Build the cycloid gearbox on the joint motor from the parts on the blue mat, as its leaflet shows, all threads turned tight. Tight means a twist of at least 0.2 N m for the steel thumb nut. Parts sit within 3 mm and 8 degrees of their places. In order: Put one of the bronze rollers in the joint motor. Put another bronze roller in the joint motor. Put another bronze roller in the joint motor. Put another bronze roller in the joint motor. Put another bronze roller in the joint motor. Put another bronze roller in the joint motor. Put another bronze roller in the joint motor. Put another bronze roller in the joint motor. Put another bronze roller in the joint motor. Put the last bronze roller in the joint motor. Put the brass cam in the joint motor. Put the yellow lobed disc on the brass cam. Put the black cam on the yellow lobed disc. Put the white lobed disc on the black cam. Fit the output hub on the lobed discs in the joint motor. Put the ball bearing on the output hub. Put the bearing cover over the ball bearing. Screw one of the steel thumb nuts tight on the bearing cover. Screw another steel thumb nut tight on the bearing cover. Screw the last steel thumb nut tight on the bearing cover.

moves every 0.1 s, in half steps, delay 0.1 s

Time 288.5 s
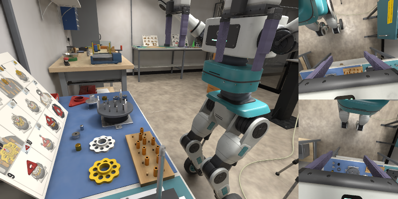C523 R527515436500600500532500405128e523460510 L562524363500600500532500405128e631461334

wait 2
L502500498500498500500
L504498492500496502500
L505498488502494502500
L507500484502492502500e520508497
L509500480502488504500e528508499
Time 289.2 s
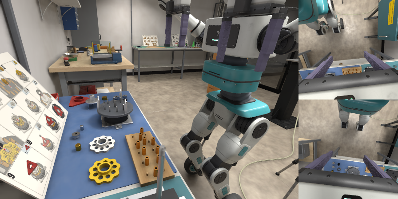C523 R527515436500600500532500405128e523460510 L563523361499600501536502407128e634463333

L513500477504486504500e532516494
L515500475504486504500e532522492
L515502473506484506500e534526492
L517506475508484506500e536530492
L517508477508484506500e534536492
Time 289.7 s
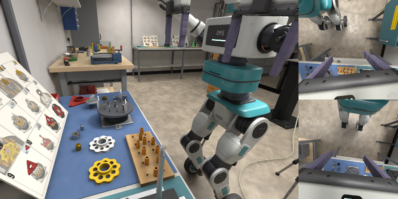C523 R527515436500600500532500405128e523460510 L568524353492599508551511414128e644470331

L515512479510484506500e532542490
L513516483512484503500e527546489
L511518489512486503500e521548489
L506520494514488503500e517552487
L502524500514492503500e507556486
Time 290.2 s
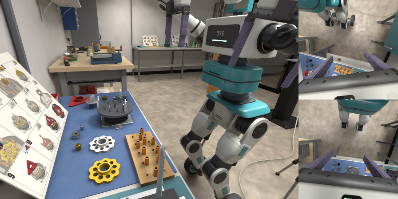C523 R527515436500600500532500405128e523460510 L570528350486597518560523424128e651484327

L496526508514494503500
L493526516514498503500e493558486
L487524523514500501500e483556485
L483522527514504501500e471554483
L479522531512506499500e463554486
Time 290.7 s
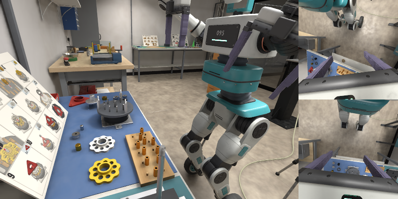C523 R527515436500600500532500405128e523460510 L567535355484593532560535428128e648500324

Re500498502 L476518537508508500500e453546486
L474514541504512500500e447534487
L472510541502514500500e441524489
L474510541500514498500e441514491
L476506541496514498500e442506493
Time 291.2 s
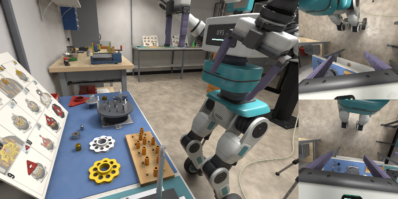C523 R527516436500600500532500405128e523460510 L560539366489592537552537423128e633509320

L478502539494516496500e438496495
L480500535490516496500e440488497
L481500529488514499500e444480501
L485500525486512499500e448478503
Re500496500 L487498521484512499500e452472506
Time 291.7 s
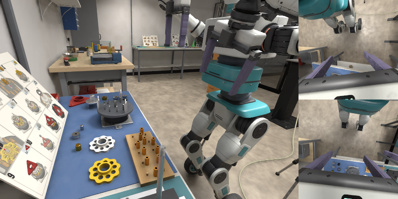C523 R527515436500600500532500405128e523460510 L555539375496596528542526413128e616505320

L489498517482510499500e454470508
L491498510482510499500e462470508
L492496506484508499500e468466510
L492496504484506499500e472466509
L494496502486504499500e477466511
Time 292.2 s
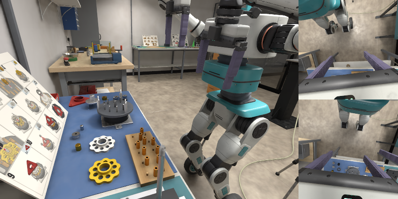C523 R527515436500600500532500405128e523460510 L552539378499599511534510407128e605496323

L496496500486504499500
L496496498488502501500e486480507
L496496498492502500500
L498498498494502500500
Le500490502
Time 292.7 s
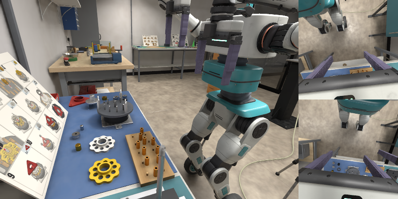C523 R527515436500600500532500405128e523460510 L551538378500600501532501405128e601491325

L500500500498500500500
hold
hold
hold
B505500500
B516500500
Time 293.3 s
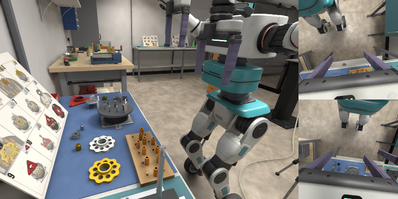C523 R527515436500600500532500405128e522460510 L551538378500600500532500405128e600490325

B529500501
B541500501
B550500501
B556500501
B560500501
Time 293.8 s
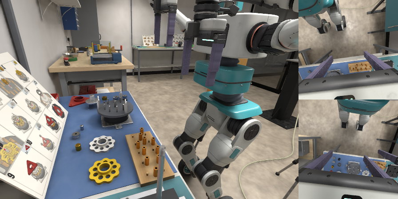C523 R504515428500600500532500405128e500460502 L529538370500600500533500405128e579490317

B561500501
B559500501
B554500501
B546500500
B536500500
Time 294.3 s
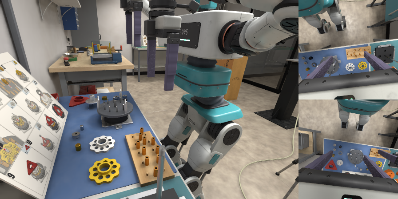C523 R476516418500600500533500405128e470460491 L501538360500600500533500406128e549490307

B525500501
B513500501
hold
hold
hold
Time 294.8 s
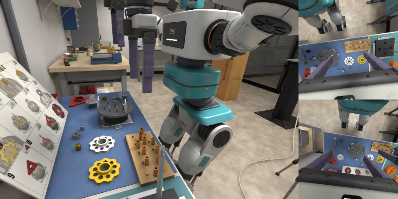C523 R468515415500600500533500405128e463460489 L492538357500600500533500406128e543490305

hold
hold
hold
R498502504 L500506500500496500500
R487512527 L500532504500478500500
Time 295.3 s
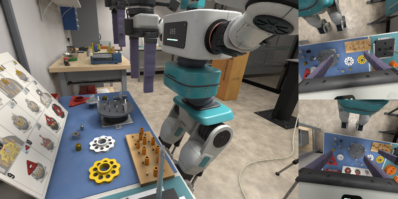C523 R468515415500600500533500405128e463460489 L493538357500600500533500406128e543490305

R476524551 L502564508500460500500
R467534570 L502588510500444500500
R464540580500500500460 L503602512500434500460
R462544582500500500460e498532582 L503606512500432500460
R462546582502500500460 L502602510500434502460
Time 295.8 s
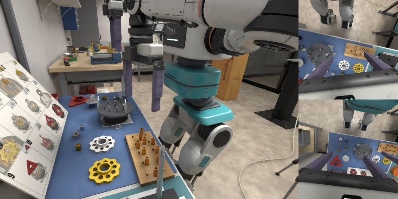C523 R460524432500600499533499405128e461468509 L493560360501600500573499432128e542499304

R462544582 L502584508500446502500e498526498
R462546582502500500460 L502558506500460500460
R462548582500500500460 L500528502500478500460
R464548578500500500460 L500508500500494502460
R473542561502500500460 L500500500500500502472
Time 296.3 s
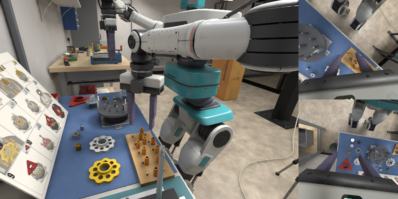C523 R449537455500600499533499406069e464481530 L494577361500600500594500465039e541503304

R482532541502500502480
R489516521
hold
R500500500
hold
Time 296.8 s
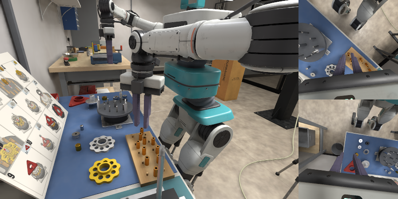C523 R446543463500600500533500406038e466484535 L494577361500600500593500464022e542503304

L500502500
L500516500
L500530498
L500526498
L500516500
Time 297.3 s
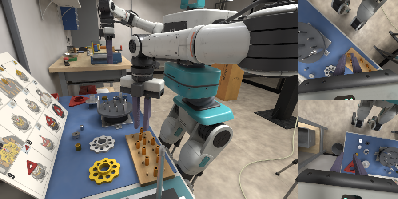C523 R446543463500600500533500406038e466484535 L494581361500600500593500464022e541505304

hold
hold
L500500500500500500478
hold
hold
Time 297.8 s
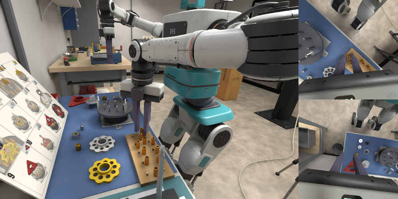C523 R446543463500600500533500406038e466484535 L494582361500600500593500464020e541506304

hold
hold
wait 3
L500478500
L498454502500498500500
L487438517500480500500
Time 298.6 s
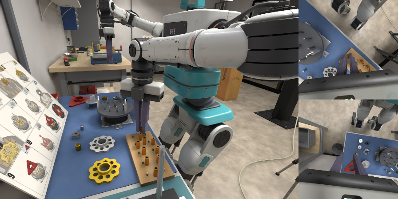C523 R446543463500600500533500406038e466484535 L493579361500600500594500465010e541504304

L474430533500460500500
L468426540500452498500e447456525
Re502492498 L466426542502450498500
L464428544502450500500
L462434548500452502500
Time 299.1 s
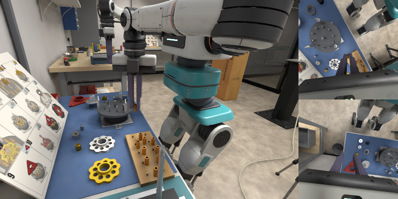C523 R446543463500600500533500406038e466483535 L486559371501600500600499504010e528493311

L459440552500452500500
L457454554500452500500
L464498544500454502500
L475544529500460502500
L489574513502476502500
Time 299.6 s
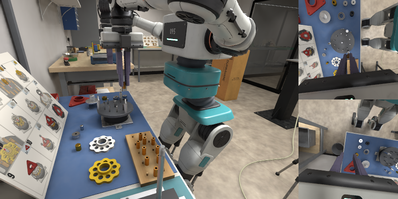C523 R446543463500600500533500406038e466483535 L475552384500600499586500551010e515488321

L496580502
L500550500
L500514500500500500500
hold
hold
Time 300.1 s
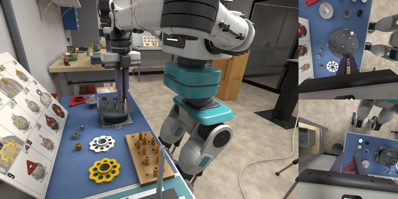C523 R446543463500600500533500406038e466483535 L474563385500600500584500554010e514493321

L502504500
L502508500
L500510500
L500508500
L500508500
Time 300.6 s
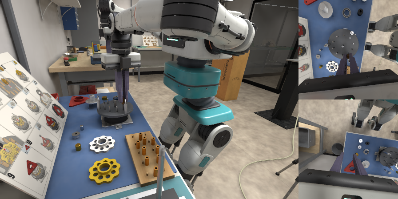C523 R446543463500600500533500406038e466483535 L475565385500600500584500554010e514494321

L500506500
L500504500
hold
hold
hold
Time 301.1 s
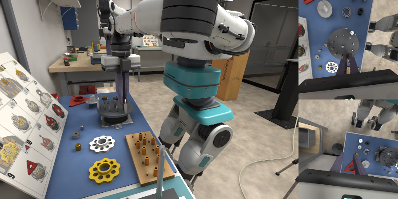C523 R446543463500600500533500406038e466483535 L475566385500600500584500553010e514495321

L500508500
L500518500
L500520500e498502502
L500516500
L500514500
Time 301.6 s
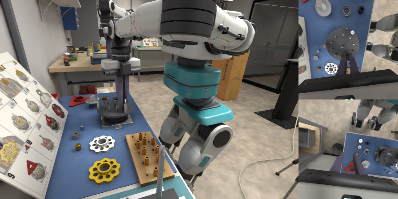C523 R446543463500600500533500406038e466483535 L475570385500600500585500553010e514496321

L500514500
hold
hold
L500502500500500500510
L500502500500500500507
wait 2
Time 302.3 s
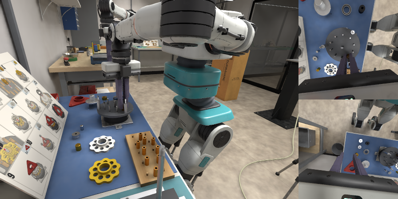C523 R446543463500600500533500406038e466483535 L475571385500600500584500553014e513496321

hold
hold
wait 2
L500470500
L502438498500500500505
L506420492500502500500
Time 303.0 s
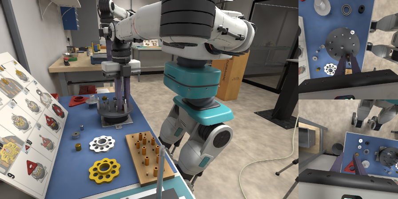C523 R446543463500600500533500406038e466483535 L475567384500600500584500554017e514494320

L511422483500504500500
L522446461
L535480440500504498500
L539514432500504498500
L537540434500504500500
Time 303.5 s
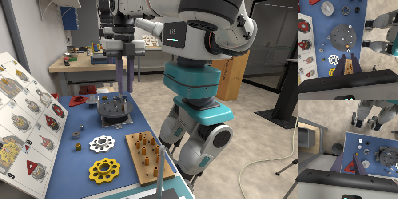C523 R446543463500600500533500406038e466483535 L482554372500600500586500550022e527491312

L535554438e564526463
L535560440498504498500
L531562444
L528564451500502500500
L522554463500504500500
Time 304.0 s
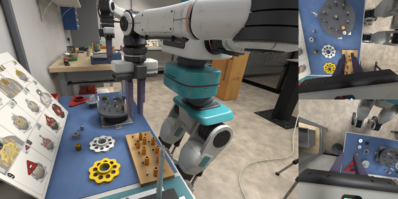C523 R446543463500600500533500406038e466483535 L491571356500600500588500548022e544500303

L515540475
L507520488
L502506498
L500500500
hold
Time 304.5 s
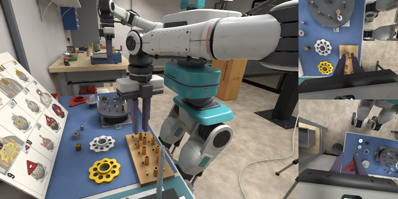C523 R446543463500600500533500406038e466483535 L493577353500600500589500547022e548502302

L500502500
L500516502
L502530502
L502526502
L500514500
L500506500
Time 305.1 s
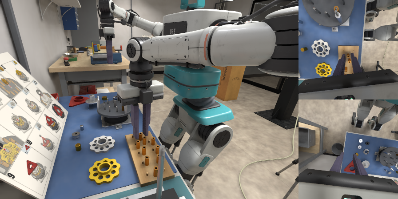C523 R446543463500600500533500406038e466483535 L493582353500600500589500546022e547504302

hold
hold
L500500500500500500478
hold
hold
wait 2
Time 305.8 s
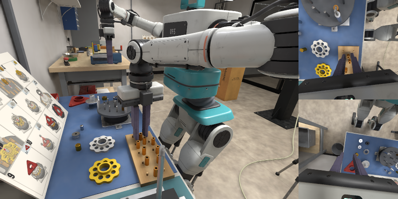C523 R446543463500600500533500406038e466483535 L493582353500600500589500547011e547504302

hold
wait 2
L500456500
L498412504e500464502
L491402520500508500500e480454509
L480410539500516498500
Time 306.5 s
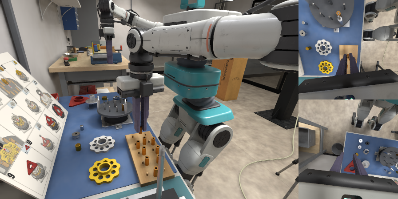C523 R446543463500600500533500406038e466483535 L492567355499600500590501544010e546498303

L467426562500520498500
L460446580500520500500
L456464590500518500500
L453478594500518500500
L451492597502520500500e411480568
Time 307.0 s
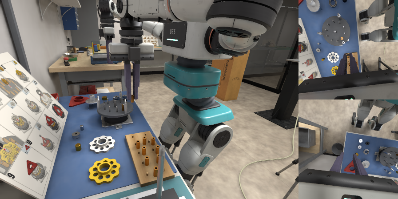C523 R446543463500600500533500406038e466483535 L483553374501600499596500529010e522490315

L451504597502520502500
L453520594502518502500
L456534586502518502500
L469544560502516502500
L483546529502510502500
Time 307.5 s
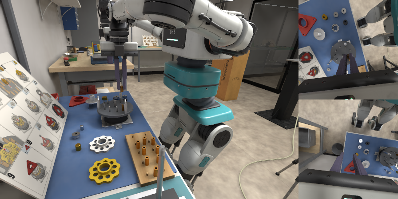C523 R446543463500600500533500406038e466483535 L470558400501600499599499511010e503491334

L494528510
L498508502500502502500
L500502500
hold
hold
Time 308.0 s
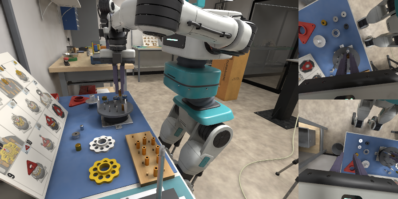C523 R446543463500600500533500406038e466483535 L469563402500600500600500507010e502493335

L500504498
L500508500
L500512500
L500516500
L500524500
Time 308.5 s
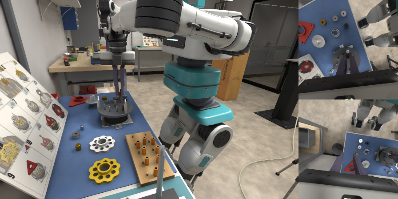C523 R446543463500600500533500406038e466483535 L469566402500600500600500508010e502494335

L500530500
L500526500
L500518500
L500508500
hold
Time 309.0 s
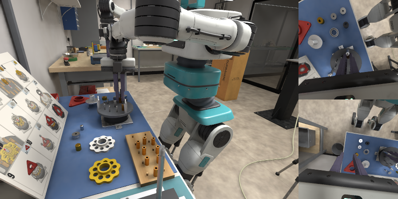C523 R446543463500600500533500406038e466483535 L469571402500600500600500508010e501497335

hold
L500504500500500500510
L500504500500500500506
hold
hold
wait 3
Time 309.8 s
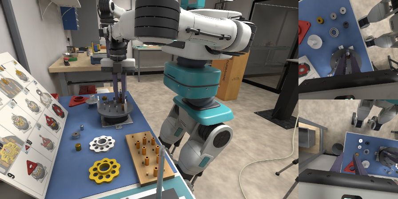C523 R446543463500600500533500406038e466483535 L469572402500600500600500508016e501497335

hold
L500468498
L502438494500502500505
L513432471500516500500
L523440441500532500500
L532460418500540498500
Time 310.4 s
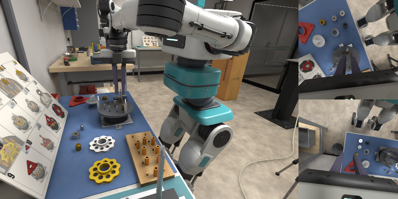C523 R446543463500600500533500406038e466483535 L471558395499600500600501495021e507491328

L538482408500540498500e569496431
L539496406500540498500
L537504404498540500500
L537514404498540500500
L537522406498540498500
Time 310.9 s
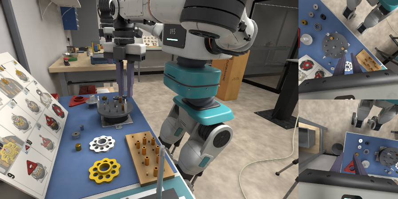C523 R446543463500600500533500406038e466483535 L482557369499600500590501457021e529494310

L536530408498540498500
L536538412500540498500
L532554420498540498500
L525566433498540500500
L516562457498532500500
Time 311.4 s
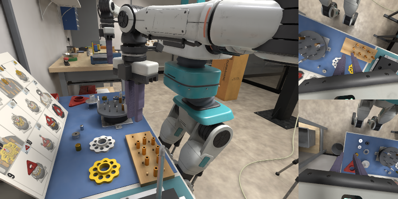C523 R446543463500600500533500406038e466483535 L491570346500600501567501426021e551503301

L509550480498522500500e518512497
L504528494500512500500e504498502
L500508498500504500500e500498500
hold
hold
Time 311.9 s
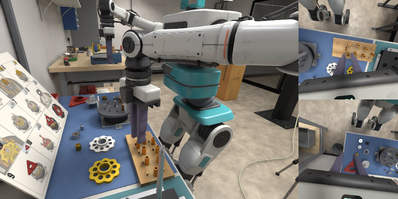C523 R446543463500600500533500406038e466483535 L492577343500600500559500419021e554504301

L500516502
L498530504
L498526502
L500514500
hold
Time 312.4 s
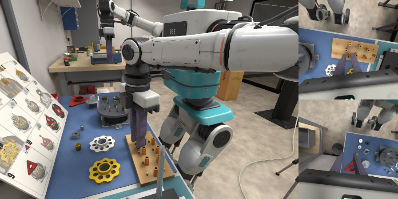C523 R446543463500600500533500406038e466483535 L492582344500600500559500419021e553506301

hold
L500500500500500500478
hold
hold
hold
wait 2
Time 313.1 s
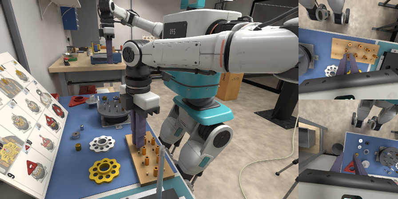C523 R446543463500600500533500406038e466483535 L492582344500600500559500419010e553506301

hold
hold
L498486500
L496472504500498500500
L483466523500492500500
L466466544500486500500
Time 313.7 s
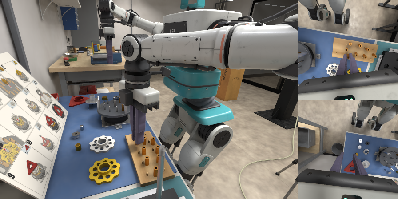C523 R446543463500600500533500406038e466483535 L490577346500600500561500421010e551505301

L451462560500482500500
L442458573500478500500
L442456577500476500500e406476541
L440456577500476500500e412468546
L440458575500476500500
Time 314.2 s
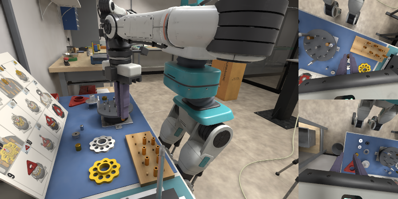C523 R446543463499600500533500406038e466483535 L475565365501600499576499436010e526499311

L440460575502476502500
L440460577502476502500
L440460577500478502500
L442468573500480502500
L449482565500480502500
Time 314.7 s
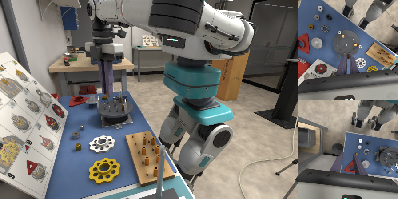C523 R446543463500600500533500406038e466483535 L457554388501600500590499456010e506493329

L470526538
L491564510
L500552498502500502500
hold
hold
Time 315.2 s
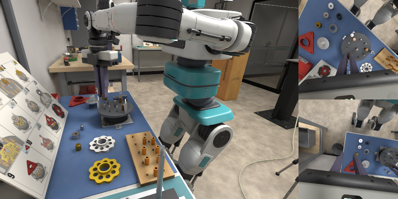C523 R446543463500600500533500406038e466483535 L454563391500600500591500459010e502497333

hold
L502504498
L502508498
L500512500
L500516500
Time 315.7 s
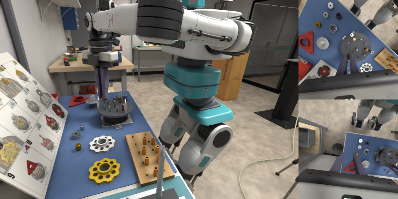C523 R446543463500600500533500406038e466483535 L454564391500600500591500459010e502497333

L500524500
L500530500
L500526500
L500518500
L500510500
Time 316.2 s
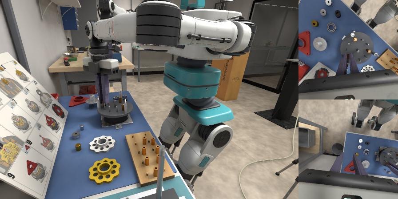C523 R446543463500600500533500406038e466483535 L454571391500600500591500459010e502501333

hold
hold
L500502500500500500510
L500502500500500500507
hold
hold
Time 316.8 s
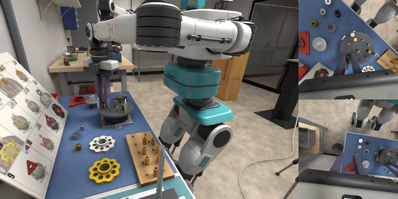C523 R446543463500600500533500406038e466483535 L454571391500600500591500459020e502501333

L500500500
hold
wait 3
L500456500
L502414498500496500505
L510402492500474500500e512444495
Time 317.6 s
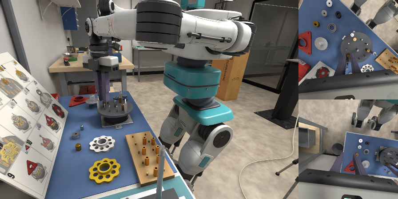C523 R446543463500600500533500406038e466483535 L455559391499600500593501463017e503496333

L521414479500450498500
L540442458500442498500
L557470441500440500500
L565496435500440500500
L567516433500440498500
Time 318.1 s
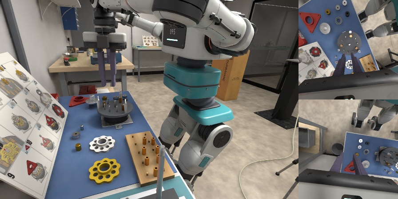C523 R446543463500600500533500406038e466483535 L466548379499600500599501513022e515489321

L565530435500440498500
L563538437500440498500
L563544437500440498500
L561546439500440498500e578520458
L559550441500442498500e580518464
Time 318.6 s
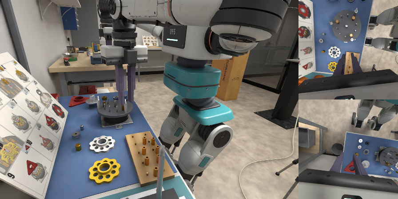C523 R446543463500600500533500406038e466483535 L484559361500600500575500566022e536494306

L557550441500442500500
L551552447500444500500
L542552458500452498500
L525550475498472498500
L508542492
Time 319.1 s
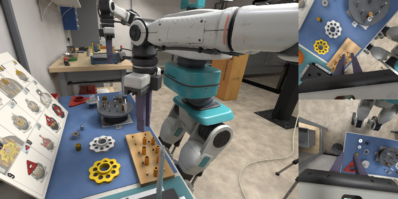C523 R446543463500600500533500406038e466483535 L496573348500600500539500592022e554501301

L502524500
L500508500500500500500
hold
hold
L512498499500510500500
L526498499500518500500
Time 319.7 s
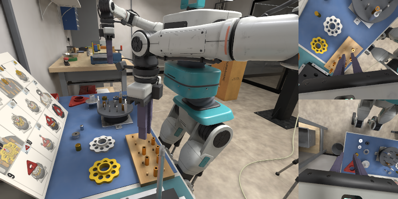C523 R446543463500600500533500406038e466483535 L497577348500600500539500592022e555502300

L530500499500520500500
L528500499500520500500
L518500501500512500500
hold
L500500500
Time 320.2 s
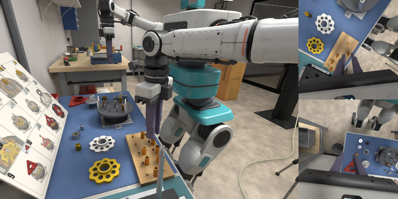C523 R446543463500600500533500406038e466483535 L503576348500600500553500585022e561503300

hold
L500502500
L500516500
L500530498
L500528498
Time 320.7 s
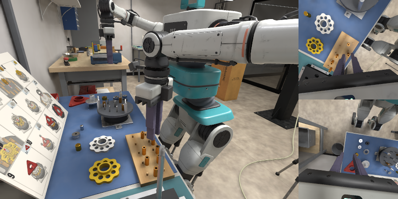C523 R446543463500600500533500406038e466483535 L503579348500600500552500585022e561504300

L500516500
hold
hold
L500500500500500500478
hold
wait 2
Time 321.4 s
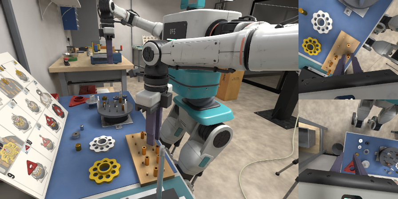C523 R446543463500600500533500406038e466483535 L503582348500600500552500585022e560504300

hold
hold
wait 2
L500478500
L494458504500502500500
L467454526e452474506
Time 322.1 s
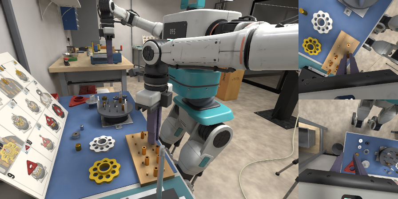C523 R446543463500600500533500406038e466483535 L503577348500600500553500585010e560503300

L438458547500504500500
L425462558500504498500
L423466562500504500500
L423468560500504502500
L421468560502506502500
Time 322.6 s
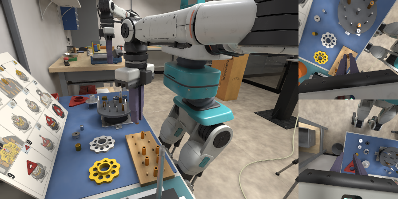C523 R446543463499600500533500406038e466483535 L485568362501600499556500583010e533496308

L421470562
L423474562500504502500
L421480562500504502500
L423488560500504502500
L440506545500504502500e452496548
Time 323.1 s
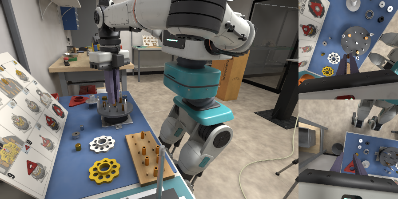C523 R446543463499600500533500406038e466483535 L461560381501600500559500580010e510493324

L461518528
L483514513502502502500
hold
hold
hold
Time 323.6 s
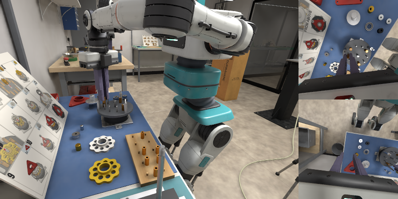C523 R446543463500600500533500406038e466483535 L456563385500600500561500579010e506494329

L500504498
L500508498
L500512498
L500516500
L500524500
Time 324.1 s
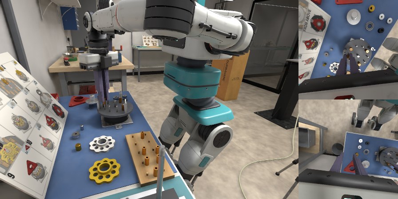C523 R446543463500600500533500406038e466483535 L456565384500600500561500579010e506495328

L500532500
L500526500
L500518500
hold
L500502500
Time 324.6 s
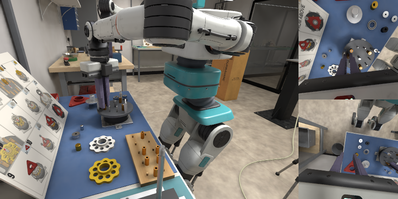C523 R446543463500600500533500406038e466483535 L456571384500600500561500579010e506498328

hold
hold
L500504500500500500510
L500504500500500500506
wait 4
L500498500
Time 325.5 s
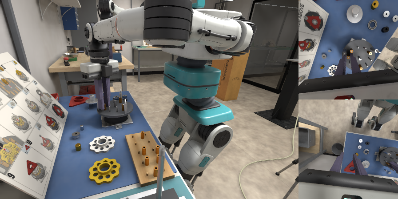C523 R446543463500600500533500406038e466483535 L456572384500600500561500579016e506498328

hold
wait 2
L500468500
L506442496500500500505
L535450474
L568474449
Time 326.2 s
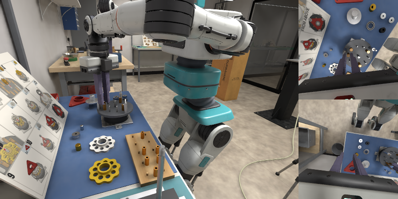C523 R446543463500600500533500406038e466483535 L458564383500600500561500579016e509494325

L583492436
L587504436
L587516436
L585526436e592510447
L581538440498502498500
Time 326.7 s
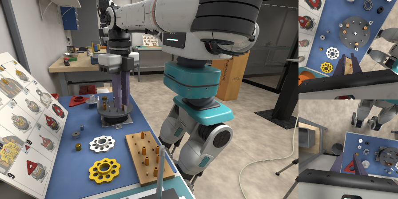C523 R446543463500600500533500406038e466483535 L481564366499600500561500579021e533496307

L571548446
L548552464500500498500
L525548481
L510528494
L504508498
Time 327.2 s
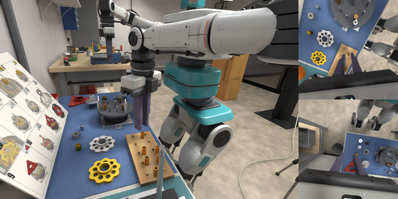C523 R446543463500600500533500406038e466483535 L495576356500600500561500579021e547501302

hold
L500500500
L498504500
L498516500
L500530500
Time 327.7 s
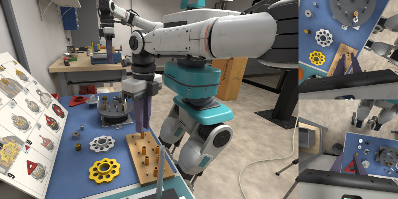C523 R446543463500600500533500406038e466483535 L495578356500600500561500579021e547502302

L500526500
L500516500
hold
hold
L500500500500500500478
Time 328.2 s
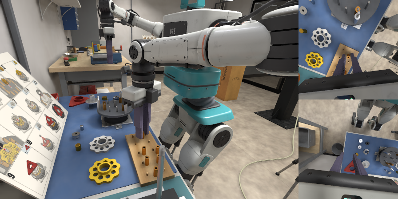C523 R446543463500600500533500406038e466483535 L495582356500600500561500579021e546504302

hold
hold
hold
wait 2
L500486500
L496470502
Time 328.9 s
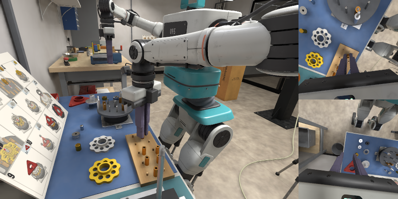C523 R446543463500600500533500406038e466483535 L495582356500600500561500579010e546503302

L485458511
L469452524
L452452538e437470523
L436454549500502500500
L429460556
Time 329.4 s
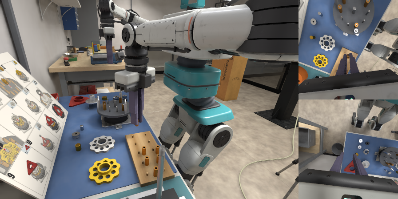C523 R446543463500600500533500406038e466483535 L486570362500600500561500579010e533497307

L425466558
L423474558
L427480556
L442494545
L461508530
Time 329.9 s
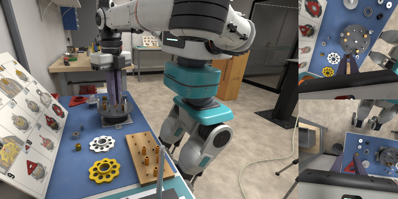C523 R446543463499600500533500406038e466483535 L466562378501600500562500579010e513494322

L481510513
hold
hold
L500500500
hold
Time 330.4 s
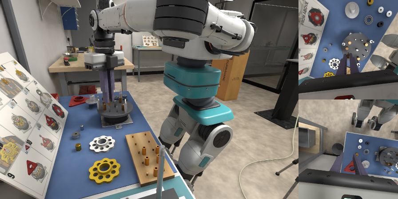C523 R446543463500600500533500406038e466483535 L462563380500600500562500579010e511494323

L500504500
L500508500
L500512500
L500516500
L500522500
L500528500
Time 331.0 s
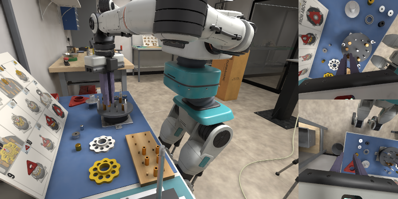C523 R446543463500600500533500406038e466483535 L462566380500600500562500579010e511496323

L500526500
L500520500
hold
hold
hold
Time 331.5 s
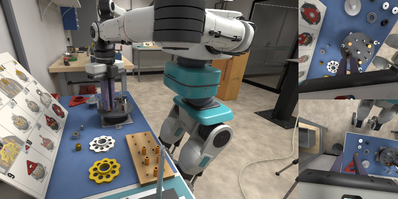C523 R446543463500600500533500406038e466483535 L462571380500600500562500578010e510498323

L500502500500500500510
L500502500500500500506
hold
hold
L500502500
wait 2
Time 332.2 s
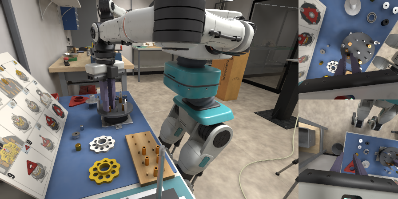C523 R446543463500600500533500406038e466483535 L462572380500600500562500578016e510499323

hold
L500468500e502476502
L504444496500504500505
L524462469500524500500
L547494440500544500500
L558510425500550498500
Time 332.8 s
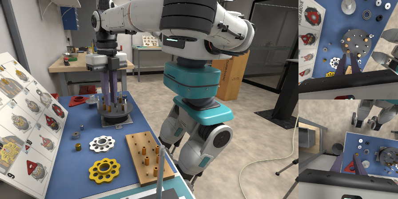C523 R446543463500600500533500406038e466483535 L467564374499600500575501566021e518495317

L558514425500552498500
L556516427500552498500
L558516427500552498500
L558518427500552500500
L557520429498552500500
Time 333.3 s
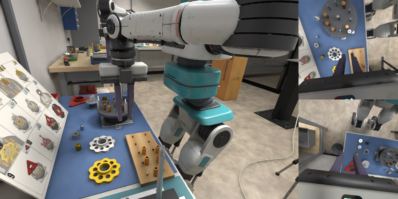C523 R446543463500600500533500406038e466483535 L485569351499600501599501517021e541500304

L557524429498552498500e585510478
L553528431498550498500e583508484
L541528448500542498500
L526526467500530498500
L511516483
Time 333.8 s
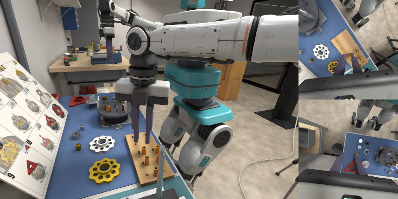C523 R446543463500600500533500406038e466483535 L496576337500600500598500480021e561503300

L504504496498504500500
hold
L500500500500500500500
hold
L500502500
L498516500
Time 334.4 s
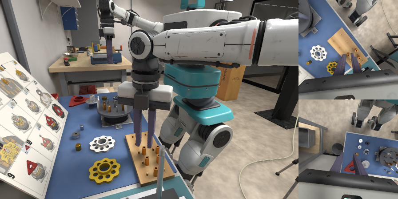C523 R446543463500600500533500406038e466483535 L497577337500600500598500478021e562503300

L498530502
L500526502
L500514500
L500506500
hold
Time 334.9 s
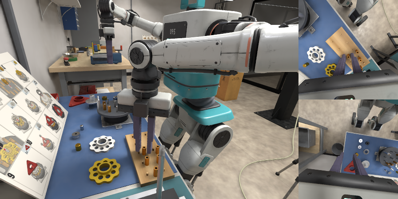C523 R446543463500600500533500406038e466483535 L496582337500600500598500478021e561505300

hold
L500500500500500500478
hold
hold
hold
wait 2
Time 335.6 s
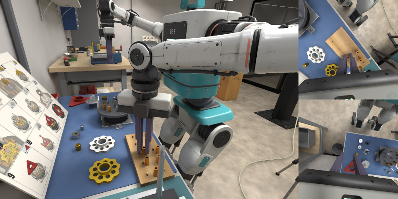C523 R446543463500600500533500406038e466483535 L496582337500600500598500478010e561505300

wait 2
L500468500
L496440504500504500500
L478438535500522500500
L457450566500542498500
L446460583500550498500e401472519
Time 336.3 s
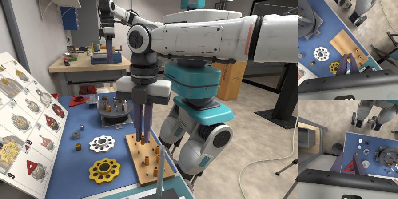C523 R446543462499600500533500406038e466483535 L493571342500600500594500467010e553501301

L444468589500552500500
L446474589500552502500
L444478591502552502500
L442482591502552500500
L446488587500550500500
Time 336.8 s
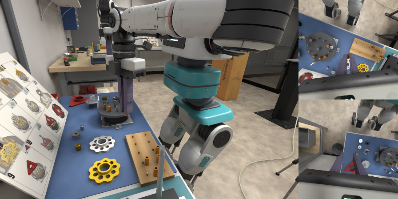C523 R446543463499600500533500406038e466483535 L477563367500600500566499425010e524496313

L457500570502540502500e438490547
L470510548502528502500e462498532
L485508521502514502500
hold
L500500500500500502500
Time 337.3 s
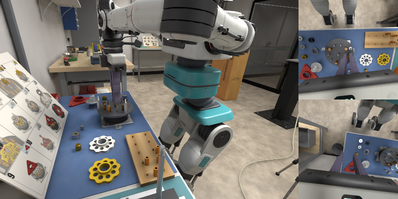C523 R446543463500600500533500406038e466483535 L469563381500600500543500410010e514495320

hold
hold
L500502500
L500506500
L500512500
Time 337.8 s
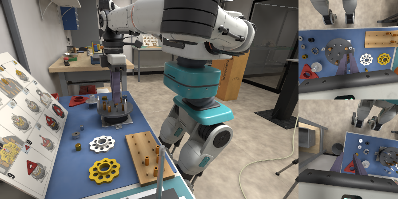C523 R446543463500600500533500406038e466483535 L469564381500600500543500410010e514496320

L500516500
L500524500
L500534500
L500526500
L500518500
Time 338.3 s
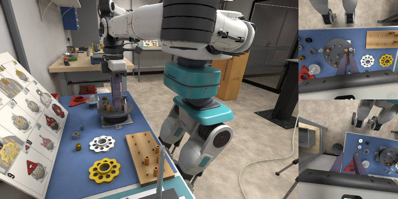C523 R446543463500600500533500406038e466483535 L469570381500600500543500410010e514499320

hold
hold
L500502500500500500510
L500502500500500500506
hold
hold
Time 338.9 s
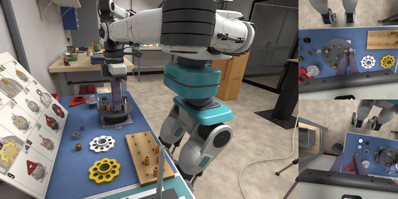C523 R446543463500600500533500406038e466483535 L469571381500600500543500410020e514499320

hold
hold
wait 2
L500468500
L502438496500500500505
L519430477500492500500
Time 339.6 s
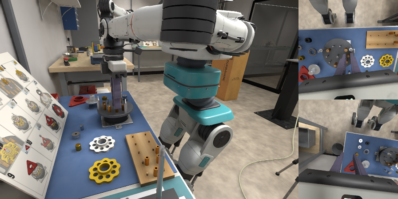C523 R446543463500600500533500406038e466483535 L470563380499600500543500410016e514496320

L540438456500484498500
L557466437500480498500
L566498425500480500500
L570520420500480500500e598512447
L568532423500480498500e600516455
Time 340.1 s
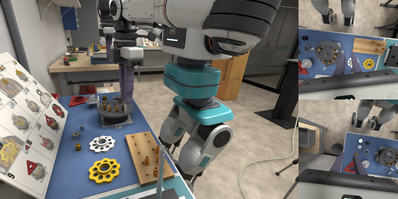C523 R446543463500600500533500406038e466483535 L485558363499600500558501419021e535495307

L566540425500482498500
L566546427500482498500
L565548429500480498500
L561552433498480498500
L546548450498484498500
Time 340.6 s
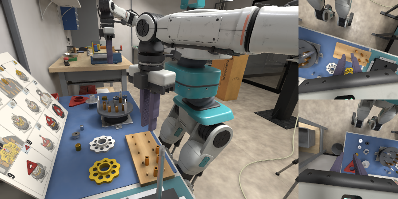C523 R446543463500600500533500406038e466483535 L503571343500600500572501431021e565503300

L526540469500490500500
L513522483
L504506496498498498500
L500500500
hold
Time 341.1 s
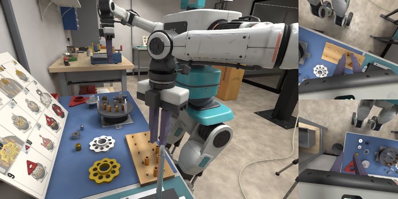C523 R446543463500600500533500406038e466483535 L506577338500600500576500435021e571505300

L500502500
L500516500
L500530500
L500526500
L498514500
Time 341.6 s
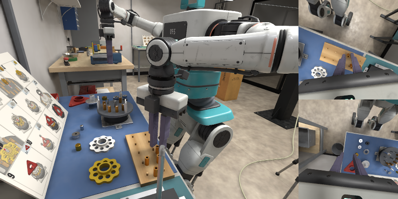C523 R446543463500600500533500406038e466483535 L506581338500600500576499435021e570506300

L500506500
hold
hold
L500500500500500502478
hold
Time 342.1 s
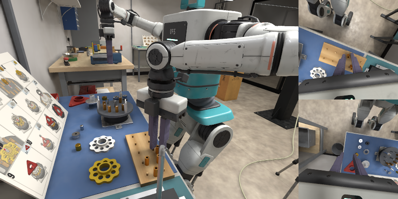C523 R446543463500600500533500406038e466483535 L506582338500600500576500435021e570506300

hold
hold
hold
hold
L500486500
L498470502
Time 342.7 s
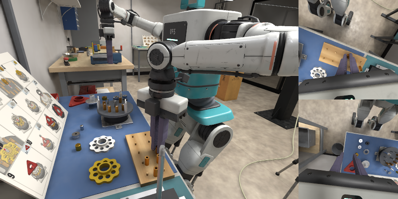C523 R446543463500600500533500406038e466483535 L506581338499600500576500435010e571506300

L491458516500496498500
L480450535500492498500
L467444556500488500500e432474501
L459444572500486500500e412464506
L456448580502486500500e403468515
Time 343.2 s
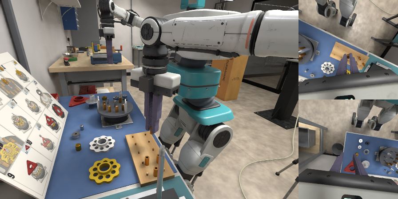C523 R446543463500600500533500406038e466483535 L498565352500600499582499443010e556500301

L454454582502486500500
L452458584502484500500
L450462587502484500500
L450472589500486502500
L450482589500486502500e411472558
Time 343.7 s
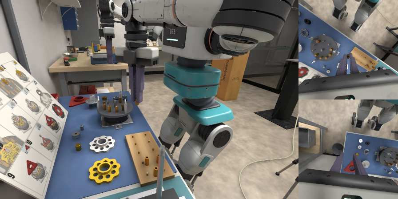C523 R446543463500600500533500406038e466483535 L486556374501600499589499454010e527492311

L450502587502486502500
L454522580502486502500
L471538554502488502500
L485544525502492502500
L494528506
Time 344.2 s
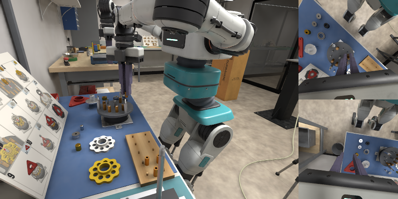C523 R446543463500600500533500406038e466483535 L477562391500600500594500465010e510492324

hold
L500500500500500500500
hold
L500502498
L502504498
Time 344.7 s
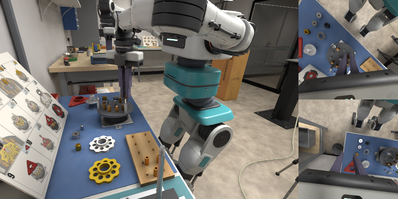C523 R446543463500600500533500406038e466483535 L476563391500600500594500465010e510493324

L502508500
L500512500
L500516500
L500524500
L500530500
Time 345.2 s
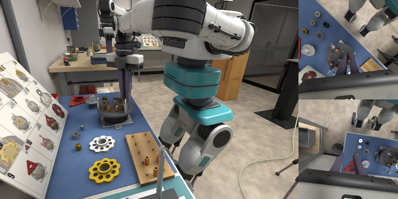C523 R446543463500600500533500406038e466483535 L477567391500600500594500465010e510495324

L500526500
L500518500
L500510500
hold
hold
L500504500500500500510
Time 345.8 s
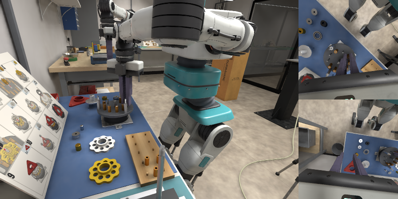C523 R446543463500600500533500406038e466483535 L477571391500600500594500465010e510497324

L500504500500500500506
hold
hold
hold
hold
hold
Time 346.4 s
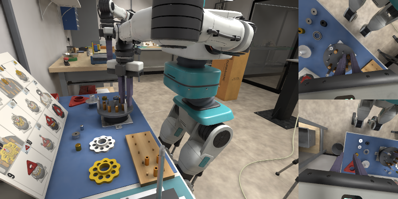C523 R446543463500600500533500406038e466483535 L477572391500600500594500465016e510498324

hold
L500468500
L502436494500500500505
L509428472500504500500e529462479
L519436445500510500500e550466461
L528460421500512500500
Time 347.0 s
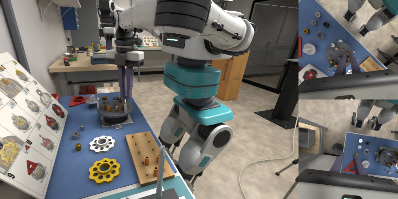C523 R446543463500600500533500406038e466483535 L478559387499600500593501463016e516490319

L533486404500512498500
L535506400500512498500
L535518400498512498500
L533526400498512498500
L533530402498512500500
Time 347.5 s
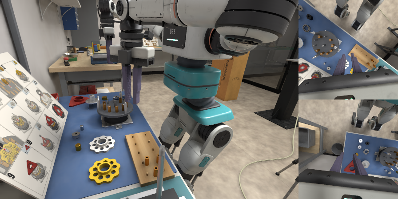C523 R446543463500600500533500406038e466483535 L487558360500600500588500452021e541496304

L533536404498512500500e591518476
L531540406498512498500
L530546408500510498500
L530552416500510500500
L523550439498510500500
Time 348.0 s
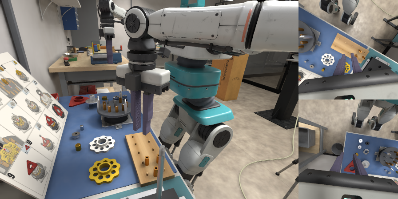C523 R446543463500600500533500406038e466483535 L496569334500600501582500443021e565503300

L512540463498506500500
L503524484498504500500
L502508496
hold
hold
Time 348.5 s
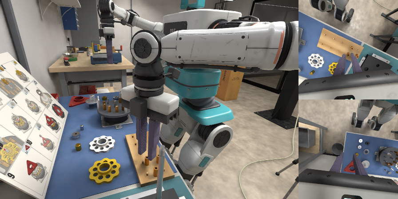C523 R446543463500600500533500406038e466483535 L499577327500600500579500439021e569504300

L498514500
L498530500
L500526502
L500514500
L500506500
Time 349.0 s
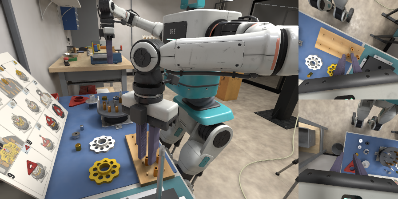C523 R446543463500600500533500406038e466483535 L499581327500600500579500439021e568505300

hold
hold
L500500500500500500478
hold
hold
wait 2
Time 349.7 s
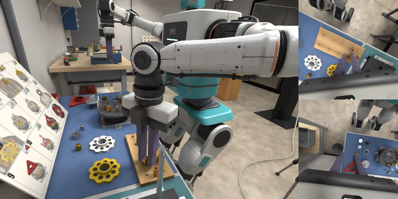C523 R446543463500600500533500406038e466483535 L499582327500600500579500439011e568505300

hold
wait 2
L500478500
L498456506500496500500
L489442531500482500500
L479440559500468500500
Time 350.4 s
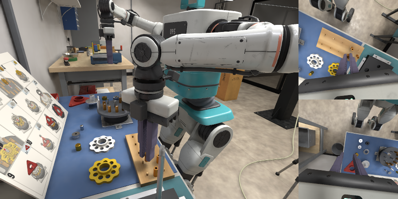C523 R446543463500600500533500406038e466483535 L498576328500600500581500442010e567504300

L474446577500460500500e432474505
L470454586500460500500
L470460588502460500500
L468464590502460500500
L468466590502460500500
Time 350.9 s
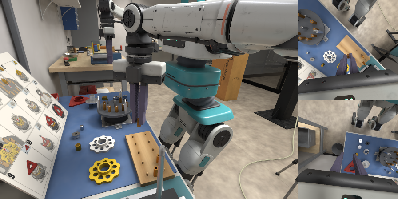C523 R446543463500600500533500406038e466483535 L491562351500600499597500476010e545497303

L468470592502458500500e414470536
L469474594502458500500e418464542
L467480594502460502500
L467486594500460502500
L469494594500460500500
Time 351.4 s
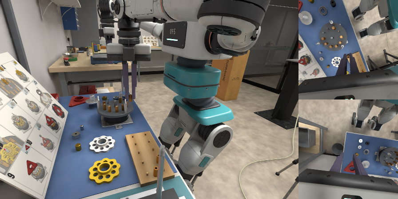C523 R446543463500600500533500406038e466483535 L481555377500600499599500515010e520489316

L468512592502460500500
L470530584502460502500
L481540555502468502500
L491540526502478502500
L496526508502488502500
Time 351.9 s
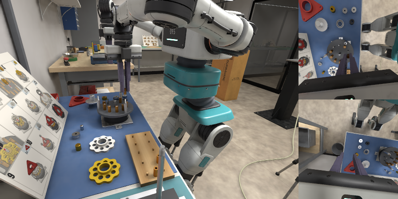C523 R446543463500600500533500406038e466483535 L474562398501600500587500549010e506490330

hold
L500502498
hold
hold
hold
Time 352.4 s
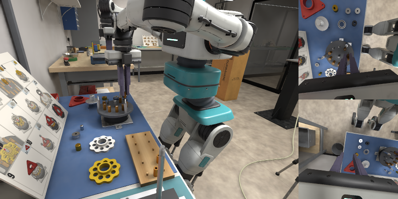C523 R446543463500600500533500406038e466483535 L474563398500600500586500550010e506491330

L500502500
L500506500
L500512500
L500518502
L500524500
L500528500
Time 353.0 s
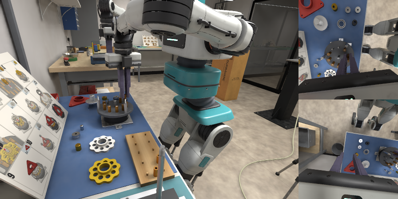C523 R446543463500600500533500406038e466483535 L474567398500600500586500550010e506493330

L500526500e498504502
L500518500e498502502
L500508500
hold
L500502500
hold
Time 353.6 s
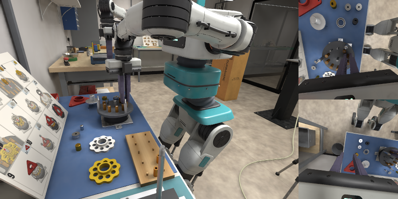C523 R446543463500600500533500406038e466483535 L474571398500600500586500550010e505494330

L500502500500500500510
L500502500500500500507
hold
hold
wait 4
L500486500
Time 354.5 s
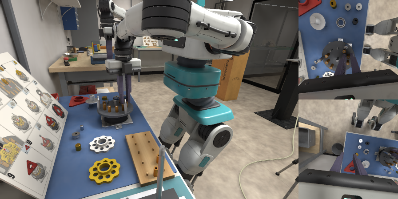C523 R446543463500600500533500406038e466483535 L474571398500600500586500550017e505494330

L500470498500502500505
L504450492500510500500
L511438479500518500500
L524442451500526500500
L534456424500530500500
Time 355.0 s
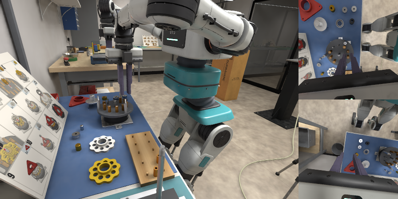C523 R446543463500600500533500406038e466483535 L477558392500600500592500538022e511489325

L544480408500530498500
L545500402498532498500
L545516404498532498500e591518439
L545524404498532498500
L545530404498532500500
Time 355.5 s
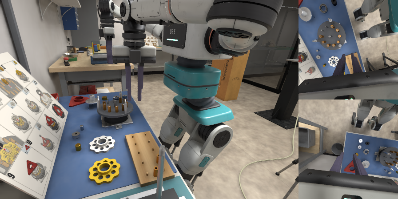C523 R446543463500600500533500406038e466483535 L489558366500600500600500509022e536493307

L545536406500530500500
L544540408498530498500
L542542410498532498500
L542544412498532498500
L540546414498530500500
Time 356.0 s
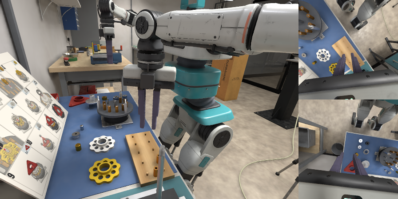C523 R446543463500600500533500406038e466483535 L501569340500600501598500478022e565502300

L533542432498526500500
L522532455498518500500
L511518477498510498500
hold
L500500500500500500500
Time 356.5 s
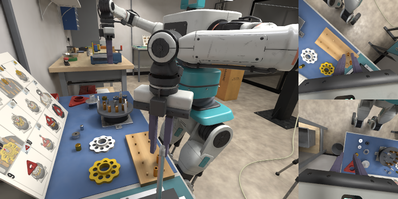C523 R446543463500600500533500406038e466483535 L507577329500600500593500464022e576505300

hold
hold
L498514500
L498530500
L500526500
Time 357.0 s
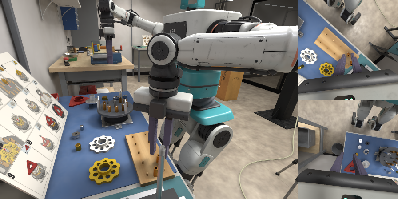C523 R446543463500600500533500406038e466483535 L507580329500600500593500465022e576505300

L500514500
L500506500
hold
hold
L500500500500500500478
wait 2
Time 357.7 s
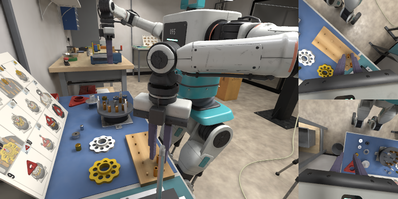C523 R446543463500600500533500406038e466483535 L507582329500600500594500465022e575506300

hold
hold
hold
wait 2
L500486500
L498472502
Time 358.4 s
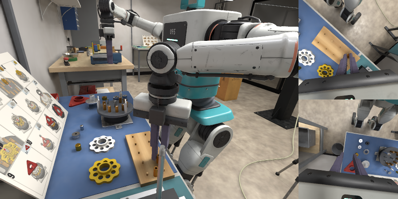C523 R446543463500600500533500406038e466483535 L507581329500600500594500465010e576506300

L491458516500506500500
Re500498500 L480446533500514500500e464480496
L467444554500520500500
L455448572500522500500
L450454581500524498500
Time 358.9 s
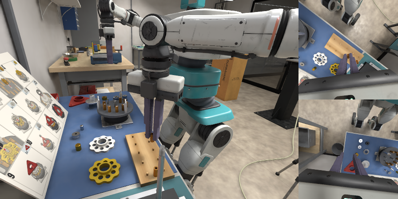C523 R446543463500600500533500406038e466483535 L499567341500600499588500452010e563501300

L448458583502524500500
L448464585502524500500e401470523
L446468587502524500500
L446472587500522502500
L446476587500522502500
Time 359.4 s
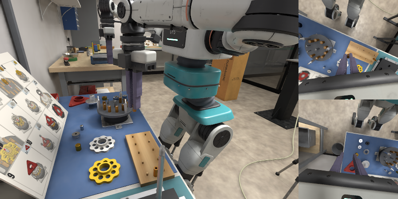C523 R446543463500600500533500406038e466483535 L485557364500600499574499433010e533493308

L446480587502524502500
L444484589502524502500e417482562
L444492589502522500500e421484568
L444500589502524500500
L446516587500524502500
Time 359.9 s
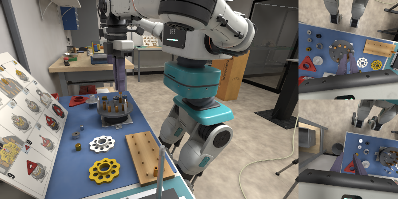C523 R446543463499600500533500406038e466483535 L469554389501600500557499418010e509489326

L452530578500522502500
L466542552502518502500
L483544525502512502500
L494528508502506502500
L500510500500502502500
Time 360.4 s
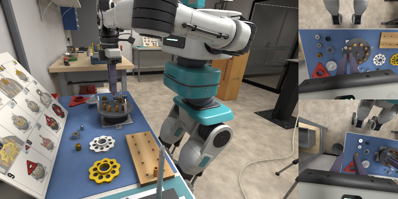C523 R446543462500600500533500406038e466483535 L462563402501600500545500411010e500494338

hold
hold
L500502500
L498506500
L500512500
L500518500
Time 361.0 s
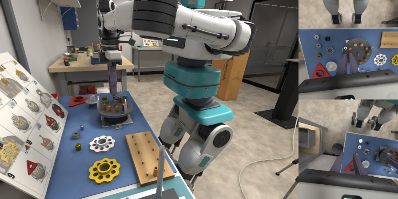C523 R446543463500600500533500406038e466483535 L462564402500600500545500411010e500495337

L500524500
L500530500
L500526500
L500518500
L500508500
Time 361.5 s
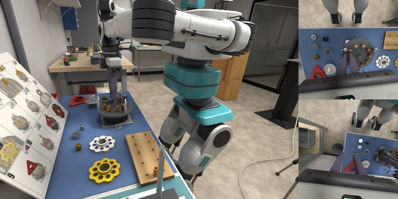C523 R446543463500600500533500406038e466483535 L462571402500600500545500411010e500499337

L498502500
hold
hold
L500502500500500500510
L500502500500500500506
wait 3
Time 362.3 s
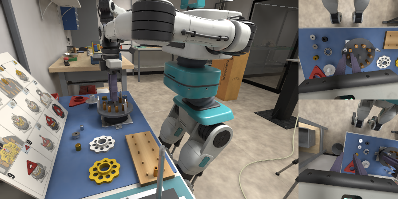C523 R446543463500600500533500406038e466483535 L462571402500600500545500411016e500499337

hold
hold
hold
L500478500
L502456494500500500505
L513442471500498500500
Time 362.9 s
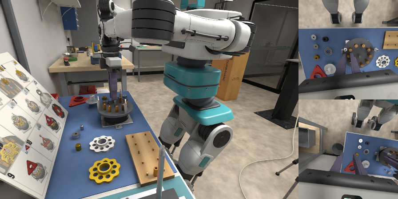C523 R446543463500600500533500406038e466483535 L462566401500600500545500411016e500496337

L527440447500496500500
L540456424500494500500e555474435
L548480410e568486427
L549496405500496498500
L549504405500494498500
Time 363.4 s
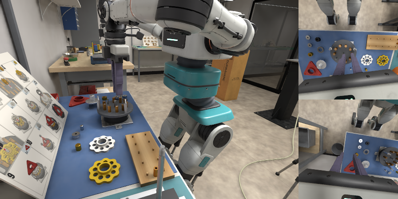C523 R446543463500600500533500406038e466483535 L473557380499600500548501413021e517492319

L547508406500494498500
L547512404498494498500
L549518405498496498500
L550520407500496498500
L548522408500494498500e599514467
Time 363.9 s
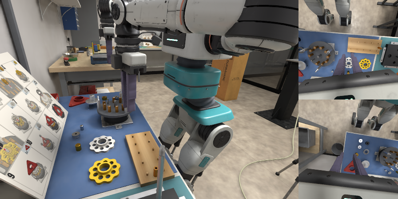C523 R446543463500600500533500406038e466483535 L487561351500600501553501416021e543498304

L548524408498494500500
L548528408498494500500
L548532408
L546538410498496498500
L542542418498494498500
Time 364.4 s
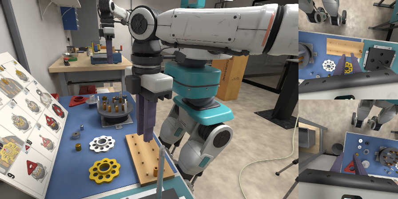C523 R446543463500600500533500406038e466483535 L499569328500600500557501418021e569503300

L531540438
L520534461498496500500
L509520482
hold
L500500500
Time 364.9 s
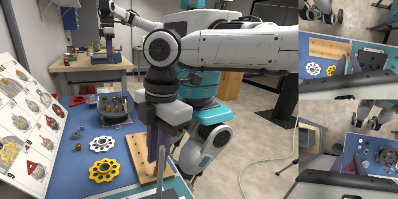C523 R446543463500600500533500406038e466483535 L504576318500600500559500420021e577505301

hold
L500504500
L498516500
L498530502
L500526500
L500514500
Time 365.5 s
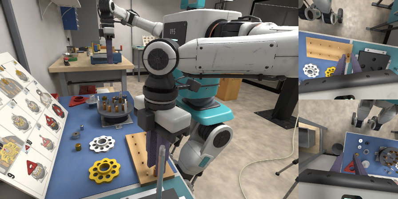C523 R446543463500600500533500406038e466483535 L504581318500600500559500420021e577506300

L500506500
L500502500
hold
L500500500500500500478
hold
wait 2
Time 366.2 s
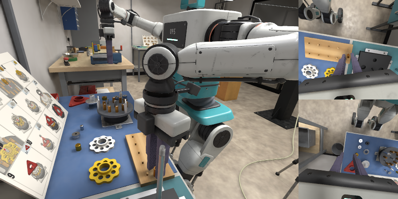C523 R446543463500600500533500406038e466483535 L504582318500600500559500420015e577506300

hold
hold
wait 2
L500486500
L498474506
L485472527
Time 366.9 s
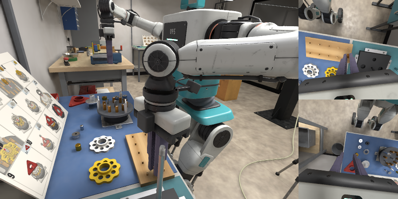C523 R446543463500600500533500406038e466483535 L504578320500600500559500420010e577505300

L468474550500498500500
Re500500500 L457476568500494500500e430486495
L450474583502494500500
L446474587502494500500
L448476587502494500500
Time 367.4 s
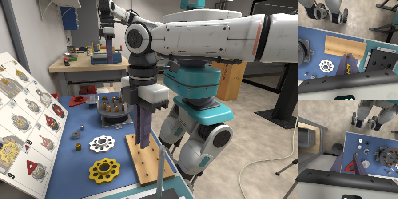C523 R446543463499600500533500406038e466483535 L492572338500600500563500422010e557502300

L448476587500494500500
L446476587e407480525
L446476587502496502500e406478537
L446478587502494502500e412482540
L446480587502494502500
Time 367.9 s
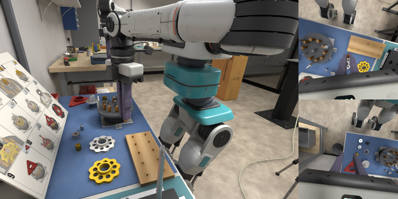C523 R446543463499600500533500406038e466483535 L477565362500600499567499426010e530497309

L448480587502494500500
L446482587500494500500
L446484587500494502500
L446488589
L448496585502496502500
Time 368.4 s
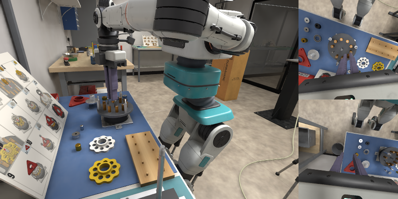C523 R446543463500600500533500406038e466483535 L461561390501600500571499430010e507494327

L459508566502494502500
L472516543e474498539
L487514519e487498521
L496504504e498502502
hold
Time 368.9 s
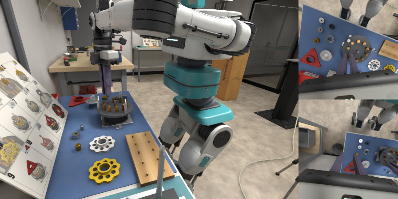C523 R446543463500600500533500406038e466483535 L456563398500600500573500431010e500495337

hold
L502504500
L502508498
L502512498
L500516500
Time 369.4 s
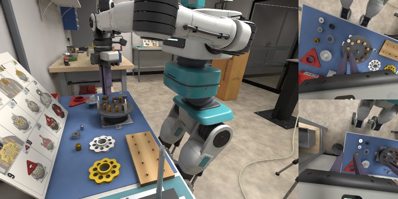C523 R446543463500600500533500406038e466483535 L456565397500600500573500431010e500495336

L500524500
L500530500
L500526500
L500518500
L500510500
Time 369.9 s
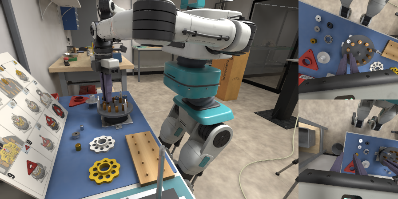C523 R446543463500600500533500406038e466483535 L456571398500600500573500431010e500499336

hold
hold
L500502500500500500510
L500502500500500500506
hold
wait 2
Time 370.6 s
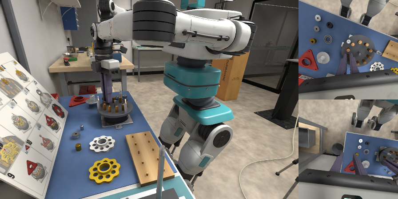C523 R446543463500600500533500406038e466483535 L456571398500600500573500431016e500499336

hold
L500500500
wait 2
R495524484 L500470500
R492550468 L502440494500500500530
R490568458 L514444459
R488576455 L528462425
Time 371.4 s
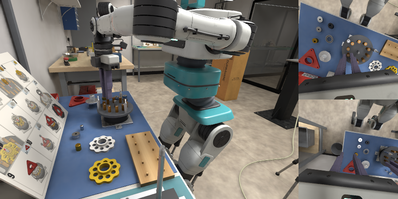C523 R444552457500600500533500406038e462485530 L457562394500600500573500431027e503495333

R488580453 L534470410500502500500
R488582455e472526451 L536472408
R486584457e476524455 L536474408500502498500
R488580457 L536474408
R492564466 L534474408498502498500e568490453
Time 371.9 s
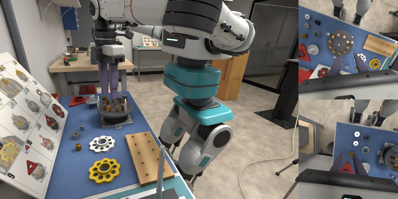C523 R441575444500600500533500406038e454493516 L467554368499600501572501430046e521493315

R495546480 L536474408
R496524490 L536474408
R498508496 L536476408500502498500
L534476408
L534476408498502500500
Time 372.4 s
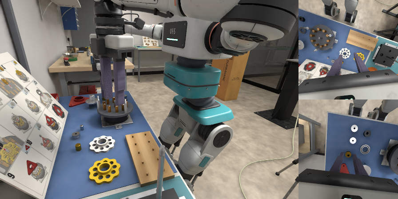C523 R440582441500600500533500406038e452496513 L476548345500600501570501429046e541493305

L535478406498502500500
L534480410
L527488429
L520496449498502498500
L511500473
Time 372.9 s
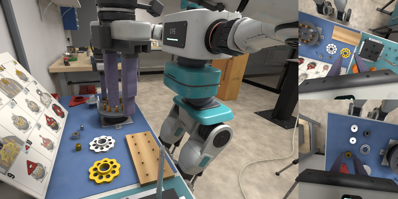C523 R440582441500600500533500406038e452496513 L485543322499600501569501428046e555495301

L504500492
hold
hold
R500514500
R500528500
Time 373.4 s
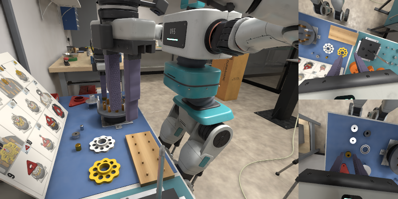C523 R440583441500600500533500406038e452496513 L485543320500600500569500428046e555495301

R500526500
R498516500
hold
hold
R502500500500500500462
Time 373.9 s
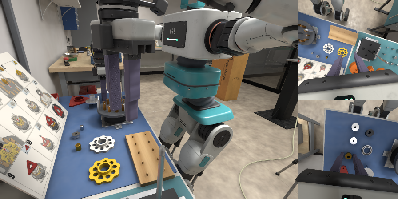C523 R440587441500600500533500406038e452498512 L485543320500600500569500428046e555495301

hold
R500500500
hold
hold
hold
R509480482500486500500
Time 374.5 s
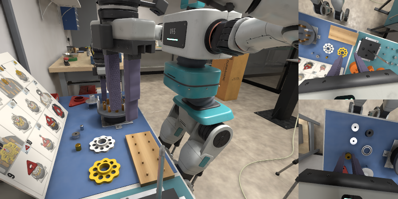C523 R440587441500600500533500406024e452498512 L485543320500600500569500428046e555495301

R520460463500470500500
R527448445500460500500
R531446434500454500500
R535448430500452500500e495472436
R539452428500450500500e499472432 Le504492500
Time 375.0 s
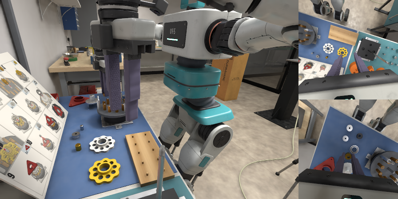C523 R448574426500600500566500425024e450492500 L485543320500600500569499428046e555496301

R538454426500452500500e501478430
R538456424500452498500
R538460424500452500500
R538466424500452500500
R540474420498452500500
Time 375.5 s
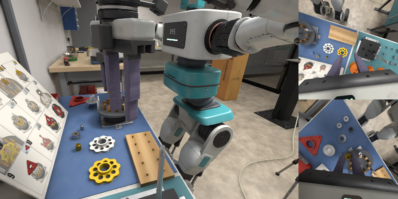C523 R458562405500600501593500464024e452488479 L485543320500600500569500428046e555494301

R540488422498452500500e518498423
R529510444500462500500e515504443
R515524469498474500500
R505520488498486500500
hold
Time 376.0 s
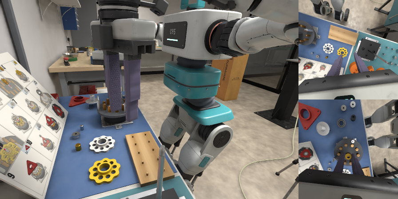C523 R465564392500600500600500495024e455490466 L485543320500600500569500428046e555494301

hold
hold
R498504500
R498506500
R500508500
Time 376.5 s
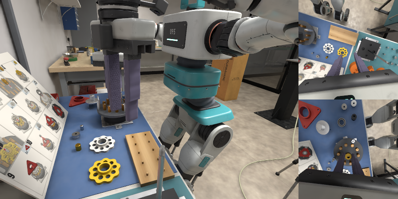C523 R465565392500600500600500494024e455490466 L485543320500600500569500428046e555494301

R500508500
R500508500
R500508500
hold
hold
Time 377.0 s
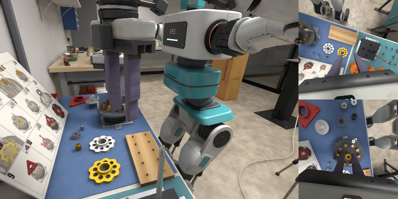C523 R465567392500600500600500494024e454492466 L485543320500600500569500428046e555494301

hold
R500508500
R500518500
R500522500
R500520500
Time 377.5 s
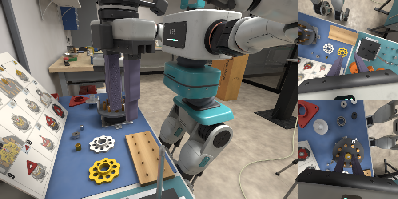C523 R465570392500600500600500494024e454493465 L485543320500600500569500428046e555494301

R500518500
R500516500
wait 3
R500502500500500500510
R500502500500500500507
hold
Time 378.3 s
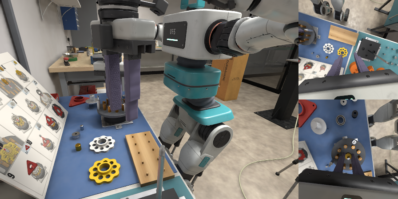C523 R465573392500600500600500494024e454495465 L485543320500600500569500428046e555494301

hold
hold
R500500500
hold
hold
R500456500 L488524503500492500500
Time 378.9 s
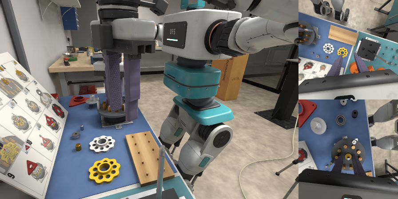C523 R465572392500600500600500494031e454495465 L485543320500600500570500428046e555494301

R498416506500502500506e504454510 L478550505500486500500
R498420534500512500500e498450536 L472570505500482500500
R497442562500522500500e491462563 L468578508500480502500
R494458580500524500500e490470579 L468580510500478502500
R494468588502524498500 L470582507500478500500
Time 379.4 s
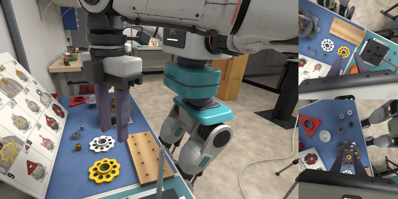C523 R464555404499600499598501481037e453484478 L478562322500600500581500441046e550499302

R496472590502526498500 L470582507500478500500
R495476592502526500500 L470580505500478502500
R495478594502526500500 L478566503500482502500
R495478594502526498500 L486546503500488502500
R495480592500526498500e521490593 L494522502
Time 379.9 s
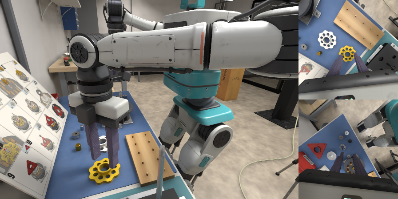C523 R463548429500600499590500457037e454481504 L471581323500600500590500457046e543505303

R495482594502526498500 L498506502
R497484594502526500500
R495484594502526500500
R495486594502526498500
R494488590502524498500
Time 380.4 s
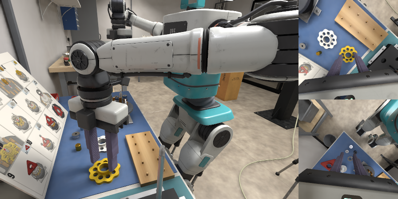C523 R461543455500600499577499436037e463483531 L471582323500600500590500457046e543506303

R496494574502520500500
R497500552502514500500
R497502526502508500500
hold
hold
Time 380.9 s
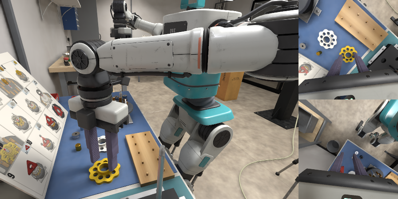C523 R461543467500600499569500427037e470487541 L471582323500600500590500457046e543506303

R500500500
L500502500
L500512500
L500522500
L500520500
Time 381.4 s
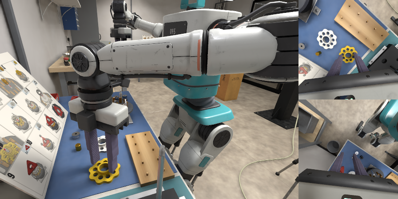C523 R461543467500600500569500428037e470487541 L471584323500600500590500457046e543506303

L500512500
L502506500
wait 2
L500500500500500500460
L500500500500500500460
L500500500500500500460
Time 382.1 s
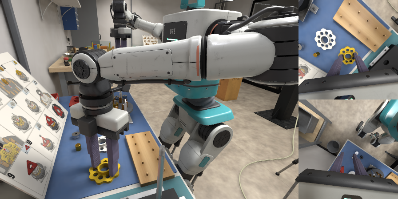C523 R461543467500600500569500428037e470487541 L471586323500600500590500457046e543507303

hold
L500500500500500500460
hold
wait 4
L497480526500494500500
L495460556500488500500
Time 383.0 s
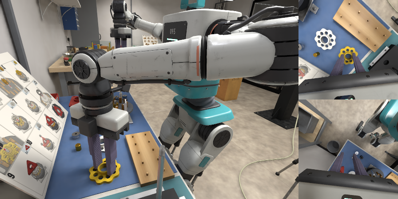C523 R461543467500600500569500428037e470487541 L471584325500600500591500458033e542507303

L492446576500484500500
L492442586500482500500e461472516
Re502494500 L492442590500482498500
L493442592502482498500
L491444593502482500500
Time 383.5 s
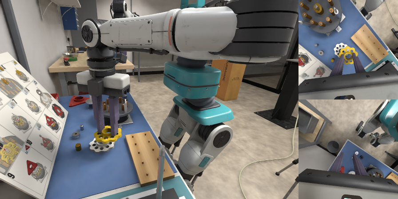C523 R461542467500600500569500428037e470486541 L469568349500600500597500474033e531499308

L493448592500482500500
L491448595500482500500
L491450599502482500500
L491454599502482500500
L493464598502482500500
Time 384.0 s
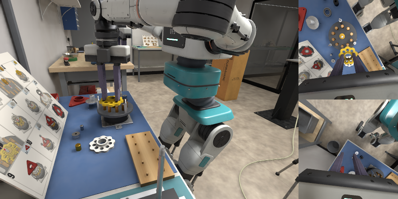C523 R461543467500600500569500428037e470486541 L466554376500600500600500492033e515492320

L492490588500484500500
L494520572500486500500
L496552542502492500500
L499572514e492528502
L500550500502500502500
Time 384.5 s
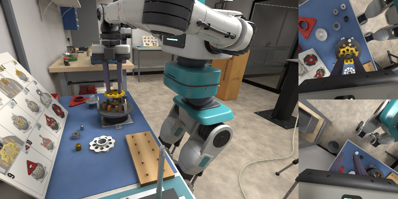C523 R461543467500600500569500428037e470486541 L465562392501600500600499502033e506494329

L500516498
hold
hold
L500502498
L500506498
L500508500
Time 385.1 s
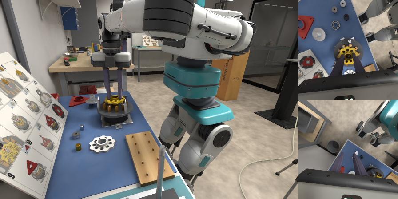C523 R461543467500600500569500428037e470486541 L465565392500600500600500502033e506495329

L500508500
L500508500
L500508500
hold
hold
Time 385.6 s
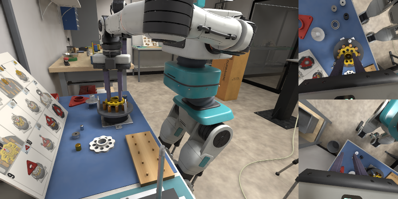C523 R461543467500600500569500428037e470486541 L465567392500600500600500502033e506496329

hold
hold
hold
hold
L500508500
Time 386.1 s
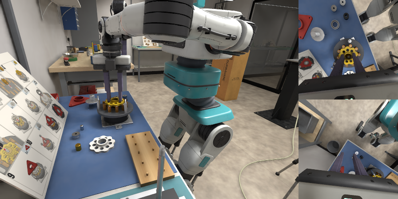C523 R461543467500600500569500428037e470486541 L465567392500600500600500502033e506496329

L500516500
L500518500
L500514500
L500512500
L500512500
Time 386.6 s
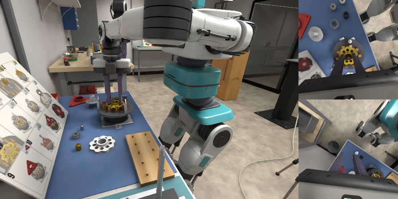C523 R461543467500600500569500428037e470486541 L465571392500600500600500502033e506498329

L500508500
hold
hold
L500504500500500500510
L500504500500500500509
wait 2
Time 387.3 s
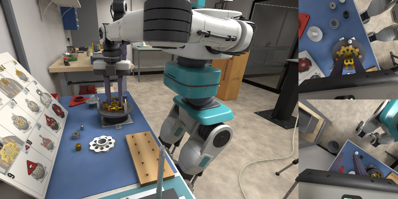C523 R461543467500600500569500428037e470486541 L465572392500600500600500502043e506499328

hold
L500500500
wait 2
R505518482500506500500 L500456500
R508540462500512500500 L502416494500502500505
R512554449500516500500 L510418463500514500500
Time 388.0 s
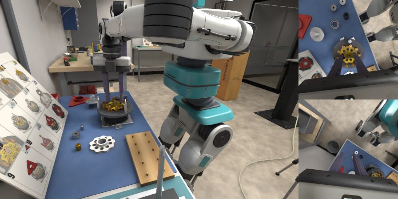C523 R462547463500600500566500425037e467486538 L465563391500600500600500501042e507494328

R513560443500518500500 L521438429500526500500
R515564441500518500500 L526456409500532498500
R513566443498518500500 L527466403498532498500
R513566443498520500500e469508439 L529472402498532500500
R513566443498520500500e471512433 L527474401500532500500
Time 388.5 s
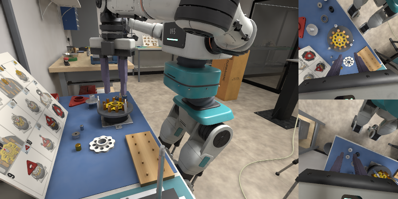C523 R465565447500600501551500414037e457488521 L472550367499600500596501473047e524492313

R513566443498518500500 L529476396500532498500
R511564447498518500500 L527478399498532498500e570498467
R508554460498514500500 L527480401498534498500
R507538474498510500500 L529482398498534498500
R503520488 L529484398498532500500
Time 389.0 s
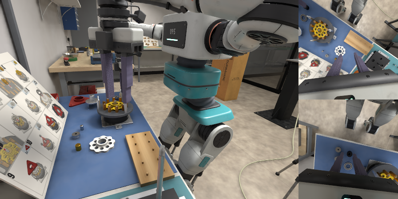C523 R468581435501600500537500407037e451495506 L480544339500600500583500444047e544494304

R500506496 L529488402498532500500
L524494421498526500500
L515500443500518498500
L507502470498510498500
hold
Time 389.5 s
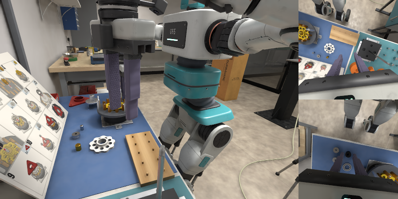C523 R468582435500600500537500407037e451496505 L485543320500600500569500428047e555496301

hold
hold
R500514500
R500528500
R500526500
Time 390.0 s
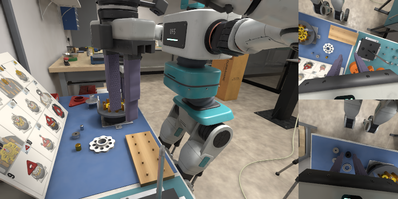C523 R468585435501600500537500407037e450497505 L485543320500600500569499428047e555496301

R500514500
R500506500
hold
hold
R500500500500500502462
hold
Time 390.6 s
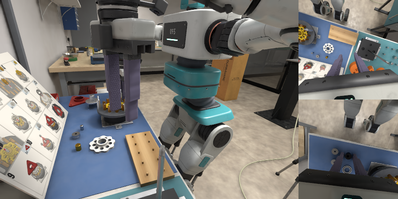C523 R468587435500600500537500407037e450498505 L485543320500600500569499428047e555496301

hold
hold
hold
hold
hold
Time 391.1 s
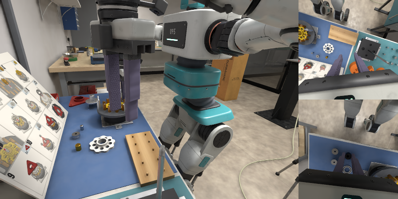C523 R468587435500600500537500407025e450498505 L485543320500600500569499428047e555496301

hold
R500478500
R500454498
R500426492500496500500
R499406480500490500500e508448490
R498406462502488498500e505448470
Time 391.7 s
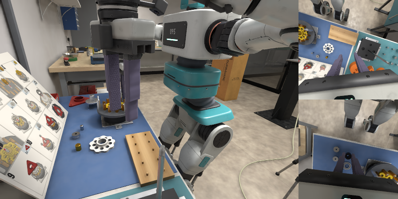C523 R468574433499600499539500408024e451490505 L485543320500600500569499428047e555496301

R497416442502488498500e503456446
R494434424500488500500
R494450412500488500500 L500500500
R493468402500490500500
R493488396498490502500
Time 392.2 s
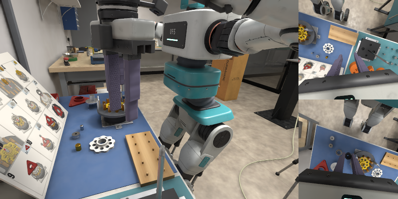C523 R467554411501600501550500414024e452483484 L485543320500600499569499428047e555496301

R493514400498488502500
R494536410498488502500e514522419
R495548438498492500500e511522443
R496546468498494502500
R498528490
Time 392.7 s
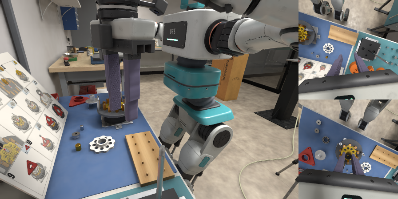C523 R466562391501600501558501418024e456488464 L485543320500600499569499428047e555496301

R498510498
R498502500498500500500
hold
hold
R500504500
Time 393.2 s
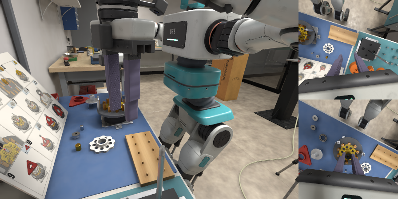C523 R465564391500600500559500419024e455489465 L485543320500600500569499428047e555496301

R500506502
R500508502
R500508500
R500508500
R500506500
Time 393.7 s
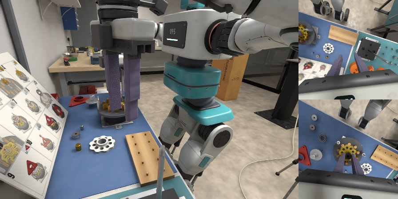C523 R465566391500600500559500419024e455490465 L485543320500600500569499428047e555496301

R500504500
hold
hold
R500504500
R500508500
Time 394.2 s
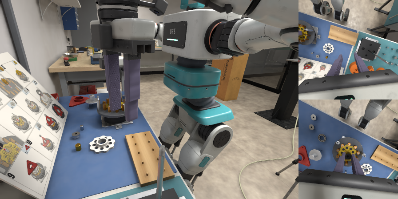C523 R465567391500600500559500419024e455490465 L485543320500600500569500428047e555496301

R500512500
R500512500
R500508500
hold
hold
R500502500500500500510
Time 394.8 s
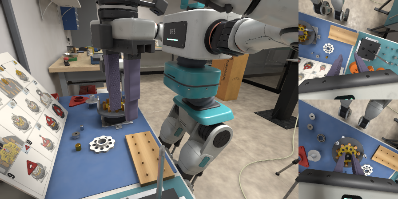C523 R465569391500600500559500419024e455491464 L485543320500600500569500428047e555496301

R500502500500500500507
hold
hold
hold
hold
hold
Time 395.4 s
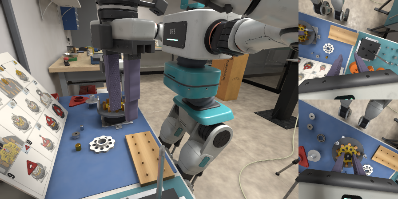C523 R465569391500600500559500419031e455491464 L485543320500600500569500428047e555496301

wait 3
R500478500 L487518517
R496458506500500500504 L474538533
R480456541 L464554546
R464462576 L458562550e458510508
R454466590 L459564554e456508510
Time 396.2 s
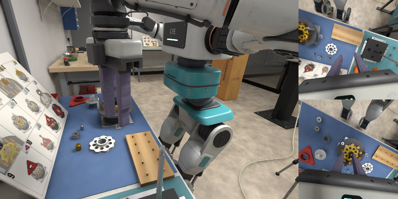C523 R460559402499600499559500419034e453487474 L477556331501600499569499428047e547498302

R454468592 L461564552
R454468590e496486590 L460566550
R454468592e502488588 L460568550
R454470592e508490588 L460566550
R454470592 L462564546
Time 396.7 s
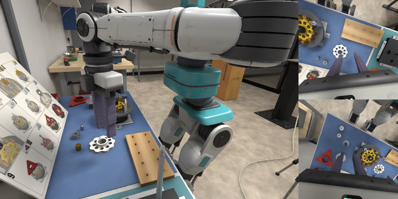C523 R448551425500600499559499419035e452484501 L467573344501600499569499428047e532503307

R452470592 L472554535
R454472592 L481540525
R454474592 L491522512
R456476590e525500563
R463484572502500500500e520500547
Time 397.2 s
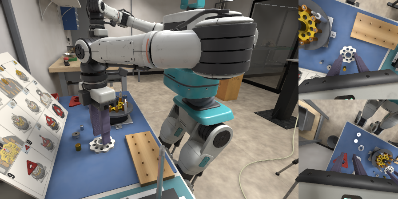C523 R436544451500600499559499419035e458485523 L462582350501600499569499428047e526507311

R474492551e513504529
R485498527e507502514
hold
hold
hold
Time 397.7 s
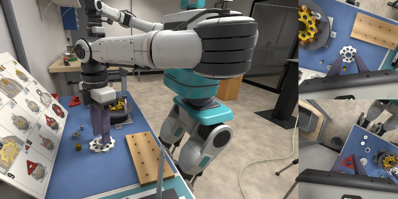C523 R432543458500600500559500419035e460485527 L462582349500600500569500428047e526507311

L500512500
L500522498
L500520498
L500514500
hold
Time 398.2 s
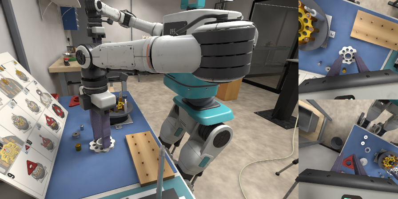C523 R432543458500600500559500419035e460485527 L462586349500600500569499428047e526509311

hold
L500500500500500500460
L500500500500500500460
L500500500500500500460
L500500500500500500460
L500500500500500500490
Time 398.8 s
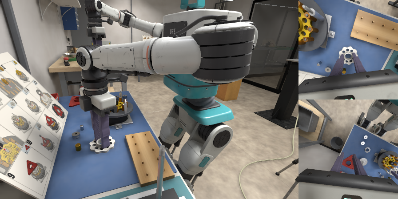C523 R432543458500600500559500419035e460485527 L462586349500600499569499428034e526509311

L500500500500500500490
L500500500502500500490
hold
hold
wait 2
L501476514500490500500
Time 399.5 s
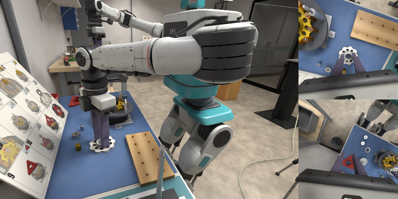C523 R432543458500600500559500419035e460485527 L462586349500600500569500428033e526509311

L501450530500478500500
L502434544498472500500
L505428554500468500500
L505428560500466500500
L505432562500466500500e469464524
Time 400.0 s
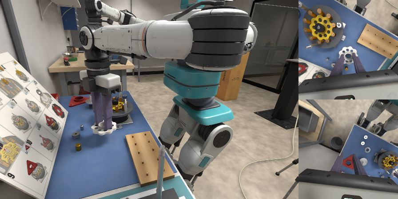C523 R432543458500600500559500419035e460485527 L463571360500600500584500446033e521502314

L505434566500466500500e467462528
L505438570502468500500e468462532
L506448574502468500500
L506460578500466498500
L506498574500466498500
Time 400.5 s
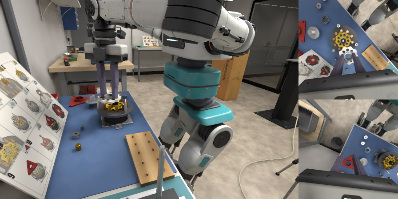C523 R432543458500600500559500419035e460486527 L465554379500600500597500476033e511493324

L505536560502466500500
L502550536502474502500
L501546514502482502500
L500526502500490500500
L500508500
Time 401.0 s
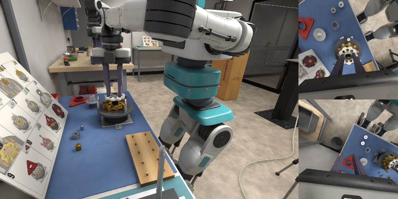C523 R432543458500600500559500419035e460486527 L466563391500600500600500501033e507496328

hold
hold
L500502500
L500506498
L500508498
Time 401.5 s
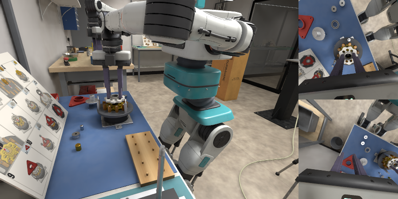C523 R432543458500600500559500419035e460486527 L466564391500600500600500501033e507497328

L500508500
L500508500
L500508500
hold
hold
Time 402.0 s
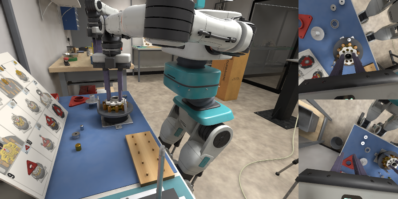C523 R432543458500600500559500419035e460486527 L465566391500600500600500501033e506498328

hold
L500504500
L500510500
L500514500
L500514500
hold
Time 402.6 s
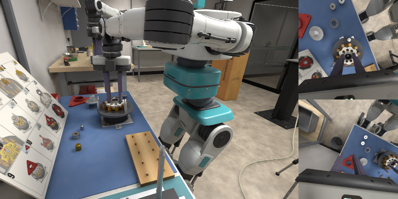C523 R432543458500600500559500419035e460486527 L466568390500600499600500501033e506499328

L500502500
hold
hold
L500502500500500500510
L500502500500500500508
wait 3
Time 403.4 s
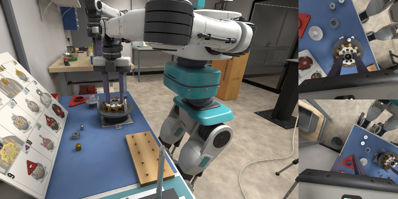C523 R432543458500600500559500419035e460486527 L466569390500600500600500501041e506499328

hold
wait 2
R501514472500504500500 L500480500
R501532444500510500500 L502458494500502500500
R500544426500514500500 L504446462502514500500
R500552418500516500500e473506433 L508444427502526500496
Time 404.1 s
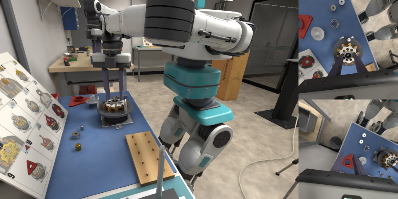C523 R432547450500600500554500416035e456487518 L466563389500600500600500499041e509496325

R500556414500516500500e474508425 L511452407500532500500
R500556414500516500500 L513464401498532500500
R500558416498516500500 L513470397498532498500
R500558420498516502500 L513472395500532498500
R499550438498512502500 L513474395500532500500
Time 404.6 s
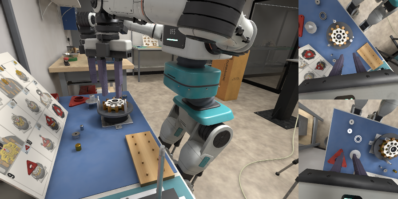C523 R432563426501600501541500409035e450492496 L469551362500600500595500469037e526494311

R500538458498508502500 L513476397498532500500e561494469
R499520480 L513476397498532500500
L513478395498532500500
R500500500 L513482393498534498500
L511484399498532498500
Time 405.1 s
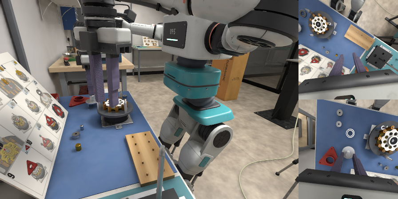C523 R432570418500600500536500407035e450494491 L473544333500600501581501441037e541495304

L510490419498526500500
L507498442498518500500
L505500470498510500500
L502500490
R500500500
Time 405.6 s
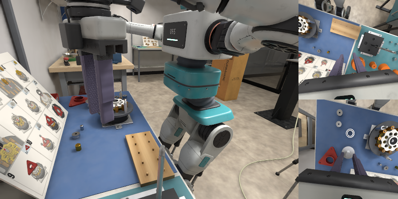C523 R432570418500600500536500407035e449494491 L475543316500600500569500427037e546496303

hold
R500504500
R500518500
R500534500
R498540500
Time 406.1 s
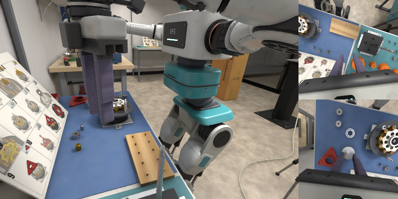C523 R432575418500600500536500407035e449497491 L475543316500600500569500427037e546496303

R500534500e500508498
R500522500
R500512500 L500500500
R500508500
hold
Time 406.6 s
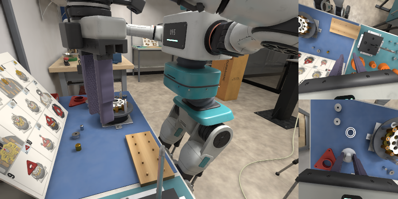C523 R432579418500600500536500407035e449498490 L475543316500600500569500427037e546496303

R500502500500502500464
hold
hold
hold
hold
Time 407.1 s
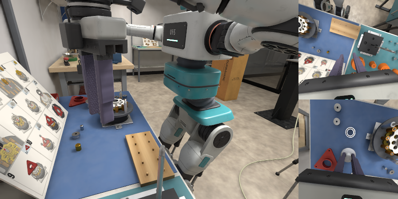C523 R432579418500600500535500406023e449498490 L475543316500600500569500427037e546496303

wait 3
R504474498500496498500
R510442494500492498500
R519420483500490500500
R533418472502490500500
R548428460502490500500
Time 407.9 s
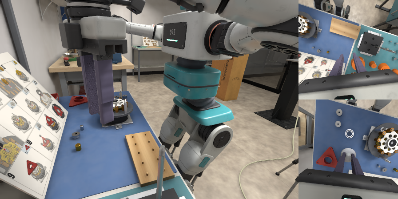C523 R435566416500600500541500409023e450492488 L475543316500600500569500427037e546496303

R562442451500488500500e510462459
R569460443500488500500
R573474440500490500500
R575490438500490500500
R573500438498488500500
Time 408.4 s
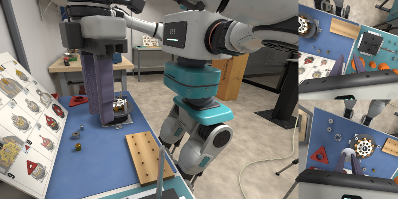C523 R454554401500600501550501414023e453485474 L475543316500600500569500427037e546496303

R558510451498490498500e514500451
R538514468500494498500
R519508483
hold
R500500500498500500500
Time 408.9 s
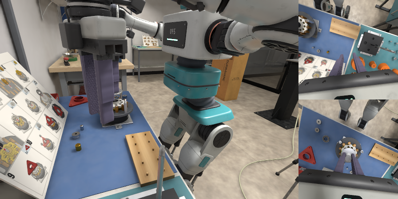C523 R465556391500600501556501417023e456486465 L475543316500600500569500427037e546495303

hold
hold
R498510500
R498520500
R500518502
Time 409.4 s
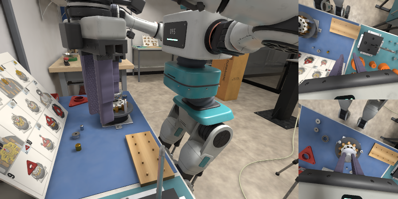C523 R465558391500600500556500417023e455487465 L475543316500600500569500427037e546496303

R500510502
R500506500
R500506500
R500504500
hold
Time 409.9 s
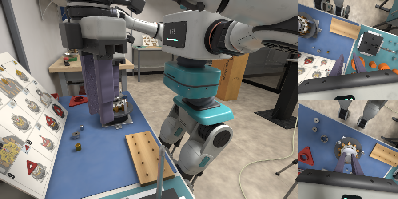C523 R465561391500600500556500417023e455488466 L475543316500600500569500427037e546496303

hold
R500510500
R500516500
R500512500
R500506500
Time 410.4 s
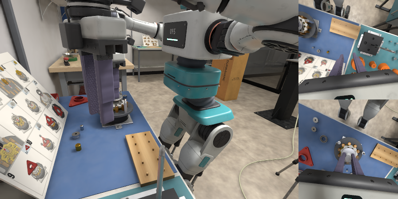C523 R465563391500600500556500417023e455489465 L475543316500600500569500427037e546496303

R500508500
R500510500
R500506500
R500502500
hold
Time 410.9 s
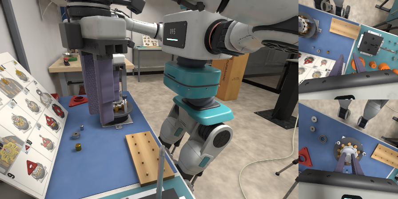C523 R465565391500600500556500417023e455490465 L475543316500600500569500427037e546495303

hold
R500502500500500500510
R500502500500500500509
hold
hold
R500502500
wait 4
R500472500
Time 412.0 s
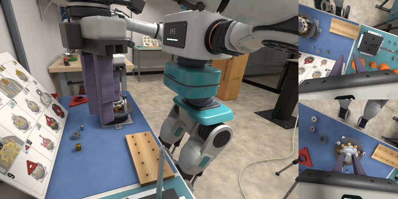C523 R465565391500600500556500417032e455490465 L475543316500600500569500427037e546496303

R498442504500500500522
R491438528500504500500e499462530
R483456555500510500500
R477486571500512500500
R474516579500512498500
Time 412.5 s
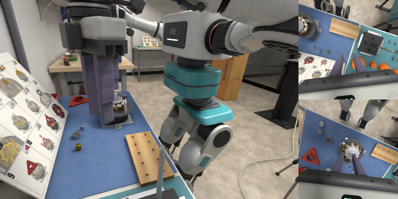C523 R462553399499600499551500414054e453484477 L475543316500600500569500427037e546496303

R474536579502512498500
R476548575502512500500e490520573
R479558569502512500500e493522564
R481566561502512500500e495528556
R484574551500512500500e496534546
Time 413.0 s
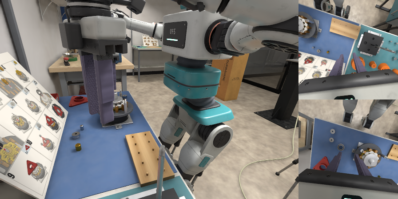C523 R456565420500600500541500409054e450490496 L475543316500600500569500427037e546495303

R488578539500512500500e497534530
R493566522502510500500
R496548510500506500500
R498526502
R500508500
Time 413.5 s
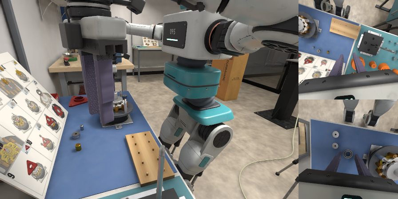C523 R453583428500600500533500406054e450498501 L475543316500600500569500427037e546496303

hold
hold
hold
R500510500
R500522500
R500522502
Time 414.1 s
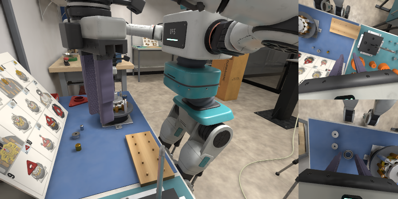C523 R453585427500600500533500406054e450499500 L475543316500600500569500427037e546496303

R500512500
R500506500
hold
hold
R500498500500500500460
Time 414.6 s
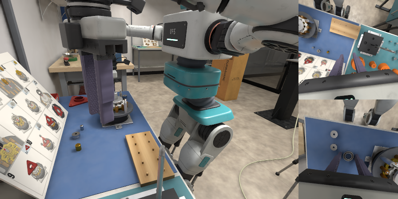C523 R453587428500600500533500406054e449500500 L475543316500600500569500427037e546496303

R500498500500500500460
R500500500500500500460
hold
hold
R500500500500500500490
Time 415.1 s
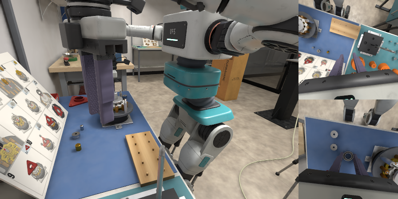C523 R453587428500600500533500406040e449500500 L475543316500600500569500427037e546496303

R500500500500500500490
R500500500500500500490
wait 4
R500478500
R500454498
R503428486
R509410472e505450474
R516408451 L500500500
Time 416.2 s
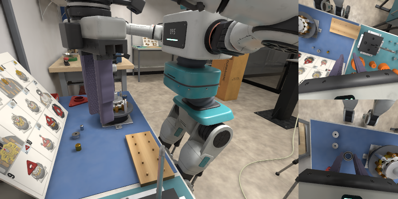C523 R454572425500600500533500406040e450492499 L475543316500600500569500427037e546496303

R521418435
R526432423
R528444415
R529458406
R529472406e524484409
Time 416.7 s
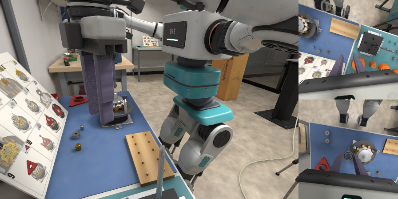C523 R461555405500600500533500406040e453484477 L475543316500600500569500427037e546496303

R523498429
R514520457
R505518480
hold
hold
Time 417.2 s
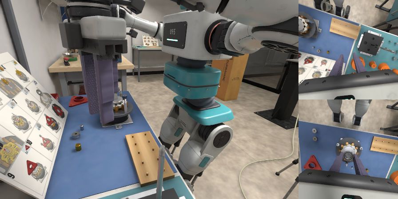C523 R465556391500600500533500406040e456485466 L475543316500600500569500427037e546496303

hold
R498504502
R498508502
R500510500
R500508500
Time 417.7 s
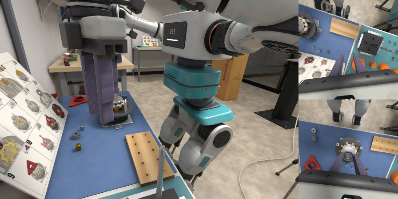C523 R465557391500600500533500406040e456485466 L475543316500600500569500427037e546496303

R500508500
R500506500
R500504500
R500502500
hold
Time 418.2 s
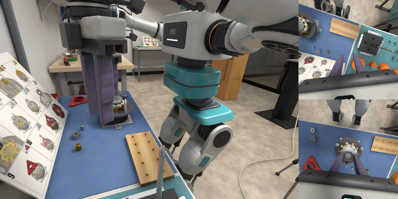C523 R465559391500600500533500406040e456486466 L475543316500600500569500427037e546496303

hold
hold
R500508500
R500518500
R500522500
R500520500
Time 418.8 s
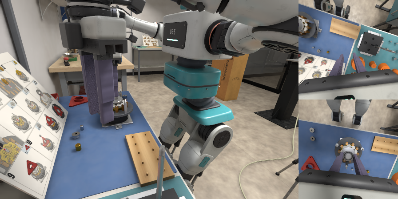C523 R465561391500600500533500406040e455488466 L475543316500600500569500427037e546496303

R500516500
R500514500
R500508500
hold
hold
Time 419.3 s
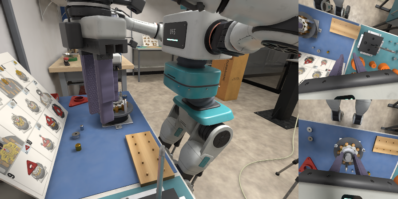C523 R465564391500600500533500406040e455489466 L475543316500600500569500427037e546496303

R500504500500500500510
R500504500500500500507
hold
hold
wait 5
R500456500
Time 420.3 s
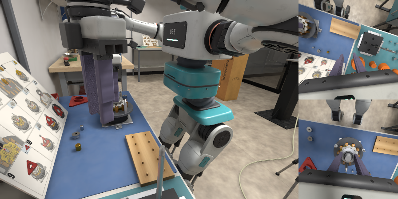C523 R465564391500600500533500406047e455490466 L475543316500600500569500427037e546496303

R494420504500500500516e508456508
R465442528
R436486551
R421518560
R419532562
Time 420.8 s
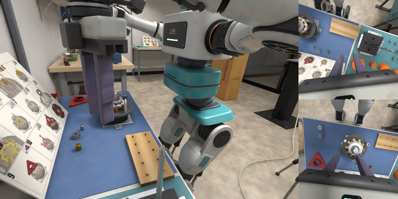C523 R453555401500600499533499406063e453486476 L475543316500600500569500427037e546496303

R419536560e487518555
R421540560
R421542560
R423544560
R423542558
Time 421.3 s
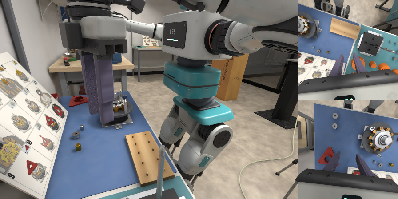C523 R431566417500600500533499406063e450493490 L475543316500600500569500427037e546496303

R423544558
R423548560e497522524
R429548556
R444540543
R461532530
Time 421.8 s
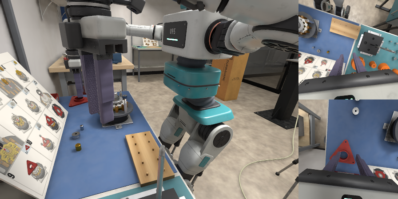C523 R411579432501600500533499406063e449500496 L475543316500600500569500427037e546495303

R479516515
hold
hold
hold
R500500500
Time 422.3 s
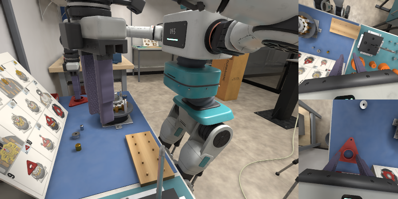C523 R409581434500600500533500406063e449502497 L475543316500600500569500427037e546495303

hold
R500510500
R502526498
R502530498
R500520500
R500510500
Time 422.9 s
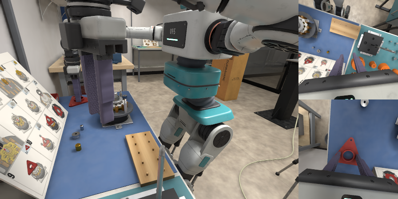C523 R409586434500600500533500406063e449504496 L475543316500600500569500427037e546495303

hold
hold
R500502500500500500460
R500502500500500500460
R500502500500500500460
R500504500500500500460
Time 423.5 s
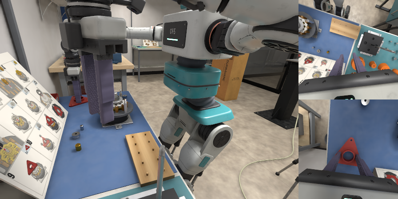C523 R409586434500600500533500406051e449504496 L475543316500600500569500427037e546495303

R500504500500500500490
R500504500500500500490
R500504500500500500490
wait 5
R517480487500512500500
R537456472500524500500
R552438459500530500500e502458490
R564434451500534498500
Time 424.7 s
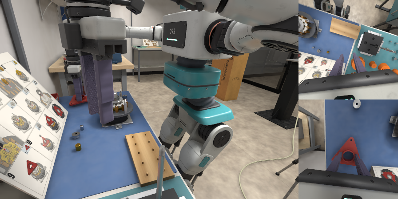C523 R414580430500600500521500402051e449499495 L475543316500600500569500427037e546496303

R570434449500536498500
R571436446500536500500
R571440446500536500500
R571444444500536498500
R573446444500536498500e510464455
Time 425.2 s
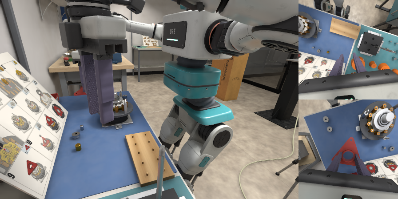C523 R434563415499600500487500401051e450489487 L475543316500600500569500427037e546496303

R573448442500536500500e514462453
R577454442500536500500e518462449
R579460440498536498500e519466445
R579474438498536498500
R575494440500536500500
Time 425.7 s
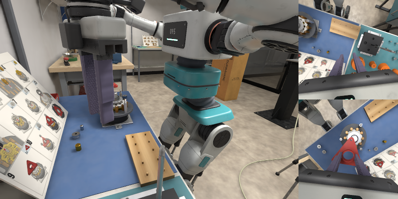C523 R455550399500600500453500412051e455480472 L475543316500600500569500427037e546495303

R554518459500528500500
R527534479498520500500
R508526494
R502508500
R500500502500500500500
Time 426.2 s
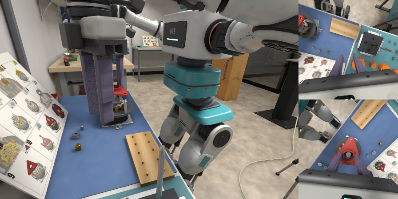C523 R465555391500600500437500422051e457481466 L475543316500600500569500427037e546495303

hold
R498500500
R500510500
R500520500500502500500
R500518500
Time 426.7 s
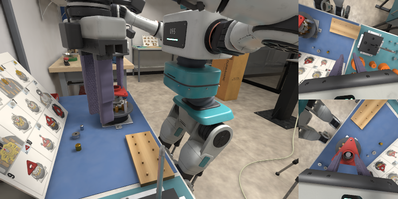C523 R465557391500600500437500423051e457482466 L475543316500600500569500427037e546495303

R500510500
R500506500
R500506500
hold
hold
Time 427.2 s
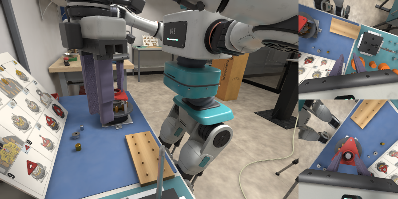C523 R465559391500600500436500423051e456483465 L475543316500600500569500427037e546495303

hold
R500508500
R500516500
R500516500
R500512500
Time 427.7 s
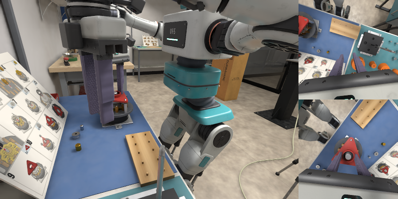C523 R465562391500600500436500423051e456485465 L475543316500600500569500427037e546495303

R500508500
R500502500
hold
hold
R500502500500500500510
R500502500500500500508e502494500
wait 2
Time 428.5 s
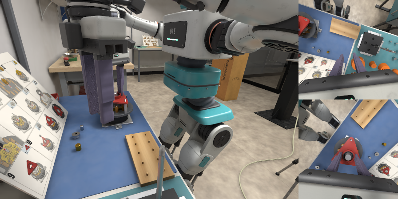C523 R465563391500600500436500423052e456484465 L475543316500600500569500427037e546495303

hold
hold
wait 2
R500480500
R498460504500494500500
R493450530500462500500
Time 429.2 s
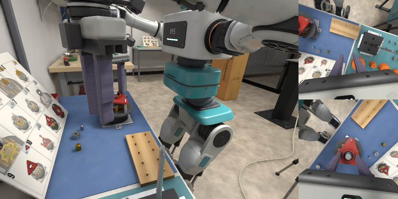C523 R465559392500600500438500422059e457483466 L475543316500600500569500427037e546495303

R489454563500430500479
R484488585500416500500e480500583
R483526595500414500500
R483546595502414498500
R483554593502414500500
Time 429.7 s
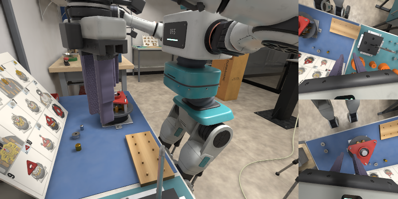C523 R461559414500600499509499400038e451486489 L475543316500600500569500427037e546496303

R482558591502414500500e494538586
R484562589502414500500e502534582
R484564585502414500500
R486564581502416500500
R489556563502432500500
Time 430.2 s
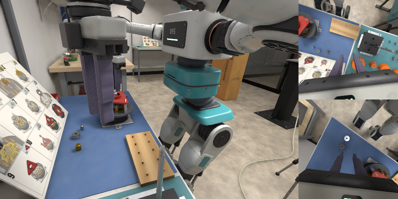C523 R456576438500600500580500440038e452497513 L475543316500600500569500427037e546495303

R492542540500452500500
R497522520500474500500
hold
R500500500
hold
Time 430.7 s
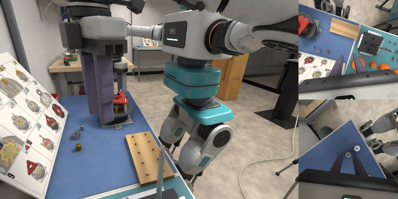C523 R456582444500600500591499460038e454500518 L475543316500600500569500428037e546495303

R498502500
R498514500
R500528500
R502524500
R500514500
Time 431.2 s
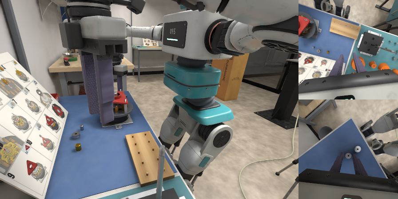C523 R455586444500600500591500459038e453502517 L475543316500600500569500427037e546495303

hold
R500502500
R500500500500500500462
R500500500
hold
hold
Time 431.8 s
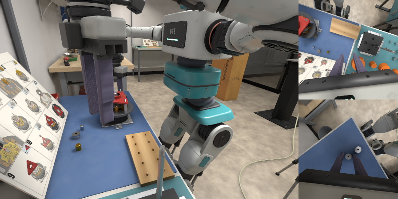C523 R455587444500600500591500459025e453503517 L475543316500600500569500427037e546495303

hold
hold
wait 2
R500486498500474500500e500484496
R502470496500444500500
R504460492500428502500
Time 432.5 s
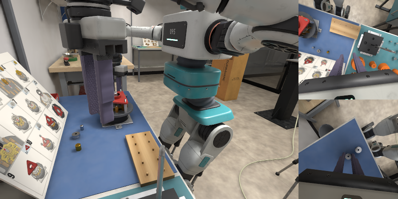C523 R456583443500600500599500487024e453500517 L475543316500600500569500427037e546496303

R505456486500418500500
R507458480502412500500
R507460476500412500500e495480476
R509462474500412500500e495480478
R511464469500412500500e495482472
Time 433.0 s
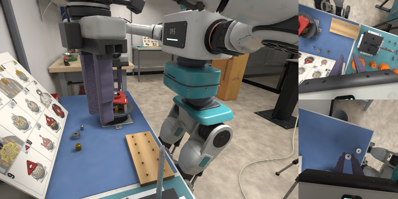C523 R458572438500600500581500558024e452495512 L475543316500600500569500427037e546495303

R510468467500412500500e494486468
R512468465500412500500e494486468
R512472465500412500500e494490466
R512474463498412500500e496492464
R514474461498412500500
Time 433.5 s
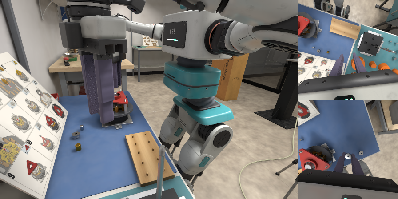C523 R461564428500600500509500600024e451492502 L475543316500600500569500427037e546496303

R514476461500412500500
R514478459500412500500
R514480459500412500500e498496458
R514484459498412500500e500496458
R514486457498412500500e502500454
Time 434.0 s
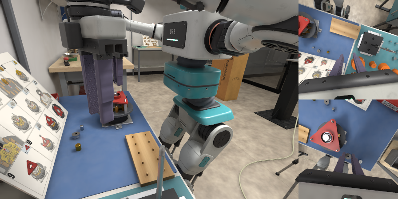C523 R465558417500600500431500572024e450491491 L475543316500600500569500427037e546495303

R516488457500412500500e502504454
R514494457500416500500e504502454
R510502467498432500500
R507508480498452500500
R504506492500474500500
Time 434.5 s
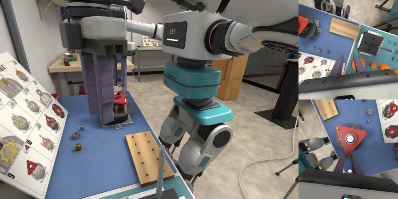C523 R468557407500600500401500511024e451492480 L475543316500600500569500427037e546496303

R500502498500492500500
hold
hold
R502504500500500500500
R502508500
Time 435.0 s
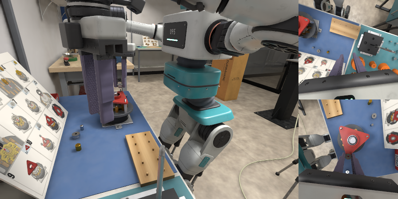C523 R468558407500600500400500507024e451493480 L475543316500600500569500427037e546496303

R500512500
R500514500
R500514500
R500512500
hold
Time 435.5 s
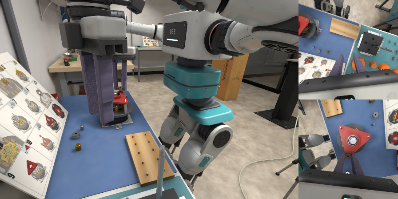C523 R468561407500600500400500507024e450495480 L475543316500600500569500427037e546496303

R500504500
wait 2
R500504500500546500500
R500504500500592500500e502490498
R500504500500606500500
R500504500500608500500
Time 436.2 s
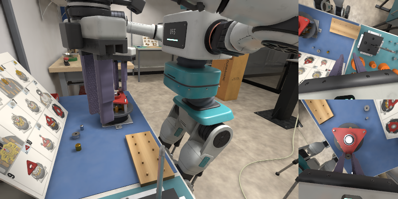C523 R469561407500600500413500549024e451493480 L475543316500600500569500427037e546496303

R500504500500610500500e502488500
R500504500500610500500
R500504500500610500500
R500504500500608500500e502488500
R500504500500608500500
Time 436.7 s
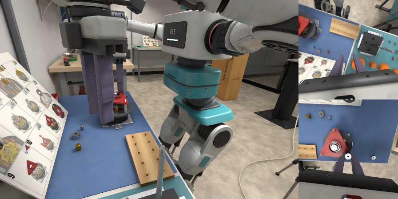C523 R469561407500600500509500600024e451490480 L475543316500600500569500427037e546495303

R500504500500610500500e504484498
R500504500500610500500
R500504500500608500500
R500504500500608500500e504484500
R500504500500610500500
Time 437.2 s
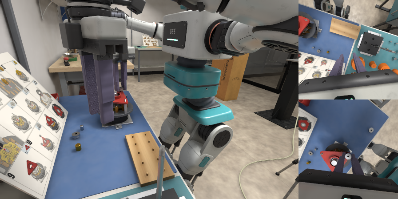C523 R469561407500600500585500552024e452486480 L475543316500600500569500427037e546496303

R500504500500610500500
R500504500500610500500e506480498
R500504500500610500500
R500504500500608500500
R500504500500608500500e508480498
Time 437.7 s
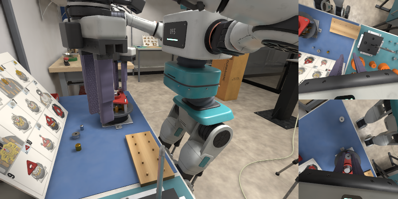C523 R468561407500600500588500452024e453481479 L475543316500600500569500427037e546495303

R500504500500610500500
R500504500500610500500
R500504500500608500500e510476496
R500504500500608500500
R500504500500610500500
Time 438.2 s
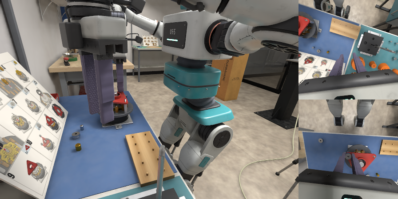C523 R468561407500600500503500400024e456475478 L475542316500600500569500427037e546496303

R500504500500610500500e512474495
R500504500500602500510
R500504500500562500508
R500504500500522500500
hold
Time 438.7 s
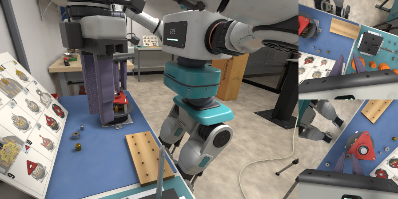C523 R468562407500600500430500429032e458471477 L475543316500600500569500427037e546496303

hold
hold
hold
hold
R500500500500454500500
R500500500500406500500e490520504
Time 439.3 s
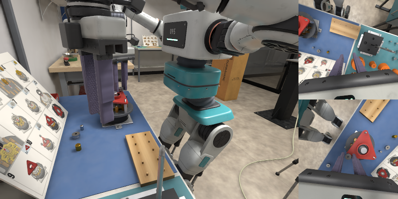C523 R469561407500600500441500419032e457472478 L475543316500600500569500427037e546495303

R498500500500392500500
R500500500500392500500
R500500500500394500500e490522502
R500500500500394500500
R500500500500392500500
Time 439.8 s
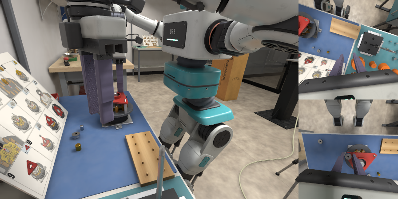C523 R468561407500600500540500408032e454478479 L475543316500600500569500427037e546495303

R500502502500392500500e494518500
R500500500500392500500
R500498500500392502500
R500500500500394500500e496514498
R500500500500394500500
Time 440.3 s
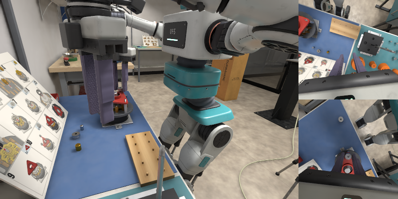C523 R468561407500600500599500488032e453484480 L475543316500600500569500427037e546495303

R500500500500392500500
R500500500500392500500
R498500500500392502500e498512498
R500500500500392502500
R502500500500392500500e498510500
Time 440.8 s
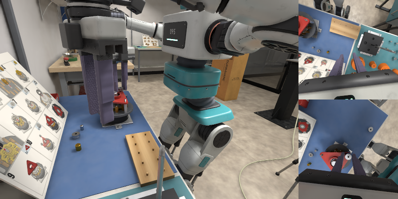C523 R468561407500600500560500580032e451489480 L475543316500600500569500427037e546496303

R500500500500392500500
R498500500500394500500
R500500500500394500500e498510500
R500500500500392500500
R500500500500392500500
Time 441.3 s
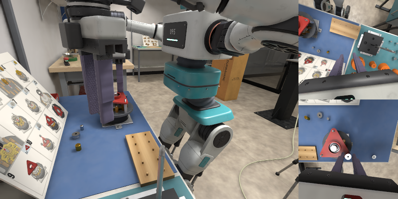C523 R468561407500600500461500592032e451492480 L475543316500600500569500427037e546496303

R500500500500392500500e498510500
R500500500500392500500
R500500500500392500500
R500500500500400500500e500504498
R500500500500440500500
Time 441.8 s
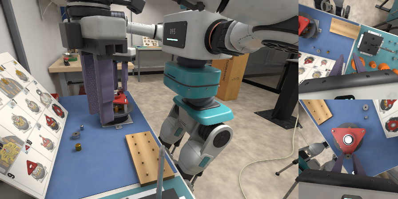C523 R468561407500600500401500515032e450495480 L475543316500600500569500427037e546495303

R502500500500480500500
hold
R500500500500500500468
hold
hold
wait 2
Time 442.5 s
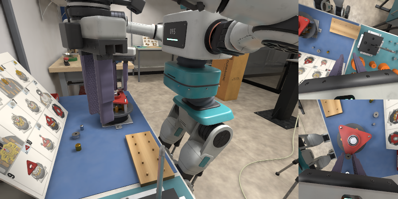C523 R468561407500600500400500506024e450495480 L475543316500600500569500427037e546495303

hold
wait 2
R500500500500546500500
R500500500500594500500
R500500500500608500500e502488500
R500500500500606500500
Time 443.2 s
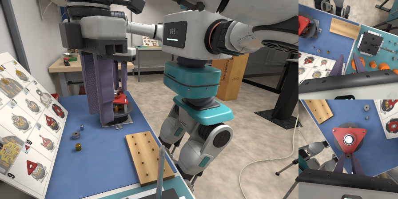C523 R469561407500600500419500559024e451493480 L475543316500600500569500427037e546496303

R500500500500606500500
R500500500500608500500e502488500
R500500500500608500500
R498500500500608500500
R498500500500608500500e502484504
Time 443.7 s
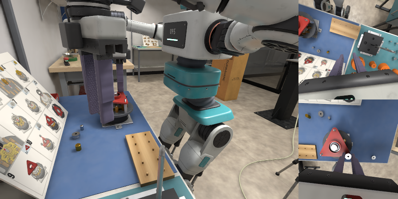C523 R469561407500600500499500600024e451491480 L475543316500600500569500427037e546496303

R498500500500608500500
R498500500500608502500
R498500500500608502500e504482500
R500500500500608500500
R500500500500608500500
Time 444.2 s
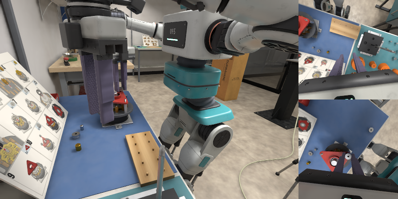C523 R469561407500600500586500551024e452487480 L475543316500600500569500427037e546495303

R500500500500608500500e506480500
R500500500500608500500
R500500500500608500500
R500500500500608500500e506480498
R500500500500606500500
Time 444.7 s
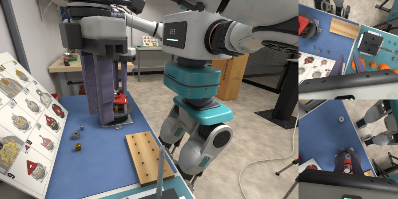C523 R468561407500600500587500451024e453482480 L475543316500600500569500427037e546495303

R500500500500606500500e508478498
R500500500500608500500
R500500500500608500500
R500500500500608500500e512474493
R500500500500608500500
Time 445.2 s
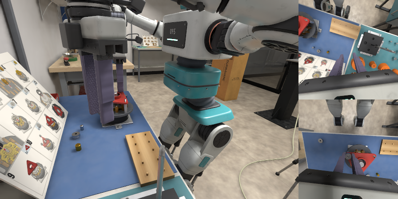C523 R468561407500600500502500400024e456475479 L475543316500600500569500427037e546495303

R500500500500608500500
R500500500500600500510e514476493
R500500500500562500508
hold
hold
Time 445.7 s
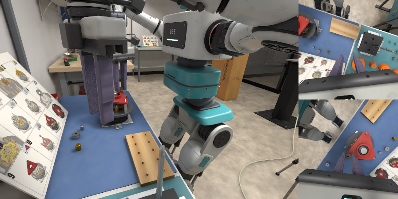C523 R468561407500600500430500429026e458471478 L475543316500600500569500427037e546496303

hold
hold
hold
hold
R500500500500454500500
R500500500500408500500e488522503
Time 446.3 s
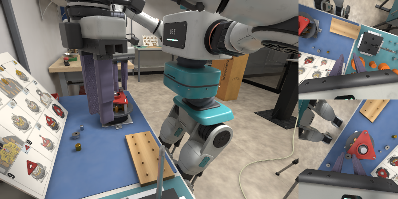C523 R468561407500600500441500419032e457472478 L475543316500600500569500427037e546496303

R500502500502394500500
R500500500500392500500
R500500500500392500500e490522504
R500500502500392500500
R500500500500392500500
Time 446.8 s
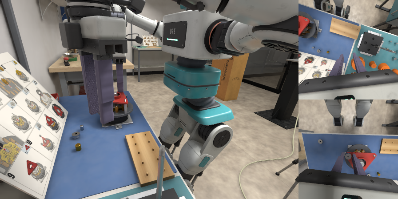C523 R469561407500600500540500408032e454479479 L475543316500600500569500427037e546495303

R500500500500394500500e494518500
R500500500500394500500
R500500500500392500500
R500502500500392500500e496516498
R498500500500392502500
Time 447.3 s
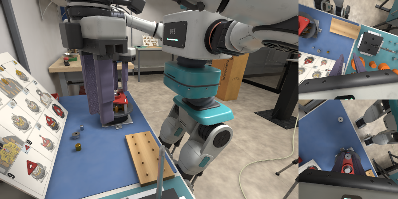C523 R468561407501600500599499488032e452484480 L475543316500600500569500427037e546496303

R500500500500392502500
R500500500500392500500e496516500
R500500500500394500500
R500500500500394500500e498510500
R500500500500392500500
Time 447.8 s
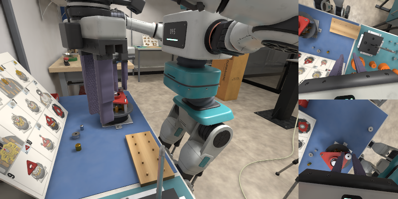C523 R468561407500600500560500580032e451489480 L475543316500600500569500427037e546496303

R500500500500392500500
R500500500500392500500e498512498
R500500500500392500500
R500500500500392500500
R500502500498392500500e498508502
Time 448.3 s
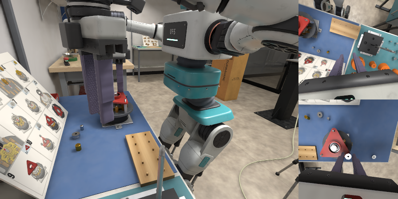C523 R468561407500600501461500592032e451493480 L475543316500600500569500427037e546496303

R500502500498394500500
R500500500500394500500
R500500500500392500500
R500500500500400500500e500504498
R500500500500438500500
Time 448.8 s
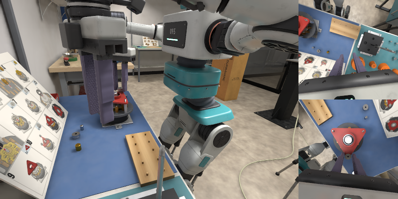C523 R468561407500600500401500516032e450495480 L475543316500600500569500427037e546495303

hold
R500500500500498500500
R500500500500500500468
hold
hold
hold
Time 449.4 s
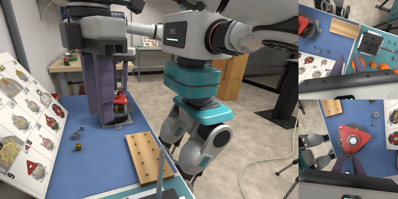C523 R468561407500600500400500506025e450495480 L475543316500600500569500427037e546495303

hold
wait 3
R500500500500546500500
R500500500500594500500
R500500500500608500500e502488500
R500500500500606500500
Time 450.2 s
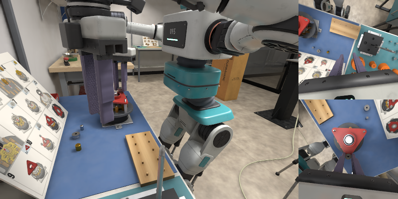C523 R468561407500600500413500550024e450494480 L475543316500600500569500427037e546496303

R500500500500606500500
R500500500500608500500e502486500
R500500500500608500500
R500500500500608500500
R500500500500608500500e504484498
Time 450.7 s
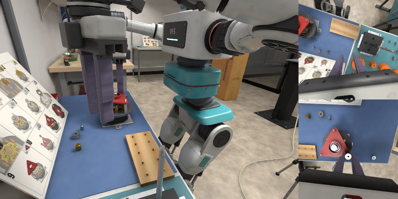C523 R468561407500600500499500600024e451491480 L475543316500600500569500427037e546495303

R500500500500608500500
R500500500500608500500
R500500500500608500500e504484500
R500500500500608500500
R500500500500608500500
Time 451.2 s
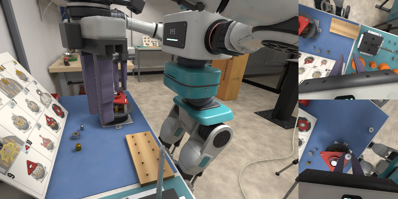C523 R468561407500600500591500542024e452487480 L475543316500600500569500427037e546496303

R500500500500608500500e504482500
R500500500500608500500
R500500500500606500500
R500500500500606500500e506482498
R500500500500608500500
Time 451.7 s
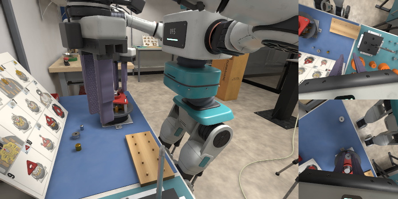C523 R468561407500600500588500452024e453482479 L475543316500600500569500427037e546495303

R500500500500608500500e508476498
R500500500500608500500
R500500500500608500500
R500500500500608500500e510476498
R500500500500608500500
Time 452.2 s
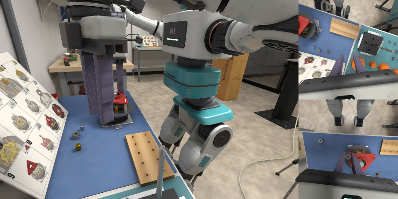C523 R468562407500600500502500400024e455476479 L475543316500600500569500427037e546495303

R500500500500608500500e512476495
R500500500500600500510
R500500500500562500507
hold
hold
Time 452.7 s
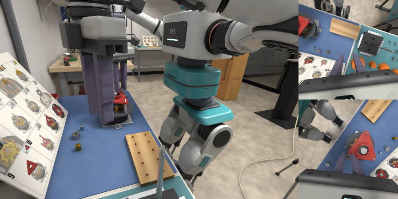C523 R469562407500600500430500429032e457472478 L475543316500600500569500427037e546496303

hold
hold
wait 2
R500500500500454500500e496506502
R500500500500408500500
R500500500500394500500
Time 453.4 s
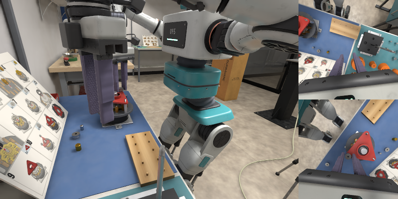C523 R468561407500600500450500413031e456474478 L475543316500600500569500427037e546495303

R500500500500392500500e490524504
R500500500500392500500
R500500500500392500500e492520502
R498502500500392500500
R500500500500394500500
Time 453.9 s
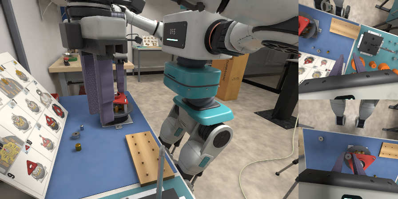C523 R468561407500600500550500413031e454481480 L475543316500600500569500427037e546495303

R500500500500394500500e494518502
R500500500500392500500
R500500500500392502500e496514498
R500500500500392502500
R500500500500392500500
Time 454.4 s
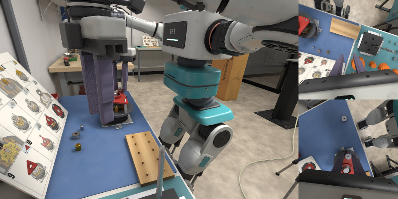C523 R468561407500600500600500499031e452486480 L475543316500600500569500427037e546495303

R500500500500392500500e498512498
R500502500500392500500
R500500500500392500500
R500500500500394500500e498512498
R500500500500394500500
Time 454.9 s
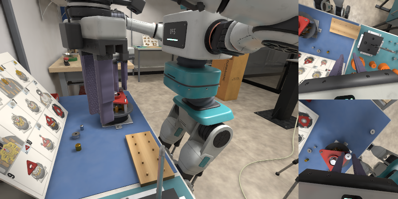C523 R468562407500600500551500586031e451490480 L475543316500600500569500427037e546496303

R500500500500392500500
R500500500500392500500e498510500
R498500500500392502500
R500500500498392500500
R502500500500392498500e498510502
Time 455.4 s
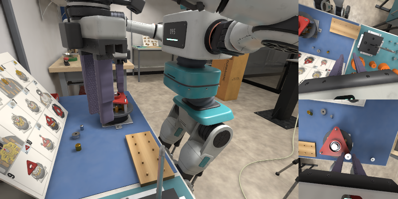C523 R468561407500600500452500588031e450494480 L475543316500600500569500427037e546495303

R500500500500394500500
R500500500500394502500
R500500500500400500500e500504498
R500500500500438500500
R500500500500480500500
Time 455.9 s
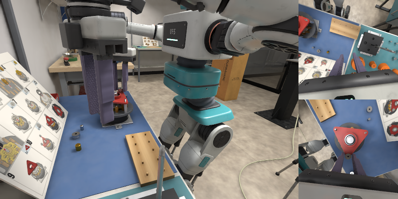C523 R468561407500600500401500510031e450495480 L475543316500600500569500427037e546496303

hold
R500500500500500500468
hold
hold
hold
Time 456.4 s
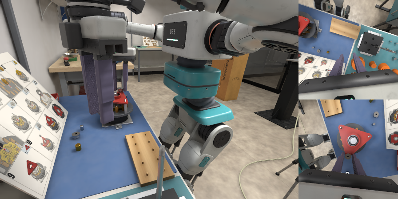C523 R468561407500600500400500506024e450495480 L475543316500600500569500427037e546496303

hold
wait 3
R500500500500546500500
R500500500500592500500
R500500500500606500500e500492504
R500500500500608500500
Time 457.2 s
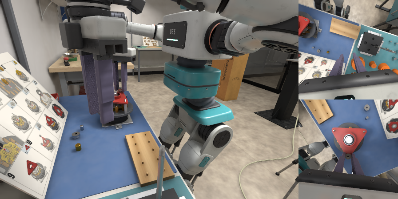C523 R469561407500600500413500549024e450494480 L475543316500600500569500427037e546496303

R500500500500608500500e502484502
R500500500500608500500
R500500500500608500500
R498500500500608500500
R498500500500608500500e502486502
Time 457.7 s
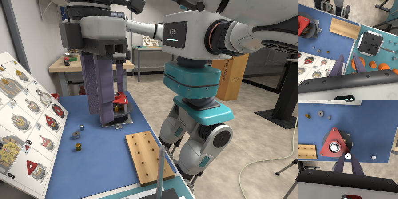C523 R469562407500600500499500600024e451492480 L475543316500600500569500427037e546496303

R498500500500608500500
R498500500500608500500
R500500500500608500500e504482500
R500500500500608500500
R500500500500608500500
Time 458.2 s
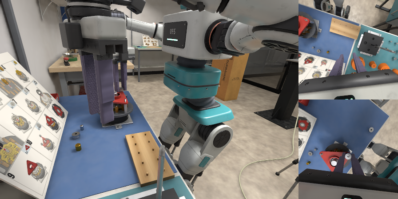C523 R469562407500600500591500542024e452487480 L475543316500600500569500427037e546496303

R500500500500608500500e506482496
R500500500502608500500
R500500500502606500500
R500500500500606500500e506480498
R500500500500608500500
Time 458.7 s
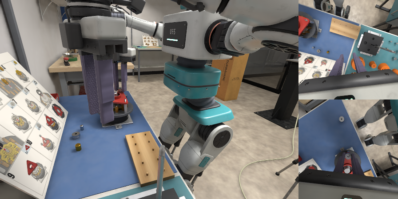C523 R468562407500600500588500452024e453483479 L475543316500600500569500427037e546496303

R500500500500608500500
R500500500500608500500e508478498
R500500500500608500500
R500500500500608500500
R500500500500608500500e512474495
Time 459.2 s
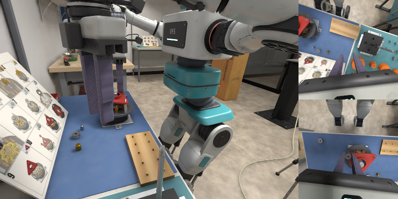C523 R468562407500600500492500400024e455477479 L475543316500600500569500427037e546495303

R500500500500608500500
R500500500500600500510
R500500500500560500508
R500500500500520500500
hold
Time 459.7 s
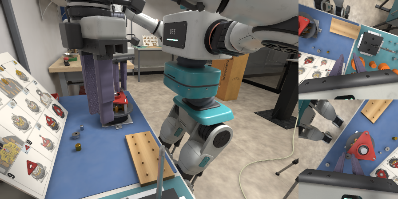C523 R468562407500600500430500428024e457473478 L475543316500600500569500427037e546496303

hold
hold
hold
hold
R500500500500456500500e498504500
R500500500500412500500
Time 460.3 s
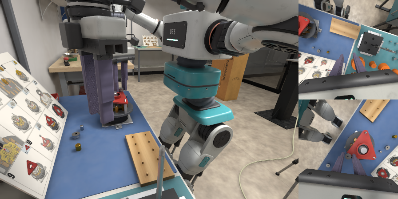C523 R468562407500600500441500419032e457473478 L475543316500600500569500427037e546496303

R500500500500400500500
R500502500500400500500
R500502500500400500500e492520500
R500500500500400500500
R500500500500398500500
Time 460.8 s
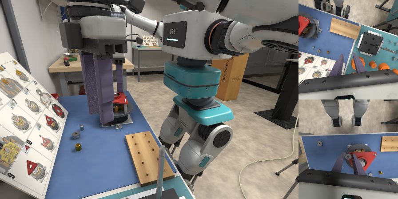C523 R468562407500600500533500406032e454480479 L475543316500600500569500427037e546495303

R500500500500398500500e496514498
R498500500500400502500
R500500500500400502500
R500500500500398500500
R500500500500398500500e496514500
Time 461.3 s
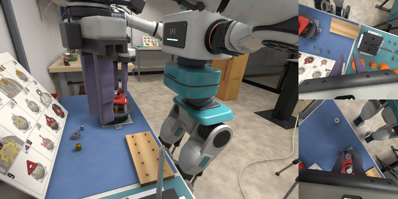C523 R468562407500600500597500475032e452485480 L475543316500600500569500427037e546496303

R500500500500400500500
R500500500500400500500
R500502500500398500500e498512498
R500500500500398502500
R500500500500400502500
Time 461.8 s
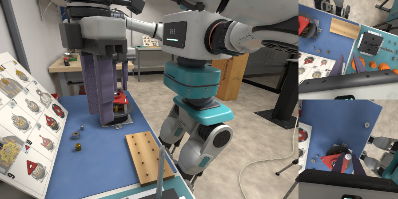C523 R468562407500600500568500574032e451489480 L475543316500600500569500427037e546496303

R500500500500400500500e498512498
R500500500500398500500
R500500500500398500500
R500500500500400500500e498508502
R500500500500400500500
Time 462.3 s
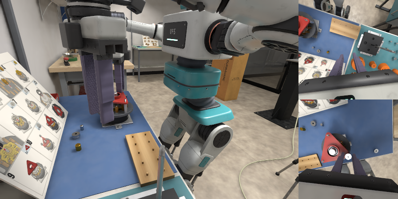C523 R468562407500600500486500599032e451492480 L475543316500600500569500427037e546496303

R500500500500398500500
R500500500500406500500e498508502
R500500500500442500500
hold
hold
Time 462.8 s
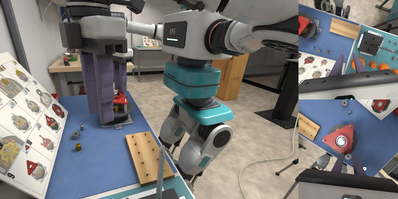C523 R468562407500600500429500570032e450494480 L475543316500600500569500427037e546495303

R500500500500500500468
hold
hold
hold
hold
hold
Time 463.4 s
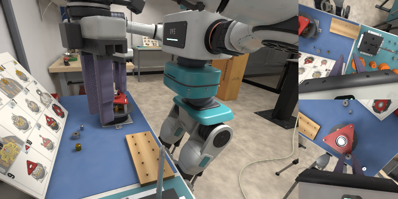C523 R468562407500600500429500570024e450494480 L475543316500600500569500427037e546495303

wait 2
R500500500500544500500
R500500500500588500500
R500500500500600500500e502486502
R500500500500600500500
R500500500500602500500
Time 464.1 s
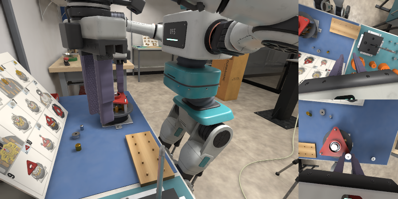C523 R468562407500600500493500600024e451492480 L475543316500600500569500427037e546496303

R500500500500602500500e502486502
R500500500500600500500
R500500500500600500500
R500500500500602500500e504484498
R500500500500602500500
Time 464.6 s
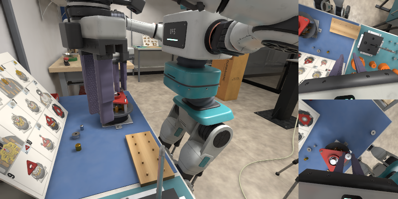C523 R468562407500600500585500553024e451488480 L475543316500600500569500427037e546496303

R500500500500602500500
R500500500500602500500e504484498
R500500500500600500500
R500500500500600500500
R500500500500602500500e506482498
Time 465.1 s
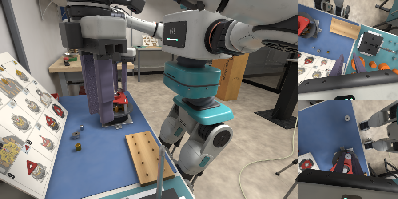C523 R468562407500600500595500469024e452485480 L475543316500600500569500427037e546495303

R500500500500602500500
R500500500500602500500
R500500500500600500500e508478498
R500500500500600500500
R500500500500602500500
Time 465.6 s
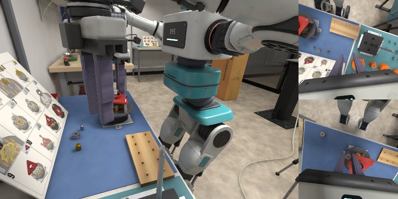C523 R468562407500600500527500404024e454479479 L475543316500600500569500427037e546496303

R500500500500602500500e508480498
R500500500500604500500
R500500500500604500500e510476496
R498500500500598500500
R500500500500560500500
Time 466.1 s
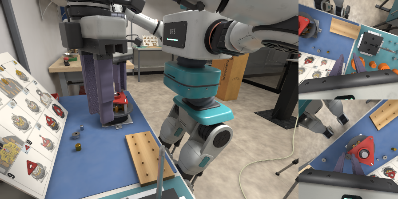C523 R468562407500600500437500422025e457474478 L475543316500600500569500427037e546495303

R500500500500522500500
hold
hold
R500500500500518500500
R500500500500532500500
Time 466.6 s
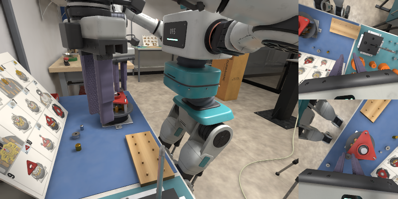C523 R468562407500600500428500431025e457473478 L475543316500600500569500427037e546495303

R500500500500524500500
hold
hold
R500500500500502500510
R500500500500502500507
hold
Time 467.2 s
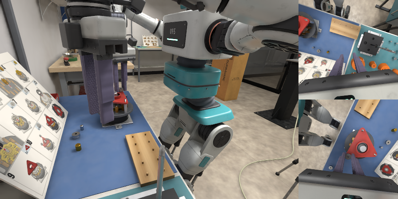C523 R468562407500600500421500439034e457473478 L475543316500600500569500427037e546495303

hold
hold
hold
hold
hold
R500486500
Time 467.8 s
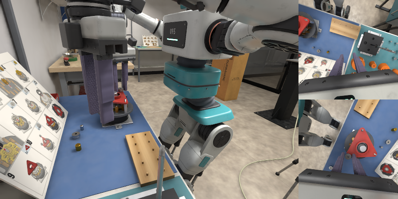C523 R468562407500600500421500439031e457473478 L475543316500600500569500427037e546495303

R500472502500494500506e506484510
R499468518498472500500e503486526
R498474538500446500500e494498546
R495488560500426500500e489510563
R496502574500414498500e488520575
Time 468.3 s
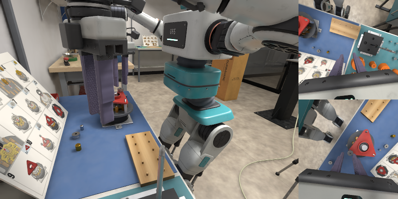C523 R468555413499600500442499419037e457471488 L475543316500600500569500427037e546496303

R496514578502410500500e488528577
R496522576502408500500e492532574
R496530574502408500500e496534572
R496538572502408500500e499536568
R497546566502408500500e503536560
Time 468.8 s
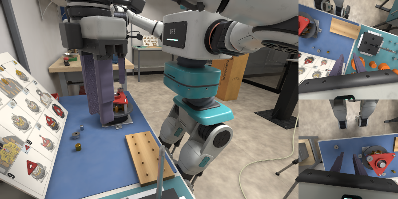C523 R467561434500600499526500403037e455480509 L475543316500600500569500427037e546495303

R499554558502410500500
R498562548502410500500
R498566538500412500500
R499556522500428500500e499530516
R498542508500448500500e498514498
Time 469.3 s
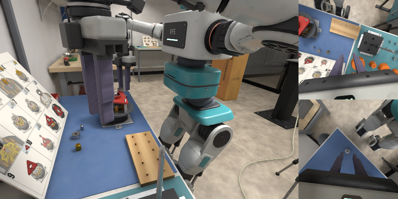C523 R466578448501600499590499456037e455492520 L475543316500600500569500427037e546495303

R500522502500472502500e498508496
hold
R500500500500500500500
hold
hold
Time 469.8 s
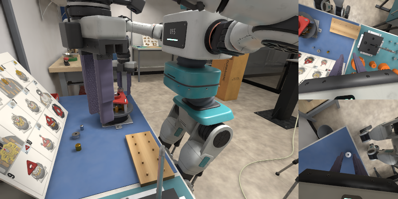C523 R466582448500600500596500473037e455493520 L475543316500600500569500427037e546496303

R500514500
R500528500
R500524500
R500514500
R500506500
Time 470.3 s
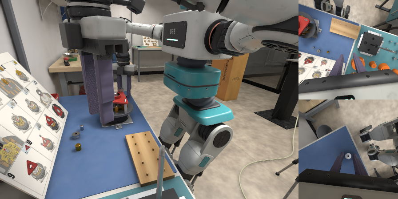C523 R466586448500600500596500473037e454495519 L475543316500600500569500427037e546496303

hold
hold
R500500500500500500462
hold
hold
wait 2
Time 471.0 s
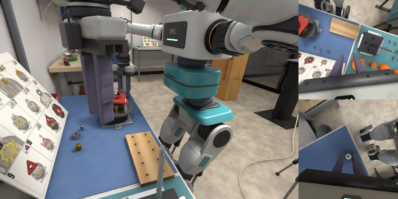C523 R466587448500600500596500472024e454495519 L475543316500600500569500427037e546496303

hold
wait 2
R498478494500474500500
R495456486500446500500
R493446472500430500500
R490446460502422500500e494466462
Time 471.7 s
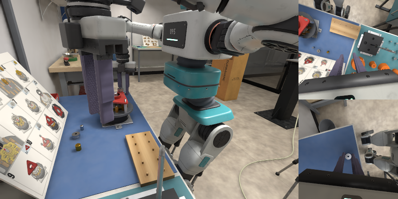C523 R465577444500600500599500515024e454492517 L475543316500600500569500427037e546496303

R487450449500416500500
R485456443500414500500
R483462441500416500500
R483466439498416500500e491492446
R483468435498416500500e493492444
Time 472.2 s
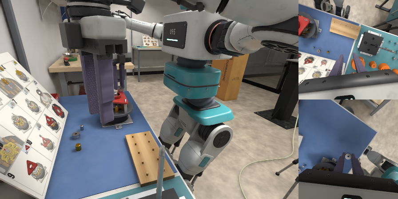C523 R461567429501600500563499578024e452487503 L475543316500600500569500427037e546495303

R485470433498416502500e495496440
R483474433498416502500e497500440
R481476433500414500500e499502440
R483478433498414500500e501506440
R483482433498416502500e505504438
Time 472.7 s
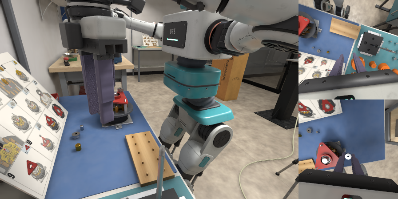C523 R456559409501600500478500598024e451487485 L475543316500600500569500427037e546496303

R481484431498416502500e509502433
R480484429498416500500
R482488429498414500500
R483494433498418502500
R485502447498434502500
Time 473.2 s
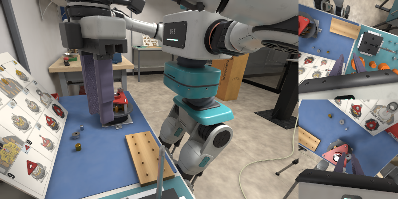C523 R451556391501600501419500558024e455490466 L475543316500600500569500427037e546496303

R490508464498452502500
R495508482498474502500e505502484
Re502494496
R500500500500500500500
hold
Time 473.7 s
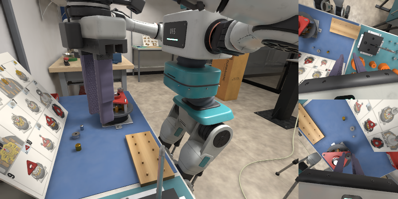C523 R450557386500600500408500538024e456491461 L475543316500600500569500427037e546495303

hold
R500502500
R500506500
R500510500
R500514500
R500514502
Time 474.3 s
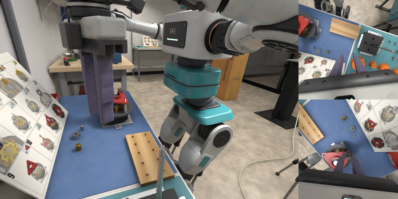C523 R450559386500600500408500539024e456492461 L475543316500600500569500427037e546495303

R498512502
R498508500
hold
hold
R500504500500546500500
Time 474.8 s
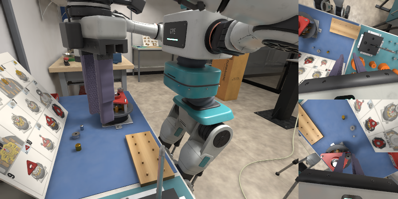C523 R450561386500600500410500543024e456493461 L475543316500600500569500427037e546495303

R500504500500592500500e502490500
R500504500500606500500
R500504500500608500500
R500504500500610500500
R498504500500610500500e502490500
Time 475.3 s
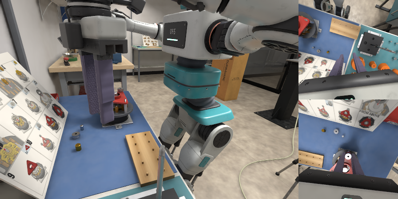C523 R450561386500600500479500598024e456492461 L475543316500600500569500427037e546496303

R498504500500610500500
R498504500500610500500e502490502
R500504500500608500500
R500504500500608500500e504486498
R498504500500610500500
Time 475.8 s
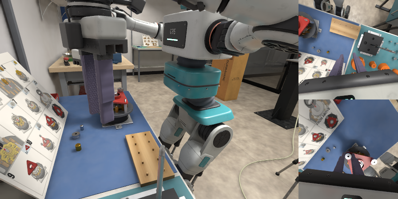C523 R450561386500600500574500567024e457488461 L475543316500600500569500427037e546496303

R498504500500610500500
R498504500500608500500e504488498
R500504500500608500500
R500504500500610500500e506484496
R500504500500608500500
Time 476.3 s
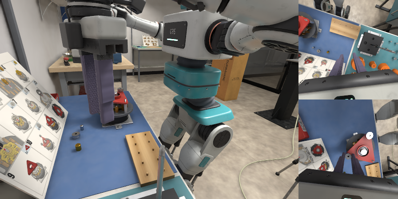C523 R450561386500600500595500469024e458484460 L475543316500600500569500427037e546496303

R500504500500608500500
R500504500500608500500e506486496
R500504500500608500500
R500504500500610500500e508484496
R500504500500608500500
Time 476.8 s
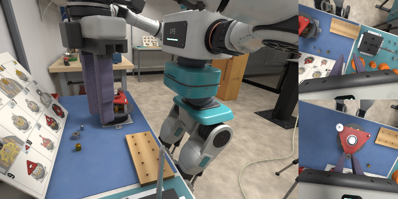C523 R450561386500600500511500401024e460480459 L475543316500600500569500427037e546495303

R500504500500608500500e510482496
R500504500500608500500
R500504500500608500500e512480493
R500504500500608500500
R500504500500600500510
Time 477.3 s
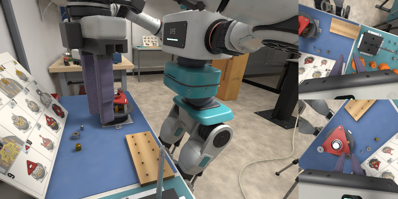C523 R450561386500600500427500432024e463475458 L475542316500600500569500427037e546495303

R500504500500562500507
R500504500500522500500
hold
hold
hold
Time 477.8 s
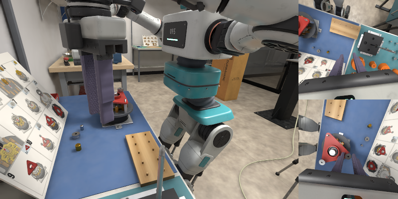C523 R450562386500600500411500455031e463475457 L475543316500600500569500427037e546495303

hold
hold
R500498500500452500500e498504500
R500498500500406500500
R500500500500394500500e490516506
R500502500500394500500
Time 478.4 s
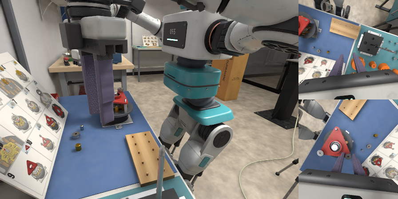C523 R450561386500600500448500414031e462477458 L475543316500600500569500427037e546496303

R500500500500392500500
R500500500500392500500e490516504
R500500500500392500500
R500500500500392500500e494514502
R498500500500394500500
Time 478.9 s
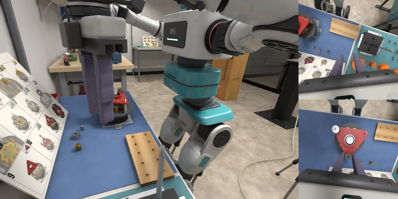C523 R450561386500600500557500418031e459482460 L475543316500600500569500428037e546496303

R500500500500394500500
R500500500500392500500e496510500
R500500500500392502500
R502500500500392502500
R500500500500392500500
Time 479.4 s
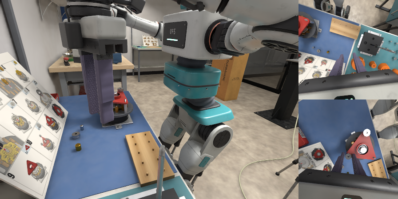C523 R450561386500600500600500497031e458486461 L475543316500600500569500427037e546496303

R498500500500392500500e496512500
R500500500500394500500
R500500500500394500500e498508500
R500500500500392500500
R500500500500392502500
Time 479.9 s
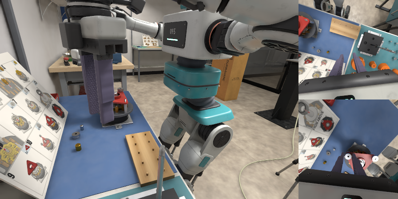C523 R450561386501600500553500585031e457489461 L475543316500600500569500427037e546495303

R500500500500392502500e498508500
R500500500500392500500
R500500500500392500500e498508502
R500500500500392500500
R500498500500392500500e500504498
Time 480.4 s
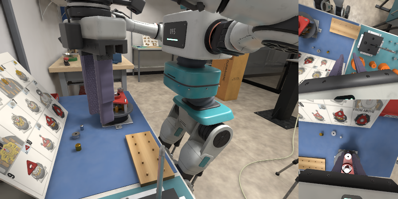C523 R450561386500600500453500588031e456492461 L475543316500600500569500427037e546496303

R500500500500394500500
R500500500500400500500
R500500500500438500500
R500500500500480500500
R500500500
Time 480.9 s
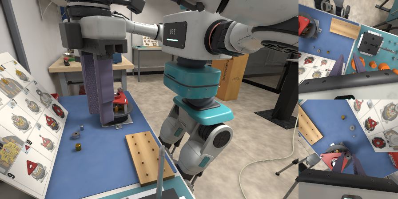C523 R450561386500600500407500538031e456494461 L475543316500600500569500427037e546496303

R500500500500502500468
hold
R500500500500500500500
hold
hold
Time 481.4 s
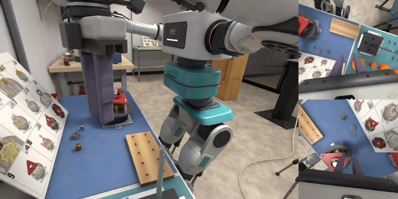C523 R450561386500600500408500538024e456494461 L475543316500600500569500427037e546496303

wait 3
R500500500500546500500e502488498
R500500500500592500500
R500500500500606500500
R498500500500608500500e502492500
R498500500500608500500
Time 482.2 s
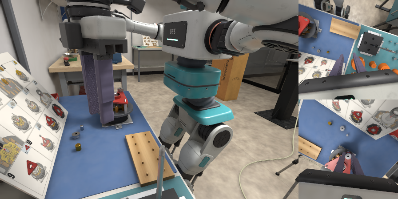C523 R450561386500600500451500587024e456492461 L475543316500600500569500427037e546496303

R498500500500608500500e502490500
R498500500500608500500
R498500500500608500500e502490500
R498500500500608500500
R498500500500608500500e504484500
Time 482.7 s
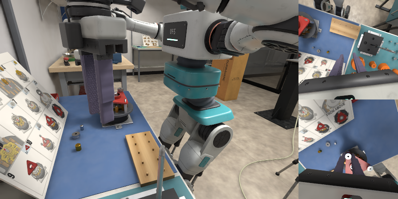C523 R450561386500600500559500581024e457489461 L475543316500600500569500427037e546495303

R498500500500608500500
R498500500500608500500
R500500500500608500500e504488498
R500500500500608500500
R500500500500608500500e506484498
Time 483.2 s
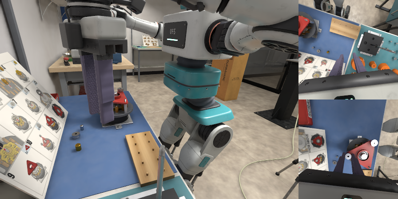C523 R450561386500600500599500489024e458486461 L475543316500600500569500427037e546496303

R500500500500606500500
R500500500500606500500
R500500500500608500500e506484498
R500500500500608500500
R500500500500608500500e508482498
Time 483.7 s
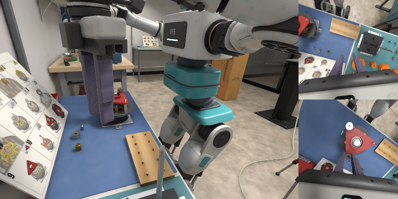C523 R450561386500600500550500414024e459482460 L475542316500600500569500427037e546495303

R500500500500608500500
R500500500500608500500e510482494
R500500500500608500500
R500500500500606500500e512480493
R500500500500606500500
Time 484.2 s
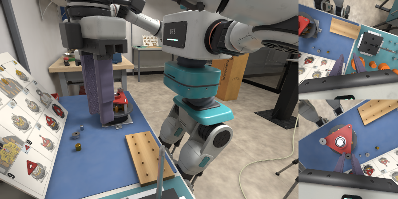C523 R450561386500600500451500413024e462477458 L475543316500600500569500427037e546495303

R500500500500600500510
R500500500500562500508e510486496
R500500500500522500500
hold
hold
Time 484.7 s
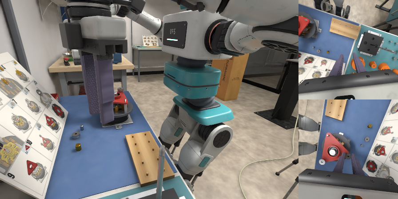C523 R450561386500600500410500456032e464474457 L475543316500600500569500427037e546496303

hold
hold
hold
R500500500500452500500
R500500500500406500500
R500500500500394500500e488518507
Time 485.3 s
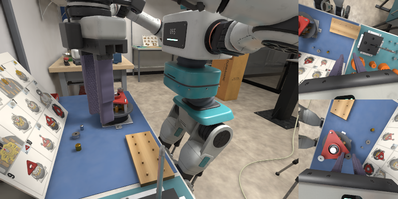C523 R450561386500600500432500427032e462477458 L475543316500600500569500427037e546496303

R500500500500394500500
R500500500500392500500e490516504
R500502500500392500500
R498500500500392500500
R500500500500392500500e494514502
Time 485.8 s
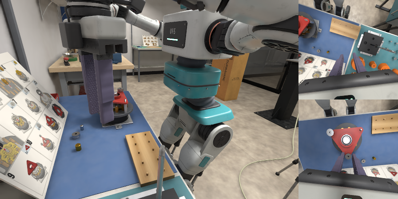C523 R450561386500600500539500408032e459482460 L475543316500600500569500427037e546495303

R500500500500394500500
R500500500500392500500
R500500500500392500500e496512500
R500500500500394500500
R500500500500392502500
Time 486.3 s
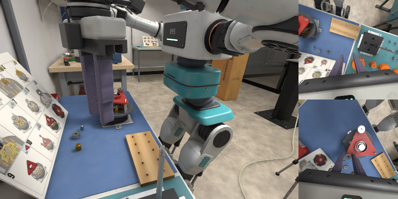C523 R450561386501600500597499476032e458486461 L475543316500600500569500427037e546496303

R500500500500392502500e496512502
R500502500500392500500
R500500500500392500500e498508498
R500500500500394500500
R500500500500394500500
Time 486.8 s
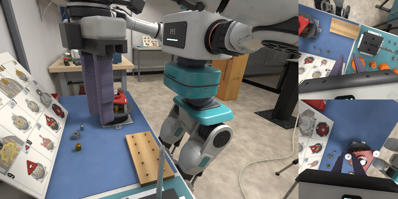C523 R450561386500600500569500572032e457489461 L475543316500600500569500427037e546496303

R500500500500392500500e498510500
R500500500500392500500
R500500500500392500500e498508502
R500500500500392500500
R500500500498392500500e498504500
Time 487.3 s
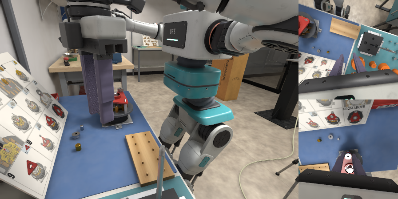C523 R450561386500600500472500596032e456492461 L475543316500600500569500427037e546495303

R498500500498394500500
R498500500500394500500
R500500500500400500500
R502500500500438500500e500500500
R500500500500480500500
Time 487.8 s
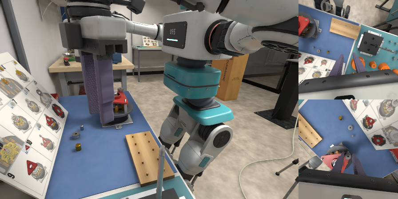C523 R450561386500600500408500539032e456494461 L475543316500600500569500427037e546496303

hold
R500502500500500500468
hold
hold
hold
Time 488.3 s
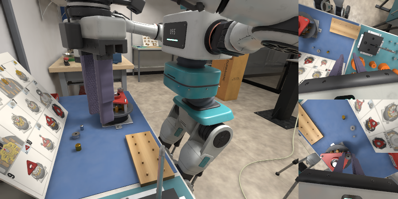C523 R450561386500600500408500538024e456494461 L475543316500600500569500427037e546496303

hold
hold
R500500500500546500500
R500500500500592500500
R500500500500606500500e502488498
R500500500500608500500
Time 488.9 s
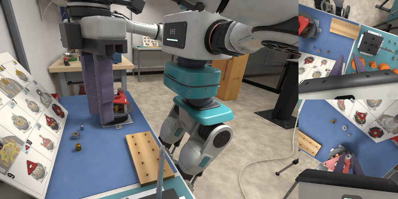C523 R450561386500600500442500581024e456493461 L475543316500600500569500427037e546496303

R500500500500608500500
R500500500500608500500e502490498
R500500500500608500500
R500500500500608500500
R500500500500608500500e504486498
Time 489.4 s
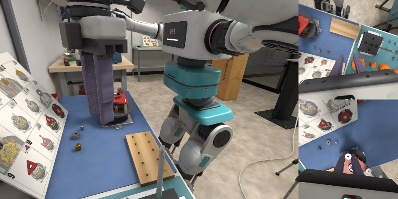C523 R450561386500600500551500586024e456491461 L475543316500600500569500427037e546495303

R500500500500608500500
R500500500500608500500
R500500500500608500500e504486498
R500500500500608500500
R500500500500608500500
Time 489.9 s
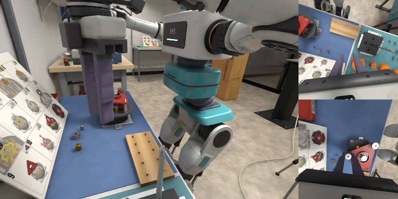C523 R450561386500600500599500510024e457487461 L475543316500600500569500427037e546495303

R500500500500606500500e506486496
R500500500500606500500
R500500500500608500500e506484498
R500500500500608500500
R500500500500608500500e508484496
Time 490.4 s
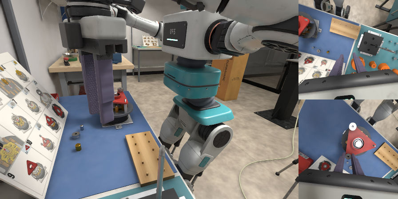C523 R450561386500600500550500414024e459483460 L475543316500600500569500427037e546495303

R500500500500608500500
R500500500500608500500e508482498
R500500500500608500500
R500500500500608500500e510482496
R500500500500608500500
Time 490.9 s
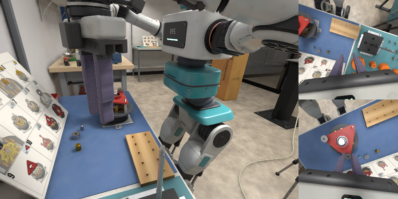C523 R450561386500600500460500408024e461478458 L475543316500600500569500427037e546496303

R500500500500608500500e512480495
R500500500500600500510
R500500500500560500507
R500500500500520500500
hold
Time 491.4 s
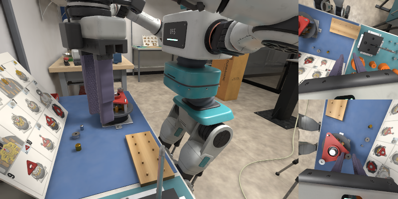C523 R450562386500600500411500455031e463475457 L475543316500600500569500427037e546496303

hold
hold
R498500500500452500500
R500500500500406500500e492512506
R500500500500394500500
R500500500500394500500
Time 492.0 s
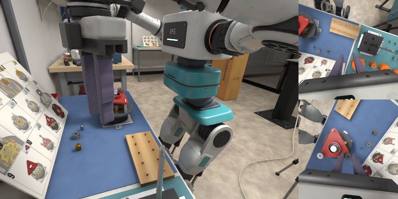C523 R450561386500600500440500420031e462478458 L475543316500600500569500427037e546496303

R500500500500392500500e490516506
R500500500500392500500
R500500500500392500500
R500502502500392500500e494512502
R500500500500394500500
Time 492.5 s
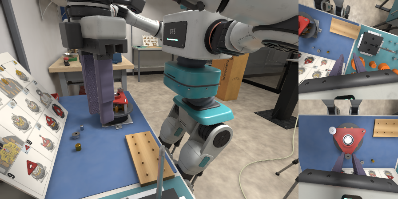C523 R450561386500600500539500408031e459482460 L475543316500600500569500427037e546496303

R500500500500394500500
R500500500500392500500e494516500
R500500500500392500500
R500500500500392500500e498508498
R500500500500392500500
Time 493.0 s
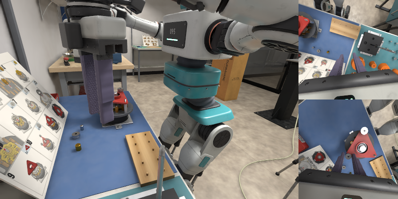C523 R450561386501600500600499497031e458486461 L475543316500600500569500427037e546496303

R500500500500392502500
R500500500500394502500
R500500500500394500500e498508500
R500502500500392500500
R500500500500392500500
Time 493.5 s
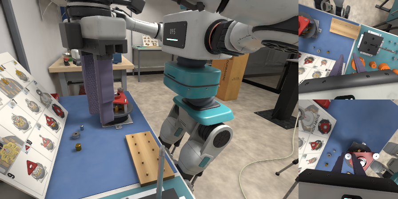C523 R450561386500600500562500579031e457490461 L475543316500600500569500427037e546496303

R500500500500392500500e498508500
R498500500500392500500
R500500500500392500500
R500500500500394500500e498508502
R500500500500394500500
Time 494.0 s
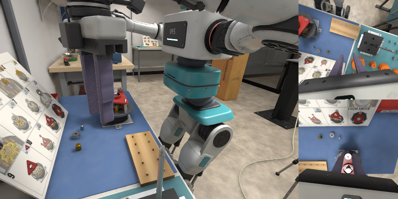C523 R450561386500600500463500593031e456493461 L475543316500600500569500427037e546495303

R500500500500392500500e500504500
R500500500500400500500
R500500500500438500500
hold
hold
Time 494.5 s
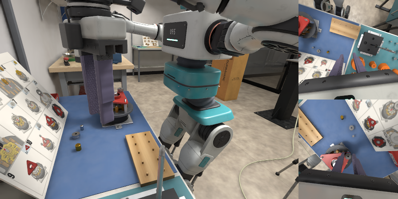C523 R450562386500600500408500538031e456494461 L475543316500600500569500427037e546496303

R500500498500500500468
hold
R500500500
hold
hold
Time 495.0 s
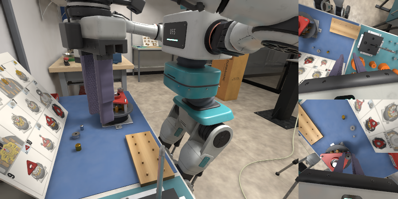C523 R450562386500600500408500538024e456494461 L475543316500600500569500427037e546496303

hold
R500500500500546500500e500494504
R500500500500592500500
R500500500500606500500e502490500
R500500500500608500500
R500500500500608500500
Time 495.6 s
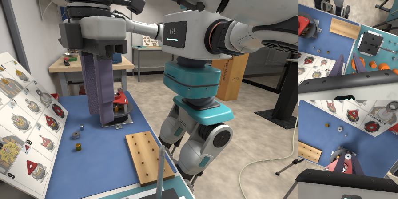C523 R450562386500600500460500592024e456493461 L475543316500600500569500428037e546496303

R500500500500608500500e502488502
R500500500500608500500
R500500500500608500500
R500500500500608500500e502490500
R500500500500608500500
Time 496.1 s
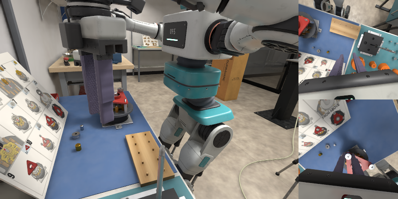C523 R450562386500600500559500581024e457490461 L475543316500600500569500427037e546496303

R500500500500608500500e504484498
R500500500500608500500
R500500500500608500500
R500500500500608500500e504488496
R500500500500606500500
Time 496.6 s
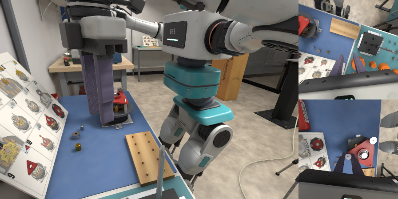C523 R450562386500600500599500489024e457487461 L475543316500600500569500427037e546496303

R500500500500606500500e506484496
R500500500500608500500
R500500500500608500500
R498500500500608500500e508482494
R498500500500608500500
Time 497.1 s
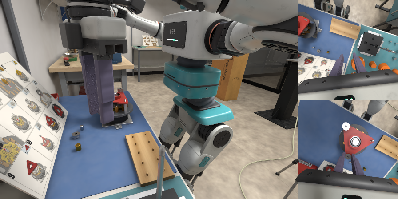C523 R450562386500600500541500409024e459482460 L475543316500600500569500427037e546496303

R498500500500608500500
R498500500500608500500e510482494
R498500500500608500500
R498500500500608500500
R498500500500608500500e512480493
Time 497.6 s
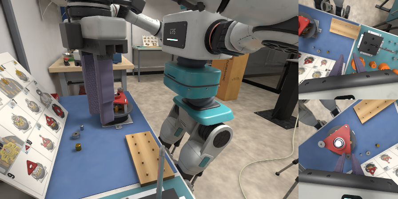C523 R450562386500600500434500425024e461478459 L475543316500600500569500427037e546496303

R498500500500600500510
R498500500500562500507
hold
R498500500500502500500
hold
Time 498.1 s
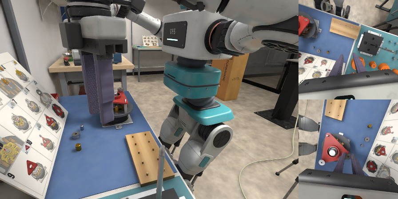C523 R450562386500600500411500455034e463476458 L475543316500600500569500427037e546495303

hold
hold
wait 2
R502500500500456500500
R502500500500412500500e492512506
R500500500500400500500
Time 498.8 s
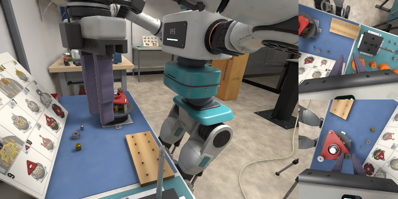C523 R450562386500600500438500422031e462477458 L475543316500600500569500427037e546496303

R500500500500400500500
R500500500500400500500e492514504
R500500502500398500500
R500500500502398500500
R500502500502400500500e496514500
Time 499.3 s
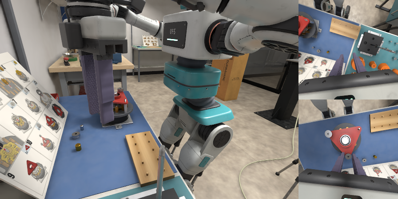C523 R450562386500600500521500402031e459482460 L475543316500600500569500427037e546496303

R500500500500400500500
R500500500500398500500
R500500500500398500500e496512502
R500500500500400500500
R500500500500400500500
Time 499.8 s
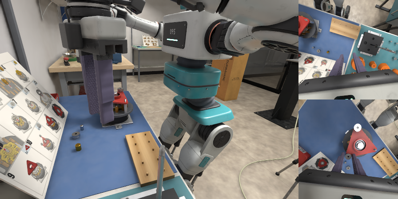C523 R450562386500600500593500462031e458486460 L475543316500600500569500427037e546496303

R500500500500398500500e496510500
R500500500500398500500
R500500500500400500500
R500502500500400500500e498510500
R498500500500398500500
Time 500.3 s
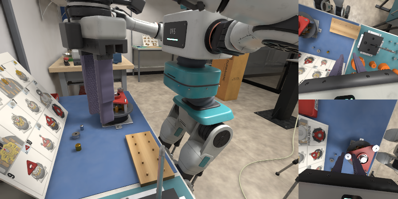C523 R450562386500600500577500564031e457489461 L475543316500600500569500427037e546495303

R500498500500398502500e498508502
R500500500500400500500
R500500500500400500500e498506502
R500502500500398500500
R500500500500398500500e498508504
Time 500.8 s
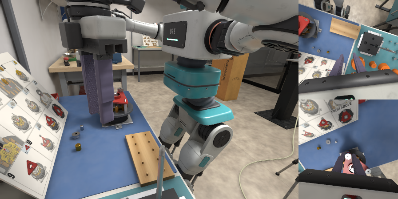C523 R450562386500600500499500600031e456492461 L475543316500600500569500427037e546495303

R500500500500406500500
R500500500500442500500
hold
hold
R500500500500500500468
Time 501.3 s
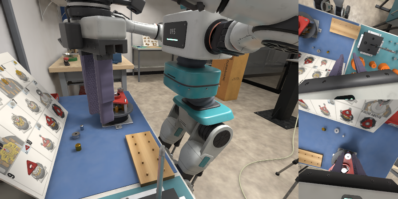C523 R450562386500600500455500589031e456493461 L475543316500600500569500427037e546495303

hold
hold
hold
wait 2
R500500500500544500500e502490500
R500500500500588500500
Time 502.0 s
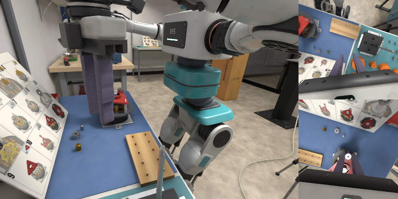C523 R450562386500600500460500591024e456492461 L475543316500600500569500427037e546495303

R500500500500600500500
R500500500500602500500e502490500
R500500500500602500500
R500500500500600500500e502490502
R500500500500600500500
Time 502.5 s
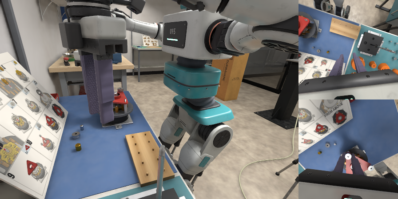C523 R450562386500600500553500585024e457490461 L475543316500600500569500427037e546495303

R500500500500602500500e504486498
R500500500500602500500
R500500500500602500500
R500500500500602500500e504488498
R500500500500600500500
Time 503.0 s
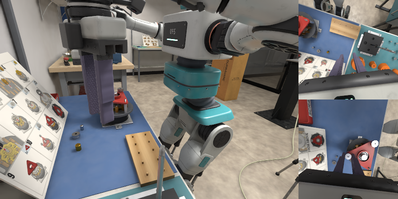C523 R450562386500600500600500503024e457487461 L475543316500600500569500427037e546496303

R500500500500600500500
R500500500500602500500e506482498
R500500500500602500500
R500500500500600500500
R500500500500600500500e506486496
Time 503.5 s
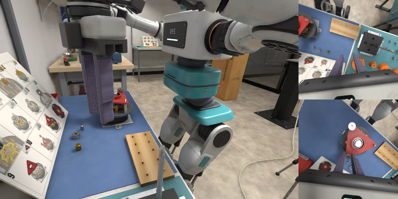C523 R450562386500600500558500419024e459484460 L475543316500600500569500427037e546496303

R500500500500602500500
R500500500500602500500
R500500500500602500500e510482496
R500500500500602500500
R500500500500602500500
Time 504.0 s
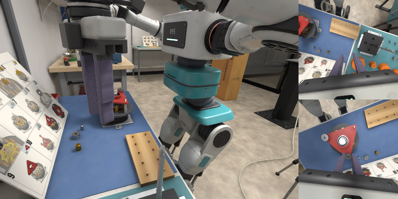C523 R450562386500600500466500406025e461479459 L475543316500600500569500427037e546496303

R498500500500604500500e510482494
R500500500500596500500
R500500500500560500500
R500500500500522500500
R500500500500506500500
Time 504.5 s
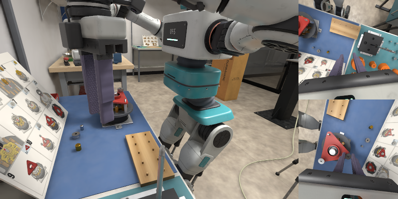C523 R450562386500600500412500453025e462476458 L475543316500600500569500427037e546496303

hold
R500500500500504500500
R500500500500518500500
R500500500500530500500
R500500500500522500500
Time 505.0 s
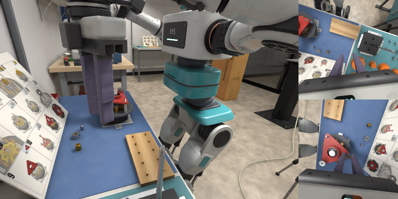C523 R450562386500600500406500465024e463476458 L475543316500600500569500427037e546496303

hold
hold
R500500500500500500510
R500500500500500500508
hold
hold
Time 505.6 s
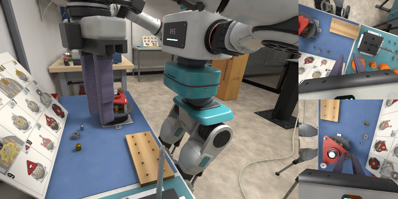C523 R450562386500600500405500468034e463476458 L475543316500600500569500427037e546496303

hold
hold
hold
hold
R500478500e506486502 L483514519500484500500
R500458506500498500540e508472510 L464532540500470500500
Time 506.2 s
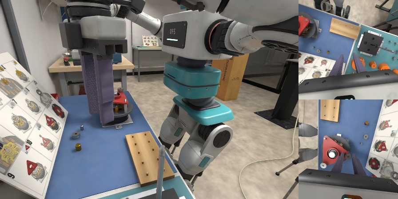C523 R450560386500600500405500468032e463475458 L473544318500600500572500431037e544496303

R504456540500484500540 L453544552500460500500
R510464576500468500540 L447550559500454500500
R511470594500462500540 L445552565500452500500
R513478597500460498540 L445554563500452502500
R513482597502460498540e495480596 L445556561500452502500e445512529
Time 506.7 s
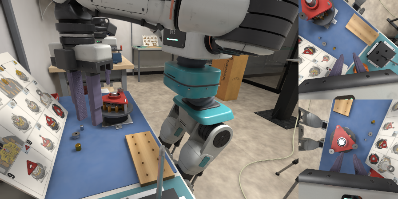C523 R453550405499600499418499443071e460466479 L459558334500600499595499468037e529499309

R513482597502462500540 L445556561500452502500
R513482599502462500538 L447554561500452502500
R513484599502460498500 L447556561500452502500
R513486599502460498500 L447558559500452502500
R513486599502462498500e519508597 L449556557500454502500
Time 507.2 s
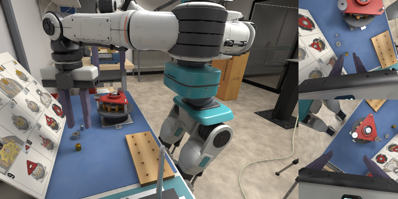C523 R456546430499600499442499419127e462465507 L445572350501600500600499509037e512505321

R513486599502462500500e527512597 L460548546500462502500
R513488599502462500500e531522597 L473536529500472502500
R513490599502462498500 L487518513500486502500
R513492597504462498500 L496504502
R512496578504468500500 L500500500
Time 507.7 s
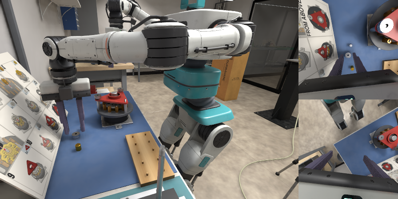C523 R459543457500600499475499403127e471473535 L437582358500600499594500535037e506509328

R507502554502478500500
R503502530502488500500
hold
hold
hold
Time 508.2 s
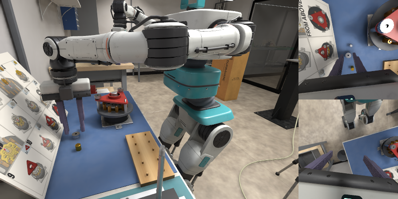C523 R461543467500600499489499401127e474477542 L437582358500600500594500535037e506509328

L500514500
L500528500
L500526500
L500516500
hold
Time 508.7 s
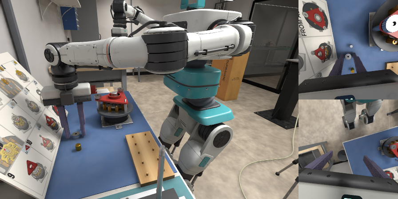C523 R461543467500600500489500401127e474477541 L437586358500600500594500535037e506511329

hold
L500500500500500500462
hold
hold
hold
hold
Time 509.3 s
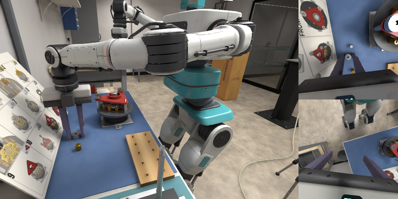C523 R461543467500600500489500401127e474477541 L437587358500600500594500535025e506511329

hold
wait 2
L506482504500472500500
L516464509500442500500
L527456515500424500500
L535456518502414500500
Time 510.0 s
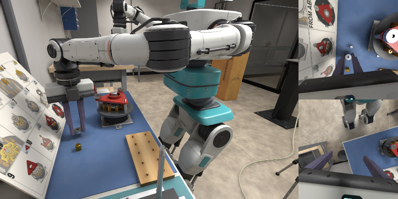C523 R461543467500600500489500401127e474477541 L441581360500600499574501567024e508508326

L539456522502410500500
L541456524500408498500e515474483
L543460524500408498500e513474487
L543462526500410498500
R500500500 L547464524502408498500
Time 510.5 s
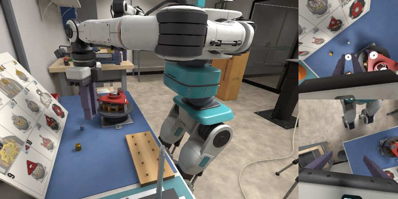C523 R461543467500600500489500401127e474477541 L452569367500600500496500600024e512502321

L547462526502408500500
L547464526500408498500
L547466526500408498500
L547470528500408498500
L549472528500408498500e510472496
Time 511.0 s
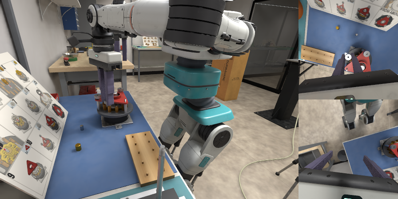C523 R461543467500600500489500401127e474477541 L466559374499600500420500560024e516497318

L552476530500408498500
L550484530502412500500
L537498520502428500500
L523510511502448498500
L510510506500472498500
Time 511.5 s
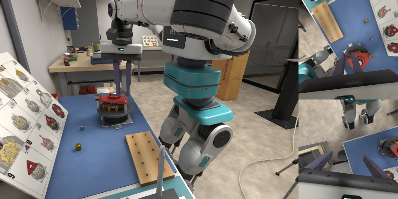C523 R461543467500600500489500401127e474477541 L477557380500600500401500489024e518493317

hold
hold
L500500500
L500502500
L500504500
L500508500
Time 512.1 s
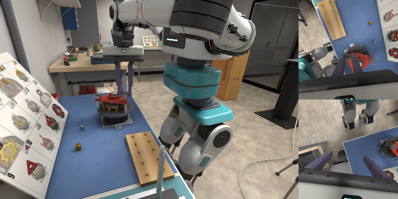C523 R461543467500600500489500401127e474477541 L477558381500600500401500487024e518493317

L500512500
L500514500
L500514500
L500512500
hold
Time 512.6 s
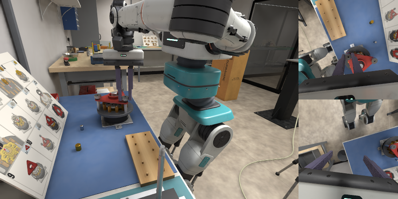C523 R461543467500600500489500401127e474477541 L477561381500600500401500487024e518495317

hold
L500504500500546500500
L500504500500592500500
L500504500500606500500
L500504500500608500500
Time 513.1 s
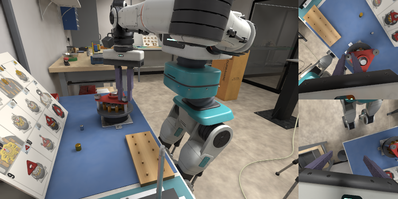C523 R461543467500600500489500401127e474477541 L477561381500600500409500541024e517497317

L500504500500610500500e500502500
L500504500500610500500
L500504500500610500500
L500504500500610500500
L500504500500608500500
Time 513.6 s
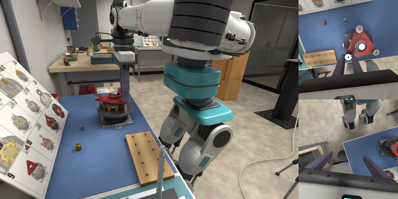C523 R461543467500600500489500401127e474477541 L477561381500600500490500599024e517498317

L500504500500608500500
L500504500500610500500
L500504500500610500500
L500504500500610500500e500500500
L500504500500610500500
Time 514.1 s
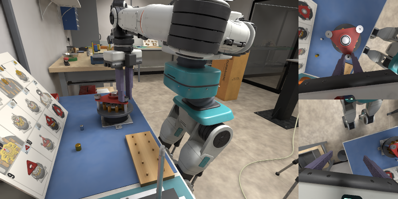C523 R461543467500600500489500401127e474477541 L477561381500600500581500559024e517500317

L500504500500608500500
L500504500500608500500
L500504500500610500500
L500504500500610500500
L500504500500608500500
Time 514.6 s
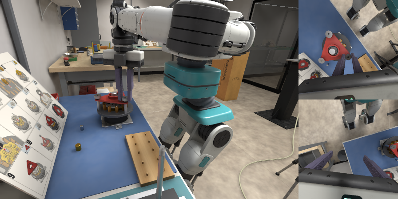C523 R461543467500600500489500401127e474477541 L477561381500600500592500460024e517502317

L500504500500608500500
L500504500500610500500e500502500
L500504500500610500500
L500504500500608500500
L500504500500608500500
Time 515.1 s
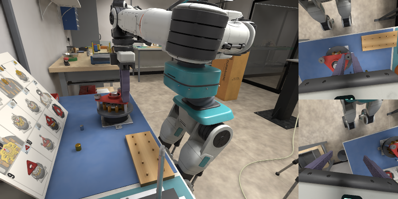C523 R461543467500600500489500401127e474476541 L477561381500600500512500401024e517503317

L500504500500610500500
L500504500500602500510
L500504500500562500507
L500504500500522500500
hold
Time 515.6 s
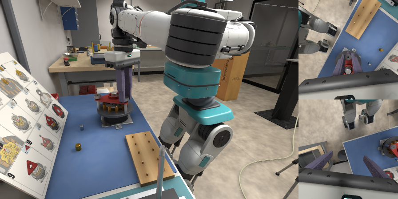C523 R461543467500600500489500401127e474477541 L477561381500600500445500416033e516505317

hold
hold
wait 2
L498500500500454500500e504490496
L500500500500408500500
L500500500500394500500
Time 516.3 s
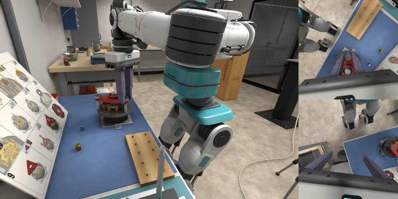C523 R461543467500600500489500401127e474476541 L477562381500600500467500405031e517503317

L500500500500392500500
L500500500500392500500
L500500500500392500500
L500500500500392500500e502492498
L500500500500392500500
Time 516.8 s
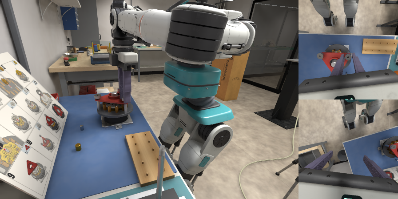C523 R461543467500600500489500401127e474476541 L477562381500600500565500424031e517502317

L500500500500392500500
L500498500500392500500
L500498500500392500500e502490500
L500500500500394502500
L500500500500394500500
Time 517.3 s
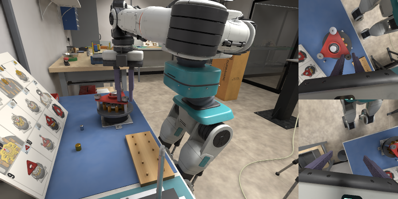C523 R461543467500600500489500401127e474477541 L477562381500600499598500518031e517501317

L500498500502392500500
L500500500500392500500
L500500500500392500500
L500500500500392500500
L500500500500392500500e502486500
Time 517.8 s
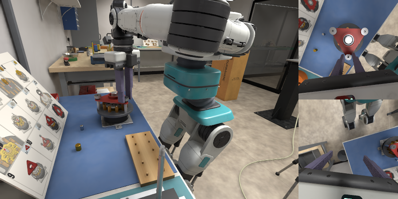C523 R461543467500600500489500401127e474477541 L477562381500600500534500594031e517500317

L500500500500392500500
L500500500500394500500
L500500500500394500500
L500500500500392500500
L500500500500392500500
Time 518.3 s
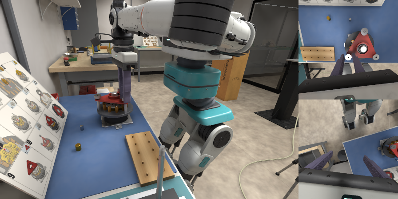C523 R461543467500600500489500401127e474477541 L477562381500600500436500577031e518497317

L500498500500392500500
L500498500500392500500
L500500500500400498500e498484504
L500500500500440498500
L500500500500480500500
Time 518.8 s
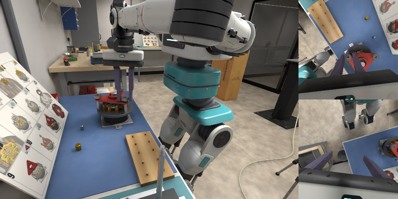C523 R461543467500600500489500401127e474477541 L477561380500600500400500491031e518495317

hold
L500500500500500500468
hold
hold
hold
hold
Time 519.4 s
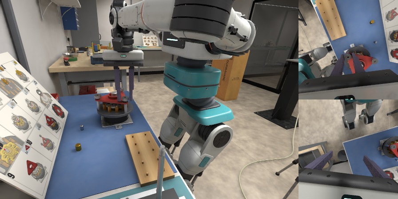C523 R461543467500600500489500401127e474477541 L477561381500600500401500487024e518495317

hold
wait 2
L500500500500546500500
L500500500500594500500
L500500500500608500500
L500500500500606500500
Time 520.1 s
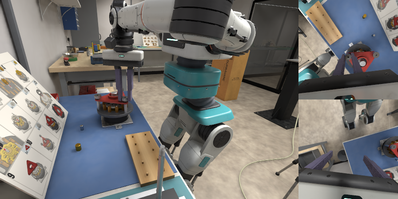C523 R461543467500600500489500401127e474477541 L477561381500600500405500532024e518496317

L500500500500606500500
L500500500500608500500
L500500500500608500500
L500500500500608500500e500500500
L500500500500608500500
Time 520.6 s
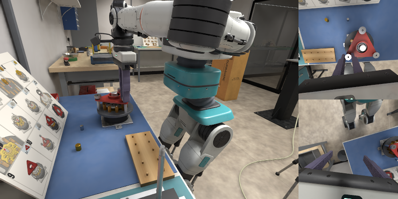C523 R461543467500600500489500401127e474477541 L477561381500600500480500598024e517498317

L500500500500608500500
L500500500500608500500
L500500500500608500500
L500500500500608500500
L500500500500608500500
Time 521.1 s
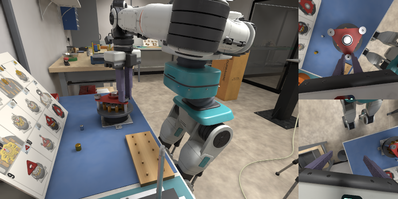C523 R461543467500600500489500401127e474477541 L477561381500600500575500567024e517501317

L500500500500608500500e502498498
L500500500500608500500
L500500500500608500500
L500500500500608500500
L500500500500606500500
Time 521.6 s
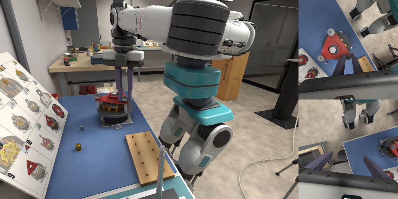C523 R461543467500600500489500401127e474477541 L477561381500600500591500459024e517502317

L500500500500606500500
L500500500500608500500
L500500500500608500500
L500500500500608500500e502498498
L500500500500608500500
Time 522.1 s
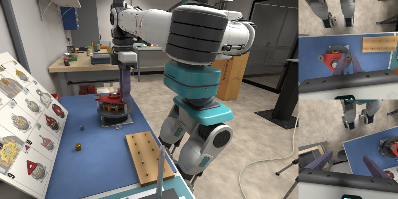C523 R461543467500600500489500401127e474477541 L477561381500600500522500402024e517503317

L500500500500608500500
L500500500500600500510
L500500500500562500508
hold
hold
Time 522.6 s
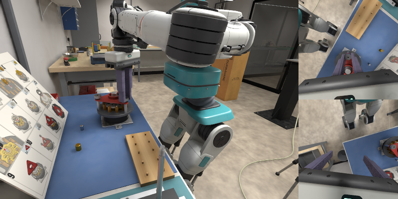C523 R461543467500600500489500401127e474476541 L477562381500600500445500416028e517504317

L500500500500500500500
hold
hold
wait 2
L500500500500454500500
L500500500500408500500
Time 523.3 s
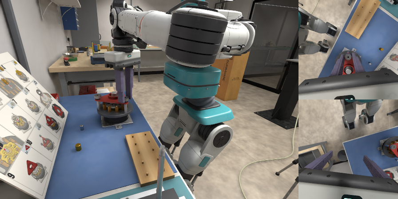C523 R461543467500600500489500401127e474476541 L477562381500600500458500409032e517504317

L500500500500394500500
L500500500500392500500e502490498
L500500500500392500500
L500500500500392500500
L500502500500392500500
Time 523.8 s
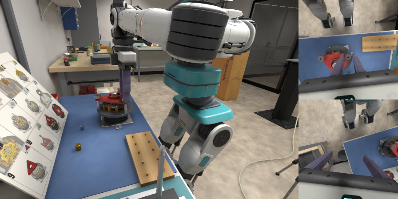C523 R461543467500600500489500401127e474476541 L477562381500600500565500424032e517503317

L500500500500392500500
L500500500502392500500e504490498
L500500500502392500500
L498498500500392500500
L500500500500392500500
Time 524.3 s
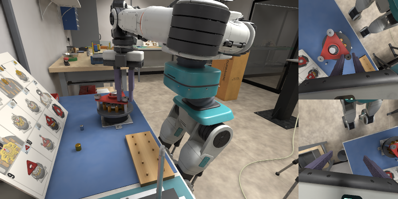C523 R461543467500600500489500401127e474477541 L477561381500600500600500508032e517501317

L500500500500394500500
L500500500500394500500
L500500500500392500500
L500500500500392500500e502486500
L500500500500392500500
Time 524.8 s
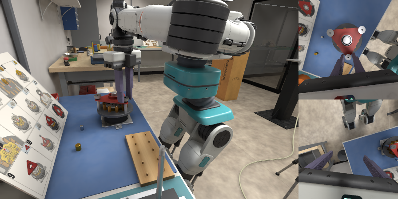C523 R461543467500600500489500401127e474477541 L477562381500600500544500590032e517499317

L500500500500392500500
L500500500500392500500
L500500500500392500500
L500500500500394500500
L500500500500394500500
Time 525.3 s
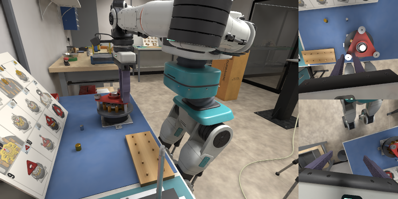C523 R461543467500600500489500401127e474477541 L477562381500600500445500583032e517498317

L500500500500392500500
L500500500500392500500e502486500
L500500500500392500500
L500500500500400500500
L502500500500438500500
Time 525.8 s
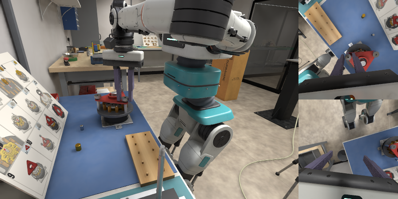C523 R461543467500600500489500401127e474476541 L477562381500600500400500496032e518496317

L500500500
hold
L500500500500500500468
hold
hold
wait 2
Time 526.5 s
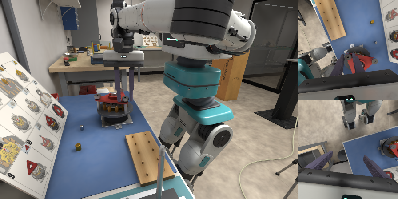C523 R461543467500600500489500401127e474477541 L477562381500600500401500487026e518496317

hold
hold
hold
L500500500500548500500
L500500500500594500500
L500500500500606500500
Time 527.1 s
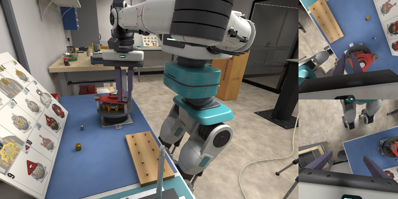C523 R461543467500600500489500401127e474477541 L477562381500600500403500523024e518497317

L500500500500606500500
L500500500500608500500
L500500500500608500500e498500502
L500500500498608500500
L500500500498608500500
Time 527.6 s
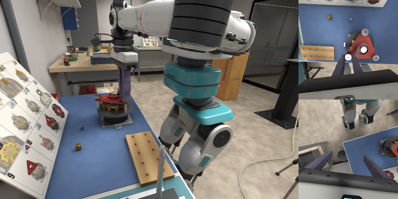C523 R461543467500600500489500401127e474477541 L477562381500600500470500595024e517498317

L500500500500608500500
L500500500500608500500
L500500500500608500500
L500500500500608500500
L500500500500608500500e500500500
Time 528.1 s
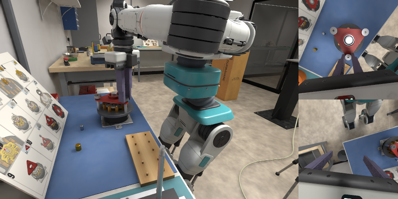C523 R461543467500600500489500401127e474477541 L477562381500600500567500574024e517501317

L500500498500606500500
L500500498500606500500
L500500498500608500500
L500500498500608500500
L500500498500608500500
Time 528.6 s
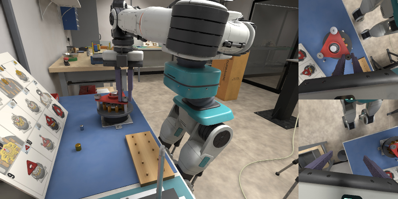C523 R461543467500600500489500401127e474477541 L477562381500600500595500469024e517502317

L500500498500608500500e502500498
L500500498500608500500
L498500498500608500500
L498500498500608500500
L498500500500606500500
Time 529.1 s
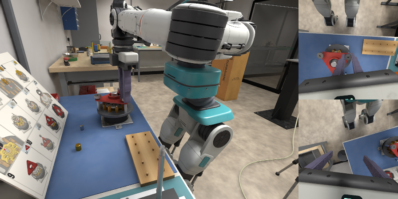C523 R461543467500600500489500401127e474477541 L478562381500600500531500405024e517503317

L498500500500606500500
L498500500500608500500
L498500500500600500510e502498498
L498500500500562500507
hold
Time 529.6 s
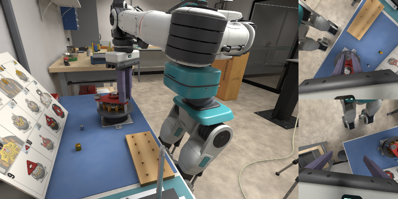C523 R461543467500600500489500401127e474477541 L477562381500600500446500416024e517504317

hold
L500500500500500500500
hold
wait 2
L502500500500454500500
L502500500500408500500
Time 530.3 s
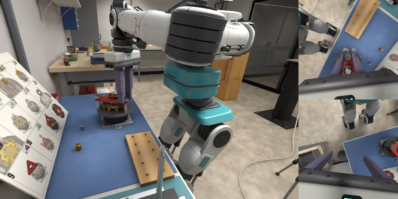C523 R461543467500600500489500401127e474477541 L477562381500600500467500406031e517504317

L500500500500394500500
L498500500500392500500
L500500500500392500500
L500500500500392500500e504492496
L500500500500392500500
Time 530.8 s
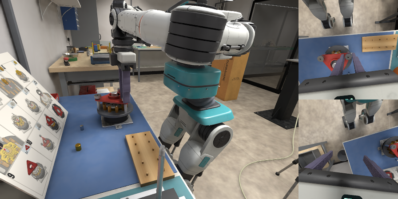C523 R461543467500600500489500401127e474477541 L477562381500600500557500418031e517503317

L500500500500392500500
L500500502500392502500
L500500500500392502500
L500500500502392500500e502492500
L500500500502392500500
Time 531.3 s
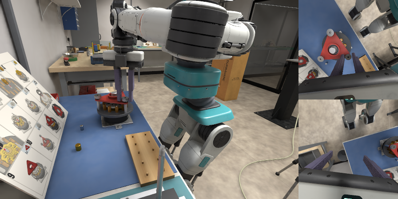C523 R461543467500600500489500401127e474477541 L477562381500600500600500508031e517501317

L500500500500394500500
L500500500500394500500
L500500500500392500500
L500500500500392500500
L500500500500392500500e502486500
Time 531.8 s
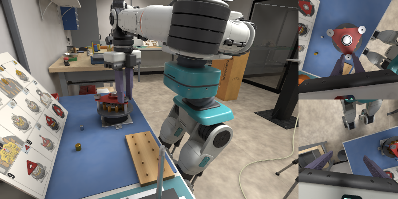C523 R461543467500600500489500401127e474477541 L477562381500600500544500590031e517501317

L500500500500392500500
L500500500500392500500
L500500500500392500500
L500500500500394500500
L500500500500394500500
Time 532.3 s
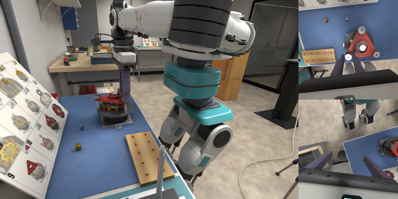C523 R461543467500600500489500401127e474477541 L477562381500600500444500583031e517498317

L500500500500392500500
L500500500500392500500
L500500500500392500500e500486502
L500500500500400500500
L500500500500440500500
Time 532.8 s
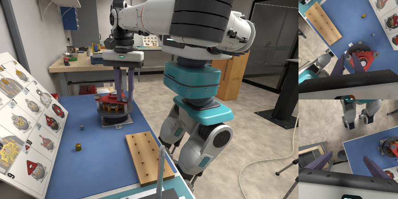C523 R461543467500600500489500401127e474477541 L477562381500600500400500496031e518496317

L500500500500480498500
hold
L500500502500500500468
hold
L500500500
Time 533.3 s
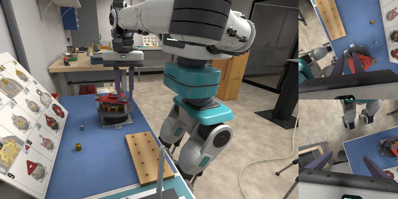C523 R461543467500600500489500401127e474477541 L477562381500600500401500487031e517496317

hold
hold
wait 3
L500500500500546500500
L500500500500594500500
L500500500500608500500
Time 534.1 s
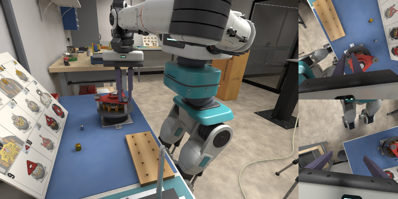C523 R461543467500600500489500401127e474477541 L477562381500600500401500512024e517497317

L500500500500606500500
L500500500500606500500
L500500500500608500500e500502500
L498500500500608500500
L498500500500608500500
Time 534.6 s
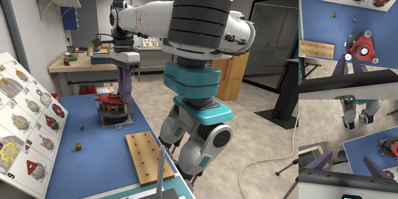C523 R461543467500600500489500401127e474477541 L477562381500600500460500592024e517499317

L498500500500608500500
L498500500500608500500
L498500500500608500500
L498500500500608500500e500500500
L498500500500608500500
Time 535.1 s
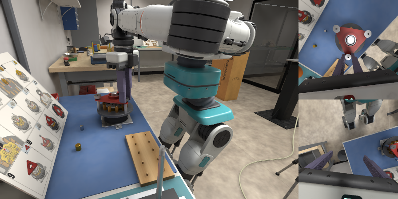C523 R461543467500600500489500401127e474477541 L477562381500600500559500581024e517500317

L498500500500608500500
L500500500500608500500
L500500500500608500500
L500500500500606500500
L500500500500606500500
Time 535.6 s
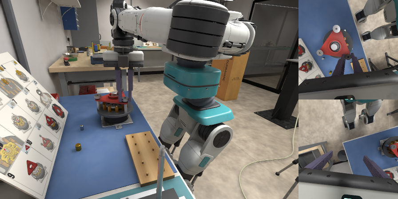C523 R461543467500600500489500401127e474477541 L477562381500600500599500489024e517502317

L500500500500608500500e502498498
L500500500500608500500
L500500500500608500500
L500500500500608500500
L500500500500608500500
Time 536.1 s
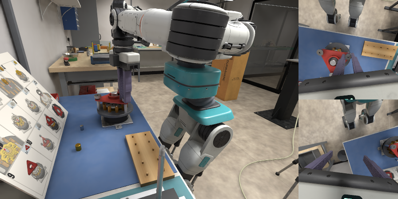C523 R461543467500600500489500401127e474477541 L477562381500600500541500409024e517503317

L500500500500608500500
L500500500500608500500
L500500500500600500510e502498498
L500500500500562500507
hold
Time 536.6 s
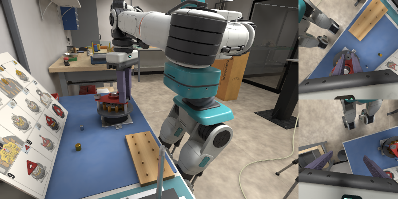C523 R461543467500600500489500401127e474477541 L477562381500600500448500414024e517504317

hold
hold
L500500500500500500500
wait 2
L500500500500456500500
L500500500500412500500
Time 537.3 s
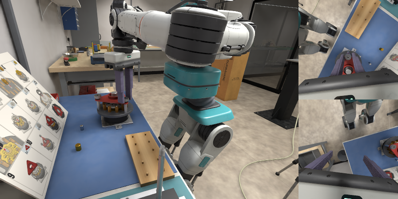C523 R461543467500600500489500401127e474477541 L477562381500600500449500414031e517504317

L500500500500400500500
L500500500500400500500
L500500500500400500500
L500500500500398500500
L500500500500398500500e502492498
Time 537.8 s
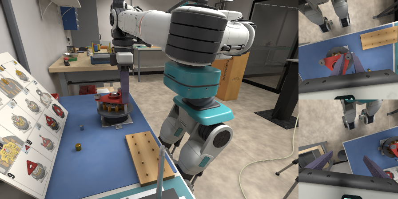C523 R461543467500600500489500401127e474477541 L477562381500600500542500409031e517504317

L500500500500400500500
L500500500500400500500
L500500500500398500500
L500500500500398500500e504494496
L500500500500398500500
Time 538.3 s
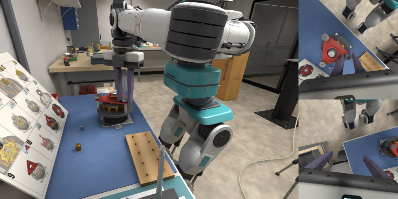C523 R461543467500600500489500401127e474477541 L477562381500600500599500485031e517502317

L500500500500398500500
L500500500500400500500
L500500500500400502500e502490500
L500500500500398502500
L500498500500398500500
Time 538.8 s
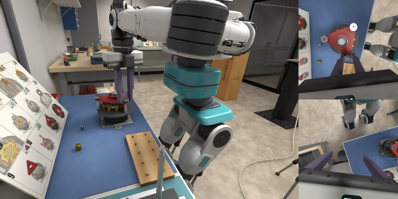C523 R461543467500600500489500401127e474477541 L477562381500600500568500573031e517500317

L500500500500400500500
L500502500500400500500
L500500500500400500500
L500500500500398500500e502492498
L500500500500398500500
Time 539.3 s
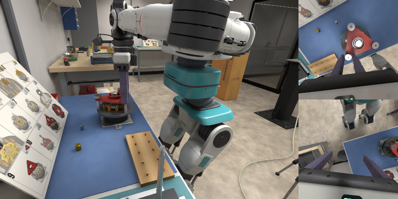C523 R461543467500600500489500401127e474476541 L477562381500600500477500597031e517499317

L500500500500400500500
L500500500500406500500
L500500500500442500500
hold
L500500500500498500500
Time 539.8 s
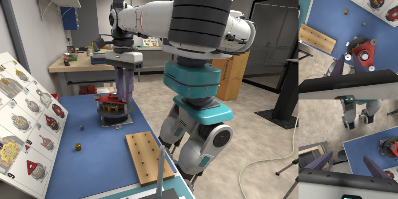C523 R461543467500600500489500401127e474476541 L477562381500600500417500556031e517498317

L500500500500500500468
hold
hold
hold
hold
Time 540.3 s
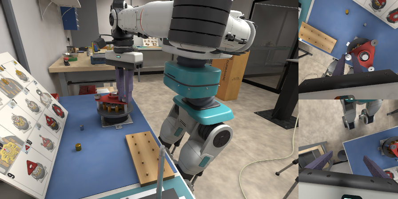C523 R461543467500600500489500401127e474476541 L477562381500600500417500555024e517498317

hold
L500500500500544500500e502492500
L500500500500588500500
L500500500500600500500
L500500500500600500500
L500500500500600500500
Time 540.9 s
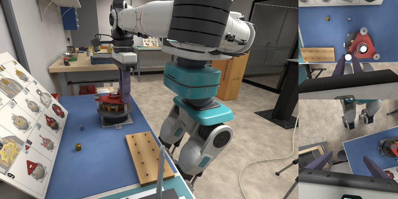C523 R461543467500600500489500401127e474477541 L477562381500600500474500597024e517499317

L500500500500602500500
L500500500500602500500
L500500500500600500500
L500500500500600500500
L500500500500602500500e502496498
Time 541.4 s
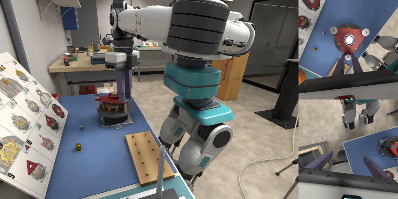C523 R461543467500600500489500401127e474477541 L477562381500600500566500576024e517501317

L500500500500602500500
L500500500500602500500
L500500498500602500500
L500500498500600500500
L500500498500600500500
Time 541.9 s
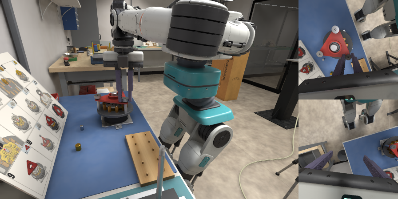C523 R461543467500600500489500401127e474477541 L477562381500600500599500487024e517502317

L500500498500602500500
L500500498500602500500
L500500498500600500500
L498500500500600500500e500496500
L498500500500602500500
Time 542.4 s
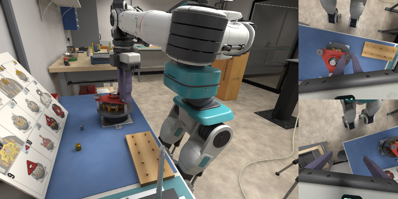C523 R461543467500600500489500401127e474477541 L477562381500600500545500411024e517503317

L498500500500602500500
L498500500500602500500
L500500500500604500500
R500500500 L502500500500596500500
L502500498500562500500
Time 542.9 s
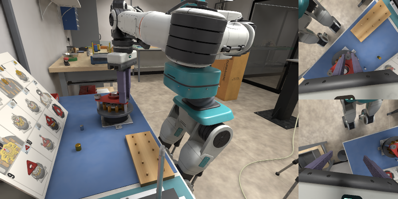C523 R461543467500600500489500401127e474477541 L477562381500600500454500411025e517505317

hold
hold
hold
L500500500498518500500
L500500500498530500500
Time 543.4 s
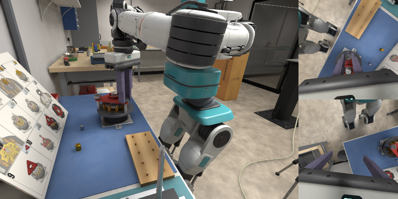C523 R461543467500600500489500401127e474477541 L477562381500600500442500419025e517505317

L500500500500522500500
hold
hold
L500500500500502500510
L500500500500502500508
hold
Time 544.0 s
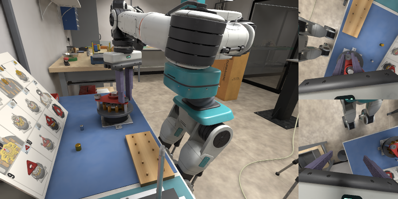C523 R461543467500600500489500401127e474477541 L477562381500600500434500425028e517505317

L500500500500500500500
hold
hold
L500486500
L502472496500498500540
L515470473500488500540
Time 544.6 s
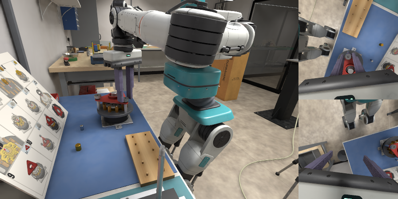C523 R461543467500600500489500401127e474477541 L478559380500600500434500425032e517503317

L531472446500478500540
L542472426500470500540e576486450
L550470413500464500540e592484449
L552470409500462500540e596490457
L552470409500462498526e600492463
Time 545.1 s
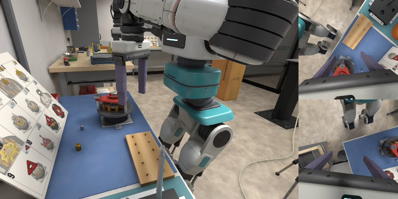C523 R461543467500600500489500401127e474477541 L489551360499600500460500409121e538500305

L554472409500462498500
L554472409498462498500
L554474409498462498500
L550476411500464498500
L541486428500470498500
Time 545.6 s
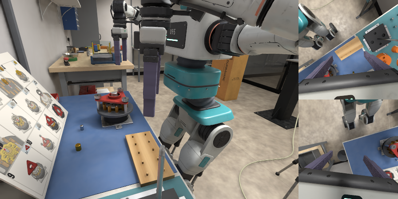C523 R461543467500600500489500401127e474477541 L504543335499600501495501400128e566501300

L530494448498478498500
L515498473
L504500492
L500502498500500500500
hold
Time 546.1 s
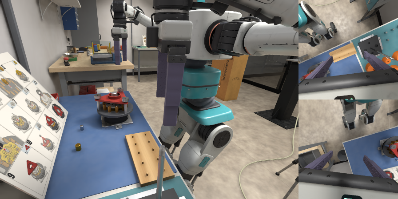C523 R461543467500600500489500401127e474477541 L508543327500600500505500400128e573501300

hold
hold
hold
hold
hold
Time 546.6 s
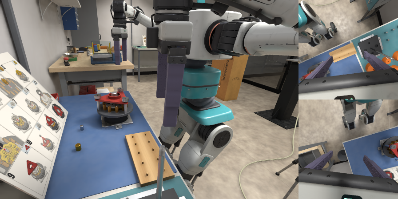C523 R461543467500600500489500401127e474477541 L508543327500600500505500400128e573502300

hold
hold
hold
hold
hold
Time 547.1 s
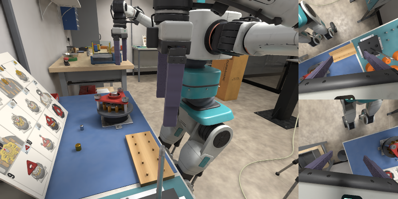C523 R461543467500600500489500401127e474477541 L508543327500600500505500400128e573502300

done
